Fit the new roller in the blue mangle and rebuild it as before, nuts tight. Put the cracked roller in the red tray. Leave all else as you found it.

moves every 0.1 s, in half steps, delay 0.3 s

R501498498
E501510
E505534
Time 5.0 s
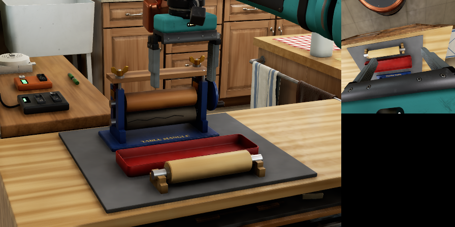C519 R509577511500600500410500456110

E509567
E514600
E516622
E517630
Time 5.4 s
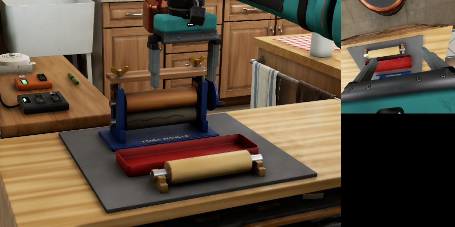C519 R509577511500600500410500456110

E516619
E513593
E508557
hold
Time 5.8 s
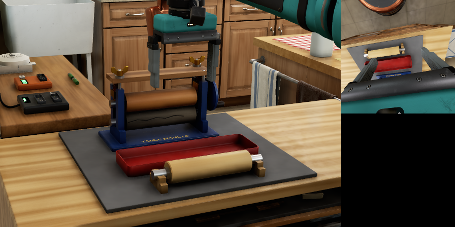C519 R509577511500600500410500456110

hold
hold
hold
hold
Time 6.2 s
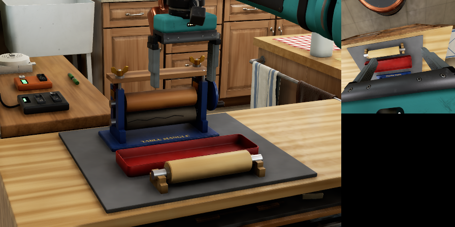C519 R509577511500600500410500456110

hold
R503500512500506500460
R505500531500514500460
R507502563500528500460
R512504591500540500466
R514506617500552500500
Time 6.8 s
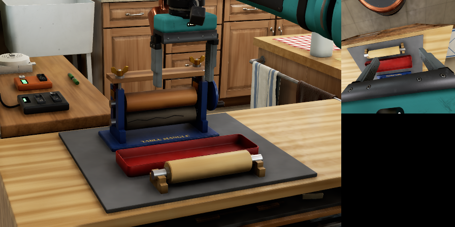C519 R509577512500600500409500458089

R516508633500558500500
R517508644502562500500
R518508646502562500500
R519508645502564498500
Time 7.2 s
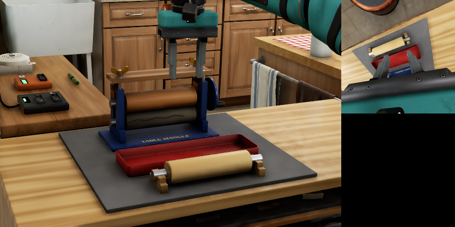C519 R511578528500600499402500481044

R517510645502564498500
R517510645502564500500
R516508647502564500500
R518508646500564500500
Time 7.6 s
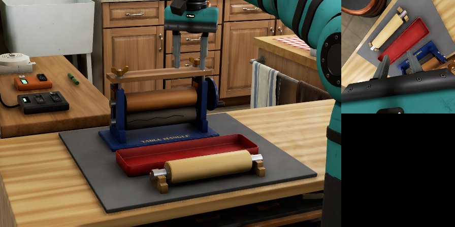C519 R513580554500600500402500519044

R516508647500562500500
R517510646500562500500
R515508643502562499500
R517508637501560499500
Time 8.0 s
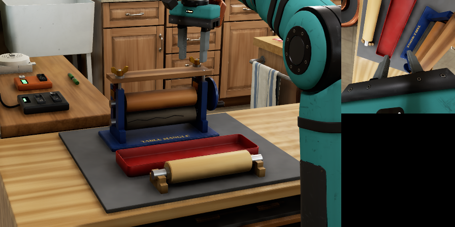C519 R516582580500600500417500555044

R514508628501556499500
R512506603500546500500
R507504574500534500500
R504500546502522501500
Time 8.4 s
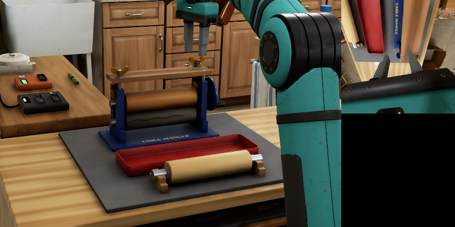C519 R519584605500600500442500582044

R503498526503514499500
R501498513
hold
R500498500500500500500
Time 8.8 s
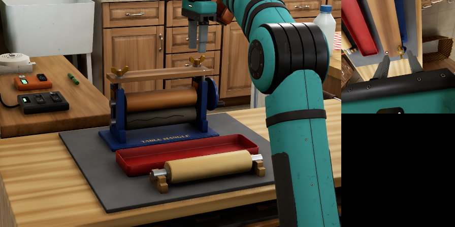C519 R520585618500600500460500592044

hold
hold
hold
hold
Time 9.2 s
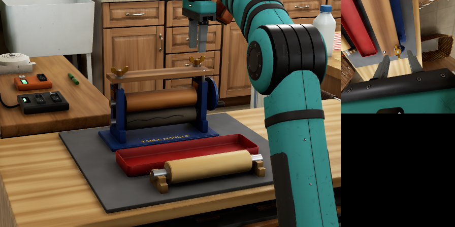C519 R521585620500600500462500592044

R498496495
R498494495
hold
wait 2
R499516497
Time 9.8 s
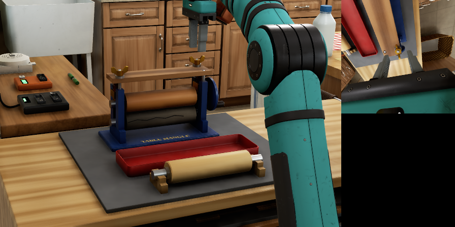C519 R520585619500600500462500592044

R500534496
R502544496
R502540496
R501530498
R499520497
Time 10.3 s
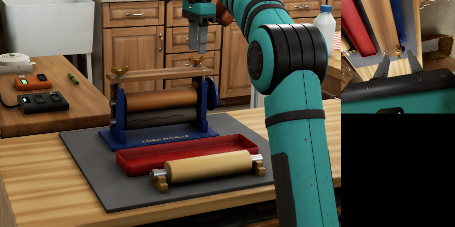C519 R520587619500600500462500592044

R499508497
hold
hold
R499496497500500500460
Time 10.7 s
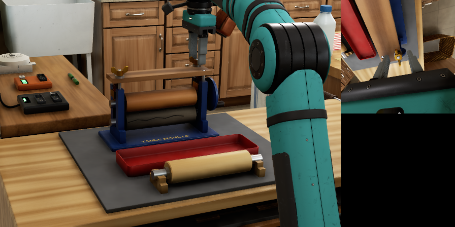C519 R521594619500600500462500592044

R499496497500500500460
R499498497500500500462
hold
hold
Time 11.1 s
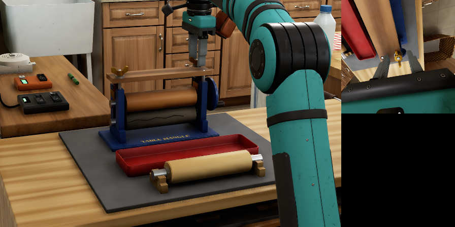C519 R521594619500600500462500592038

hold
R500498496500470500500
R500498496500438500500
R500498496500402500500
R500498496500380500500
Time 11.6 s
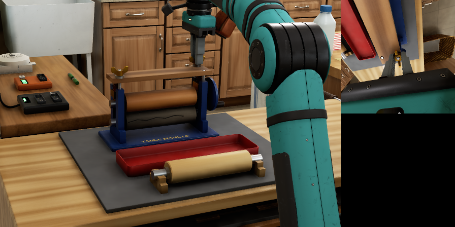C519 R521594619500600500462500592017

R500498497500368500500
R500498497500362500500
R501498497500362500500
R501498498500370500500
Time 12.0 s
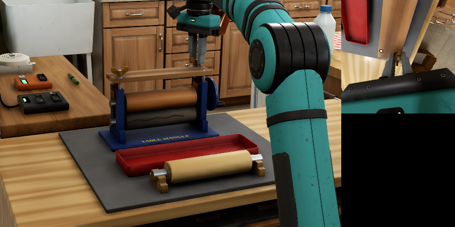C519 R521594619500600500424500565016

R500498498500408500500
R500498498500452500540
hold
hold
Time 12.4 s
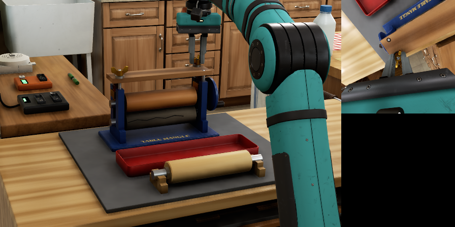C519 R521594619500600500402500480016

hold
hold
hold
R511486499
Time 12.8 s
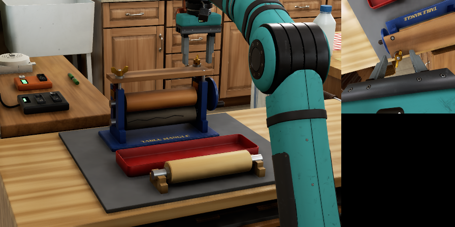C519 R521594619500600500405500468056

R523478501
R536478487500504500500
R543488472500506500500
R547494473500508500500
R549496492500508500500
R539498522500508500500
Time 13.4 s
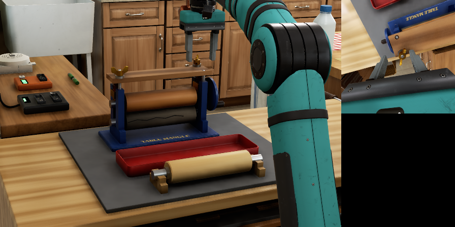C519 R524592620500600499405500469056

R525498543500508500500
R500498554501508498500
R477498550501510498500
R458498529500510498500
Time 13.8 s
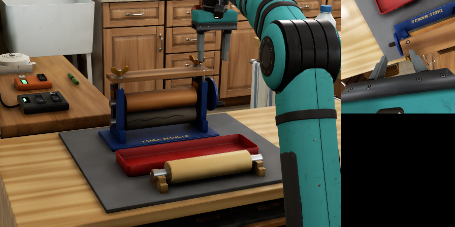C519 R532591618499600500404499474057

R451496501502510500500
R458494468502508500500
R472496447502508500500
R496496434500508500500
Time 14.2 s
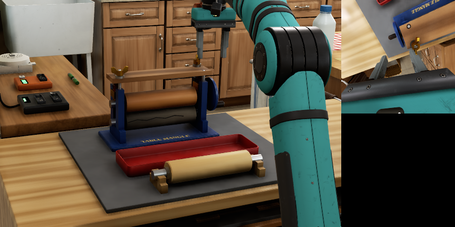C519 R530592626500600499402500479056

R521494437500508500500
R539496460500508502500
R548498487498508500500
R542498518498508500500
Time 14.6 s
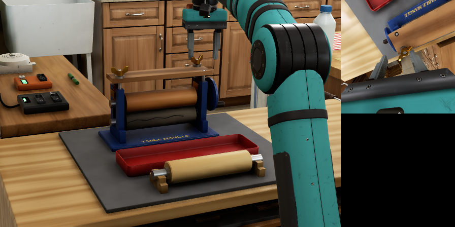C519 R525591620500600500401500484056

R529498540498510500500
R504498553500510500500
R483498551500510500500
R463498533500508498500
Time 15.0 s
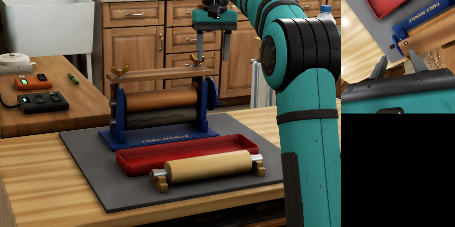C519 R531591616500600500401500489056

R451496507500508500500
R455494473502508500500
R466494448502510500500
R490494434502508500500
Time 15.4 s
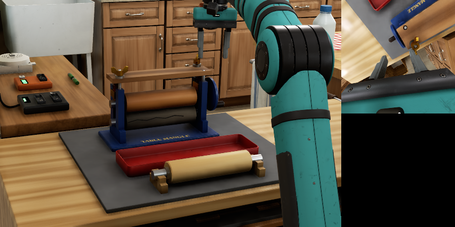C519 R531591624500600499400500494056

R513494432500508500500
R534496456500508500500
R546498484498508500500
R544498515500508500500
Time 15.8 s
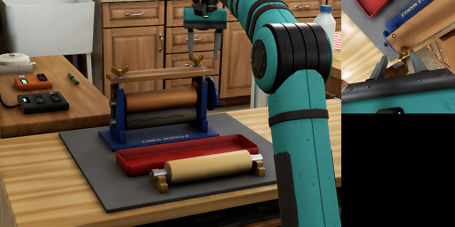C519 R525591619500600500400500500056

R535498539500508500500
R510498552500508500500
R489498553500510500500
R466498536500510498500
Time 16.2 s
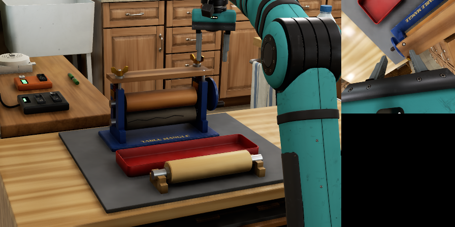C519 R531591614500600500400500505056

R453496510500510498500
R451496477500508500500
R460496452502508500500
R484494436500508500500
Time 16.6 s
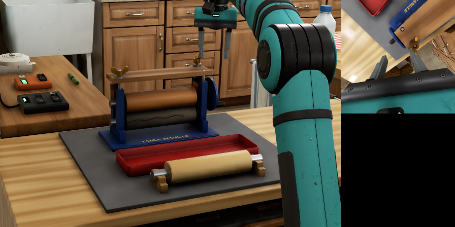C519 R531591623500600500400500510056

R507492434500508500500
R529494453500508502500
R543498479500508500500
R546498510500508500500
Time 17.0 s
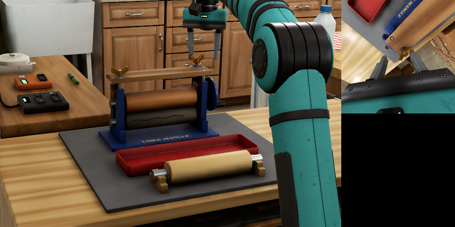C519 R525591618500600500401500515056

R539498535500508500500
R519498551500508500500
R497498554500510500500
R471498537500510498500
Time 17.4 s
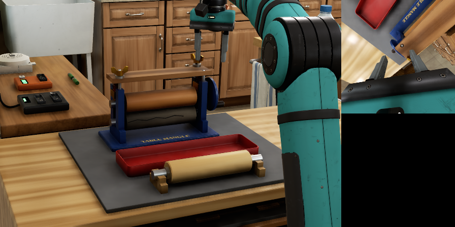C519 R530590613500600500402500520056

R454498515500510500500
R449496480502508499500
R455496458502508499500
R476494438500508500500
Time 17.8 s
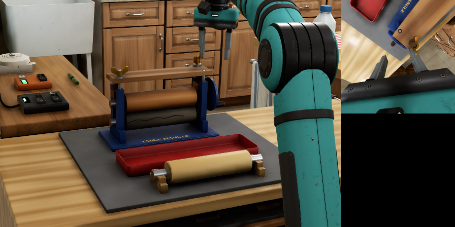C519 R531591622500600499403500525056

R493494437500508500500
R496496468
R487502504
R477510533
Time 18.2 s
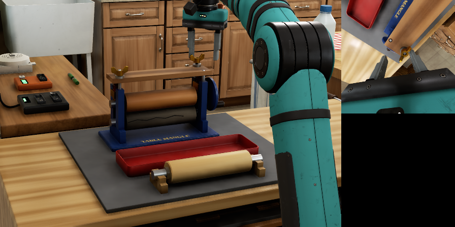C519 R525591619500600500404500530056

R476516540
R483512525
hold
R498498501
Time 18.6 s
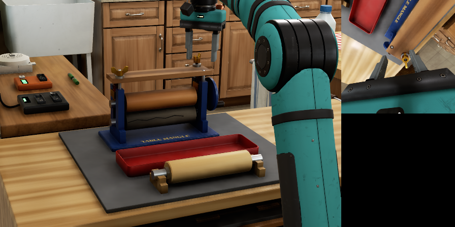C519 R523591616500600500405500532056

R499496498500500500480
hold
R499498498
hold
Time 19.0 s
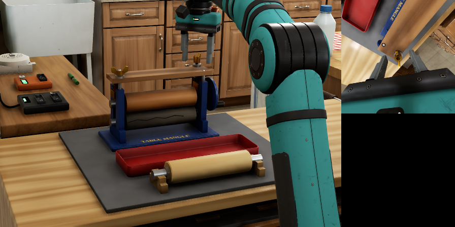C519 R521593619500600500405500532056

R501496496501500502464
hold
hold
hold
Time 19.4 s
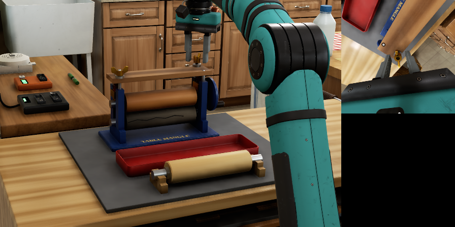C519 R521593619500600500405500532036

R499496498
R499492498
R499486498
hold
hold
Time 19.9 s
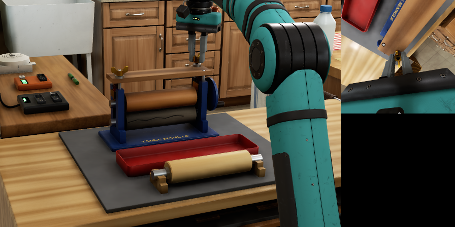C519 R521593619499600500405499532017

hold
hold
R499472496
R497448497500504500500
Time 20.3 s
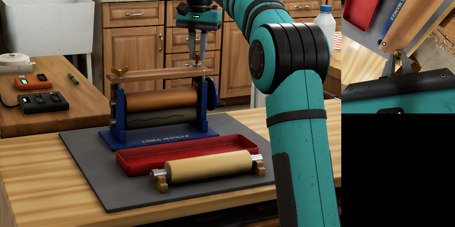C519 R521591619499600500405500532017

R482438504500516500500
R463452511499530498500
R436480522499554498500
R412502529499574498500
R396526535500588500500
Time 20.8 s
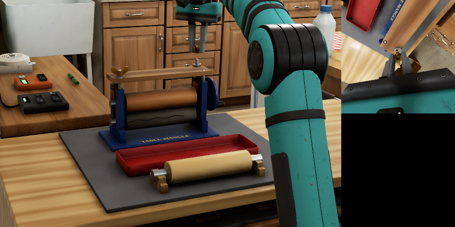C519 R520586619499600500406499534017

R392544537500590500500
R406572531500578500500
R426596525500562500500
R456622513502538501500
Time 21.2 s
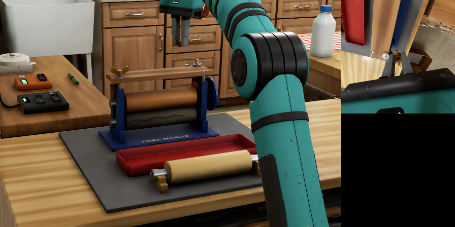C519 R509583624500600500422500563017

R479636505502520501500
R494644499
R499644497
R501636498
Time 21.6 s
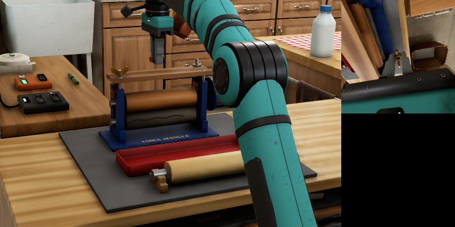C519 R493600630500600499459501591017

R501620498
R502588496
R500560496
R499536497
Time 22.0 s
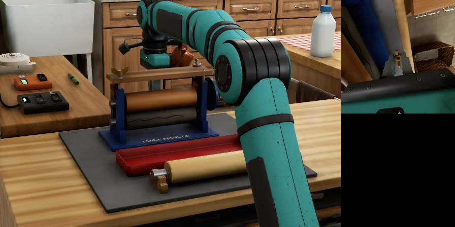C519 R492625630500600500462500593017

R501522498
R501512498
R501504498500500500519
hold
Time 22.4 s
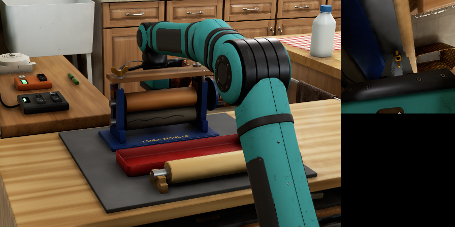C519 R492639630500600500462500593017

hold
hold
hold
hold
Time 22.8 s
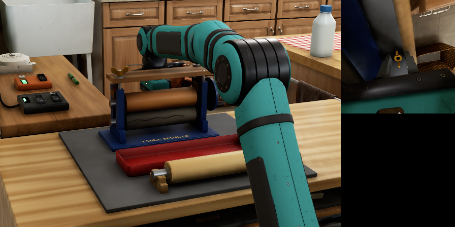C519 R492641630500600500462500593036

R501476498
R501452498
R501416498
R501390498
R499368497
R499358497
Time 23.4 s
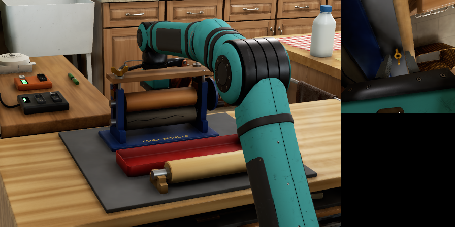C519 R492636630500600500462500593036

R501354498
R505356498
R519366490
R539382484
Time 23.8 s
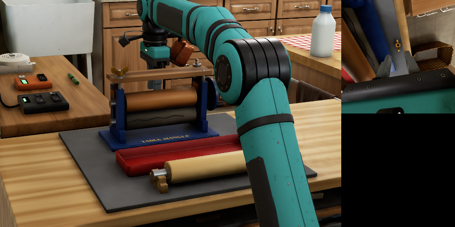C519 R492614630500600500462500593036

R570412470
R596442461
R611470455
R609486456
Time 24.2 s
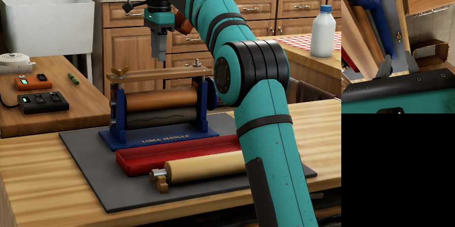C519 R496592629500600500462500593036

R591496464
R564498475
R535498484
hold
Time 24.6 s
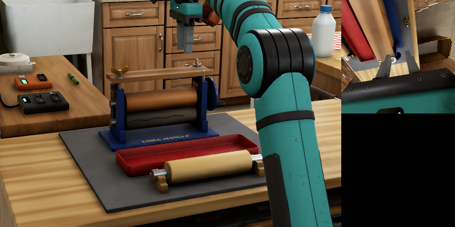C519 R514587622500600500462500593036

hold
hold
R501514498
R501532498
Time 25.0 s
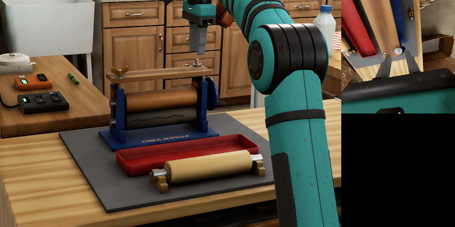C519 R521587619500600500462500593036

R501542498
R501540498
R502528496
R500518496
R500508496
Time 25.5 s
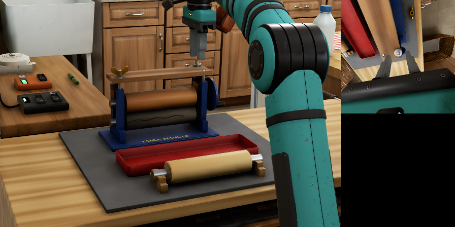C519 R521591619500600500462500593036

hold
hold
R499496497500500500464
hold
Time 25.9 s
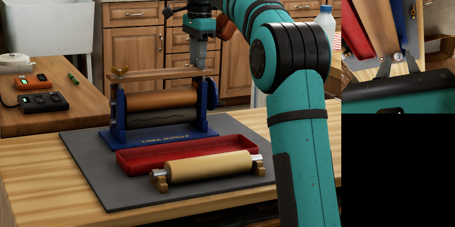C519 R521596619500600500462500593036

hold
hold
hold
hold
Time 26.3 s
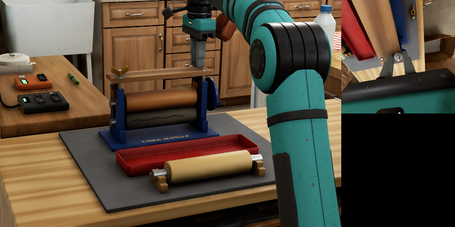C519 R521596619500600500462500593022

R499472497
R499446497
R494424500
R485422500
R459444505
R432472509
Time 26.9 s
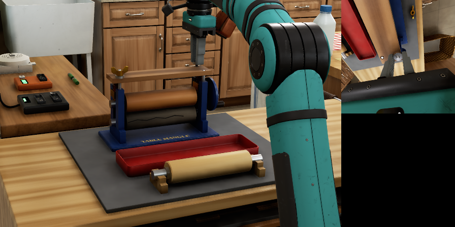C519 R521592619500600500462500593021

R399498515
R375516520
R364530522
R366546521
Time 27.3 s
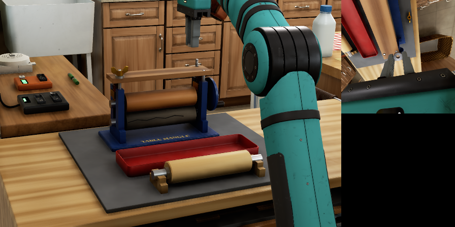C519 R515582620500600500462500593021

R390570516
R420596511
R457622504
R481636499
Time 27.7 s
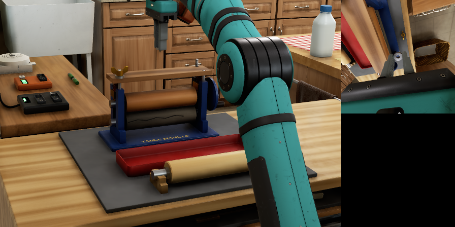C519 R493587624501600500462501593021

R496644498
R501644498
R501636498
R501618498
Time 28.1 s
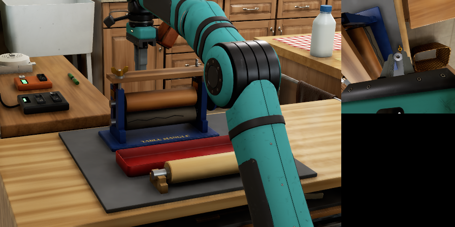C519 R482607626500600499462501593021

R502588496
R501560498
R501536498
R501522498
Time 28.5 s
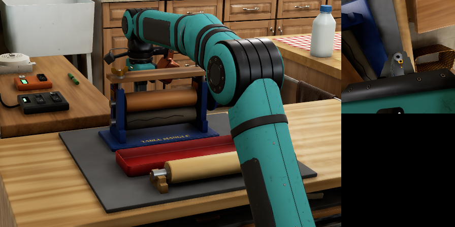C519 R482631626500600499462501593021

R501512498
R501504498500500500514
hold
hold
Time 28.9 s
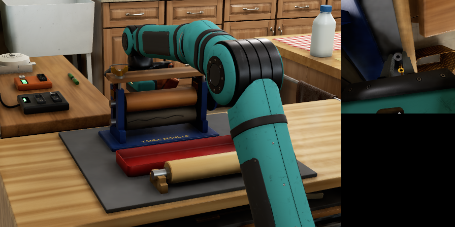C519 R482640626500600500462500593021

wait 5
R503496499
hold
hold
hold
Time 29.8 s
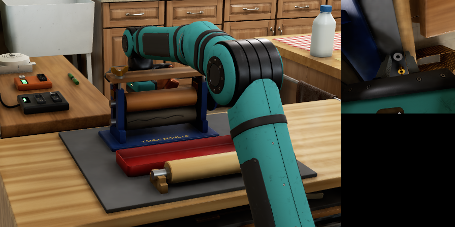C519 R482641626500600500462500593035

R501478498
R501452498
R501416498
R501388498
R501368498
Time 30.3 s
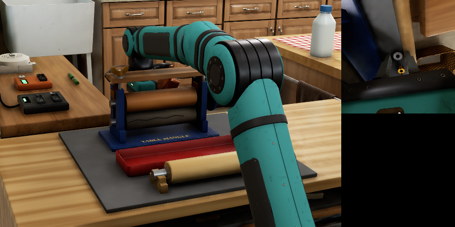C519 R483641626500600500462500593035

R501358498
R501354498
R500354496
R496362483
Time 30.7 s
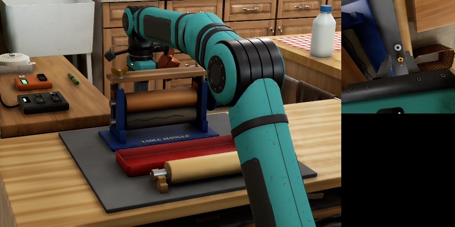C519 R483624626500600500462500593035

R492374467
R483400437
R475428408500500500509
R467460381
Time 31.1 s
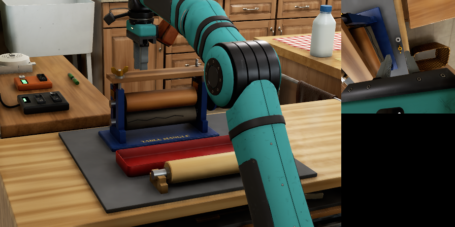C519 R483599626500600500462500593035

R463480368
R464492371
R468498383
R475498408
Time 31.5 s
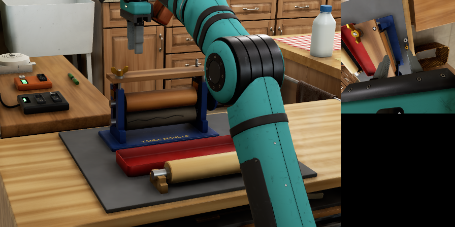C519 R479585612500600500462500593044

R483498435
R491498464
hold
hold
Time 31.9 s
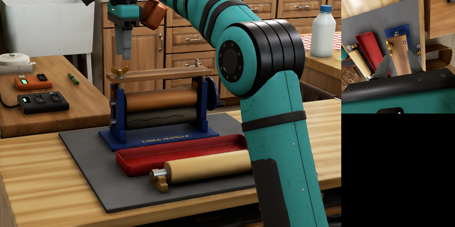C519 R473585592500600500462500593044

hold
R503514497
R503532497
R503544497
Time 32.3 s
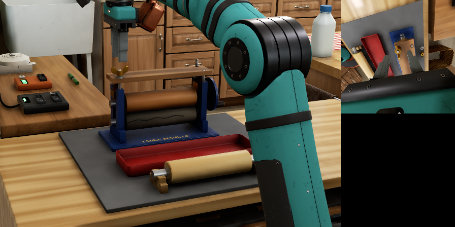C519 R472585587500600500462500593044

R501540498
R501530498
R501520498
hold
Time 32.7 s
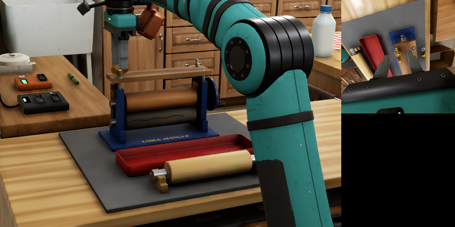C519 R472590587500600500462501593044

hold
hold
R501498498500502500460
R501498498500502500460
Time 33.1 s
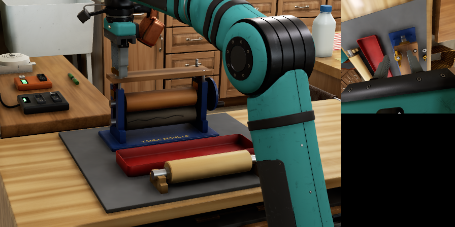C519 R472594587500600500462500593044

R501498498500500500464
R503498497
hold
hold
R503498497500470500500
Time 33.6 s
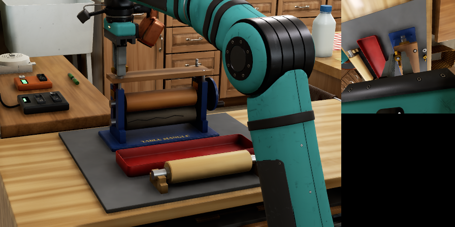C519 R472594587500600500463501593017

R503498497500438500500
R502498496500400500500
R500498496500380500500
R501498496500368500500
R502498496498362501500
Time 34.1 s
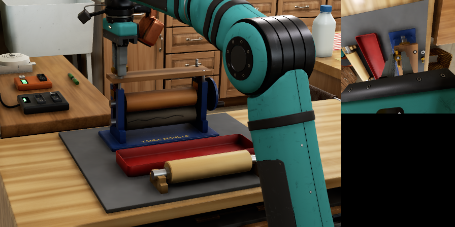C519 R472594587500600500450500587017

R502498496498360501500
R503498497500368500500
R502498496500408500500
R502498496500452500540
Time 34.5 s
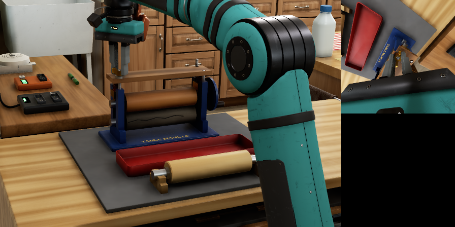C519 R472594587500600500405500530016

hold
hold
hold
hold
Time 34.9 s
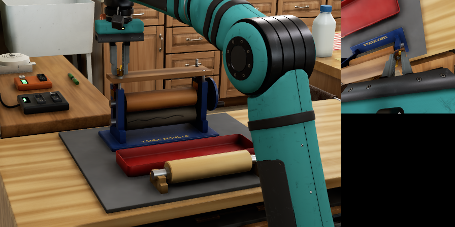C519 R472594587500600500404500471017

hold
R514488502
R527478502
R539478489499502502500
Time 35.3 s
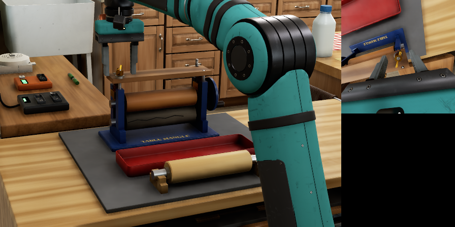C519 R472594587500600500405500469056

R545486472499506502500
R550494474500508500500
R550496493500508500500
R541498523500508500500
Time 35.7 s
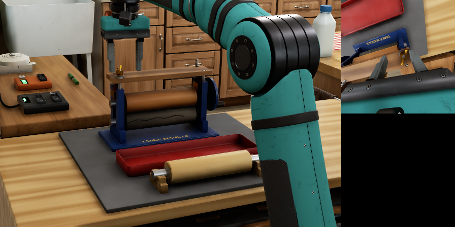C519 R476592587500600500405500470056

R527498545500508500500
R502498554501510498500
R479498550500510498500
R460498529500510498500
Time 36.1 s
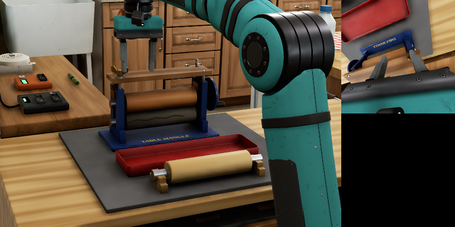C519 R483591586499600500403499475056

R452498504500508500500
R459496471500508500500
R474496448502508500500
R498496435502510500500
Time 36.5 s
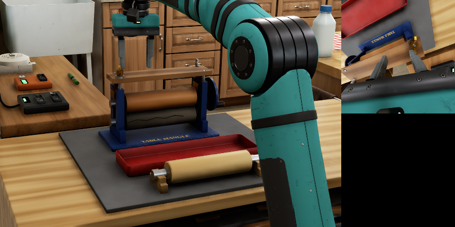C519 R480591594500600499402500480055

R523494435500508502500
R541494458498508502500
R548496489498508500500
R544498520500508500500
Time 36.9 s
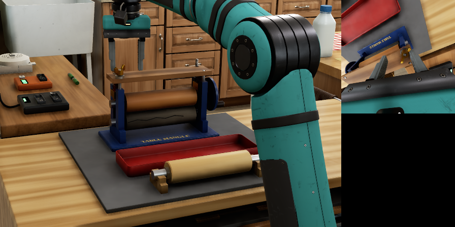C519 R476591588500600500401500485056

R531498542500508500500
R509498553500508500500
R483498553500508500500
R465498533500510498500
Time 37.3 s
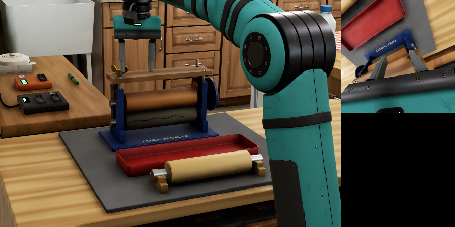C519 R483591585500600500400500490056

R453498507500510500500
R457496474502510500500
R468496451502508500500
R492496436500508500500
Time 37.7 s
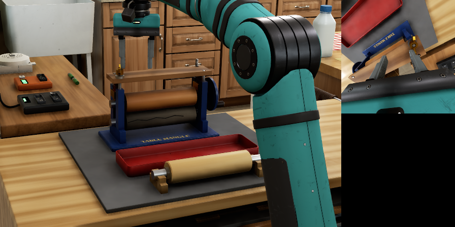C519 R481591593500600499400500495055

R515494434500508500500
R536496454500508502500
R548496481500508500500
R548496515498508500500
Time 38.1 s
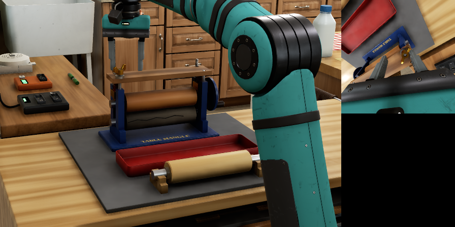C519 R476591587500600500400500500056

R536498539498508500500
R513498553500508500500
R491498553500508500500
R469498536500510500500
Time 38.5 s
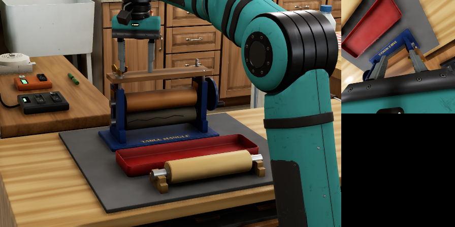C519 R483591583500600500400500506056

R455498512500510500500
R454496479502510500500
R462496454502508500500
R483496436500508500500
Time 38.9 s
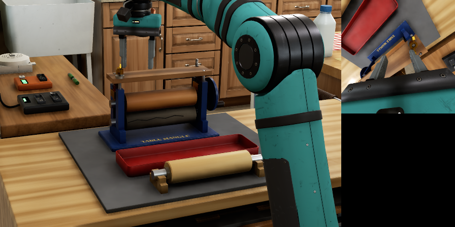C519 R481591591500600499401500511055

R506494434500508500500
R531496453500508500500
R547496478500508500500
R549498511498508500500
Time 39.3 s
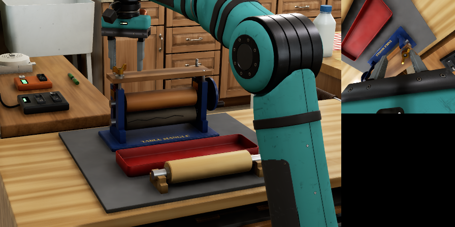C519 R476591585500600500401500516056

R541498535498508500500
R519498553500508500500
R498498554500510500500
R472498539502510500500
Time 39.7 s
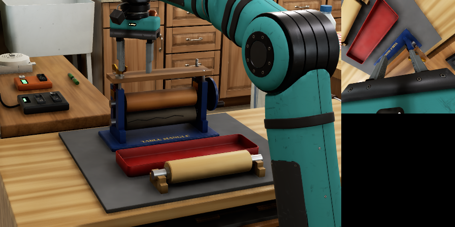C519 R482590581500600500402500520056

R456498515500510500500
R452496484502508499500
R458496460500508500500
R477496438500508500500
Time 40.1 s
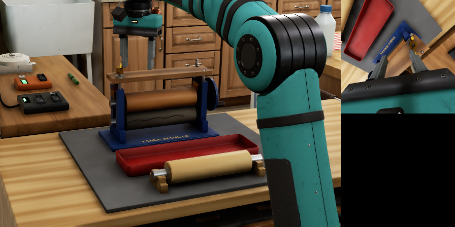C519 R482590589500600499403500526056

R495494437501508502500
R498498467
R489502506
R478512535
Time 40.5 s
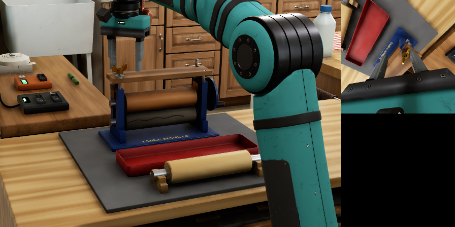C519 R475590584500600500405500531056

R477516542
R486510526
R494504513
hold
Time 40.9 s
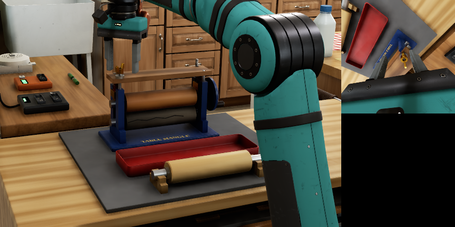C519 R473592584500600500406500533056

R502498499500500500480
hold
hold
hold
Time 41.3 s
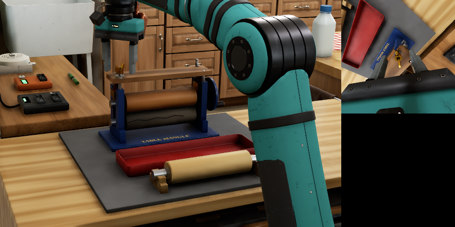C519 R472593587500600500406500533056

R501496497500500500464
hold
hold
hold
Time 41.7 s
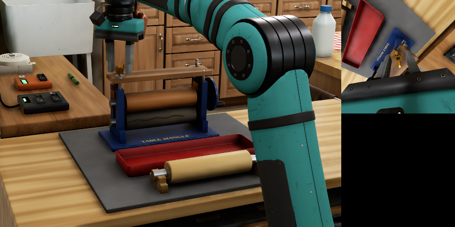C519 R472593587500600500406500533026

hold
R501492497
R501488497
R501488497
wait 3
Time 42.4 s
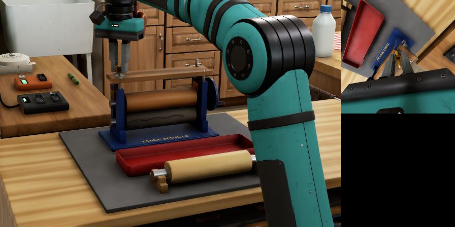C519 R472592587500600500406500533017

R502472499
R503448503500504500500
R502438518500514500500
R503450539500530500500
R503478576500552500500
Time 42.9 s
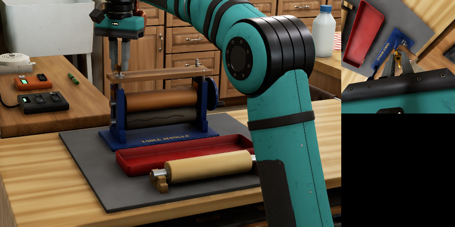C519 R472591587500600500406500533017

R505502602500572500500
R505526624500586500500
R505542630500590500500
R506566614500580500500
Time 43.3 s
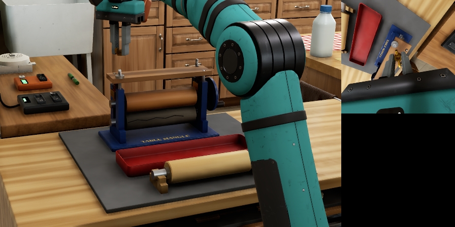C519 R472582593500600500412500547017

R504594589500564500500
R503620552500540500500
R502636523
R500646504
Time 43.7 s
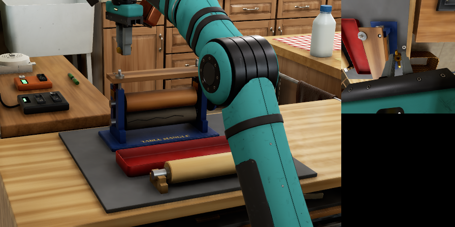C519 R473589615500600499446500584017

R501646498
R501640498
R501624498
R501594498
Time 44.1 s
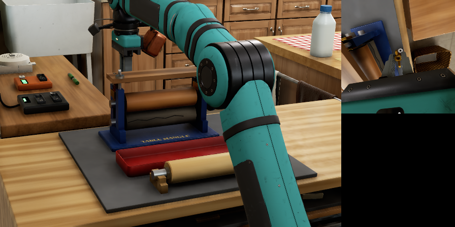C519 R473612622500600499462501593017

R501564498
R501538498
R501524498
hold
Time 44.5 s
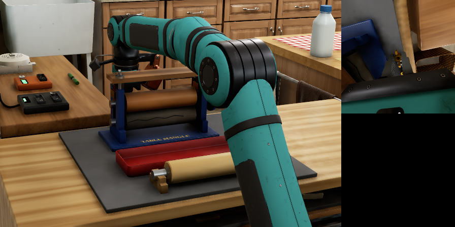C519 R473635622500600499462501592017

R501504498500500500519
hold
hold
hold
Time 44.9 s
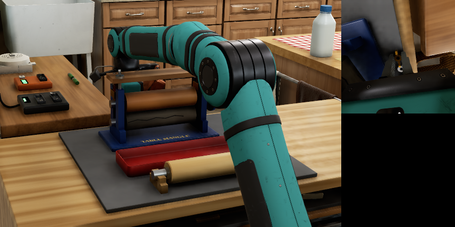C519 R473640622500600499462500592017

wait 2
R501474498
R501448498
R501410498
R501382498
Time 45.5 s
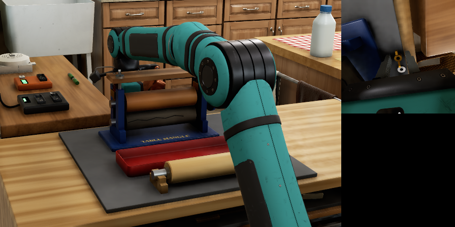C519 R473641622500600499462501592036

R501362498
R501352498
R502348496
R502350490
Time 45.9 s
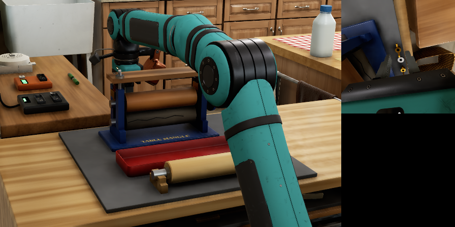C519 R473628622500600499462500592036

R500366470
R499388444
R498422406
R498452378
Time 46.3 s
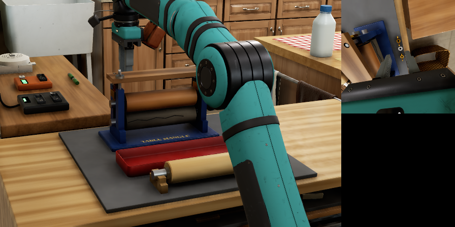C519 R473600621500600500462500592036

R497478365
R497490371
R497498397
R500498426
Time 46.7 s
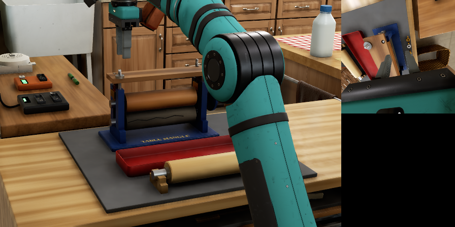C519 R472587605500600499462500592036

R500498459500500500500
hold
hold
hold
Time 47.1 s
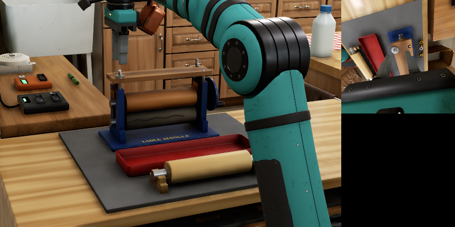C519 R472587588500600500462500592036

R502516496
R502532496
R502542496
R503538497
R503530497
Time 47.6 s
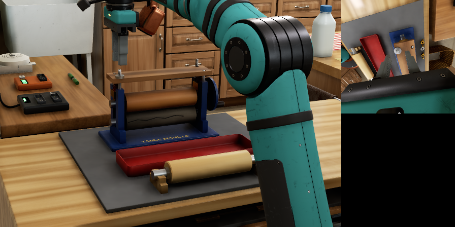C519 R472587587500600500462500592036

R503520497
hold
hold
hold
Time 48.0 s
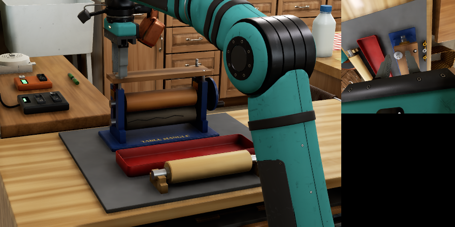C519 R472595587500600500462500592036

R501496498500500500464
hold
hold
hold
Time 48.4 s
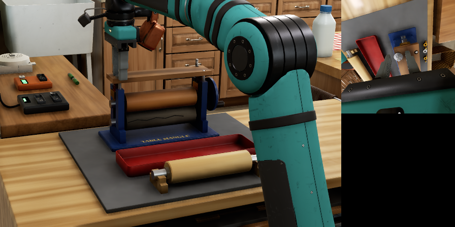C519 R472596587500600500462500592036

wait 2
R502474496
R501450498
R499426502
R498422510
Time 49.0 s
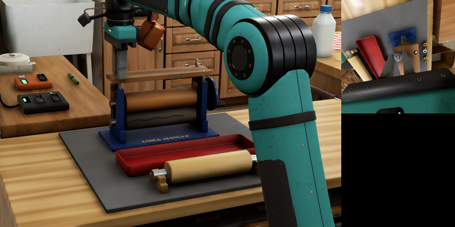C519 R472596587500600500462500592021

R493442532
R486470555
R478498584
R472520605
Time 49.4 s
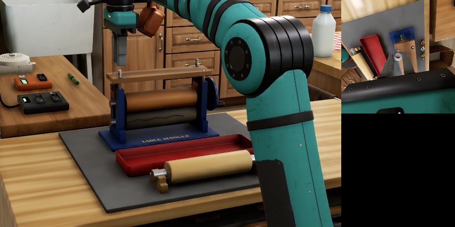C519 R472586588500600500462500592021

R470540615
R470560609
R478586586
R485608557
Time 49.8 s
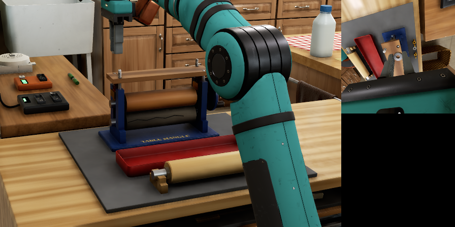C519 R468583600500600500462500592021

R495626528
R498632510
R502638501
R501636498
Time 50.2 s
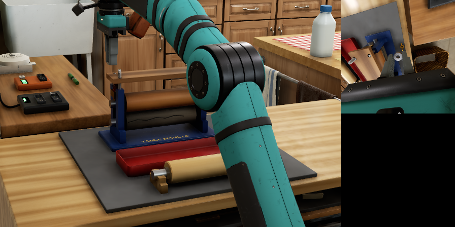C519 R464597617500600499462501592021

R501626498
R501608498
R501580498
R503554499
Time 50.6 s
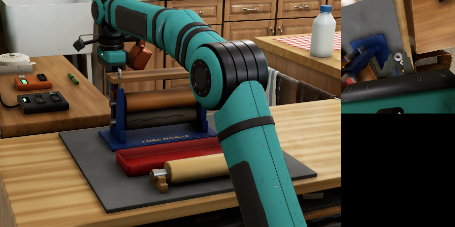C519 R463618618500600499462500592021

R503534499
R501522498
R501512498
R501504498500500500514
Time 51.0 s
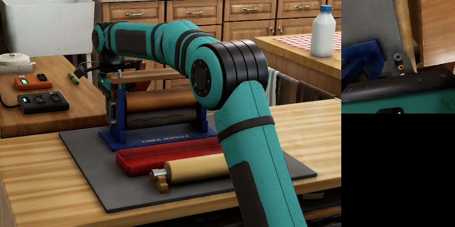C519 R463638618500600500462500592021

hold
hold
R501496498
hold
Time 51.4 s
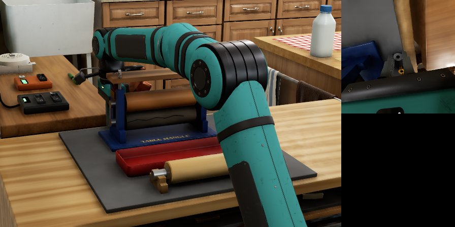C519 R463641618500600500462500592027

hold
R501474498
R501446498
R501406498
R503378499
R502358501
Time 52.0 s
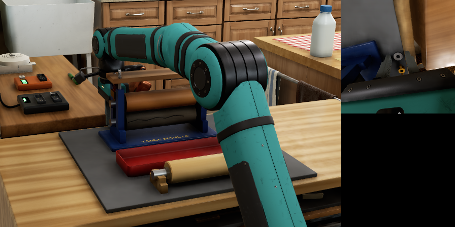C519 R463639618500600499462500592035

R503350499
R503346497
R509348495
R529362486
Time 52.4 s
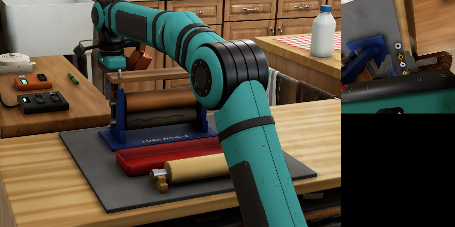C519 R463619618500600500462500592035

R554386475500500500537
R591422457
R615454446
R626480441
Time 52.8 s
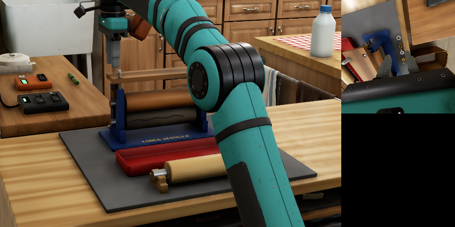C519 R466594617500600500462500593037

R620492444
R596498455
R569498468
R537498483
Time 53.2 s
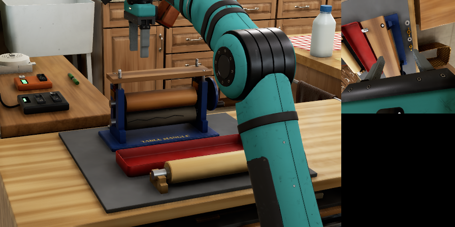C519 R485586608500600500462500593072

R516498492
hold
hold
hold
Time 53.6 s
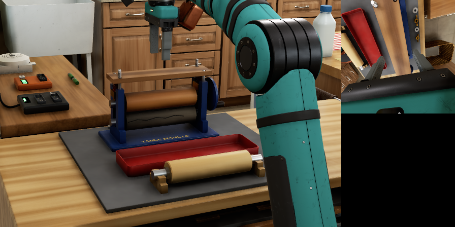C519 R496586604499600500462500592072

R500522496
R500546496
R500562496
R499558497
R499542497
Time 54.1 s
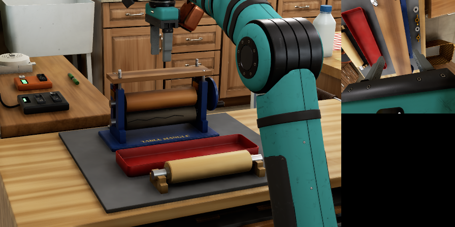C519 R496588603500600500462500592072

R501526498
hold
hold
hold
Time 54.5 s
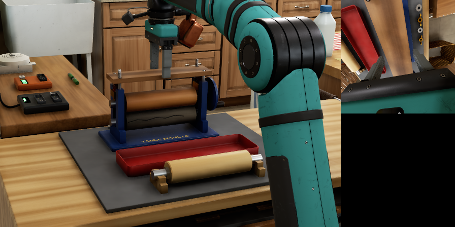C519 R496598603500600499462500592072

R499498497500500500460
R499498497500500500460
R501498498500500500460
R502498496500500500490
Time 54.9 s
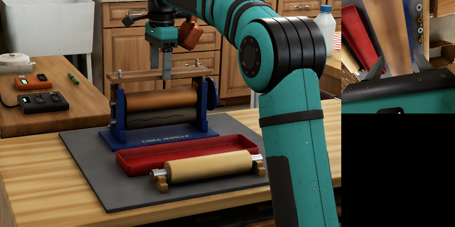C519 R496599603500600500462500592072

R502498496500500500490
R502498496500500500490
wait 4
R502486496
R502474496
R502464496
R501462498
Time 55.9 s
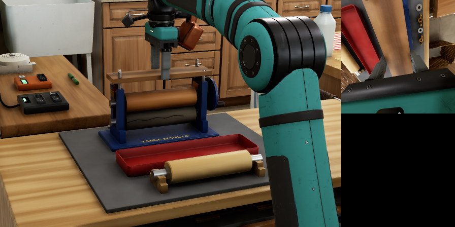C519 R496599603500600500462500592059

R501462498
R499462497
R499464497
R499466497
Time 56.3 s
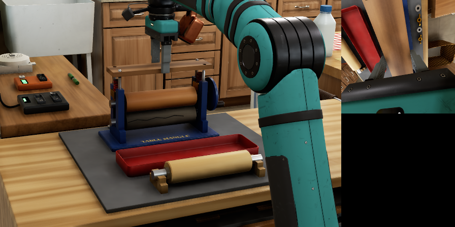C519 R496594603500600499462500592059

R501476498
hold
hold
hold
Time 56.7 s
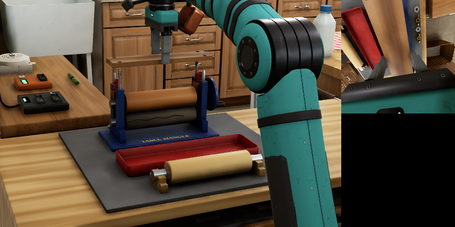C519 R496588603500600499462501593059

R489496480502486501500
R475496460502470501500
R456494429502446501500
R443492409500428500500
R432494391500414500500
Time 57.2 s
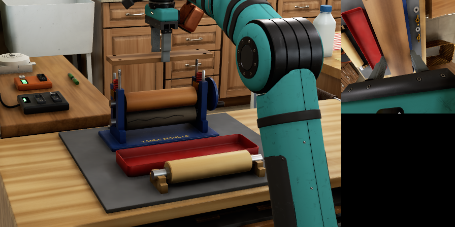C519 R496588603500600499461500592059

R427492385500408500500
R425492380500406500500
R425492381500404500500
R424494382500404500500
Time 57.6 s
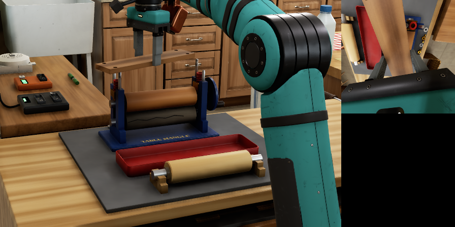C519 R487587589500600500429500570059

R426496382498406501500
R429506390498412502500
R437524399498420502500
R454556424500440502500
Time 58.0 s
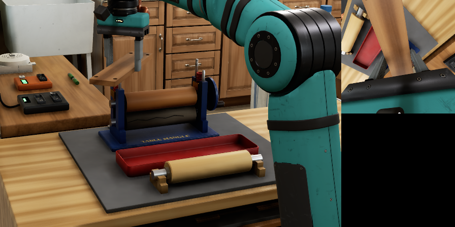C519 R474587569501600500402501519059

R470590449500460500500
R487618475500480500500
R495636490
R501644498
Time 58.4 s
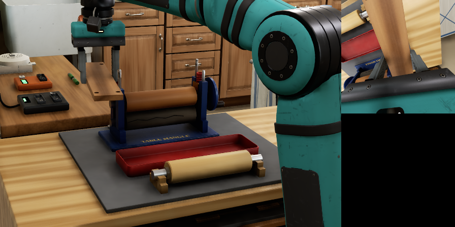C519 R462591551500600500404500471059

R503644499499500502500
R503632499
R503616499
R503584499
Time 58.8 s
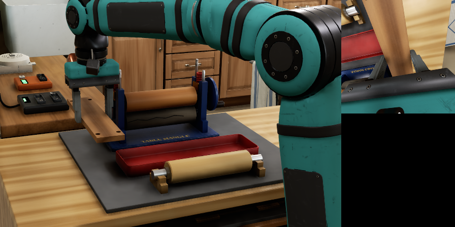C519 R460613548501600500407501462059

R503556499
R503534499
R503522499
R503512499
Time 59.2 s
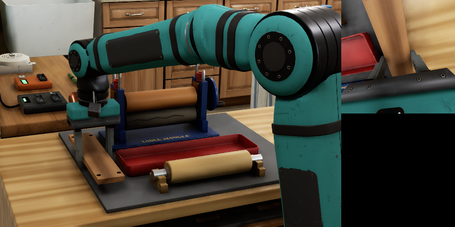C519 R460635548500600500407500462059

R503504499500500500510
hold
hold
hold
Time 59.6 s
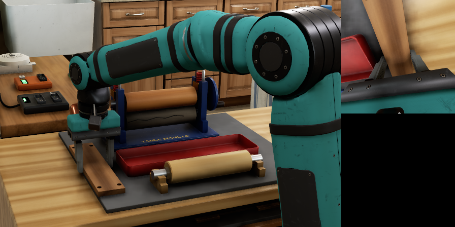C519 R460641548500600500407500462059

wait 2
R503474499
R503450499
R503412499
R501386498
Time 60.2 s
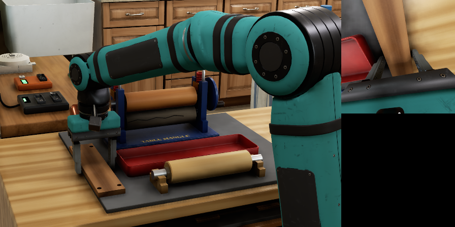C519 R460641548500600500407500462069

R500362500
R500352500
R502350501
R504352506
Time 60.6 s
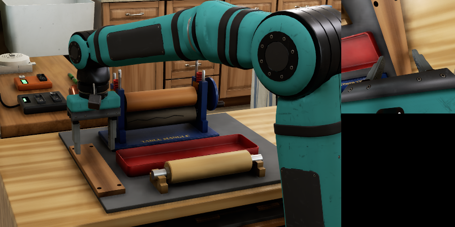C519 R460626548500600500407500462069

R508366523
R513388548500500500470
R520424584
R525454612
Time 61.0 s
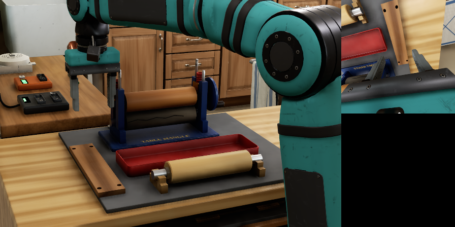C519 R460600549500600500407500462069

R530480633
R531494640
R531502636
R528502622
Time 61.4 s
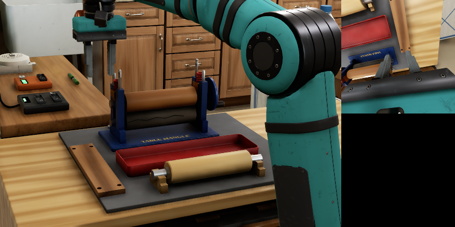C519 R463587563500600500407500462039

R522502593
R517500563
R510498532
hold
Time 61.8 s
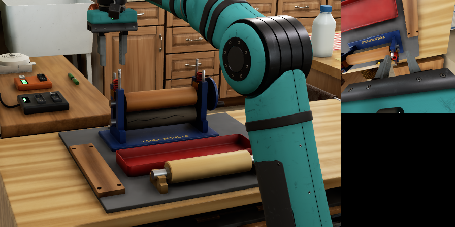C519 R468587586500600500407500462039

hold
hold
R501522498
R500548500
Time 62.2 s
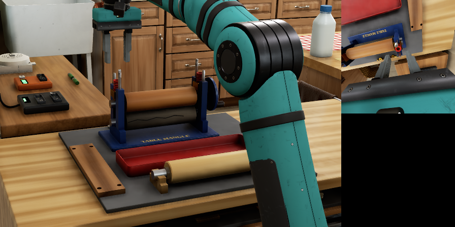C519 R470588592500600500407500462039

R500574500
R503584499
R503578499
R503562499
R501540498
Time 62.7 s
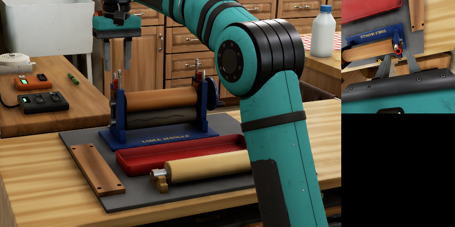C519 R470594592500600500407500462039

R501522498
R501508498
R501502498
hold
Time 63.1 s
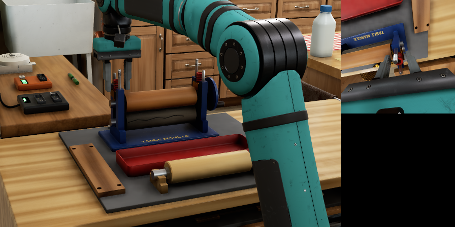C519 R470607593500600500407500462039

R501498498500500500462
hold
hold
hold
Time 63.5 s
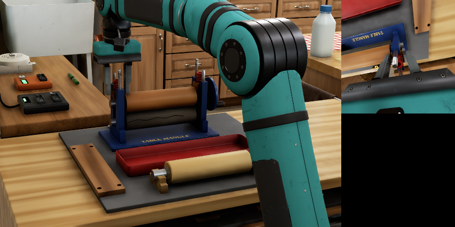C519 R470608592500600500407500462039

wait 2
R503472499
R503444499
R503412499
R501394498
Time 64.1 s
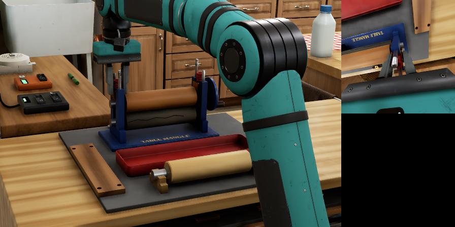C519 R470608592500600500407500462026

R496390498
R488398497
R467426495
R440460493
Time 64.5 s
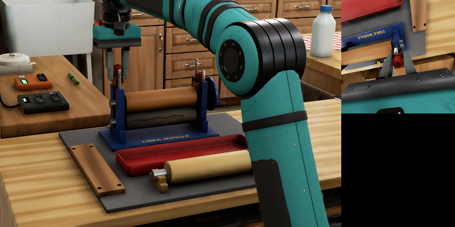C519 R470596593500600500407500462026

R407494490
R386522488
R397550488
R422580490
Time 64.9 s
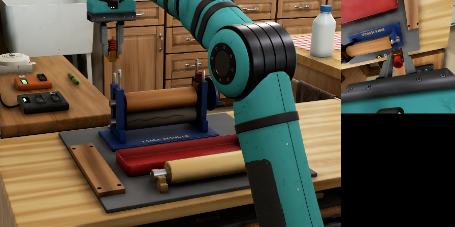C519 R465582592500600500407500462026

R459610494
R484634496
R499646497
R503650499
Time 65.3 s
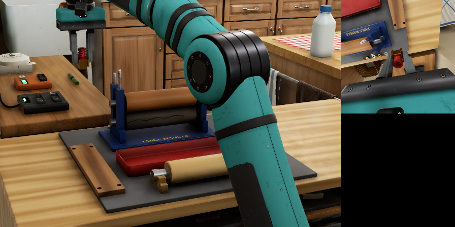C519 R447590591501600500408500462026

R503640499
R503624499
R503592497
R503562497
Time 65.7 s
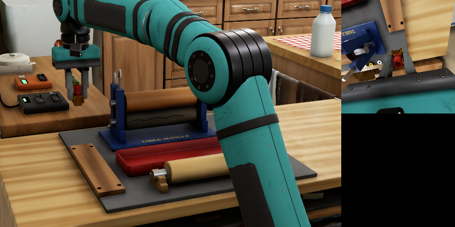C519 R445615590500600500407500462026

R503536499
R503522499
hold
R503504499500500500512
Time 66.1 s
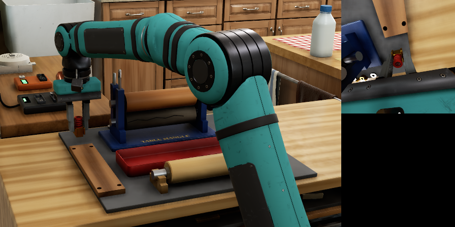C519 R445634590500600500407500462026

hold
hold
hold
hold
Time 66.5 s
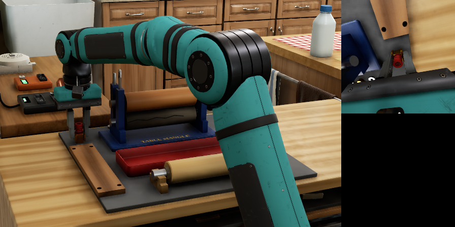C519 R445637590500600500407500462036

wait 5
R503474499
R503450499
R503412499
R503386499
R502366501
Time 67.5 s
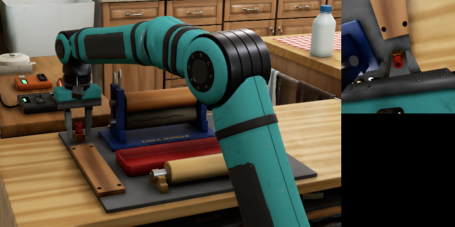C519 R445637590500600500407500462038

R503356499
R506354500
R514358502
R537376509
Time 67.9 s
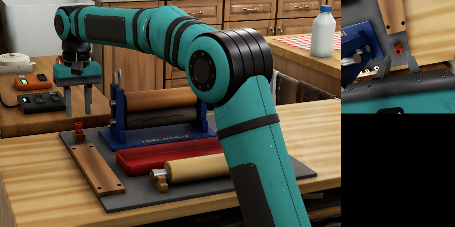C519 R445619590500600500407500462038

R562402517500500500493
R596436529
R621466537
R637486541
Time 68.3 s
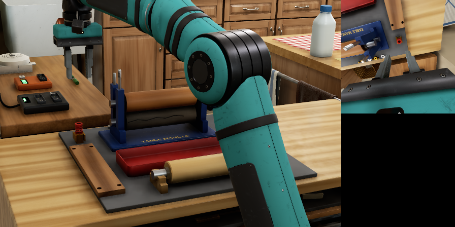C519 R447595591500600500408500462038

R641494541
R643498541
R641500541
R643498541
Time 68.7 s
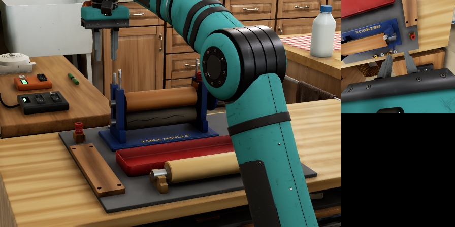C519 R465587597500600500407500462031

R641498541
R641498541
R636498538
R620498534
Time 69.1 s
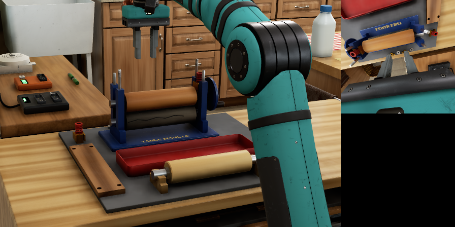C519 R490587604499600500408499462031

R599498528
R569498517
R544498509
R520498504
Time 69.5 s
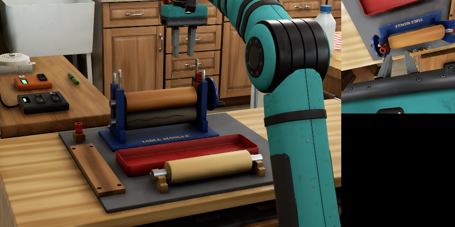C519 R513587611499600500407499462031

hold
hold
hold
hold
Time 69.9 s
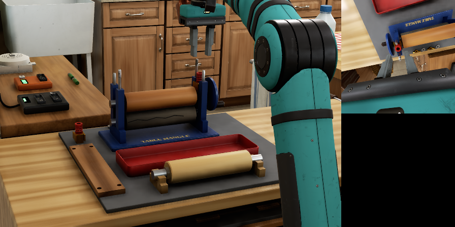C519 R523588614500600500407500462031

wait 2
R498498495
hold
R498496495
R497496497
hold
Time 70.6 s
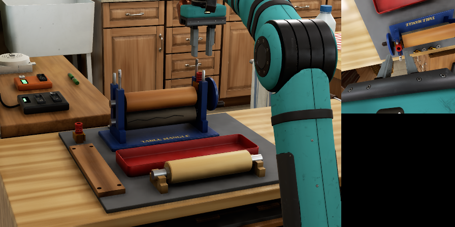C519 R523588614500600500407500462031

hold
R499522497
R499546497
R499574497
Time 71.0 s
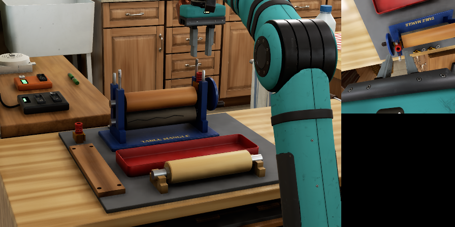C519 R523588614500600500407500462031

R499584497
R499578497
R499562497
R499538497
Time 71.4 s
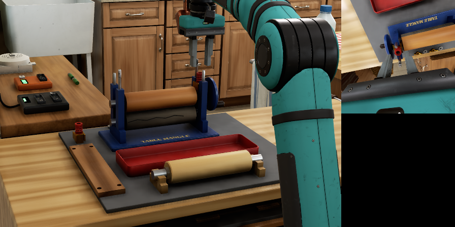C519 R523596614500600500407500462031

R499524497
hold
hold
hold
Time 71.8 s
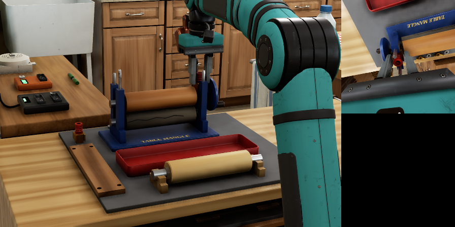C519 R523607614500600500407500462031

R501496498500500500469
hold
hold
R499498497
hold
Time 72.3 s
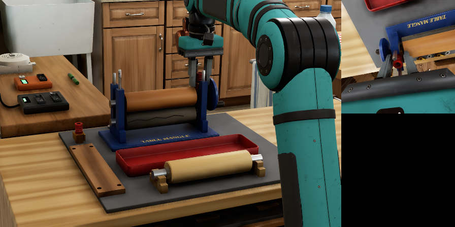C519 R523608614500600500407500462031

hold
R499474497
R499448497
R499416497
R501400498
R503392499
R506396502
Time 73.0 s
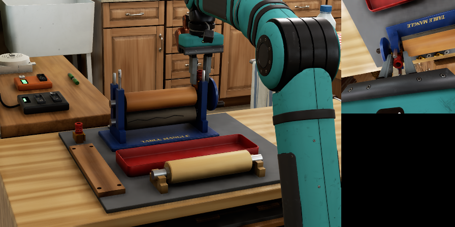C519 R523605614500600500407500462026

R520420515
R537448530
R565482553
R585504572
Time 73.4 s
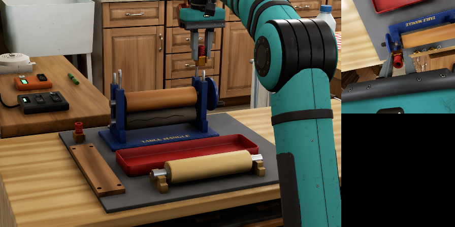C519 R523588615500600500407500462026

R595520578
R593534575
R570560555
R546586536
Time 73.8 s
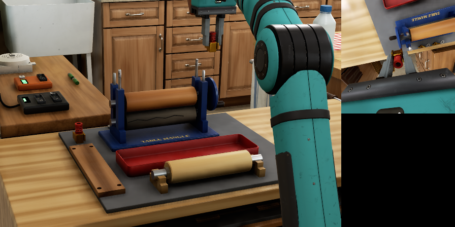C519 R530582621500600500408500462026

R522614515
R507630503
R501640498
R499642497
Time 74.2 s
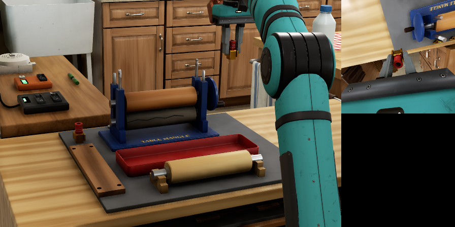C519 R546592634500600499407499462026

R499632497
R499616497
R500584496
R499556497
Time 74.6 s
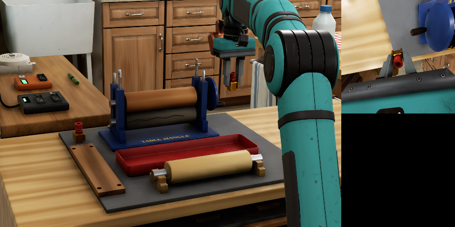C519 R547616635500600500407500462026

R499532497
R499520497500500500508
R499512497
R499504497500500500512
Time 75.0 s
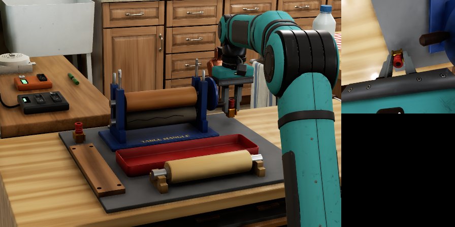C519 R547634635500600500407500462026

hold
hold
hold
R499474497
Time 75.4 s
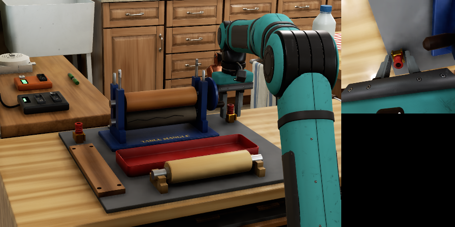C519 R547637635500600500407500462038

R499446497
R499408497
R499380497
R499358497
R497348497
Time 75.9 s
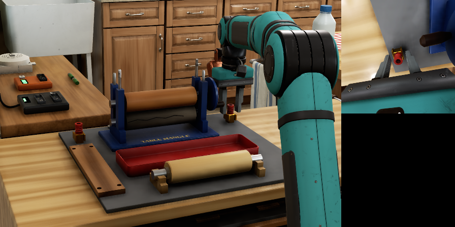C519 R547632635500600500407500462038

R492348493500494500500
R484356487500484500500
R461380473500460500500
R438410457500436500530
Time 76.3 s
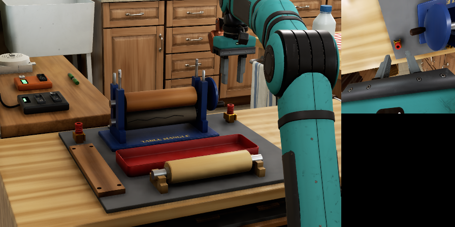C519 R547608635500600500408500462038

R419446444500418500500
R410472437500408500500
R405488436500404500500
R404494435500402500500
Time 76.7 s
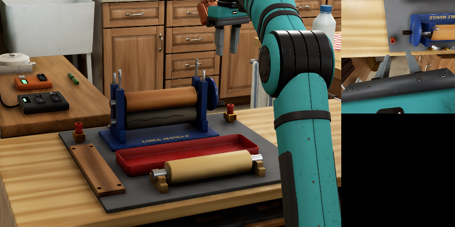C519 R540589630500600500420500439050

R404496435500402500500
R406498435500402500500
R406500437500404500500
R412504440500410500500
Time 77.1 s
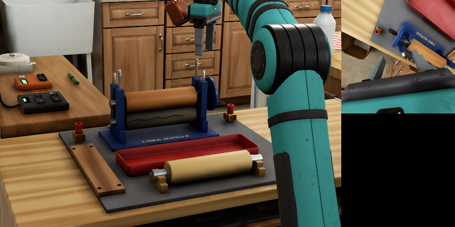C519 R523587619500600500466500406068

R431524452498428502500
R453544468498452502500
R476558483499474502500
R490558492
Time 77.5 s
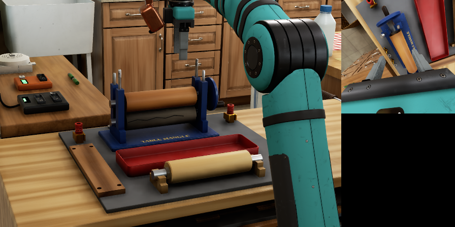C519 R509587610501600500516500401068

R500538496
hold
hold
hold
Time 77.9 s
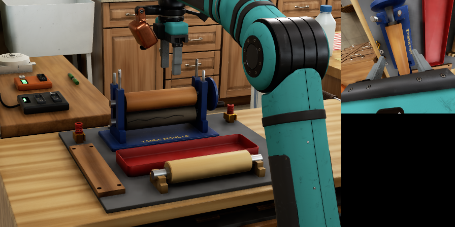C519 R503597606500600500538500408068

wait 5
R501520498
R501542498
R500568500
R500576500
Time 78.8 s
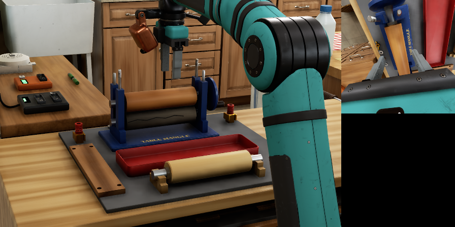C519 R503599606500600500538500408068

R500570500
R501556498
R500536496
R499522497
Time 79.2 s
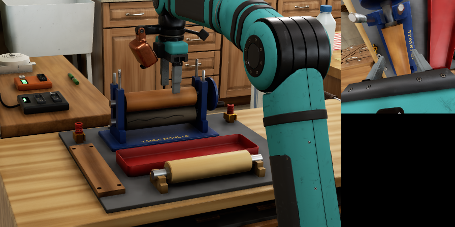C519 R503610606500600500538500408068

hold
hold
R501498498
R501496498500500500460
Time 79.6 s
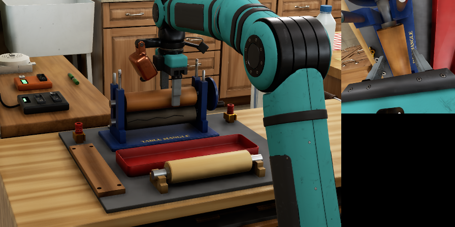C519 R503617606500600500538500408068

R501496498500500500460
R501496498500500500460
R501498498500500500490
R501498498500500500490
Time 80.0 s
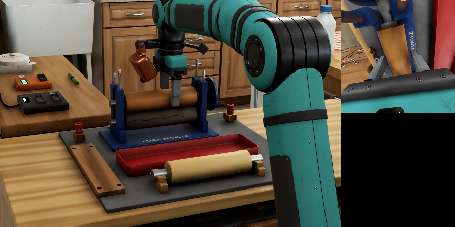C519 R503617606500600500538500408052

R501498498500500500490
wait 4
R501478498
R501456498
R501426498
R499406497
R499400497
R499396497
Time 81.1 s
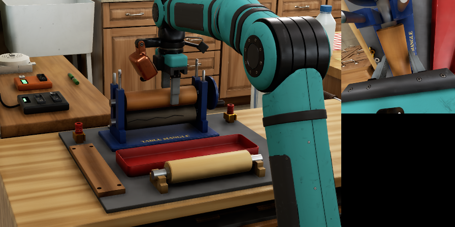C519 R503616606500600499538499408050

R501398498
R501402498
R501422498
R499442497
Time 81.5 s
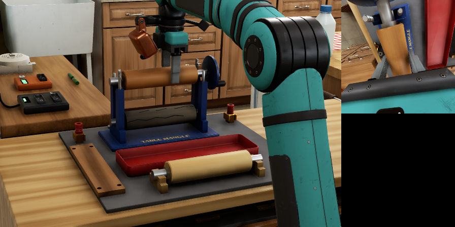C519 R503600606500600500538500408050

R499466497
hold
hold
R501494498
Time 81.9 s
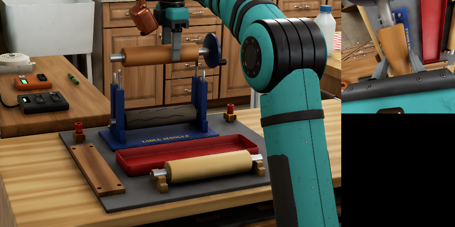C519 R503587606500600500538500408050

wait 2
R519494491500514500500
R541492484500530500500
R577490474500554500500
R602490466500570500500
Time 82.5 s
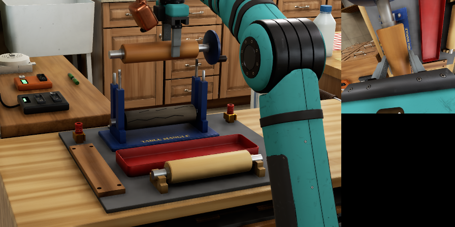C519 R503585606500600500538500408050

R621490459500584500500
R628492457500590500500
R631490456502592500500
R632492455502594500500
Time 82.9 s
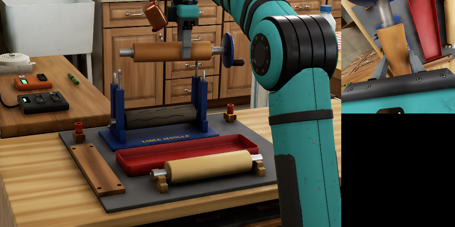C519 R514585603500600499512499401050

R632490455499594498500
R631492455499592498500
R625496457499588498500
R614506462500580497500
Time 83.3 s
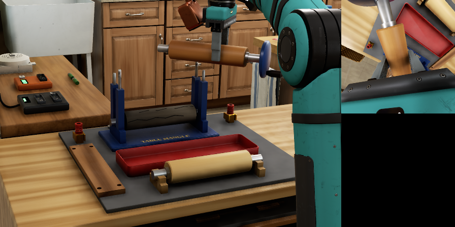C519 R536585596499600500457500410050

R587532468500562497500
R557562478497540498500
R527598487495520497500
R510622493493506497500
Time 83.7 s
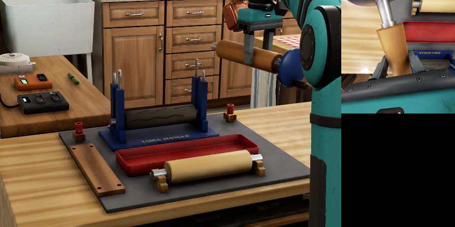C519 R558586589500600499416499446050

R502636496493502495500
R500638496494500498500
R500628496494500498500
R500612494494500498500
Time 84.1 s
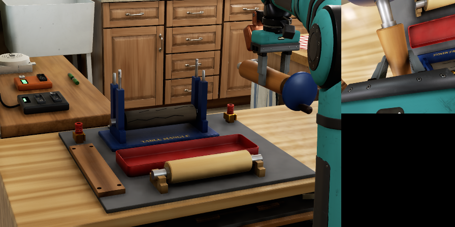C519 R566601586501600497407500462050

R500580496
R500552496
R499528497
R499518497
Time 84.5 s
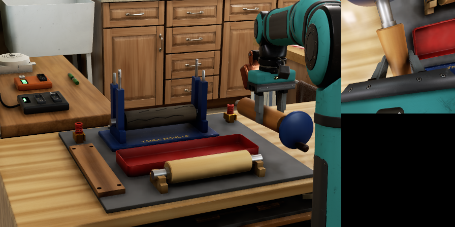C519 R566625586503600493407500462050

R499508497
R499504497500500500510
hold
hold
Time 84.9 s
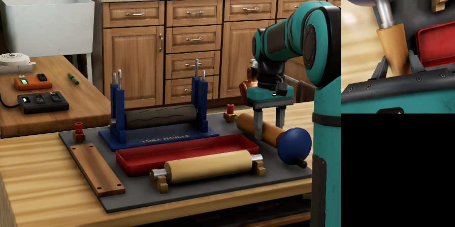C519 R566634586503600492407500462050

hold
hold
hold
hold
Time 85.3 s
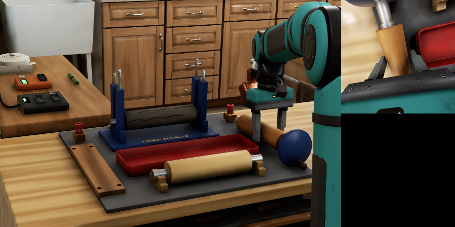C519 R566635586503600492407500462060

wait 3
R499474497
R498446499502500501500
R498404499504500502500
R498374499507500503500
R498354499507500503500
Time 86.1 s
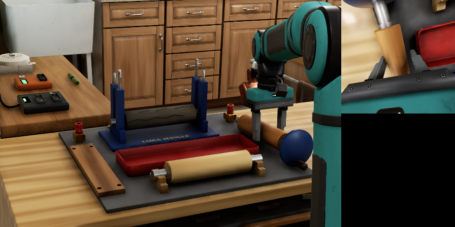C519 R566633586503600492407500462060

R496346498507498503500
R484350502507490503500
R467362508506478502500
R434394518506456502500
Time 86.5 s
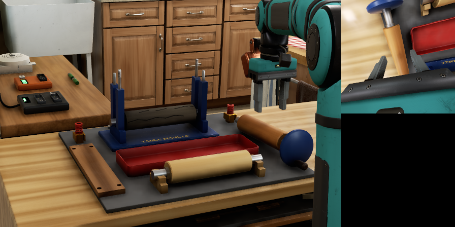C519 R566612586501600496407500462060

R402428525504436502506
R373462533502418501500
R357482535500406500500
R349494536500400500500
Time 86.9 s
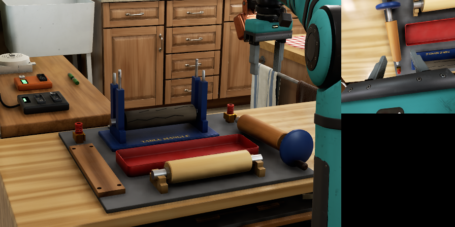C519 R559590588500600500415500448060

R346500537498398501500
R347500536498400501500
R347500537501400502500
R354502535500404502500
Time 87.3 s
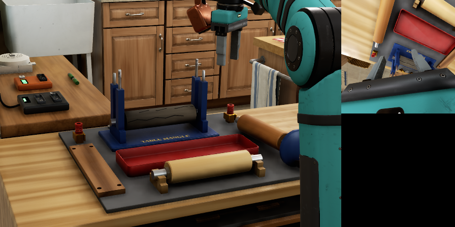C519 R535587595501600500455500411066

R368506532500412502500
R400524524500434502500
R434546516500458502500
R469558505500478500500
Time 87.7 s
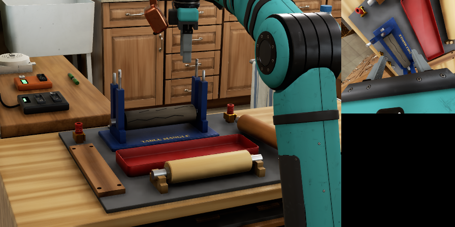C519 R509587601500600500513500401066

R489556500
R498538499
R501518498
hold
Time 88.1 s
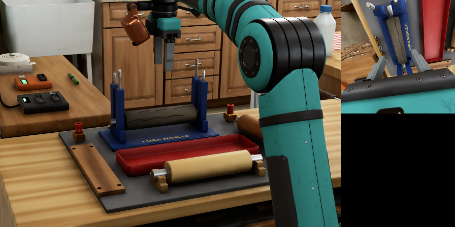C519 R498595604501600500538500407066

hold
hold
hold
hold
hold
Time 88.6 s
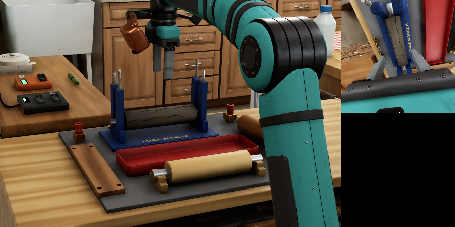C519 R498599604500600500538500408066

R503498499
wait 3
R501516498
R501536498
R499560497
R499572497
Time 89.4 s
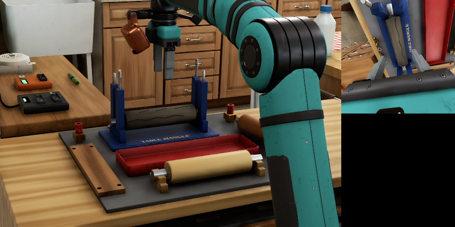C519 R498599604500600500538500408066

R500582496
R502584496
R501582498
R501578498
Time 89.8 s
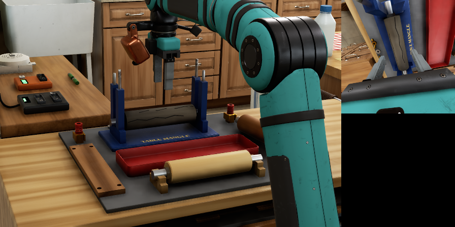C519 R498608604500600500538500408066

R499562497
R499546497
R501528498
R501518498
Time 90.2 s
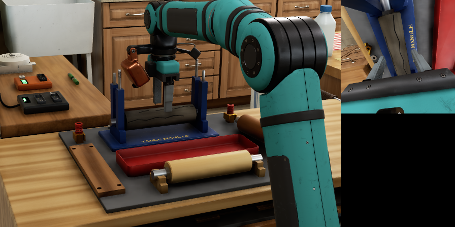C519 R498621604501600500538500408066

hold
hold
hold
R501498498500500500460
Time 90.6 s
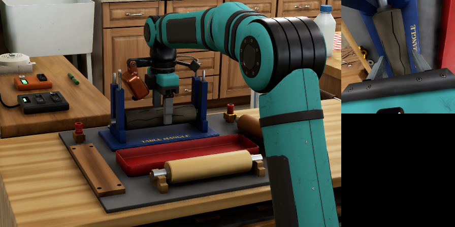C519 R498629604500600500538500408066

R501498498500500500460
R501498498500500500460
R501498498500500500490
R501498498500500500490
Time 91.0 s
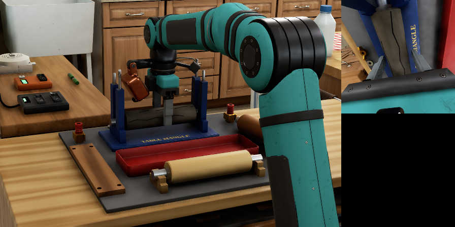C519 R498630604500600500538500408065

R501498498500500500490
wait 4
R501478498
R501456498
R499426497
R499406497
R501392498
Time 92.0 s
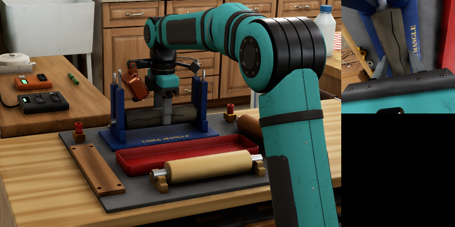C519 R498629604501600500538499408050

R500390500
R501390498
R501394498
R501398498
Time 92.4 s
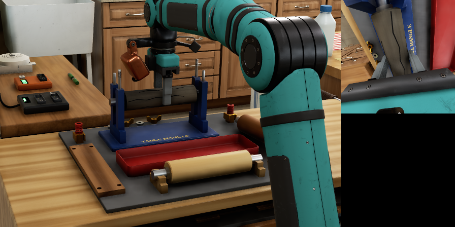C519 R498614604501600500538499408050

R501404498
R499424497
R499446497
R501470498
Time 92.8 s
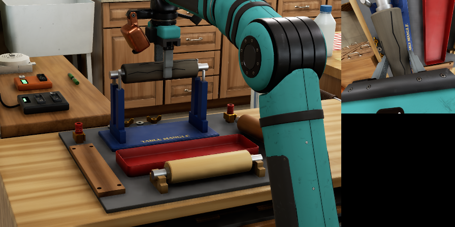C519 R498598604501600500538499408050

hold
hold
hold
R509494478
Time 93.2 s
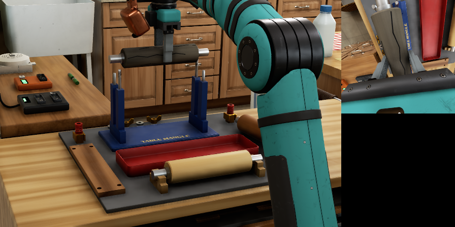C519 R498588604501600500538499408050

R520494452
R538492418
R551492393501500503500
R557496377
R560504371
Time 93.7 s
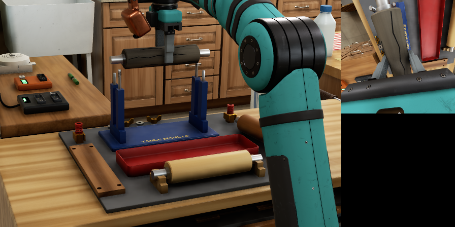C519 R499589602501600499538499408050

R557526378
R551554393
R537588422
R524612447
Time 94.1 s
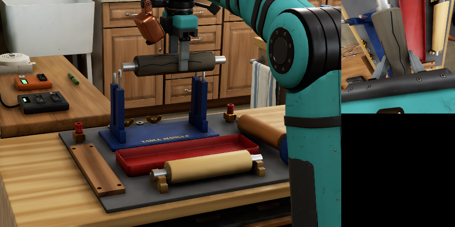C519 R509589582500600500538500408050

R511630472
R505636487
R502630494
R501614498
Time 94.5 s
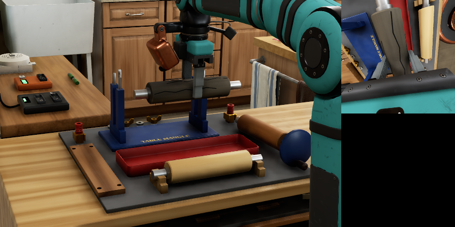C519 R516603567500600500538500408050

R499586497
R499558497
R499534497
R501520498
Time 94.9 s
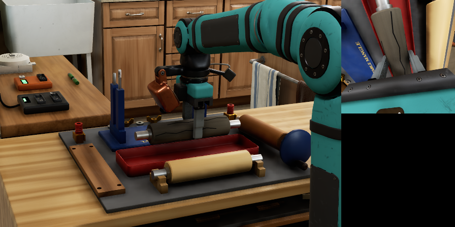C519 R517626566500600500538500408050

R501510498
R501504498500500500510
hold
hold
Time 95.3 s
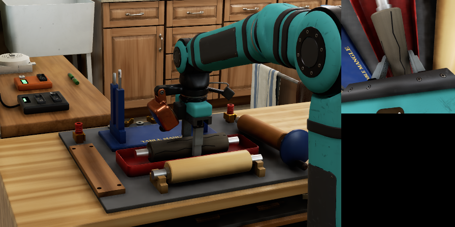C519 R516635566500600500538500408050

hold
hold
hold
R501474498
R502448496
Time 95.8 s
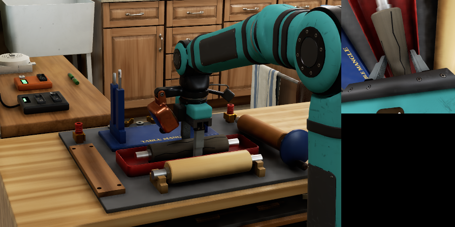C519 R516636566500600500538500408060

R508416486
R518404473
R537414448
R554436427500500500507
R565466410
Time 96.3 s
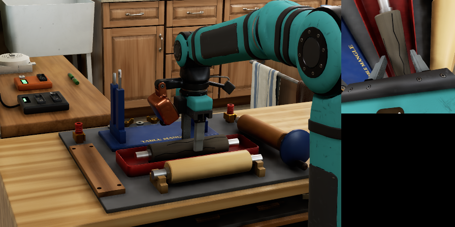C519 R517630565500600500538500408060

R569484407
R557496420
R542498441
R523500466
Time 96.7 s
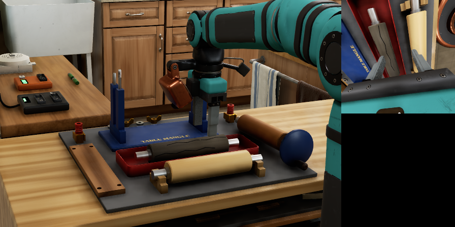C519 R525617554500600500538500408067

hold
hold
hold
R486516492
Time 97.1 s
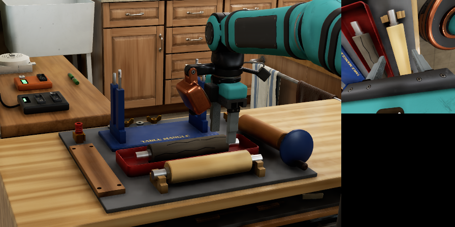C519 R533617543500600500538500408067

R473536487
R466562484
R471574486
R483574489
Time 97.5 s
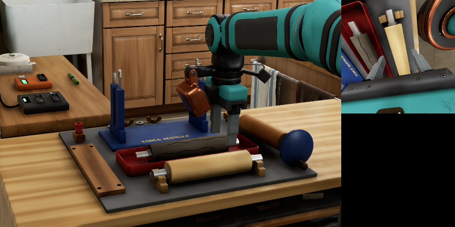C519 R532619542500600500538500408067

R494562493
R499542497
R501526498
hold
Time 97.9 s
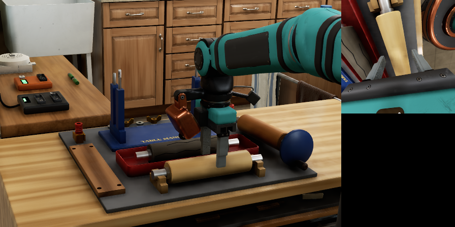C519 R527631540500600500538500408067

hold
hold
R501498498500500500460
R500498500500500500460
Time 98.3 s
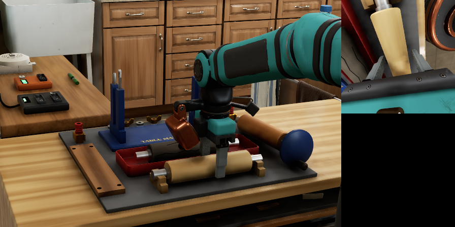C519 R527636540500600500538500408067

R500498500500500500460
R501498498500500500490
R501498498500500500490
R501498498500500500490
hold
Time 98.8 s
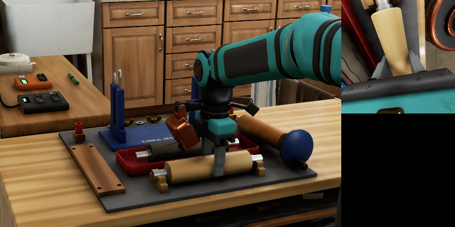C519 R527636540500600500538500408050

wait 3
R500474500
R499444502
R494404510
R488376523
R474376552
R463386580
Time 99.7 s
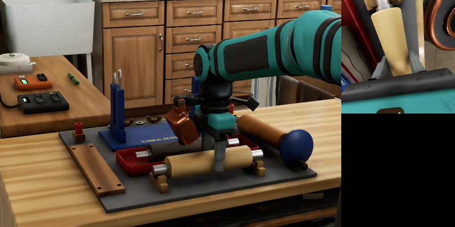C519 R527631541500600499538499408050

R453406604
R449416613
R446420616
R446420616
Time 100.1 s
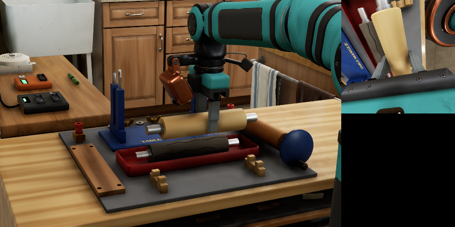C519 R522611550500600499538499408050

R446422616
R446424614
R446430614
R447438612
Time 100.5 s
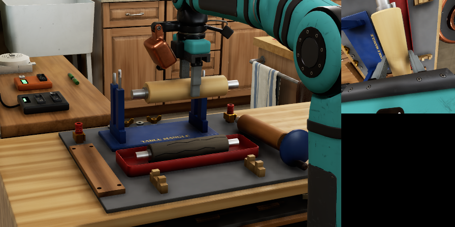C519 R513598571500600499538499408050

R454458600
R462478586
R471506566
R477528551501500503500
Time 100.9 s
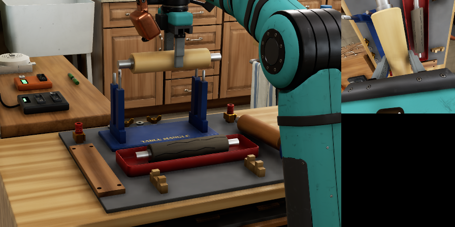C519 R504586591500600499538499408050

R486554529500500504500
R493568512500500506500
R500568500
R501556498498500504500
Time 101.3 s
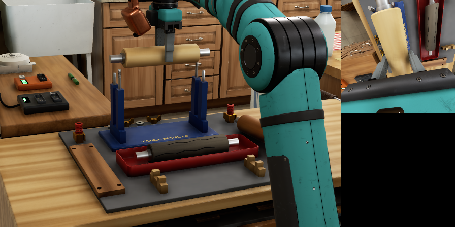C519 R498589603500600499538499408050

R501532498
R499512497
hold
hold
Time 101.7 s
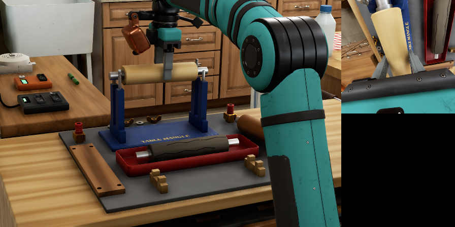C519 R498601604497600499538500408050

hold
R501502498
R501510498
R501514498
R501512498
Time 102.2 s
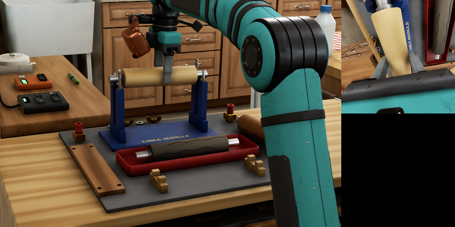C519 R498602604497600498538500408050

R503506499
R506502500
R507504499
R503512497502500496500
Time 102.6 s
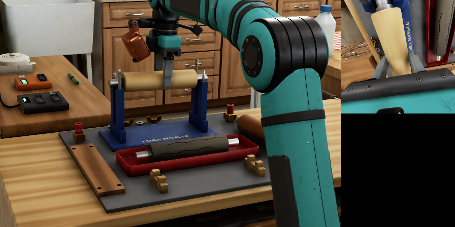C519 R498605604497600498538500408050

R501524498502500494500
R499536497502500494500
R499544497
R500552496
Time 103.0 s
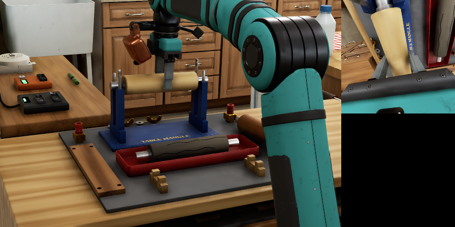C519 R498607604497600499538500408050

R499560497
R499566497
R499560497
R501550498
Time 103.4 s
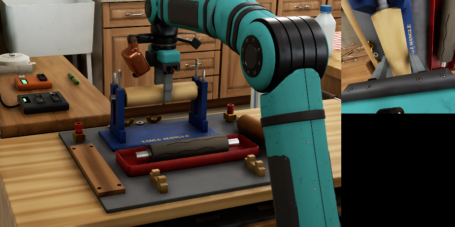C519 R498615604500600500538500408050

R502532496
R501518498
R501506498
R501502498500500500517
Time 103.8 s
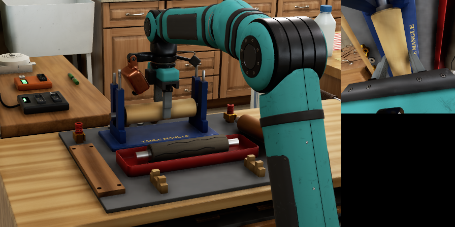C519 R498627604500600500538500408050

hold
hold
hold
hold
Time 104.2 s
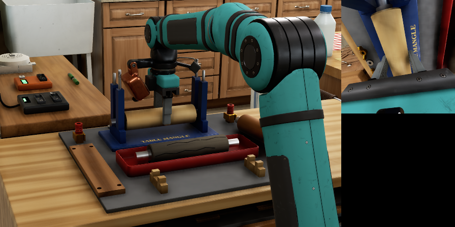C519 R498630604500600500538500408056

hold
R501476498
R501448498
R501410498
R499382497
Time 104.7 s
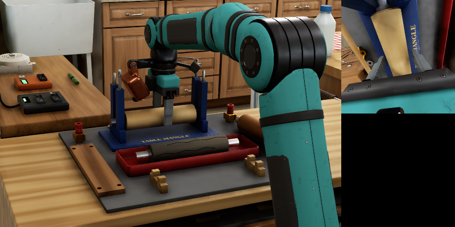C519 R498630604500600499538500408067

R501362498
R503354497500504500500
R520362493500514500500
R542380487500528500500
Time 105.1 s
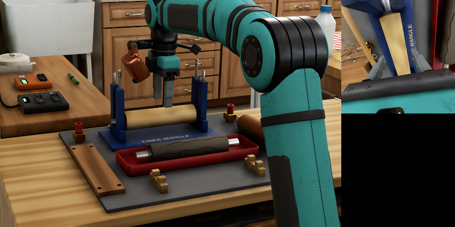C519 R498615604500600500538500408067

R577412478501550498500
R605442470501570498496
R629472464500584500500
R638486462500592500500
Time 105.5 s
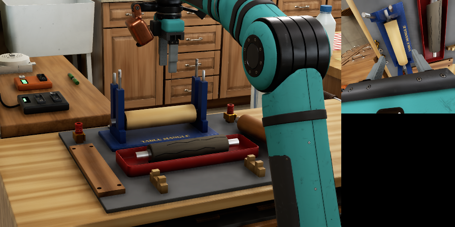C519 R502592603500600500529500404067

R644494460500594500500
R644498460500596498500
R645498460501596498500
R643500461501596497500
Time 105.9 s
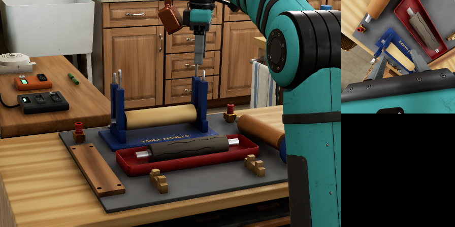C519 R524587597500600500479500402063

R635510462502590499500
R621528465500582500500
R594562473500562500500
R564592480499544497500
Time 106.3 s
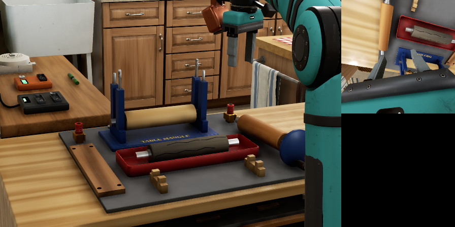C519 R549587591500600500429500430063

R533612488499522497500
R514614493501510498500
R503594497
R499570497
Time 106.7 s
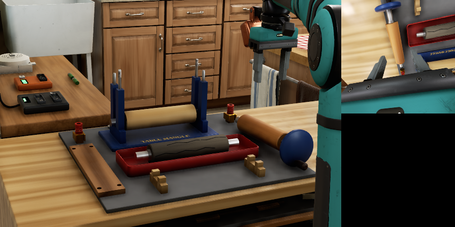C519 R565599587500600500408500460063

R499538497
hold
hold
hold
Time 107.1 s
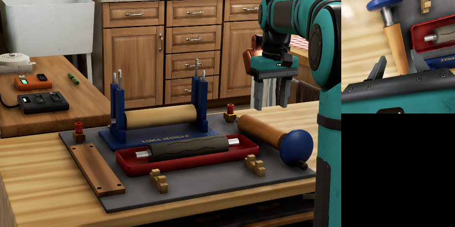C519 R566615587500600500407500463063

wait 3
R497496497
hold
hold
R499498497
hold
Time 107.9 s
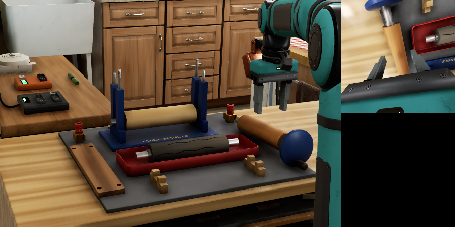C519 R566616586500600500407500462063

hold
R503518497493500497500
R505542498487498495500
R507568499485498494500
R505578498489498495500
R503568497
R502556496
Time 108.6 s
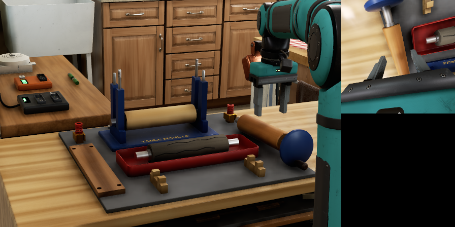C519 R566619586501600497407500462063

R499536497
R499524497
hold
hold
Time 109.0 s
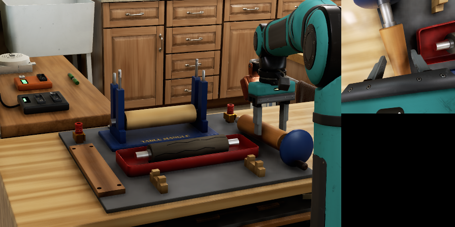C519 R567631586503600492408500461063

hold
R499496497500500500460
R499498497500500500460
R499498497500500500460
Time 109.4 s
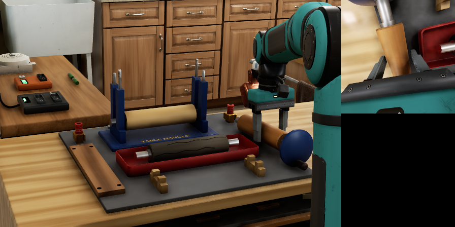C519 R567635586503600492408500461063

R499498497500500500490
R499498497500500500490
R499498497500500500490
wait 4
R499476497
R499452497502500501500
R499412497504500502500
R499376497507500503500
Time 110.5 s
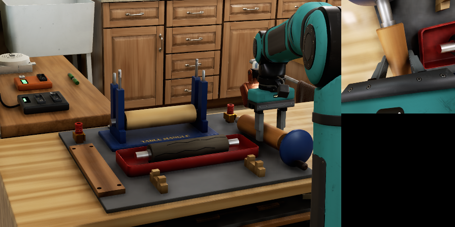C519 R567635586503600492408500461050

R498356499507500503500
R498346499508500501500
R498348499508500501500
R496352500507498503500
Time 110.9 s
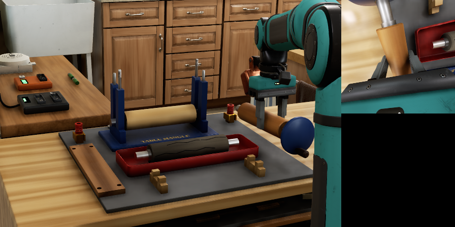C519 R567627586503600493408500461050

R482372506506488502500
R463400510504476502500
R430436519504452502500
R402464527502434501500
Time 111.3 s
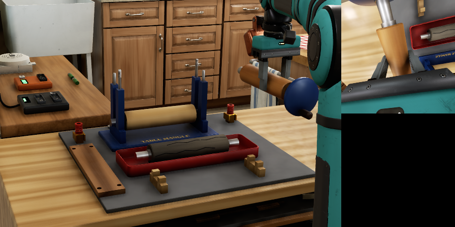C519 R567598587501600498408500461050

R379482533502418501500
R368492536500412500500
R363494537499408501500
R364494537498406501500
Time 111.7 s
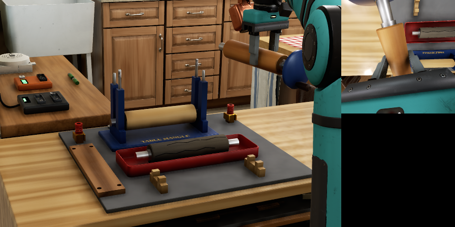C519 R557585590500600500420500440050

R363496538501406502500
R364496538501408502500
R369496536500412502500
R378498532500418502500
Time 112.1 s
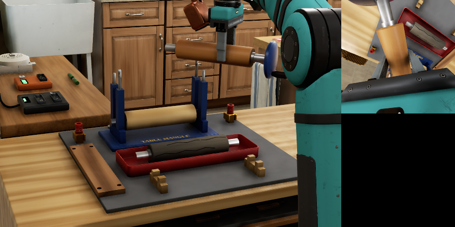C519 R534585597501600499464500407050

R403514525500434502500
R432532516499454504500
R464556508499476504500
R487568502498490506500
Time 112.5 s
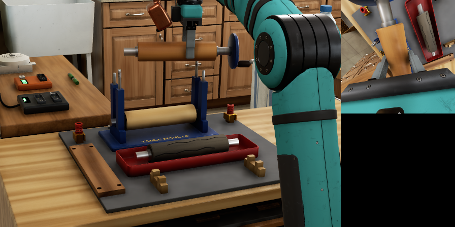C519 R511585604500600500518500402050

R499566497
R502554496498500504500
R501530498
hold
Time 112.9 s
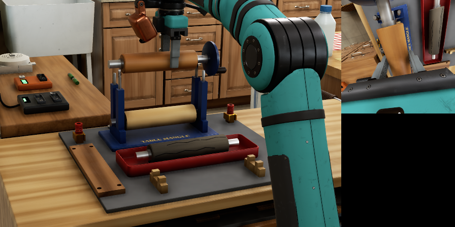C519 R502594606498600499538500408050

hold
hold
hold
hold
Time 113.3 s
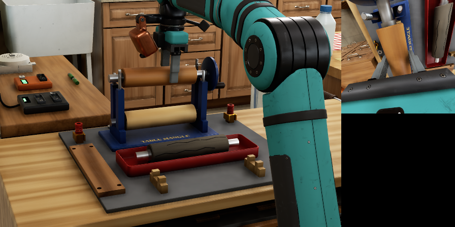C519 R502602606497600498538500408050

R502494496
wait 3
R501502498
R501510498
R501514498
R501510498
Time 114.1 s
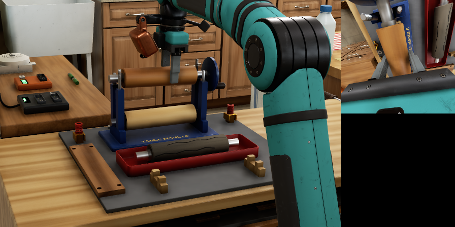C519 R502602606497600498538500408050

R503504499
R504500500
R504504500
R503510499502500496500
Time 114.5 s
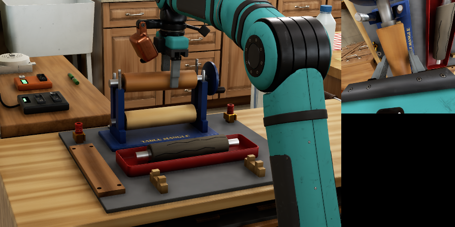C519 R503606606497600498538500408050

R501522498502500494500
R498530495502500494500
R497536497
R500536496
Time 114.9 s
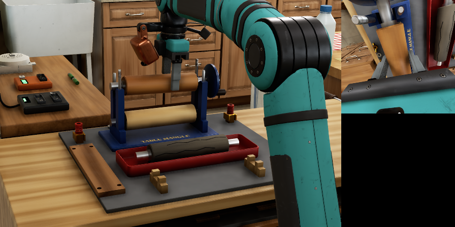C519 R503608606498600499538500408050

R501528498
R501518498
hold
R499502497503500499516
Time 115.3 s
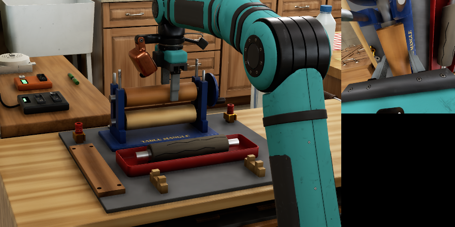C519 R503615606500600499538500408050

hold
R499498497500500500500
hold
hold
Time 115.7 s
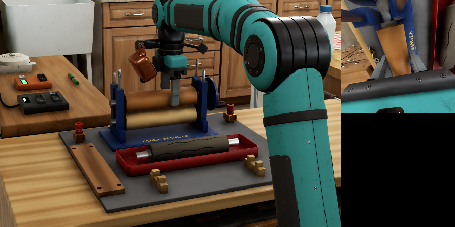C519 R503617606500600500538500408064

hold
hold
R501472498
R501442498
R501400498500502500500
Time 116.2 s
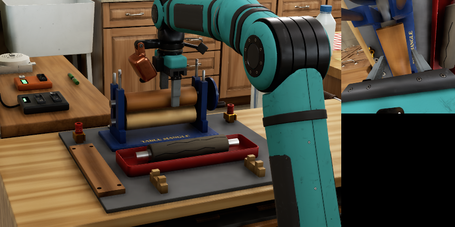C519 R503618606500600500538500408066

R504376500500506500500
R521372511500522500500
R542384525500542500472
R566416541500566500500
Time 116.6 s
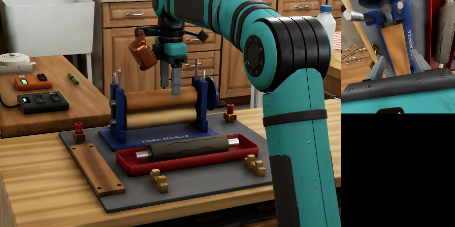C519 R503607606500600500538500407066

R582448553500584500500
R595478558500596500500
R599492561500600500500
R599498560500600500500
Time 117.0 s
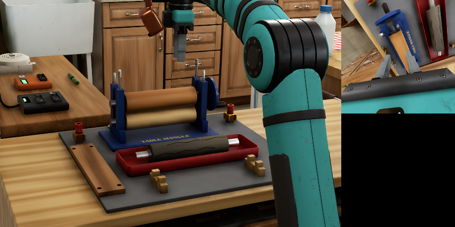C519 R510588611500600500512500401038

R597498562501600498500
R598500560501600497500
R595504559501598497500
R584526552500584500500
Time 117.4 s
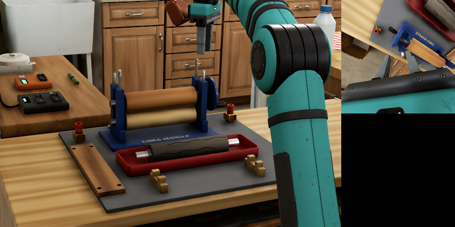C519 R527587622499600500454499411038

R565552541500568500500
R540592524501542498500
R519618510501522498500
R504630500
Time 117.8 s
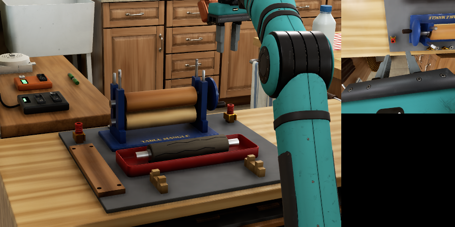C519 R543590632500600499414499449038

R499626497
R499602497
R499570497
R499536497
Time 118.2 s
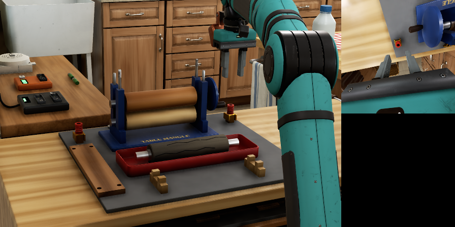C519 R547610635500600499407500462038

hold
hold
hold
hold
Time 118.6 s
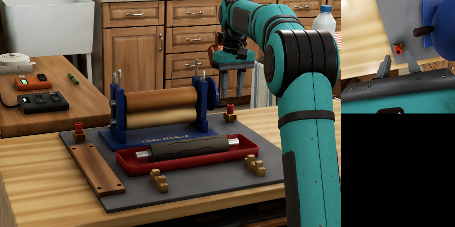C519 R547622635500600499407500462038

hold
hold
R497496497
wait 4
R499514497
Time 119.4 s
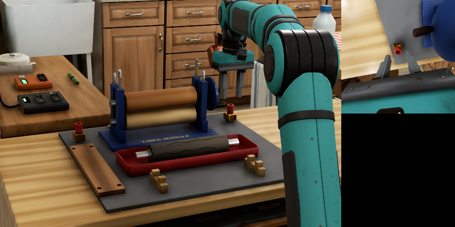C519 R547622635500600500407500462038

R501532498
R501550498
R501558498
R499552497
R499542497
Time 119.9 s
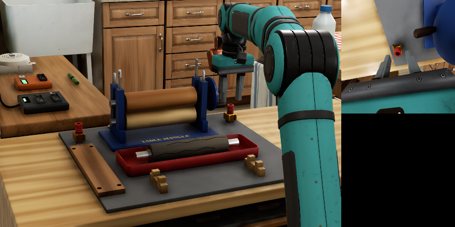C519 R547626635500600500407500462038

R499528497
R499518497
hold
hold
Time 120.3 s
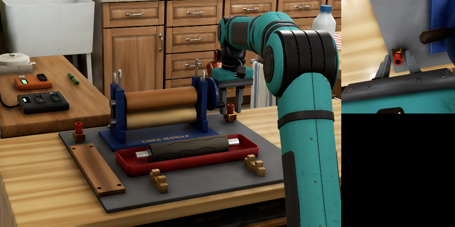C519 R547635635500600499407500462038

hold
R499496497500500500462
hold
hold
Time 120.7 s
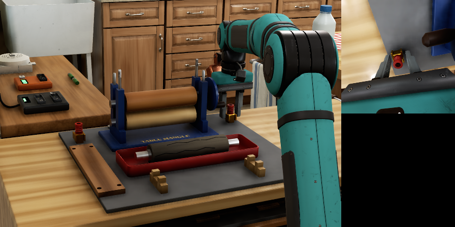C519 R547637635500600500407500462038

hold
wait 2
R499476497
R499450497
R499410497
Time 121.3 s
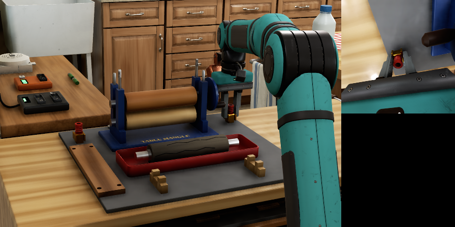C519 R547637635500600499407500462026

R499382497
R501360498
R501352498
R499348497
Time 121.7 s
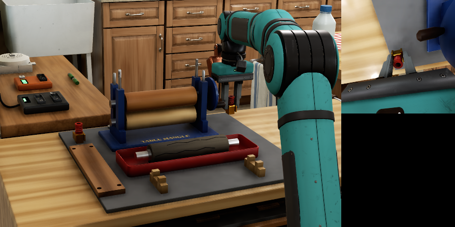C519 R547628635500600499407500462026

R495350496
R485366485
R469388470
R442418446
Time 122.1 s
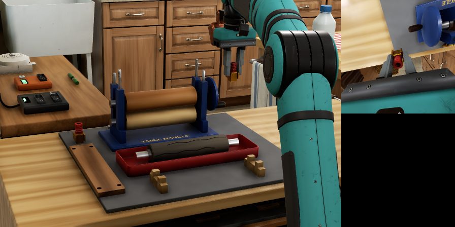C519 R547603635500600500407500462026

R417444427
R405466416
R404480418
R422502431
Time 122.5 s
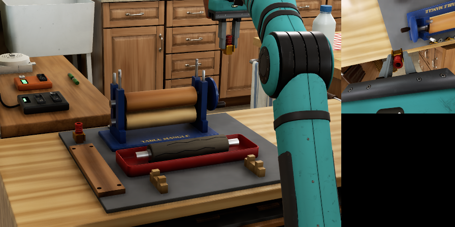C519 R540585630500600499407500462026

R445526449
R469554470
R486570486
R496570494
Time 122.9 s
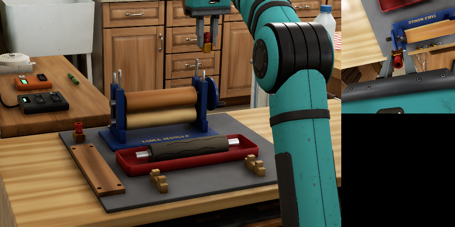C519 R525583616500600500407500462026

R501558498
R501534498
hold
hold
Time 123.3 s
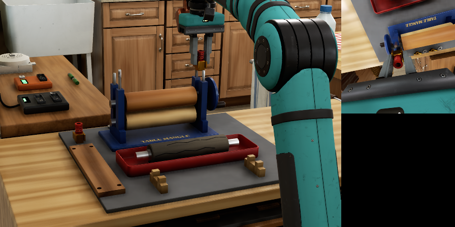C519 R522595614500600499407500462026

hold
R497502497507500488500
R493506495512500475500
R494510493510500476500
R496512494506500485500
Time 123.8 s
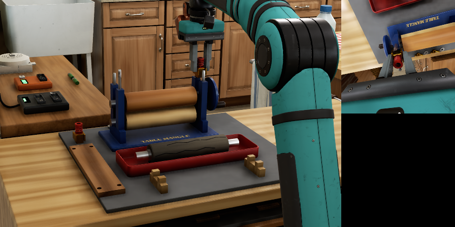C519 R523598614500600499407500462026

R501512498
R501508498
R503502499
R506498500
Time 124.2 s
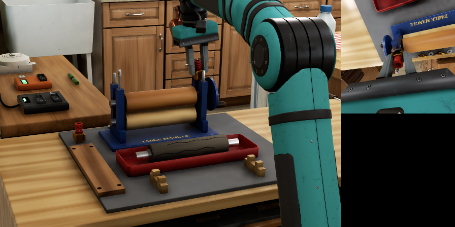C519 R522599614511599504408512462026

R506498500
R504498500
R501502498498500506500
R501504498496500509500
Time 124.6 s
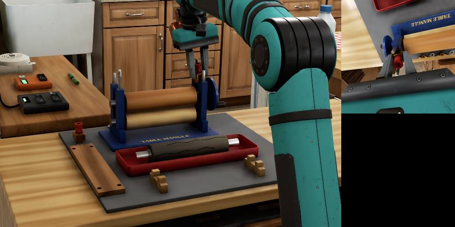C519 R522602614512599505408513462026

R501508498495500511500
R501508498
hold
hold
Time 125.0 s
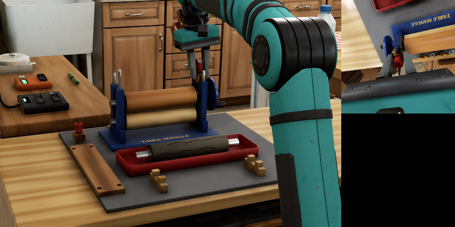C519 R523602614510599504408510462026

R499498497
hold
hold
hold
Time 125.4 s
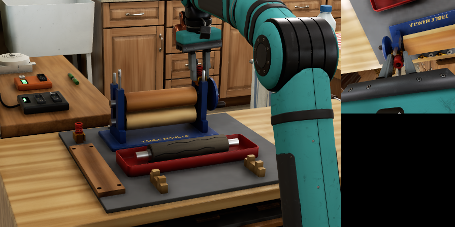C519 R523604614506600502408507462026

R499506497
R501516498
R500520500
R500518500499500502500
R498510499497500507500
R499504497497500514508
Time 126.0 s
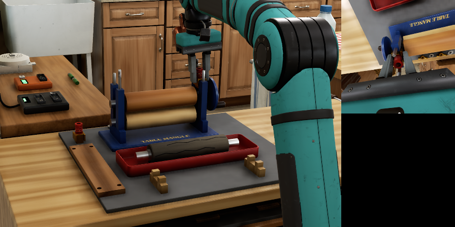C519 R523606614507600502408507462026

hold
R499498497500500506510
R499498497499500502505
hold
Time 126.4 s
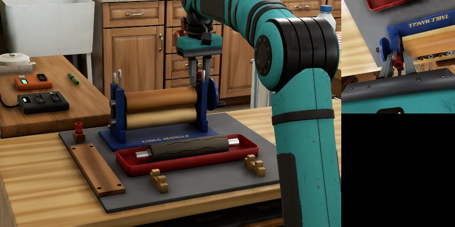C519 R523608614502600501408502462026

hold
hold
hold
R499472497
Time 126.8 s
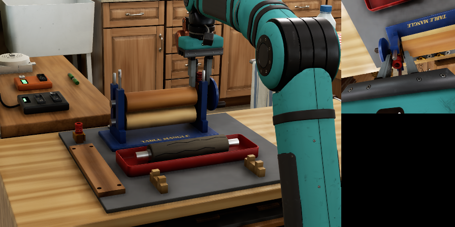C519 R522608614500600500407500462031

R499446497
R499414497
R499398497
R495392496
R485398494
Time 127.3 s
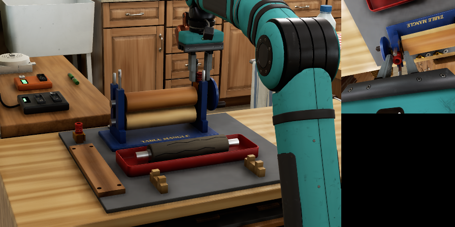C519 R522603614500600500407500462031

R459422485
R430452476500500500507
R396482464
R373498457
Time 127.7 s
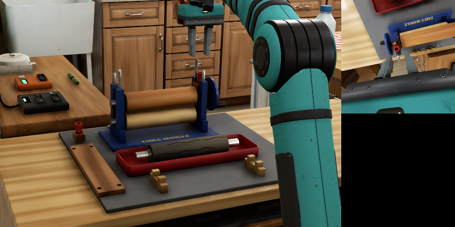C519 R521585614500600500407500462031

R359506453
R353508453
R353510453
R353510453
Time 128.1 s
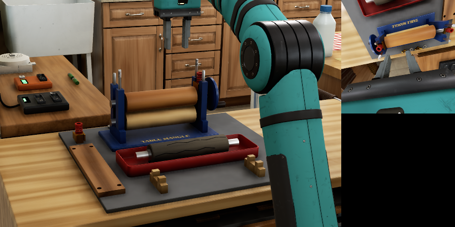C519 R503582608500600500407500462038

R354510451
R354510451
R357510452
R365516455
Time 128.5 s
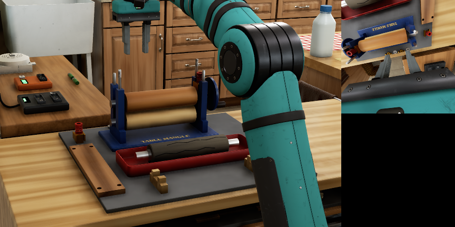C519 R481584602500600500407500462038

R388538463
R417562470
R455598484
R482622492
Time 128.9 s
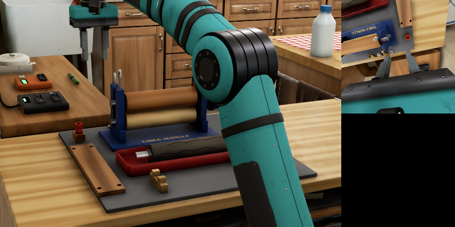C519 R453587593501600500407501462038

R496632498
R503624499
R503598499
R503568497
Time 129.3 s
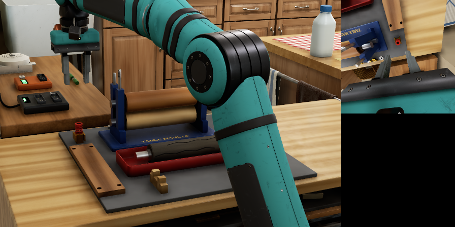C519 R444604590500600500407500462038

R503534497
R503512499
hold
hold
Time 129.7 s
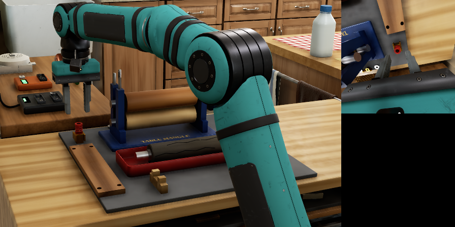C519 R444621590500600500407500462038

hold
hold
R504498500
hold
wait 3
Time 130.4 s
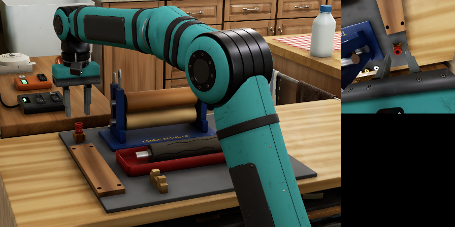C519 R444622590500600500407500462038

R503512499
R503530499
R503550499
R503558499
R503554499
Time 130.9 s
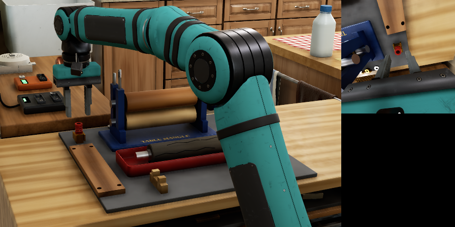C519 R445623590500600500407500462038

R503542499
R503528499
R503516499
R503508499
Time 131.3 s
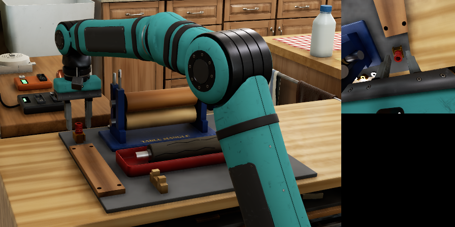C519 R445632590500600500407500462038

hold
hold
R503498499500500500462
hold
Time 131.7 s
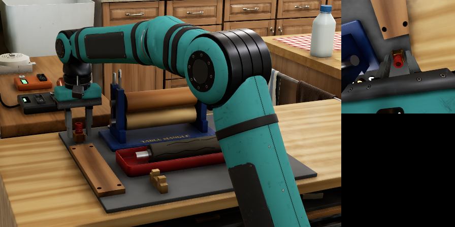C519 R445637590500600500407500462038

hold
hold
hold
hold
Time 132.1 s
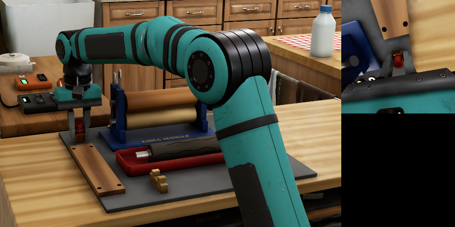C519 R445637590500600500407500462026

R501476498
R501452498
R501416498
R503390499
R503368499
R503358499
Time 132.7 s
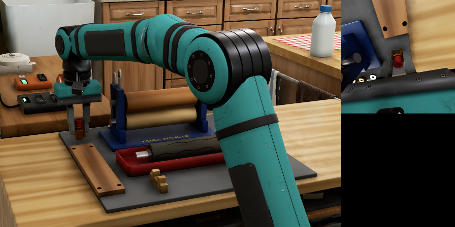C519 R445633590500600500407500462026

R503354499
R504354500
R515364500
R530380501
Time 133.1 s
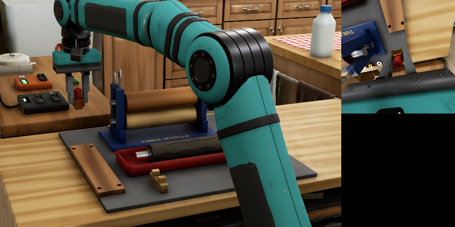C519 R445611590500600500407500462026

R557410504
R584438506
R602462509
R605478508
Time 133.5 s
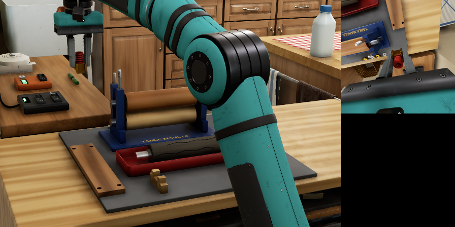C519 R448588590500600500407500462026

R584504506
R559530503
R532556502
R513570499
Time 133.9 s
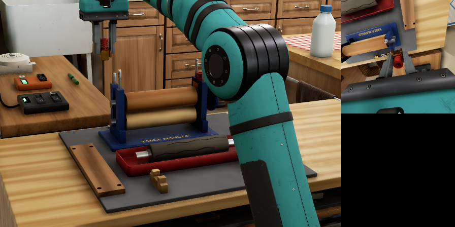C519 R464582592500600500407500462026

R504568500
R503554499
R503532499
hold
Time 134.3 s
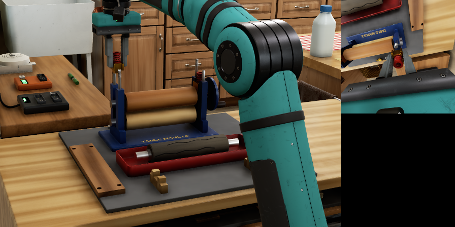C519 R469592593500600500407500462026

hold
hold
R503500497495500513500
R505506498490500524500
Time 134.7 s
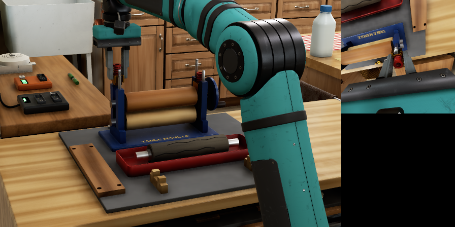C519 R470598593500600500407500462026

R507510499490500524500
R504512500
R503510499
R501508498
R498502495
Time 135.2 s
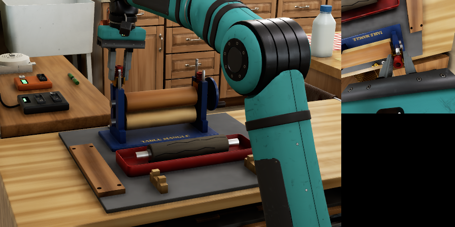C519 R470599593490599496408489462026

R494500493
R493498495
R497498497
R499502497502500496500
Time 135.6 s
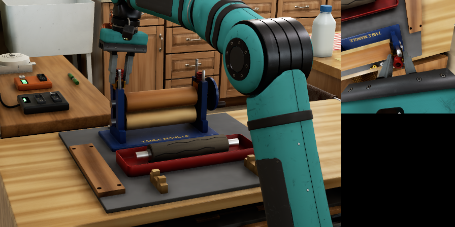C519 R470602593488599495408487462026

R499504497504500491500
R501508498504500491500
R501508498503500493500
R501506498
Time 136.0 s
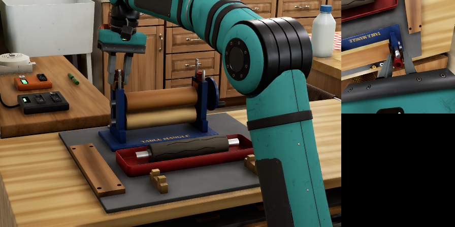C519 R470602592489599495408488462026

hold
hold
hold
hold
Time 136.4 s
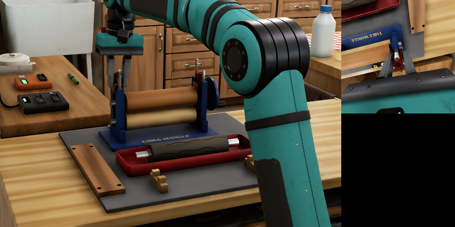C519 R470604592494600497408493462026

hold
hold
R499498497
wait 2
R499506497
R498516499
R498522499
R498520499
R501512498502500494500
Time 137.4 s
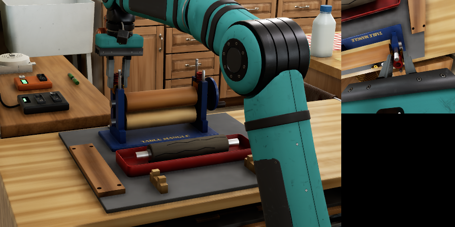C519 R470604592495600497408494462026

R501504498506500490500
R501500498506500490500
R501498498502500494512
hold
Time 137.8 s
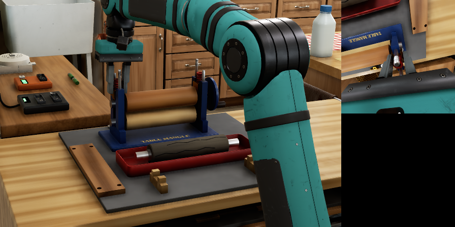C519 R469608592495600498408495462026

hold
R503498499
hold
hold
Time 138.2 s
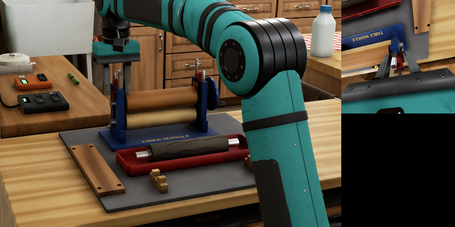C519 R469608592500600500408500462038

hold
R501474498
R501450498
R501418498
R501402498
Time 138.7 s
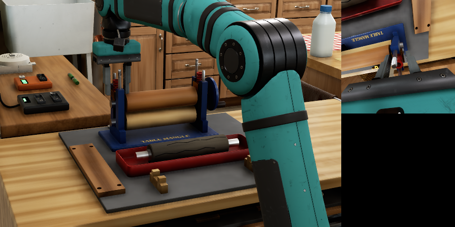C519 R469608592500600500408500462038

R500394496
R501400487
R496422468
R491448442500500500531
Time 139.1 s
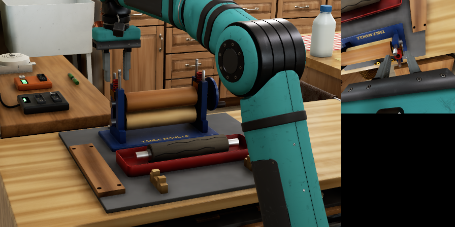C519 R469599592500600500408500462038

R482478408
R477500382
R474512364
R474520357
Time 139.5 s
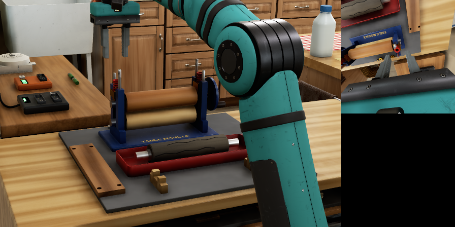C519 R469584590500600500408500462038

R475534366
R478552381
R483582411
R490606440
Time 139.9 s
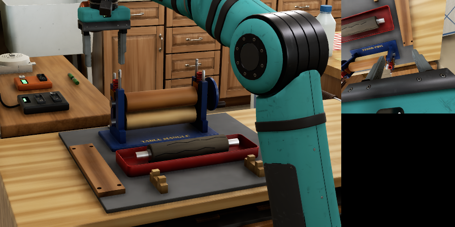C519 R464584567500600500408500462069

R496620468
R501616487
R502594494
R503568499
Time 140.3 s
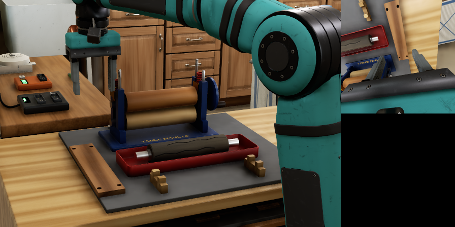C519 R460597549500600500408500462069

R503536499
hold
R503502499
hold
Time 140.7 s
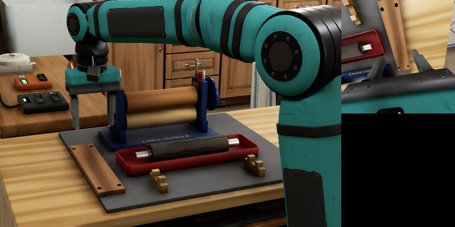C519 R460615548500600500408500462069

hold
R503516499
R503536499
R503558499
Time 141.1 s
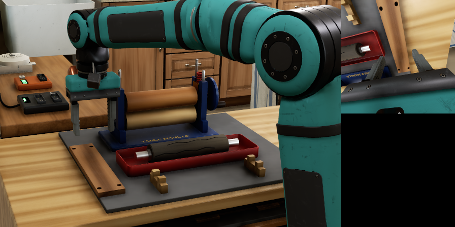C519 R460617548500600500408500462069

R500570500
R501576498
R503576499
R503562499
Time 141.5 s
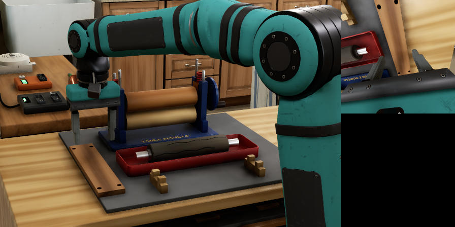C519 R460624548500600500408500462069

R503546499
R503530499
R503518499
R503508499
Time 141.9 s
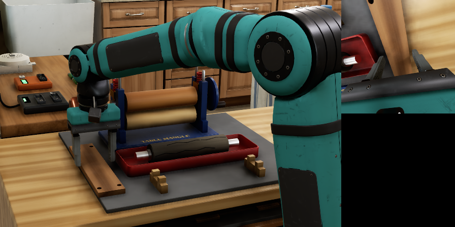C519 R460637548500600500408500462069

hold
hold
R501498498500500500460
R501498498500500500460
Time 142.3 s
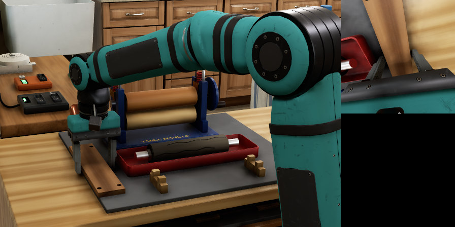C519 R460641548500600500408500462069

R501498498500500500460
R503498499500500500490
R502498501500500500490
R502498501500500500490
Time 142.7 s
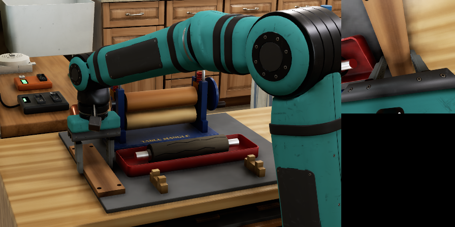C519 R460641548500600500408500462059

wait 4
R501478498
R501454498
R501416498
R503388497
R503366499
R503356499
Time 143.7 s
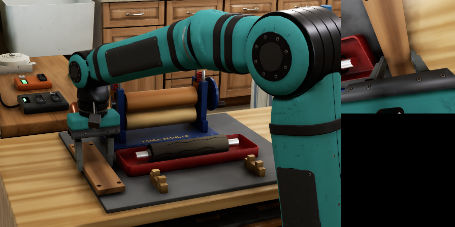C519 R460638548500600500408500462059

R502352501
R502354501500502500500
R506362507500506500500
R515374517500516500500
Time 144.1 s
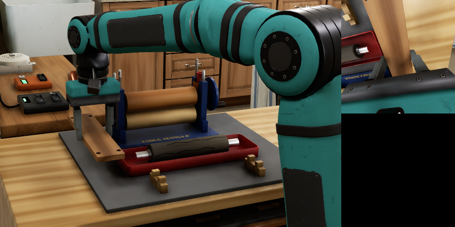C519 R460617548500600500408500462059

R531404542500534500500
R546436566500554500500
R560466590500572500500
R570484603500584500500
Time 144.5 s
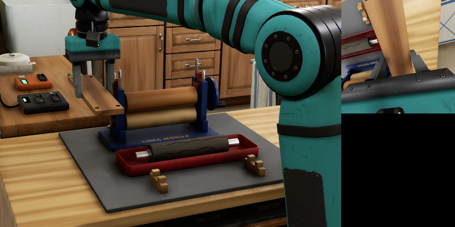C519 R461593549500600500406500465059

R576494610500590498500
R578498611502592498500
R576498613502592498500
R577498614502592499500
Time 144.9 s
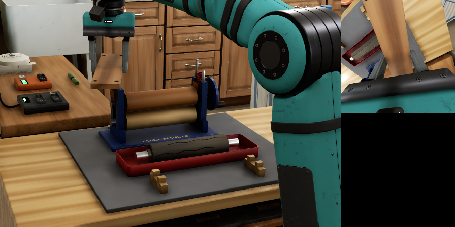C519 R470585563500600499400500503059

R575498613500592500500
R574498609500590500500
R564500595501578499500
R552504575501564498500
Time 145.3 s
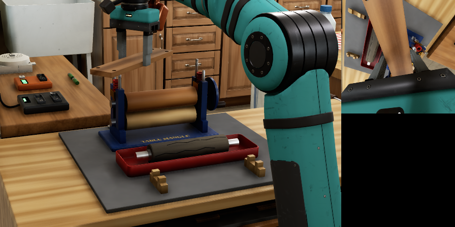C519 R483585583500600500417500556059

R533514545501540498500
R517522523500522500500
R506520507
hold
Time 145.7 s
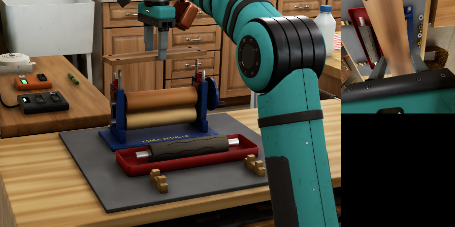C519 R494586600500600500453500588059

hold
hold
hold
hold
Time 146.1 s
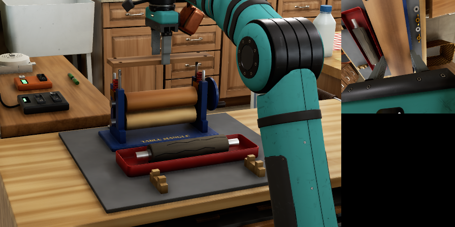C519 R496589603500600499462500593059

R499500497
R498504499
R498506499500498500500
R499504497
R500502496
R502500494
R503500497
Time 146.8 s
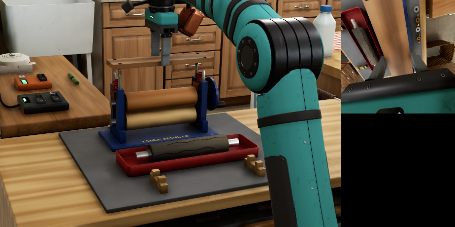C519 R496590604500600500462500592059

R503500499
R502502501
R501506498
R501510498
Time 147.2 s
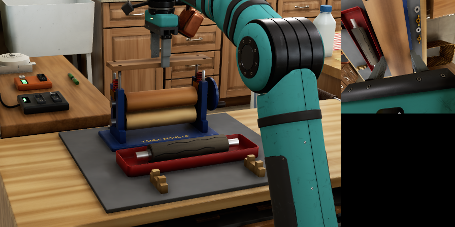C519 R496591603500600500462500592059

R501510498
R501510498
R501510498
R501510498
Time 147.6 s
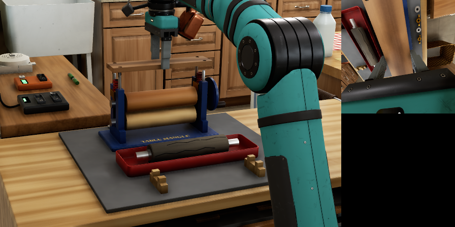C519 R496593603500600499461501592059

R499506497
R499504497
R500500496
R502500496
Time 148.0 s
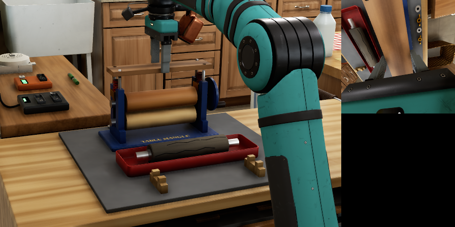C519 R496595603500600499461500592059

hold
R503500499
R503502499
R501504498
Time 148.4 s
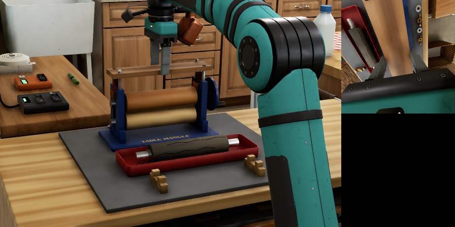C519 R496596603500600500461500592059

R501506498
R501506498
R501506498
R501506498
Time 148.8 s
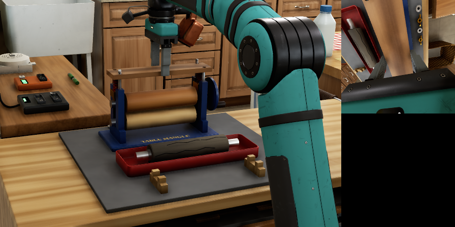C519 R496597603499600499461500592059

R501504498
hold
hold
R501498498
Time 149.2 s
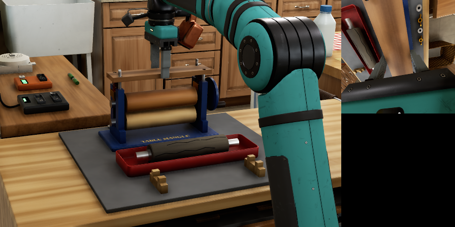C519 R496599603500600500461500592059

hold
R501498498500500500514
hold
hold
hold
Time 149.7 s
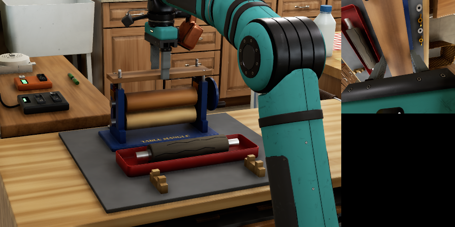C519 R496599603500600500461500592059

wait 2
R499472497
R494446500
R477430508
R453434519502500501463
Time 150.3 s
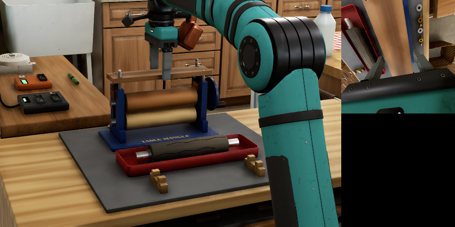C519 R496599603500600499461500592073

R420458536
R394480547
R378504553
R374522551500502500500
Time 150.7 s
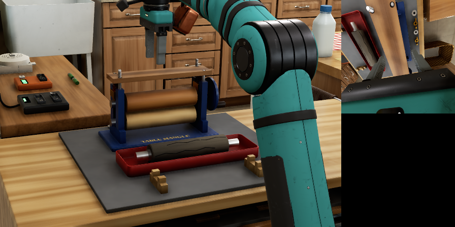C519 R491588605500600500461500592056

R395552543
R424584531
R458616517500500500500
R482634508
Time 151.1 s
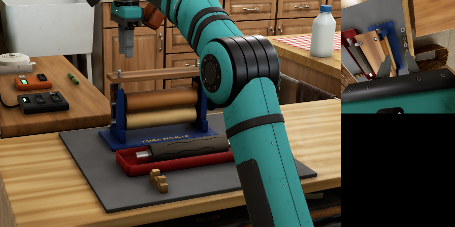C519 R471589615500600500462500592036

R496636500
R501626498
R501598498
R503570499
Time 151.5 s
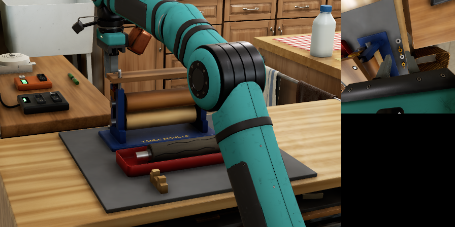C519 R463609618500600500462500592036

R503536499
hold
hold
hold
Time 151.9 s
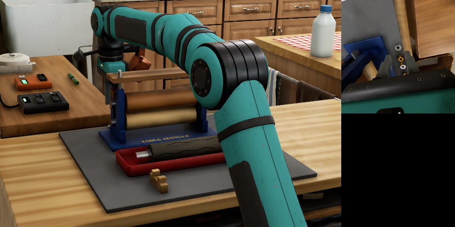C519 R463626618500600500462500592036

R501524498
R501550498
R501568498
R501562498
R501542498
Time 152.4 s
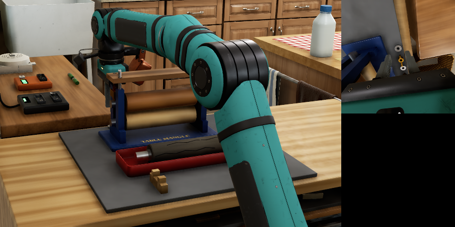C519 R463628618500600500462500593036

R501524498
R501510498
hold
hold
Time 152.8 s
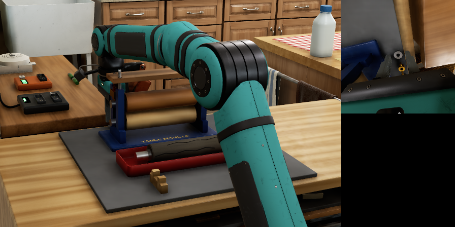C519 R463639618500600500462500592036

hold
R501496498500500500465
hold
hold
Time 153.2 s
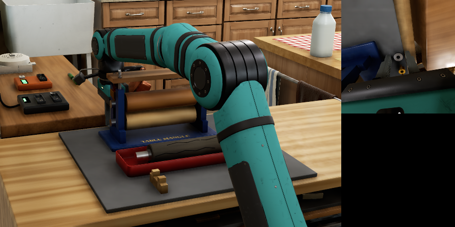C519 R463641618500600500462500592036

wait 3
R503476499
R503452499
R501416498
R501390498
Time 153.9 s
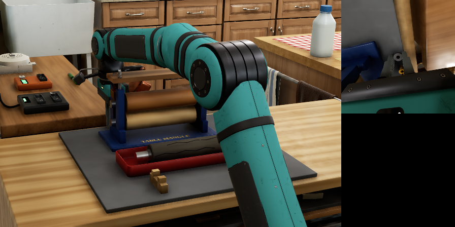C519 R463641618500600500462500592021

R501370498
R501360498
R501356498
R502356496
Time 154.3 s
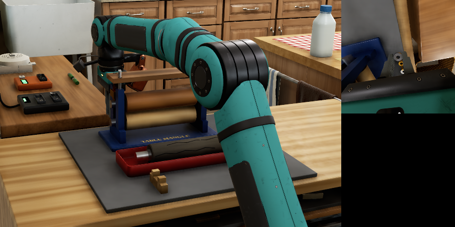C519 R463632618500600500462500593021

R505362483
R510374465
R518400434
R527430407
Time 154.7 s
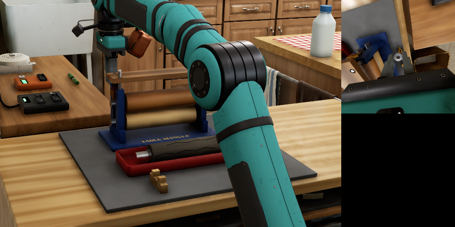C519 R463605618500600500462500593021

R532462386
R534482380
R529496393
R523506417
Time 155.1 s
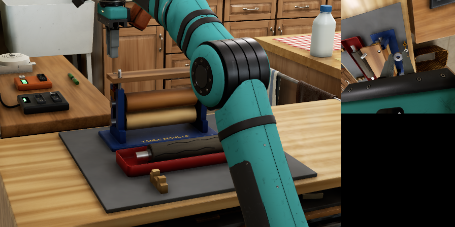C519 R466587609500600500462500593021

R514518450
R508528475
R504522491
hold
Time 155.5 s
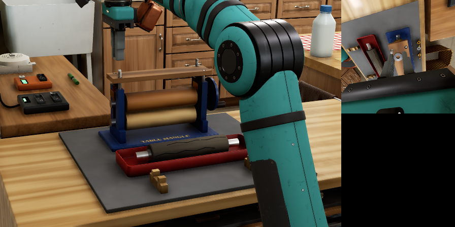C519 R471586590500600500462500592021

hold
hold
hold
hold
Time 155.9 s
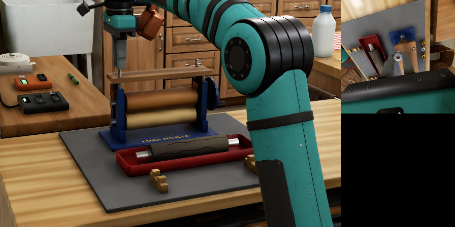C519 R472590587500600500462500592021

R503498499
R503500499
R503504499
R501508498
R501510498
R501512498
R501512498
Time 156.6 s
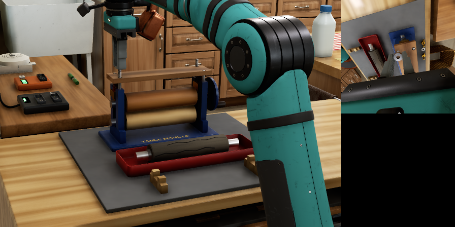C519 R472590587500600500462500592021

R501512498
R501510498
R503510499
R503510499
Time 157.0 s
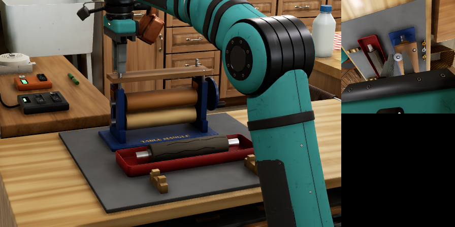C519 R472593587500600500462500592021

R503510499
R501506498
R501502498
hold
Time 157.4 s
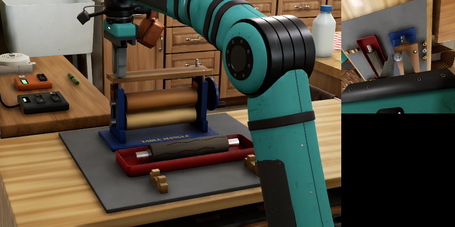C519 R472595587500600500462500592021

hold
R501498498500500500514
hold
hold
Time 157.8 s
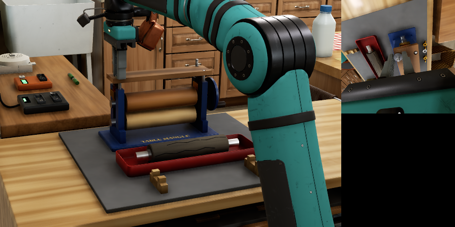C519 R472596587500600500462500592021

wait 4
R503474499
R503450499
R502426505
R502422516
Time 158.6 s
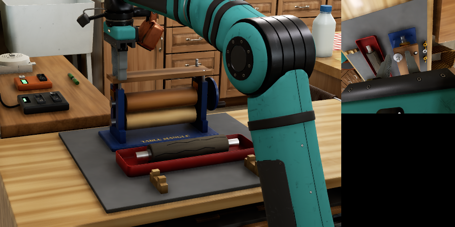C519 R471596587500600500462500592035

R502442542
R505470567500500500509
R505498597
R508516618
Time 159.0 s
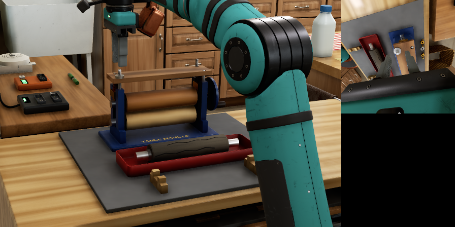C519 R472586588500600500462500593035

R507536626
R508556618
R504584590
R503606560
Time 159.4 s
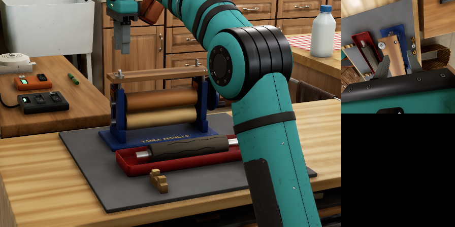C519 R472583603500600500462500593044

R503624529
R503632510
R500628500
R501614498
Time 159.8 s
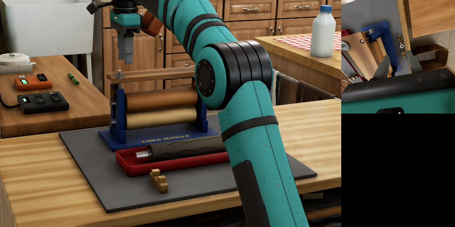C519 R473597620500600499462501592044

R501588498
R501560498
R501530498
hold
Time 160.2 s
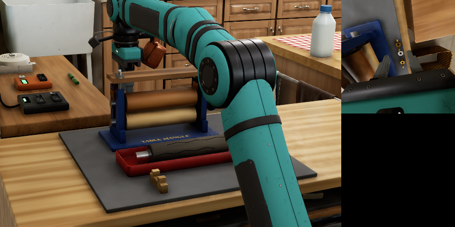C519 R473619622500600500462500592044

R501500498
hold
hold
R501524498
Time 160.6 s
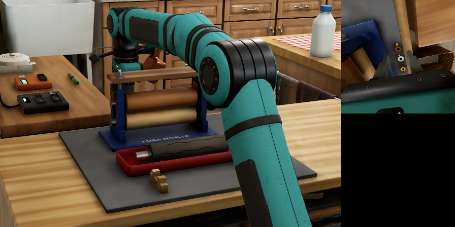C519 R473627622500600500462500592044

R501550498
R501566498
R501560498
R501542498
R501526498
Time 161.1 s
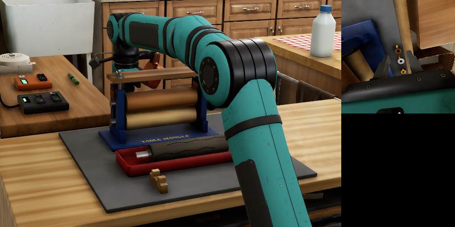C519 R473633622500600500462500592044

hold
hold
hold
R501498498500500500460
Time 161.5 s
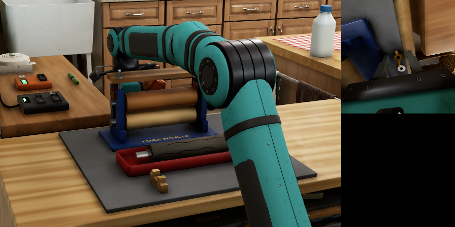C519 R473640622500600500462500592044

R501498498500500500460
R501498498500500500460
hold
hold
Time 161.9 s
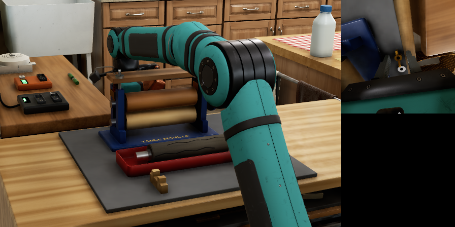C519 R473641622500600500462500592029

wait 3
R501476498
R501450498
R501414498
R501386498
R501366498
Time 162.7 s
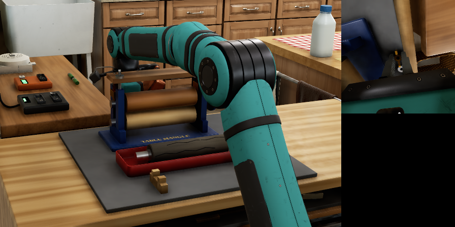C519 R473640622500600500462500593017

R501356498
R501352498
R500354494
R499362480
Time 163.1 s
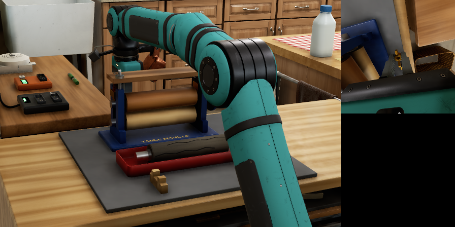C519 R473623622500600500462500593017

R500378459
R498406426
R498436395
R498468374
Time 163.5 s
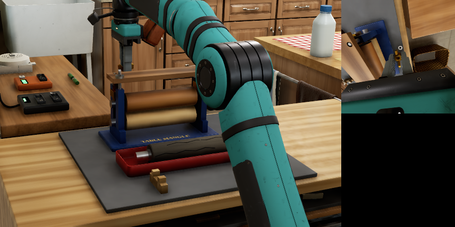C519 R473601622500600500462500593017

R496486367
R497498382
R498502406
R500514442
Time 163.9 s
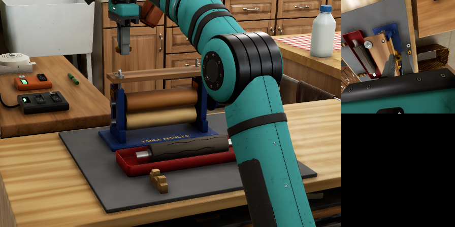C519 R472586606500600500462500593017

R502524468
R503522488
hold
hold
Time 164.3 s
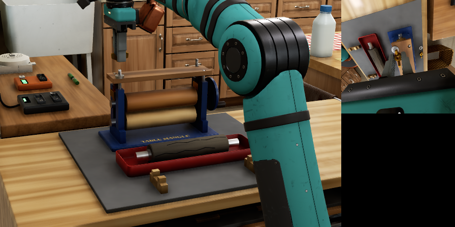C519 R472586588501600500462500592017

R501498498
hold
hold
hold
hold
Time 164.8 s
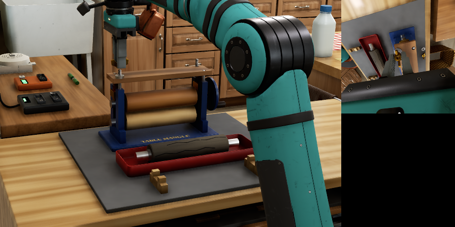C519 R472589587500600500462500592017

R500500500
R500504500
R501508498
R503510499
R503510499
R501512498
R501508498
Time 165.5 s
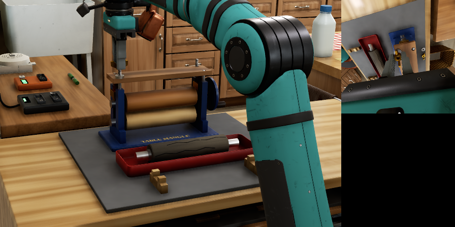C519 R471590587501600500462500592017

hold
hold
R501498498500500500539
hold
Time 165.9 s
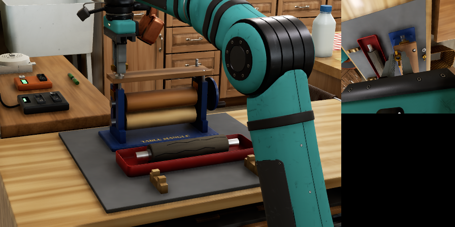C519 R472593587501600500462500593017

hold
hold
R502496496
R508488486
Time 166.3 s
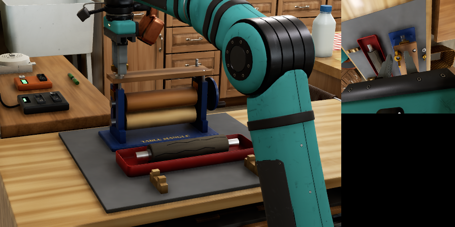C519 R472593587501600500462500593040

R514478476
R533478477501498503500
R551486482501494503500
R552496478500492500500
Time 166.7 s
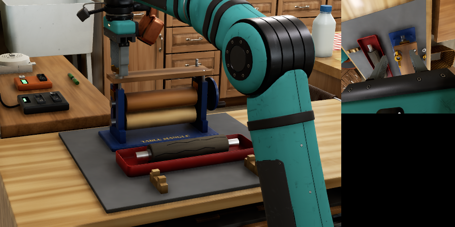C519 R472593587501600500462500592056

R537498464500492500500
R506498452500492500500
R481498450500492500500
R458496463500492500500
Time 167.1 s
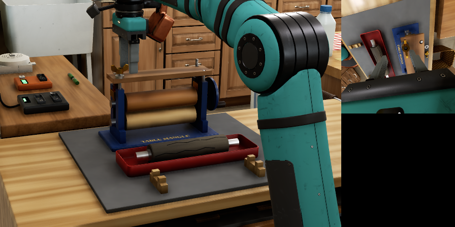C519 R479590583500600500460500592056

R446498483498492499500
R450500511500492500500
R465500534500490500500
R497498548500490500500
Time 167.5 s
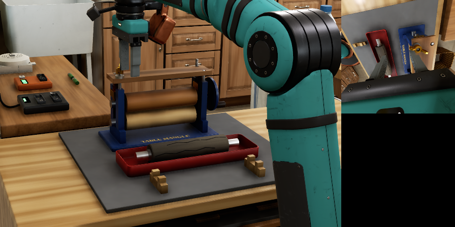C519 R477590576500600500456500590056

R524498552500490500500
R550498537500492500500
R562498518502492501500
R557498490502492501500
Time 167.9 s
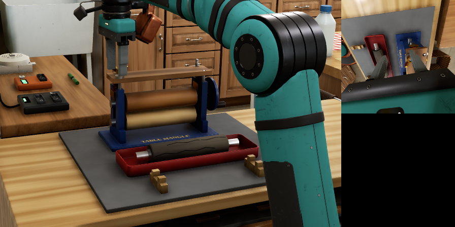C519 R471590580500600500451500587056

R542496467502492501500
R512496448500492500500
R485496447500492500500
R459498461498492499500
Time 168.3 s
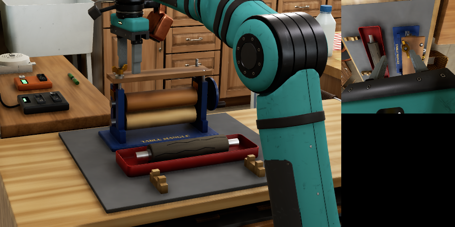C519 R479591584500600500446500584056

R448500481498492499500
R451500510500492500500
R465500532500492500500
R494498548500492500500
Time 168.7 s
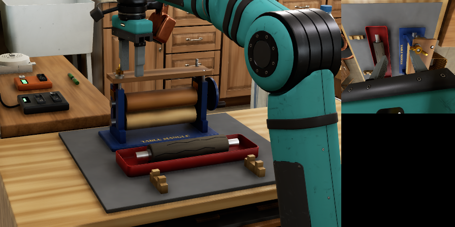C519 R479590577500600500443500582056

R520498553500490500500
R547498541502492501500
R559498522502492501500
R558496493502492501500
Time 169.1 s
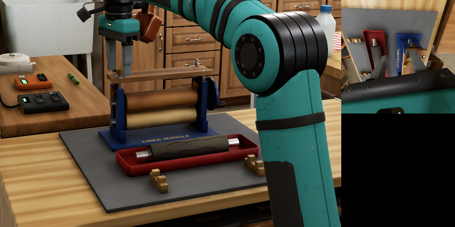C519 R472591580501600500439500579056

R543496468500492500500
R515496449500492500500
R488496444500492500500
R463498458500492500500
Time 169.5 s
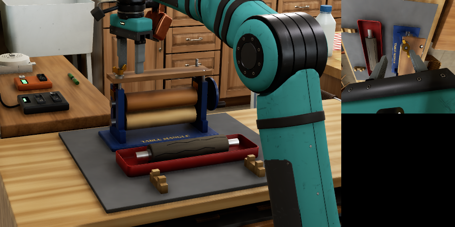C519 R480591585500600500435500576057

R448498477499490499500
R451500506499490499500
R464500532500492500500
R491500548500492500500
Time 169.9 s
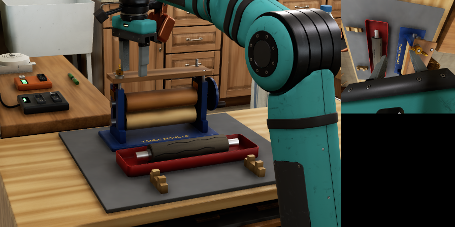C519 R480591577500600500431499573056

R518500555501492501500
R543498545500492500500
R557498526501492501500
R555496496500492500500
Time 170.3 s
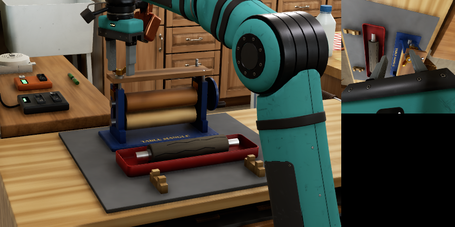C519 R473591581501600500428500569056

R542496469500492500500
R517496449500492500500
R492496444500492500500
R465498454500492500500
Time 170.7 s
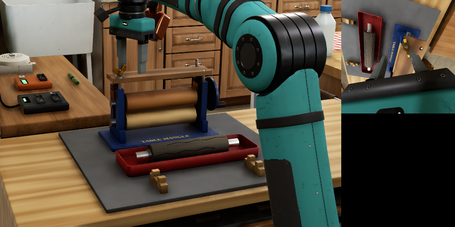C519 R479591587500600500424500565056

R450498473500492500500
R450500504500490500500
R463500531500490500500
R489500548500490500500
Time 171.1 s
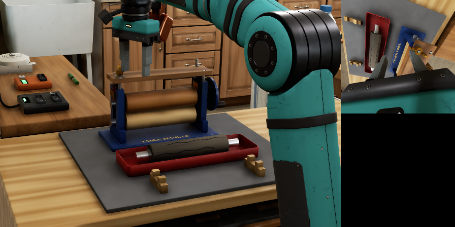C519 R481591579500600500421500562056

R512498555500492500500
R539498546500492500500
R550498531501494502500
R525498512501494502500
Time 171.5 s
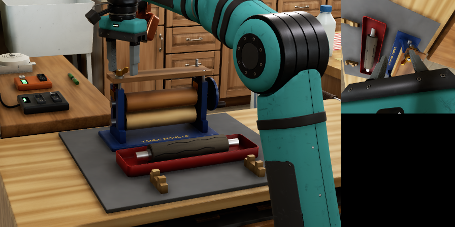C519 R474591582500600500418500557055

R487500499
R458508493
R449516494
R464512494500500500480
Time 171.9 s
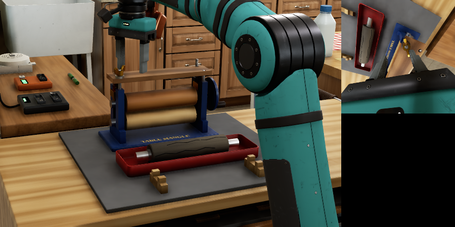C519 R480592588500600500415500553056

hold
R498498497
hold
R501498497500500500464
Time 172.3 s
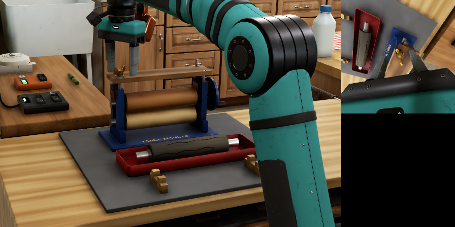C519 R472594587500600500415500553055

hold
hold
hold
hold
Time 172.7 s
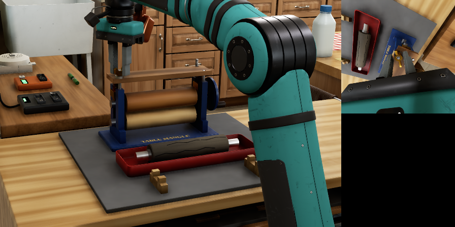C519 R472594587500600500415500553018

hold
R503498498500534500500
R503498498500568500500
R503498498500598500500
R502498499500608500500
R501498498500604500500
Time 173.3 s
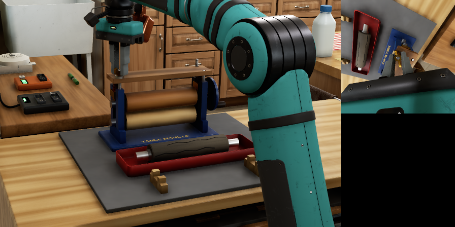C519 R472594587500600500417500556017

R501498498500594500500
R501498498500576500500
R502498499500562500500
R502498498500552500500
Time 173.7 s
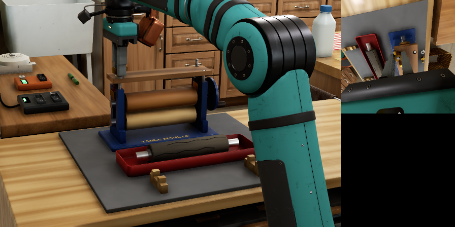C519 R472594587500600500463500593017

R502498498500548500500
R502498498500546500500
R502498498500544500500
R502498498500544500500
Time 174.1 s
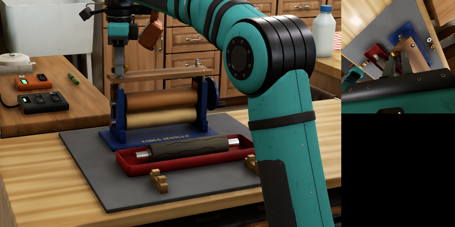C519 R472594587500600500503500600016

R502498498500544500500
R501498498500498500500
hold
hold
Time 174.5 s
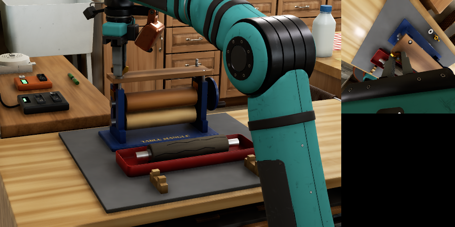C519 R472594587500600500527500596017

hold
hold
R501498498500504500521
hold
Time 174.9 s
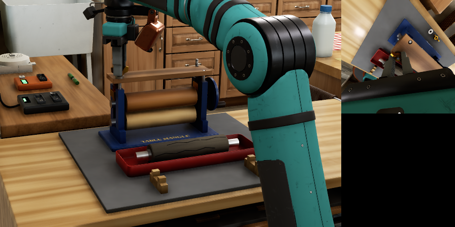C519 R472594587500600500524500597017

hold
R502496499
hold
hold
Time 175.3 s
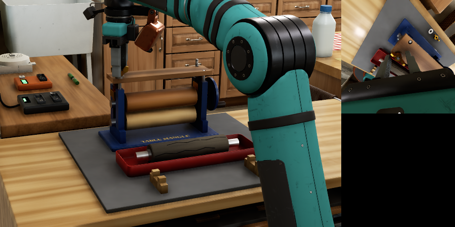C519 R472594587500600500525500597038

hold
R501474498
R502450499
R505430511500494500500
R511432526500486500497
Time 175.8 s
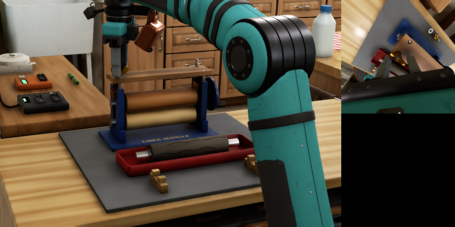C519 R472594587500600500526500597038

R519456557500472500500
R528482584500460500500
R535506611500448500500
R540520626500442500500
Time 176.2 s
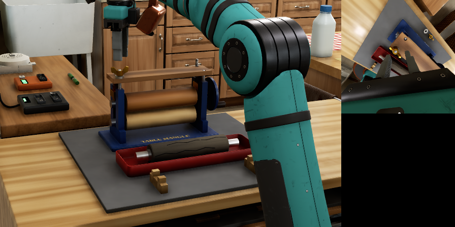C519 R472583590500600500521500598035

R541534628500440500500
R540550618500444500500
R532576591502456500500
R522602563502468500500
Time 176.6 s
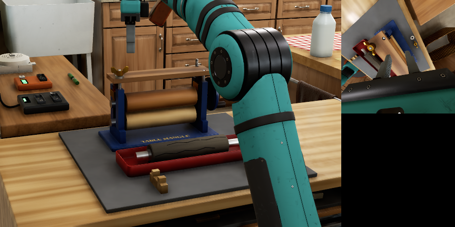C519 R478584609500600500491500600035

R511622533
R504634512
R501632503
R501618498
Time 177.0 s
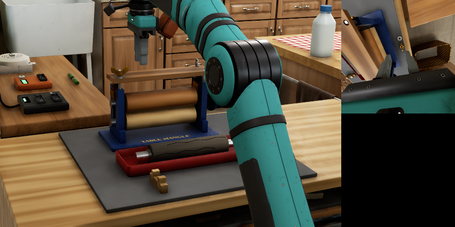C519 R483598625500600500465500594035

R501590498
R499562497
R500530496
hold
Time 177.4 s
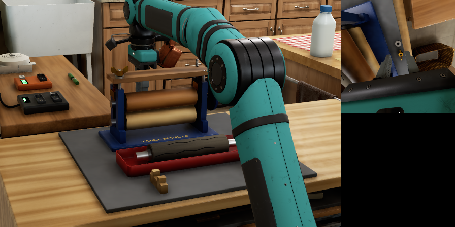C519 R484621626500600500464500593035

R501500498
hold
hold
R501496498
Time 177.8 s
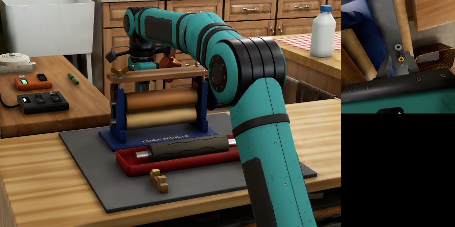C519 R483627626500600500464500593035

hold
R501494498
hold
hold
hold
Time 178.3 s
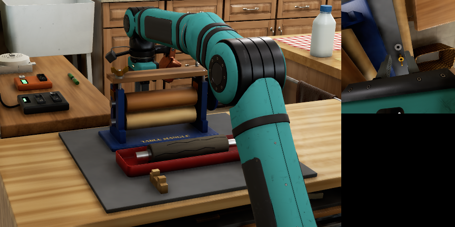C519 R483627626500600500464500593035

R497524497500496500500
R493550497
R493568497500496500500
R494564498
R499544497
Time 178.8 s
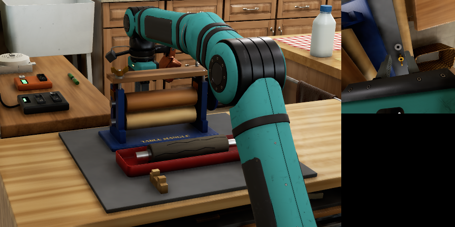C519 R483628626500600500464500593035

R501526498
R501510498
hold
hold
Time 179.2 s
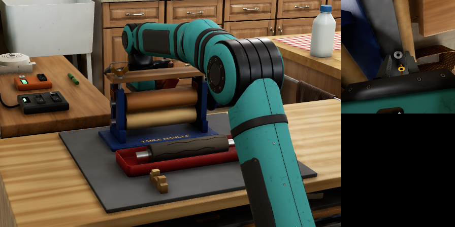C519 R482639626500600500462500593035

R501498498500500500465
hold
hold
hold
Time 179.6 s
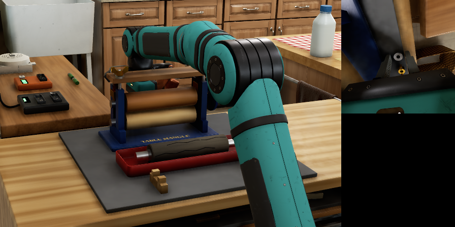C519 R482641626500600500462500593035

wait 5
R500500500
hold
hold
R501476498
R501450498
R501410498
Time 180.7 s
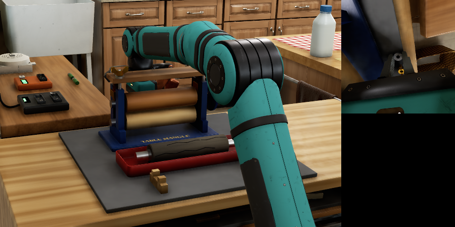C519 R482641626500600500462500593021

R501382498
R501360498
R501350498
R502346496
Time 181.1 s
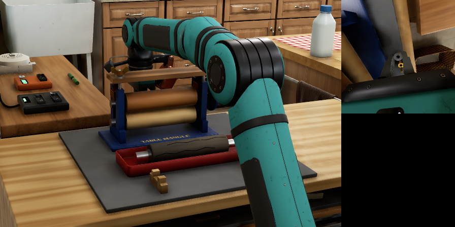C519 R482632626500600500462500593021

R506348496
R525362493
R549382490
R587416484
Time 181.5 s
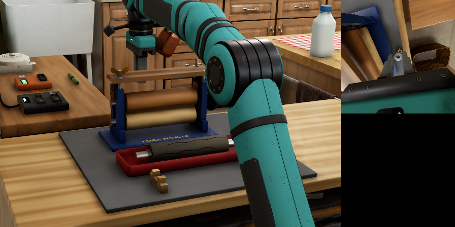C519 R482606626500600500462500593021

R617446479
R635474476
R640490475
R624498477
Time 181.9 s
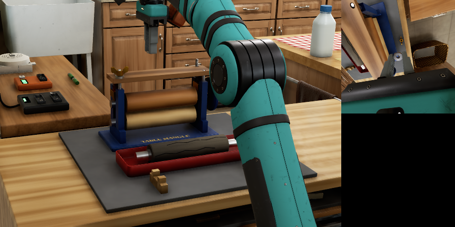C519 R492587624500600500462500593021

R599504480
R562514486
R531526493
R510522496
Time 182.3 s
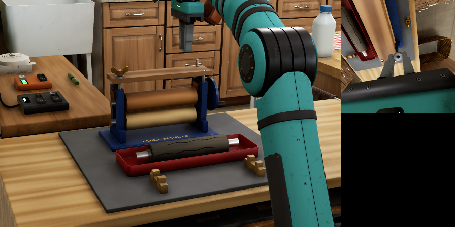C519 R515586621499600500462500593021

hold
R500500496500500500500
hold
hold
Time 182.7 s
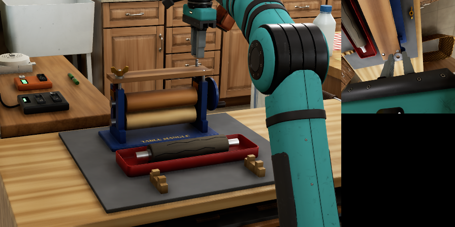C519 R521590620500600500462500593021

hold
hold
hold
R497496497
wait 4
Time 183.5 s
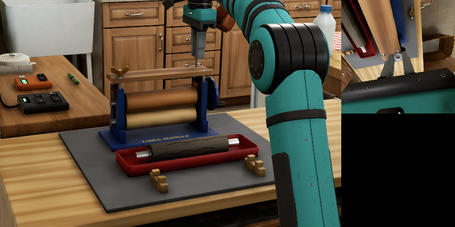C519 R521590619500600500462500593021

hold
R501498498
R501502498
R499506497
R499510497
R500510496
R500512496
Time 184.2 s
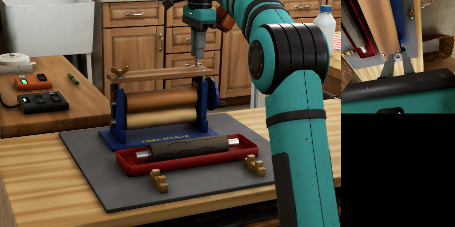C519 R521590620500600500462500593021

R499510497
R499510497
R499510497
R499512497
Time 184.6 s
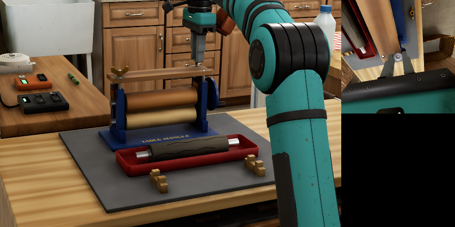C519 R521593619500600500462500593021

R499512497
R501508498
hold
hold
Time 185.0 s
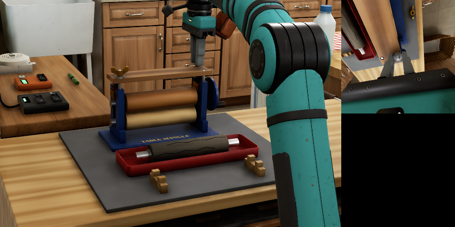C519 R521595619500600500462500593021

R499498497
hold
hold
R499498497500500500514
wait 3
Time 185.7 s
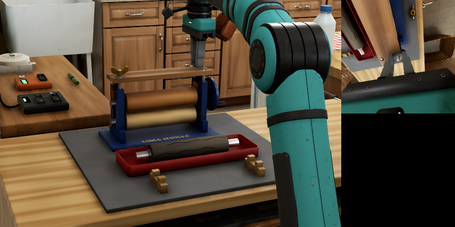C519 R521596619500600500462500593021

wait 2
R499470497
R499444497
R489422500
R476424505
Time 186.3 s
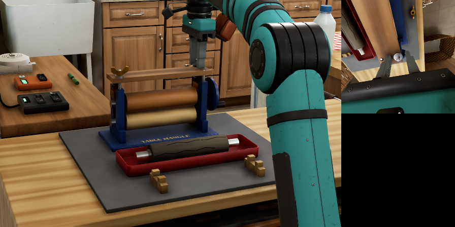C519 R521596619500600500462500593035

R448450516
R422482526500500500509
R392514536
R379540541
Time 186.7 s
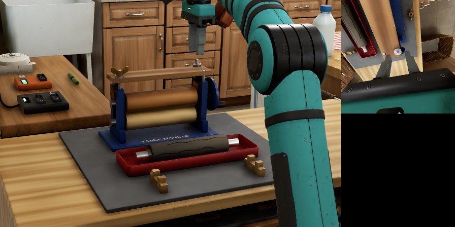C519 R519585620500600500462500593035

R390570537
R415598528
R451624514
R479640504
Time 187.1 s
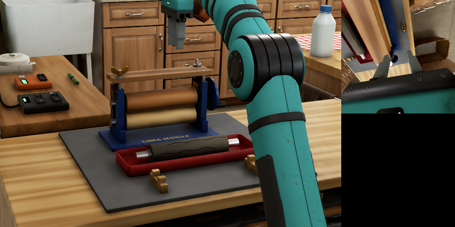C519 R503586626500600500462500593044

R494640500
R499628497
R499602497
R499570497
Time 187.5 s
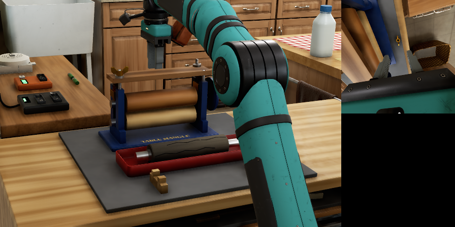C519 R492606630500600500462500593044

R499536497
hold
R501500498
hold
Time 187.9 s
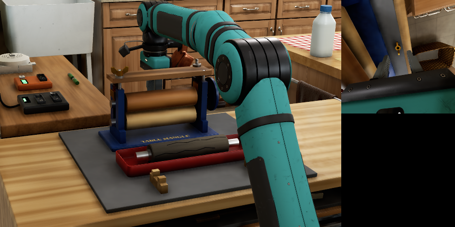C519 R492625630500600500462500593044

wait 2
R501524498
R501550498
R502566496
R501560498
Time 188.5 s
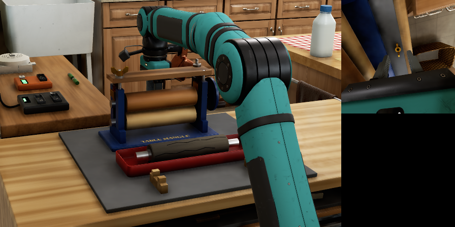C519 R492627630500600500462500593044

R502542496
R501524498
R501510498
hold
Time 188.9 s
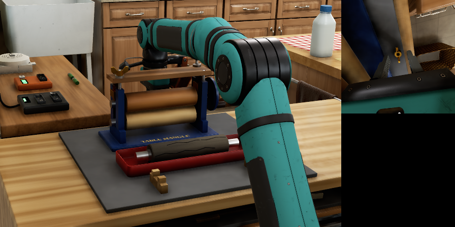C519 R492636630500600500462500593044

hold
R501498498500500500460
R501498498500500500460
R499498497500500500464
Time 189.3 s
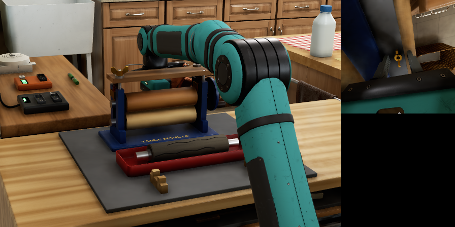C519 R492640630500600500462500593044

hold
hold
hold
hold
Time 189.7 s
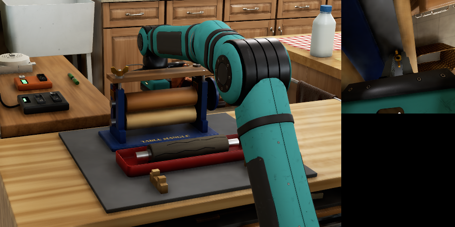C519 R492641630500600500462500593017

hold
R501476498
R501454498
R501418498
R501394498
R501372498
R501362498
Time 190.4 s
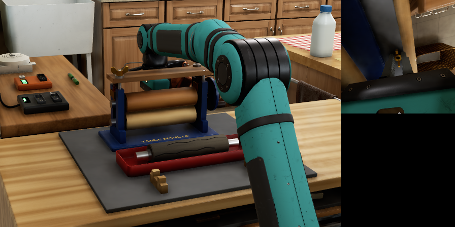C519 R492638630500600500462500593017

R501356498
R502356496
R512364492
R527376487
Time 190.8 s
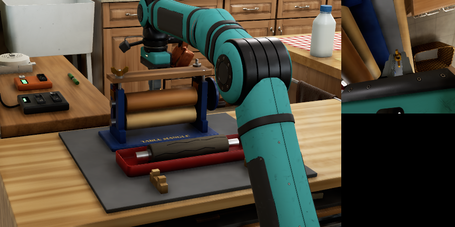C519 R492618630500600500462500593017

R557400478
R582428469
R603458460
R609482456
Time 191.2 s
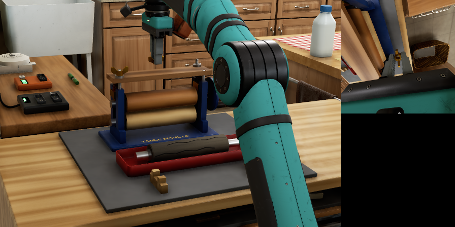C519 R494594629500600500462500593017

R598496460
R578504467
R550514479
R524524488
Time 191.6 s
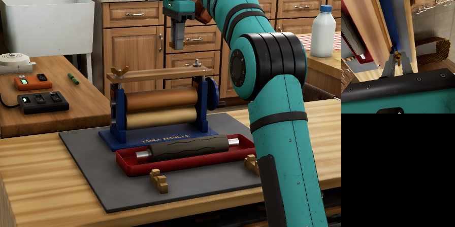C519 R510585623499600500462500593017

R509520495
hold
hold
hold
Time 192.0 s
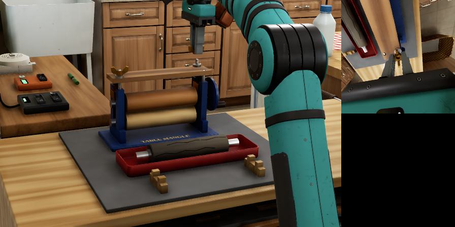C519 R520588619499600500462500593017

hold
R499498497
R501500498
R501504498
R501506498
R500508496
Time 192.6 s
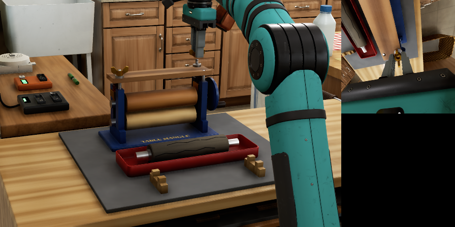C519 R521589619500600500462500593017

R500508496
R499510497
R499510497
hold
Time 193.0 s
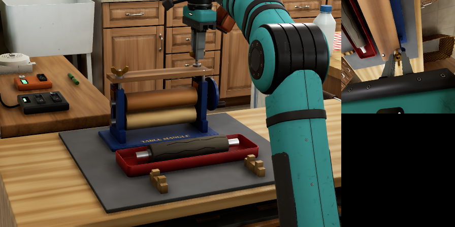C519 R521591619500600500462500593017

hold
hold
R499498497500500500539
hold
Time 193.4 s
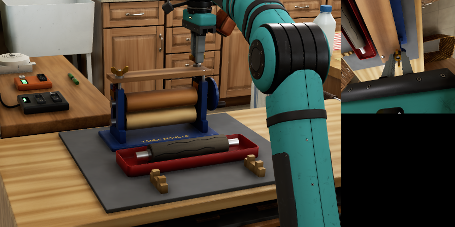C519 R521593619500600500462500593017

hold
hold
hold
hold
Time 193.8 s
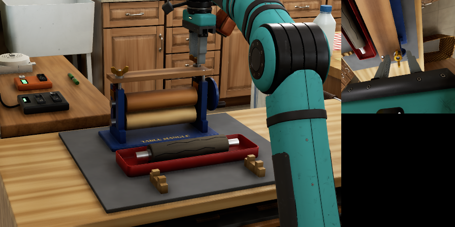C519 R521593619500600500462500593051

R504492491
R506482479
R521476474
R541480480500496500500
R549492481500494500500
R543500470500492500500
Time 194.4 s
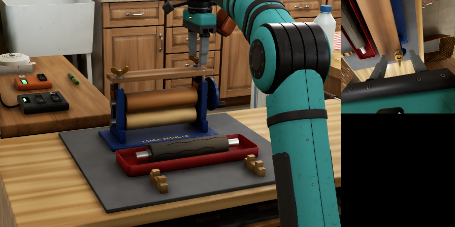C519 R521592619500600500462500593056

R519498456501492498500
R493496447501492498500
R466496454501492498500
R447496471500492500500
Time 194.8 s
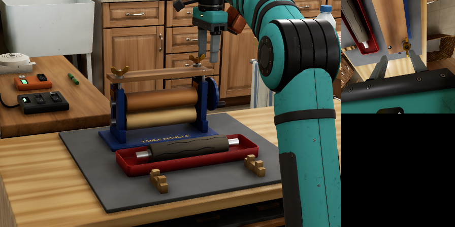C519 R528591615499600500459500591057

R444498497500492500500
R454498524500492500500
R481500542500492500500
R510500550499492502500
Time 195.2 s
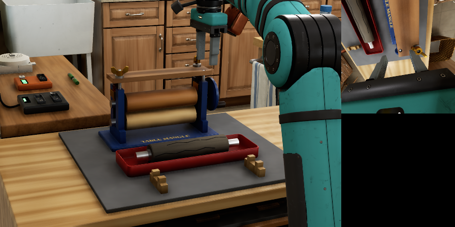C519 R525590608500600500455500590056

R533500543499492502500
R555498529500492500500
R559496502500492500500
R549496476503494499500
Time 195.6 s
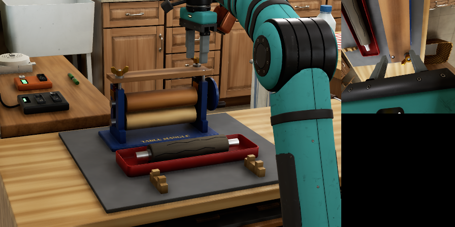C519 R520590613500600500451500587055

R523496455502494501500
R495496445501494498500
R467496451500492500500
R449498469500492500500
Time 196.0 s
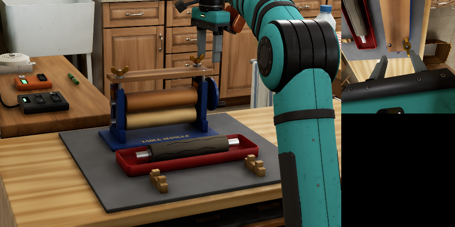C519 R529591616500600500447500585057

R446498495500492500500
R455498523500492500500
R479500541500492500500
R507500552500492500500
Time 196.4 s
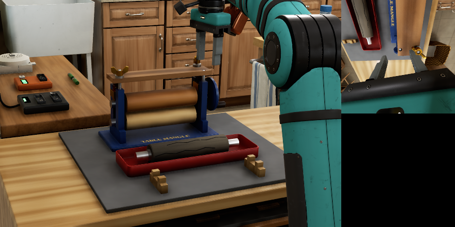C519 R527591609500600500444500583056

R533500546500492500500
R554498531500492500500
R558496504500492500500
R549496477500492500500
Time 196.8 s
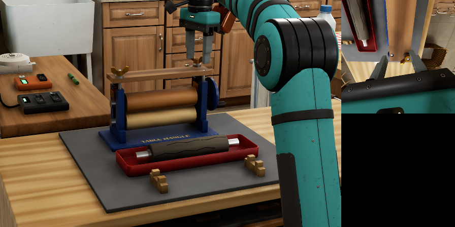C519 R521591614500600500440500580055

R524496455500492500500
R498496443501494498500
R471496448501494498500
R450498467500492500500
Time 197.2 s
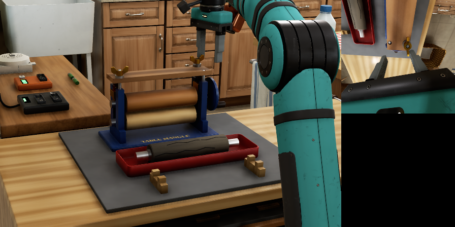C519 R530591617500600500436500577057

R446498492500492500500
R454500521500492500500
R477500542500492500500
R504500554500492500500
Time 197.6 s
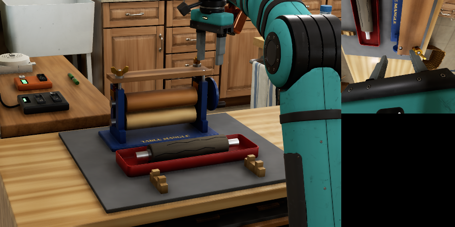C519 R528591609500600500433500575056

R530498549500492500500
R552498533500492500500
R556496506501492501500
R549496479501492501500
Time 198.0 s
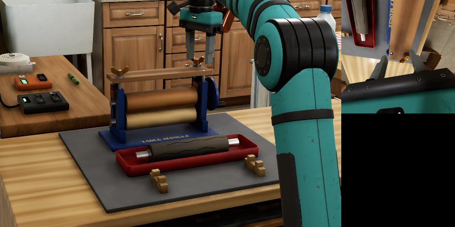C519 R522591614500600500429500571056

R526496457500494500500
R500496443501494499500
R472496447501492499500
R451498463500492500500
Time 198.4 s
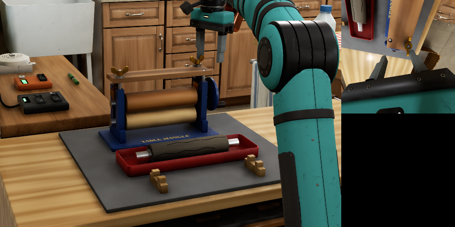C519 R530591618499600500426500567057

R447498490500492500500
R456500519498492501500
R477500542500492500500
R500498554500492500500
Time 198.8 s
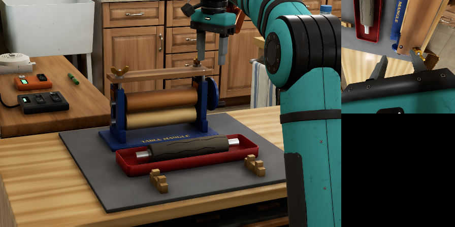C519 R528591610500600501423500564056

R527498550500492500500
R548498537500492500500
R539498519500494500500
R505498504
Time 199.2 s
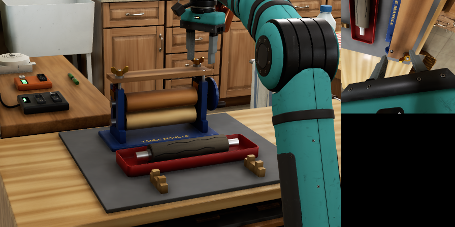C519 R523591615500600500420500560056

R468504496
R447512493
R454514493
R472508495
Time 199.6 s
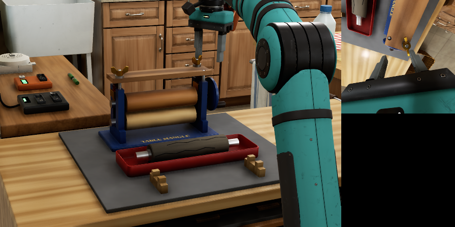C519 R529592620500600499418500557056

hold
hold
R500498497501500502480
hold
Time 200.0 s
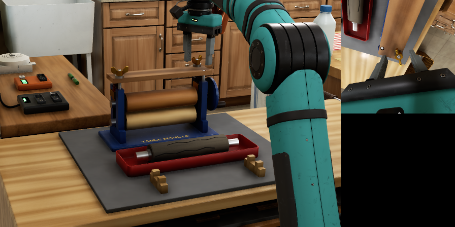C519 R521594619500600500418500557056

hold
hold
R499496498500500500464
hold
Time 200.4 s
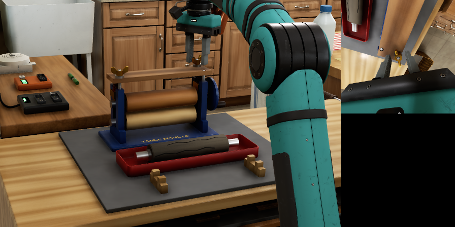C519 R521594619500600500418500557036

hold
hold
hold
hold
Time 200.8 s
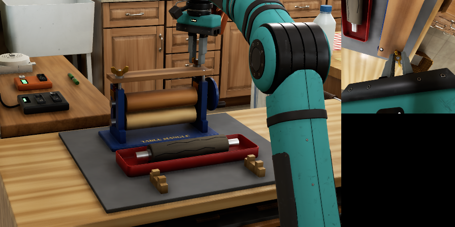C519 R521594619500600500418500557017

R500496497500532500500
R500496497500568500500
R500496497500598500500
R500496497499608499500
R500496497498602499500
R499496497500592500500
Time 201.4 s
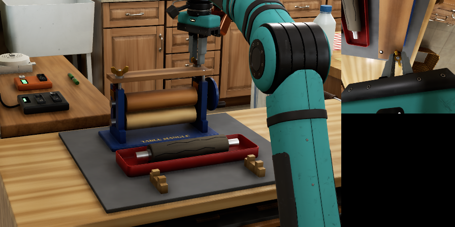C519 R521594619500600500434500575017

R499496497500576500500
R498496498500562500500
R500496498500552500500
R500496498500546500500
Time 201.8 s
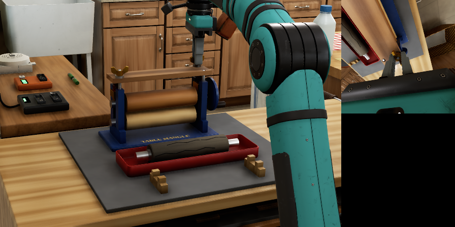C519 R521594619500600500487500599016

R500496498500544500500
R500496498500544500500
R500496498500546500500
R499496498500546500500
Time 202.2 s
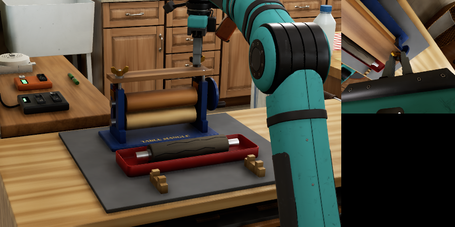C519 R521594619500600500518500598016

R499498498500498500500
R499498498500488500500
hold
hold
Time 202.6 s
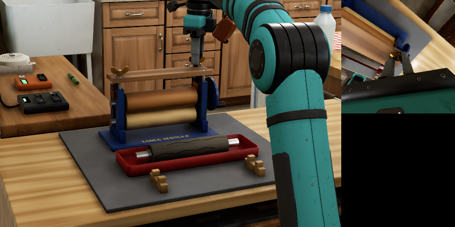C519 R521594619500600500538500593019

hold
R499498498500504500521
hold
hold
R501496496
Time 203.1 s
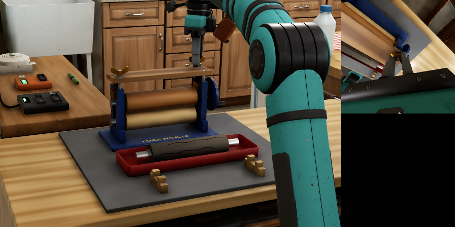C519 R521594619500600500529500596017

hold
hold
hold
R499472498
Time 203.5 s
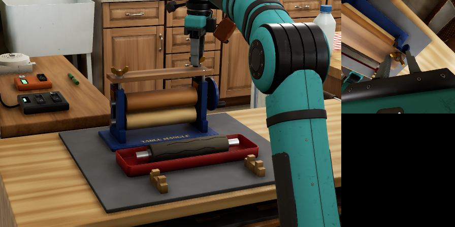C519 R521594620500600499530501595038

R499446496
R498412492502498499500
R494398481502492499500
R487400454502474499500
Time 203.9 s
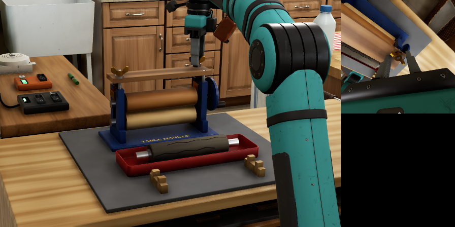C519 R521593619500600499531501595038

R478414423500456500540
R470428394500440500540
R464436376500432500540
R465444379500432500538
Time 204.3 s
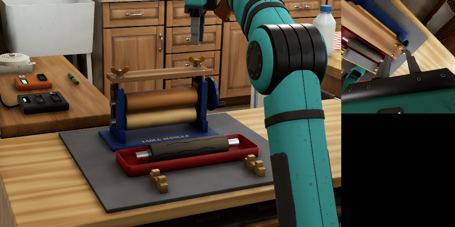C519 R520578617500600500526500597038

R469450390500438500500
R476462415500452500500
R484472441500466500500
R491484466500482500500
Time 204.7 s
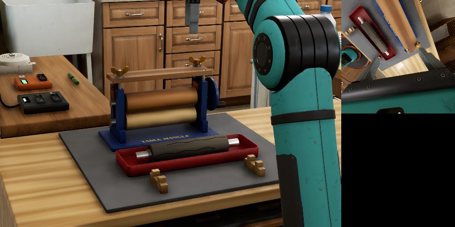C519 R515566598500600500488500599110

hold
hold
hold
hold
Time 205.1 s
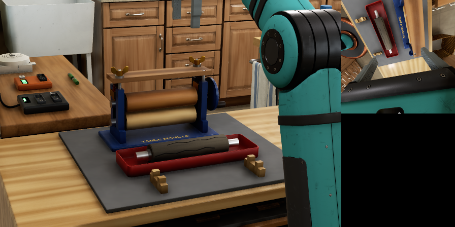C519 R511561586500600500465500594110

hold
hold
hold
hold
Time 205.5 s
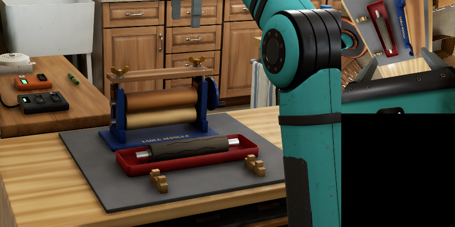C519 R511561585500600500464500593110

hold
hold
hold
hold
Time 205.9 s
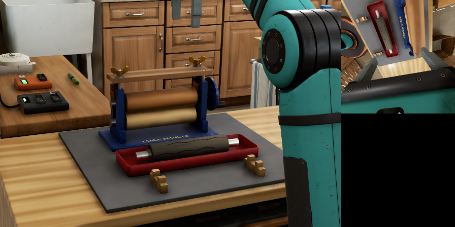C519 R511561585500600500464500593110

done
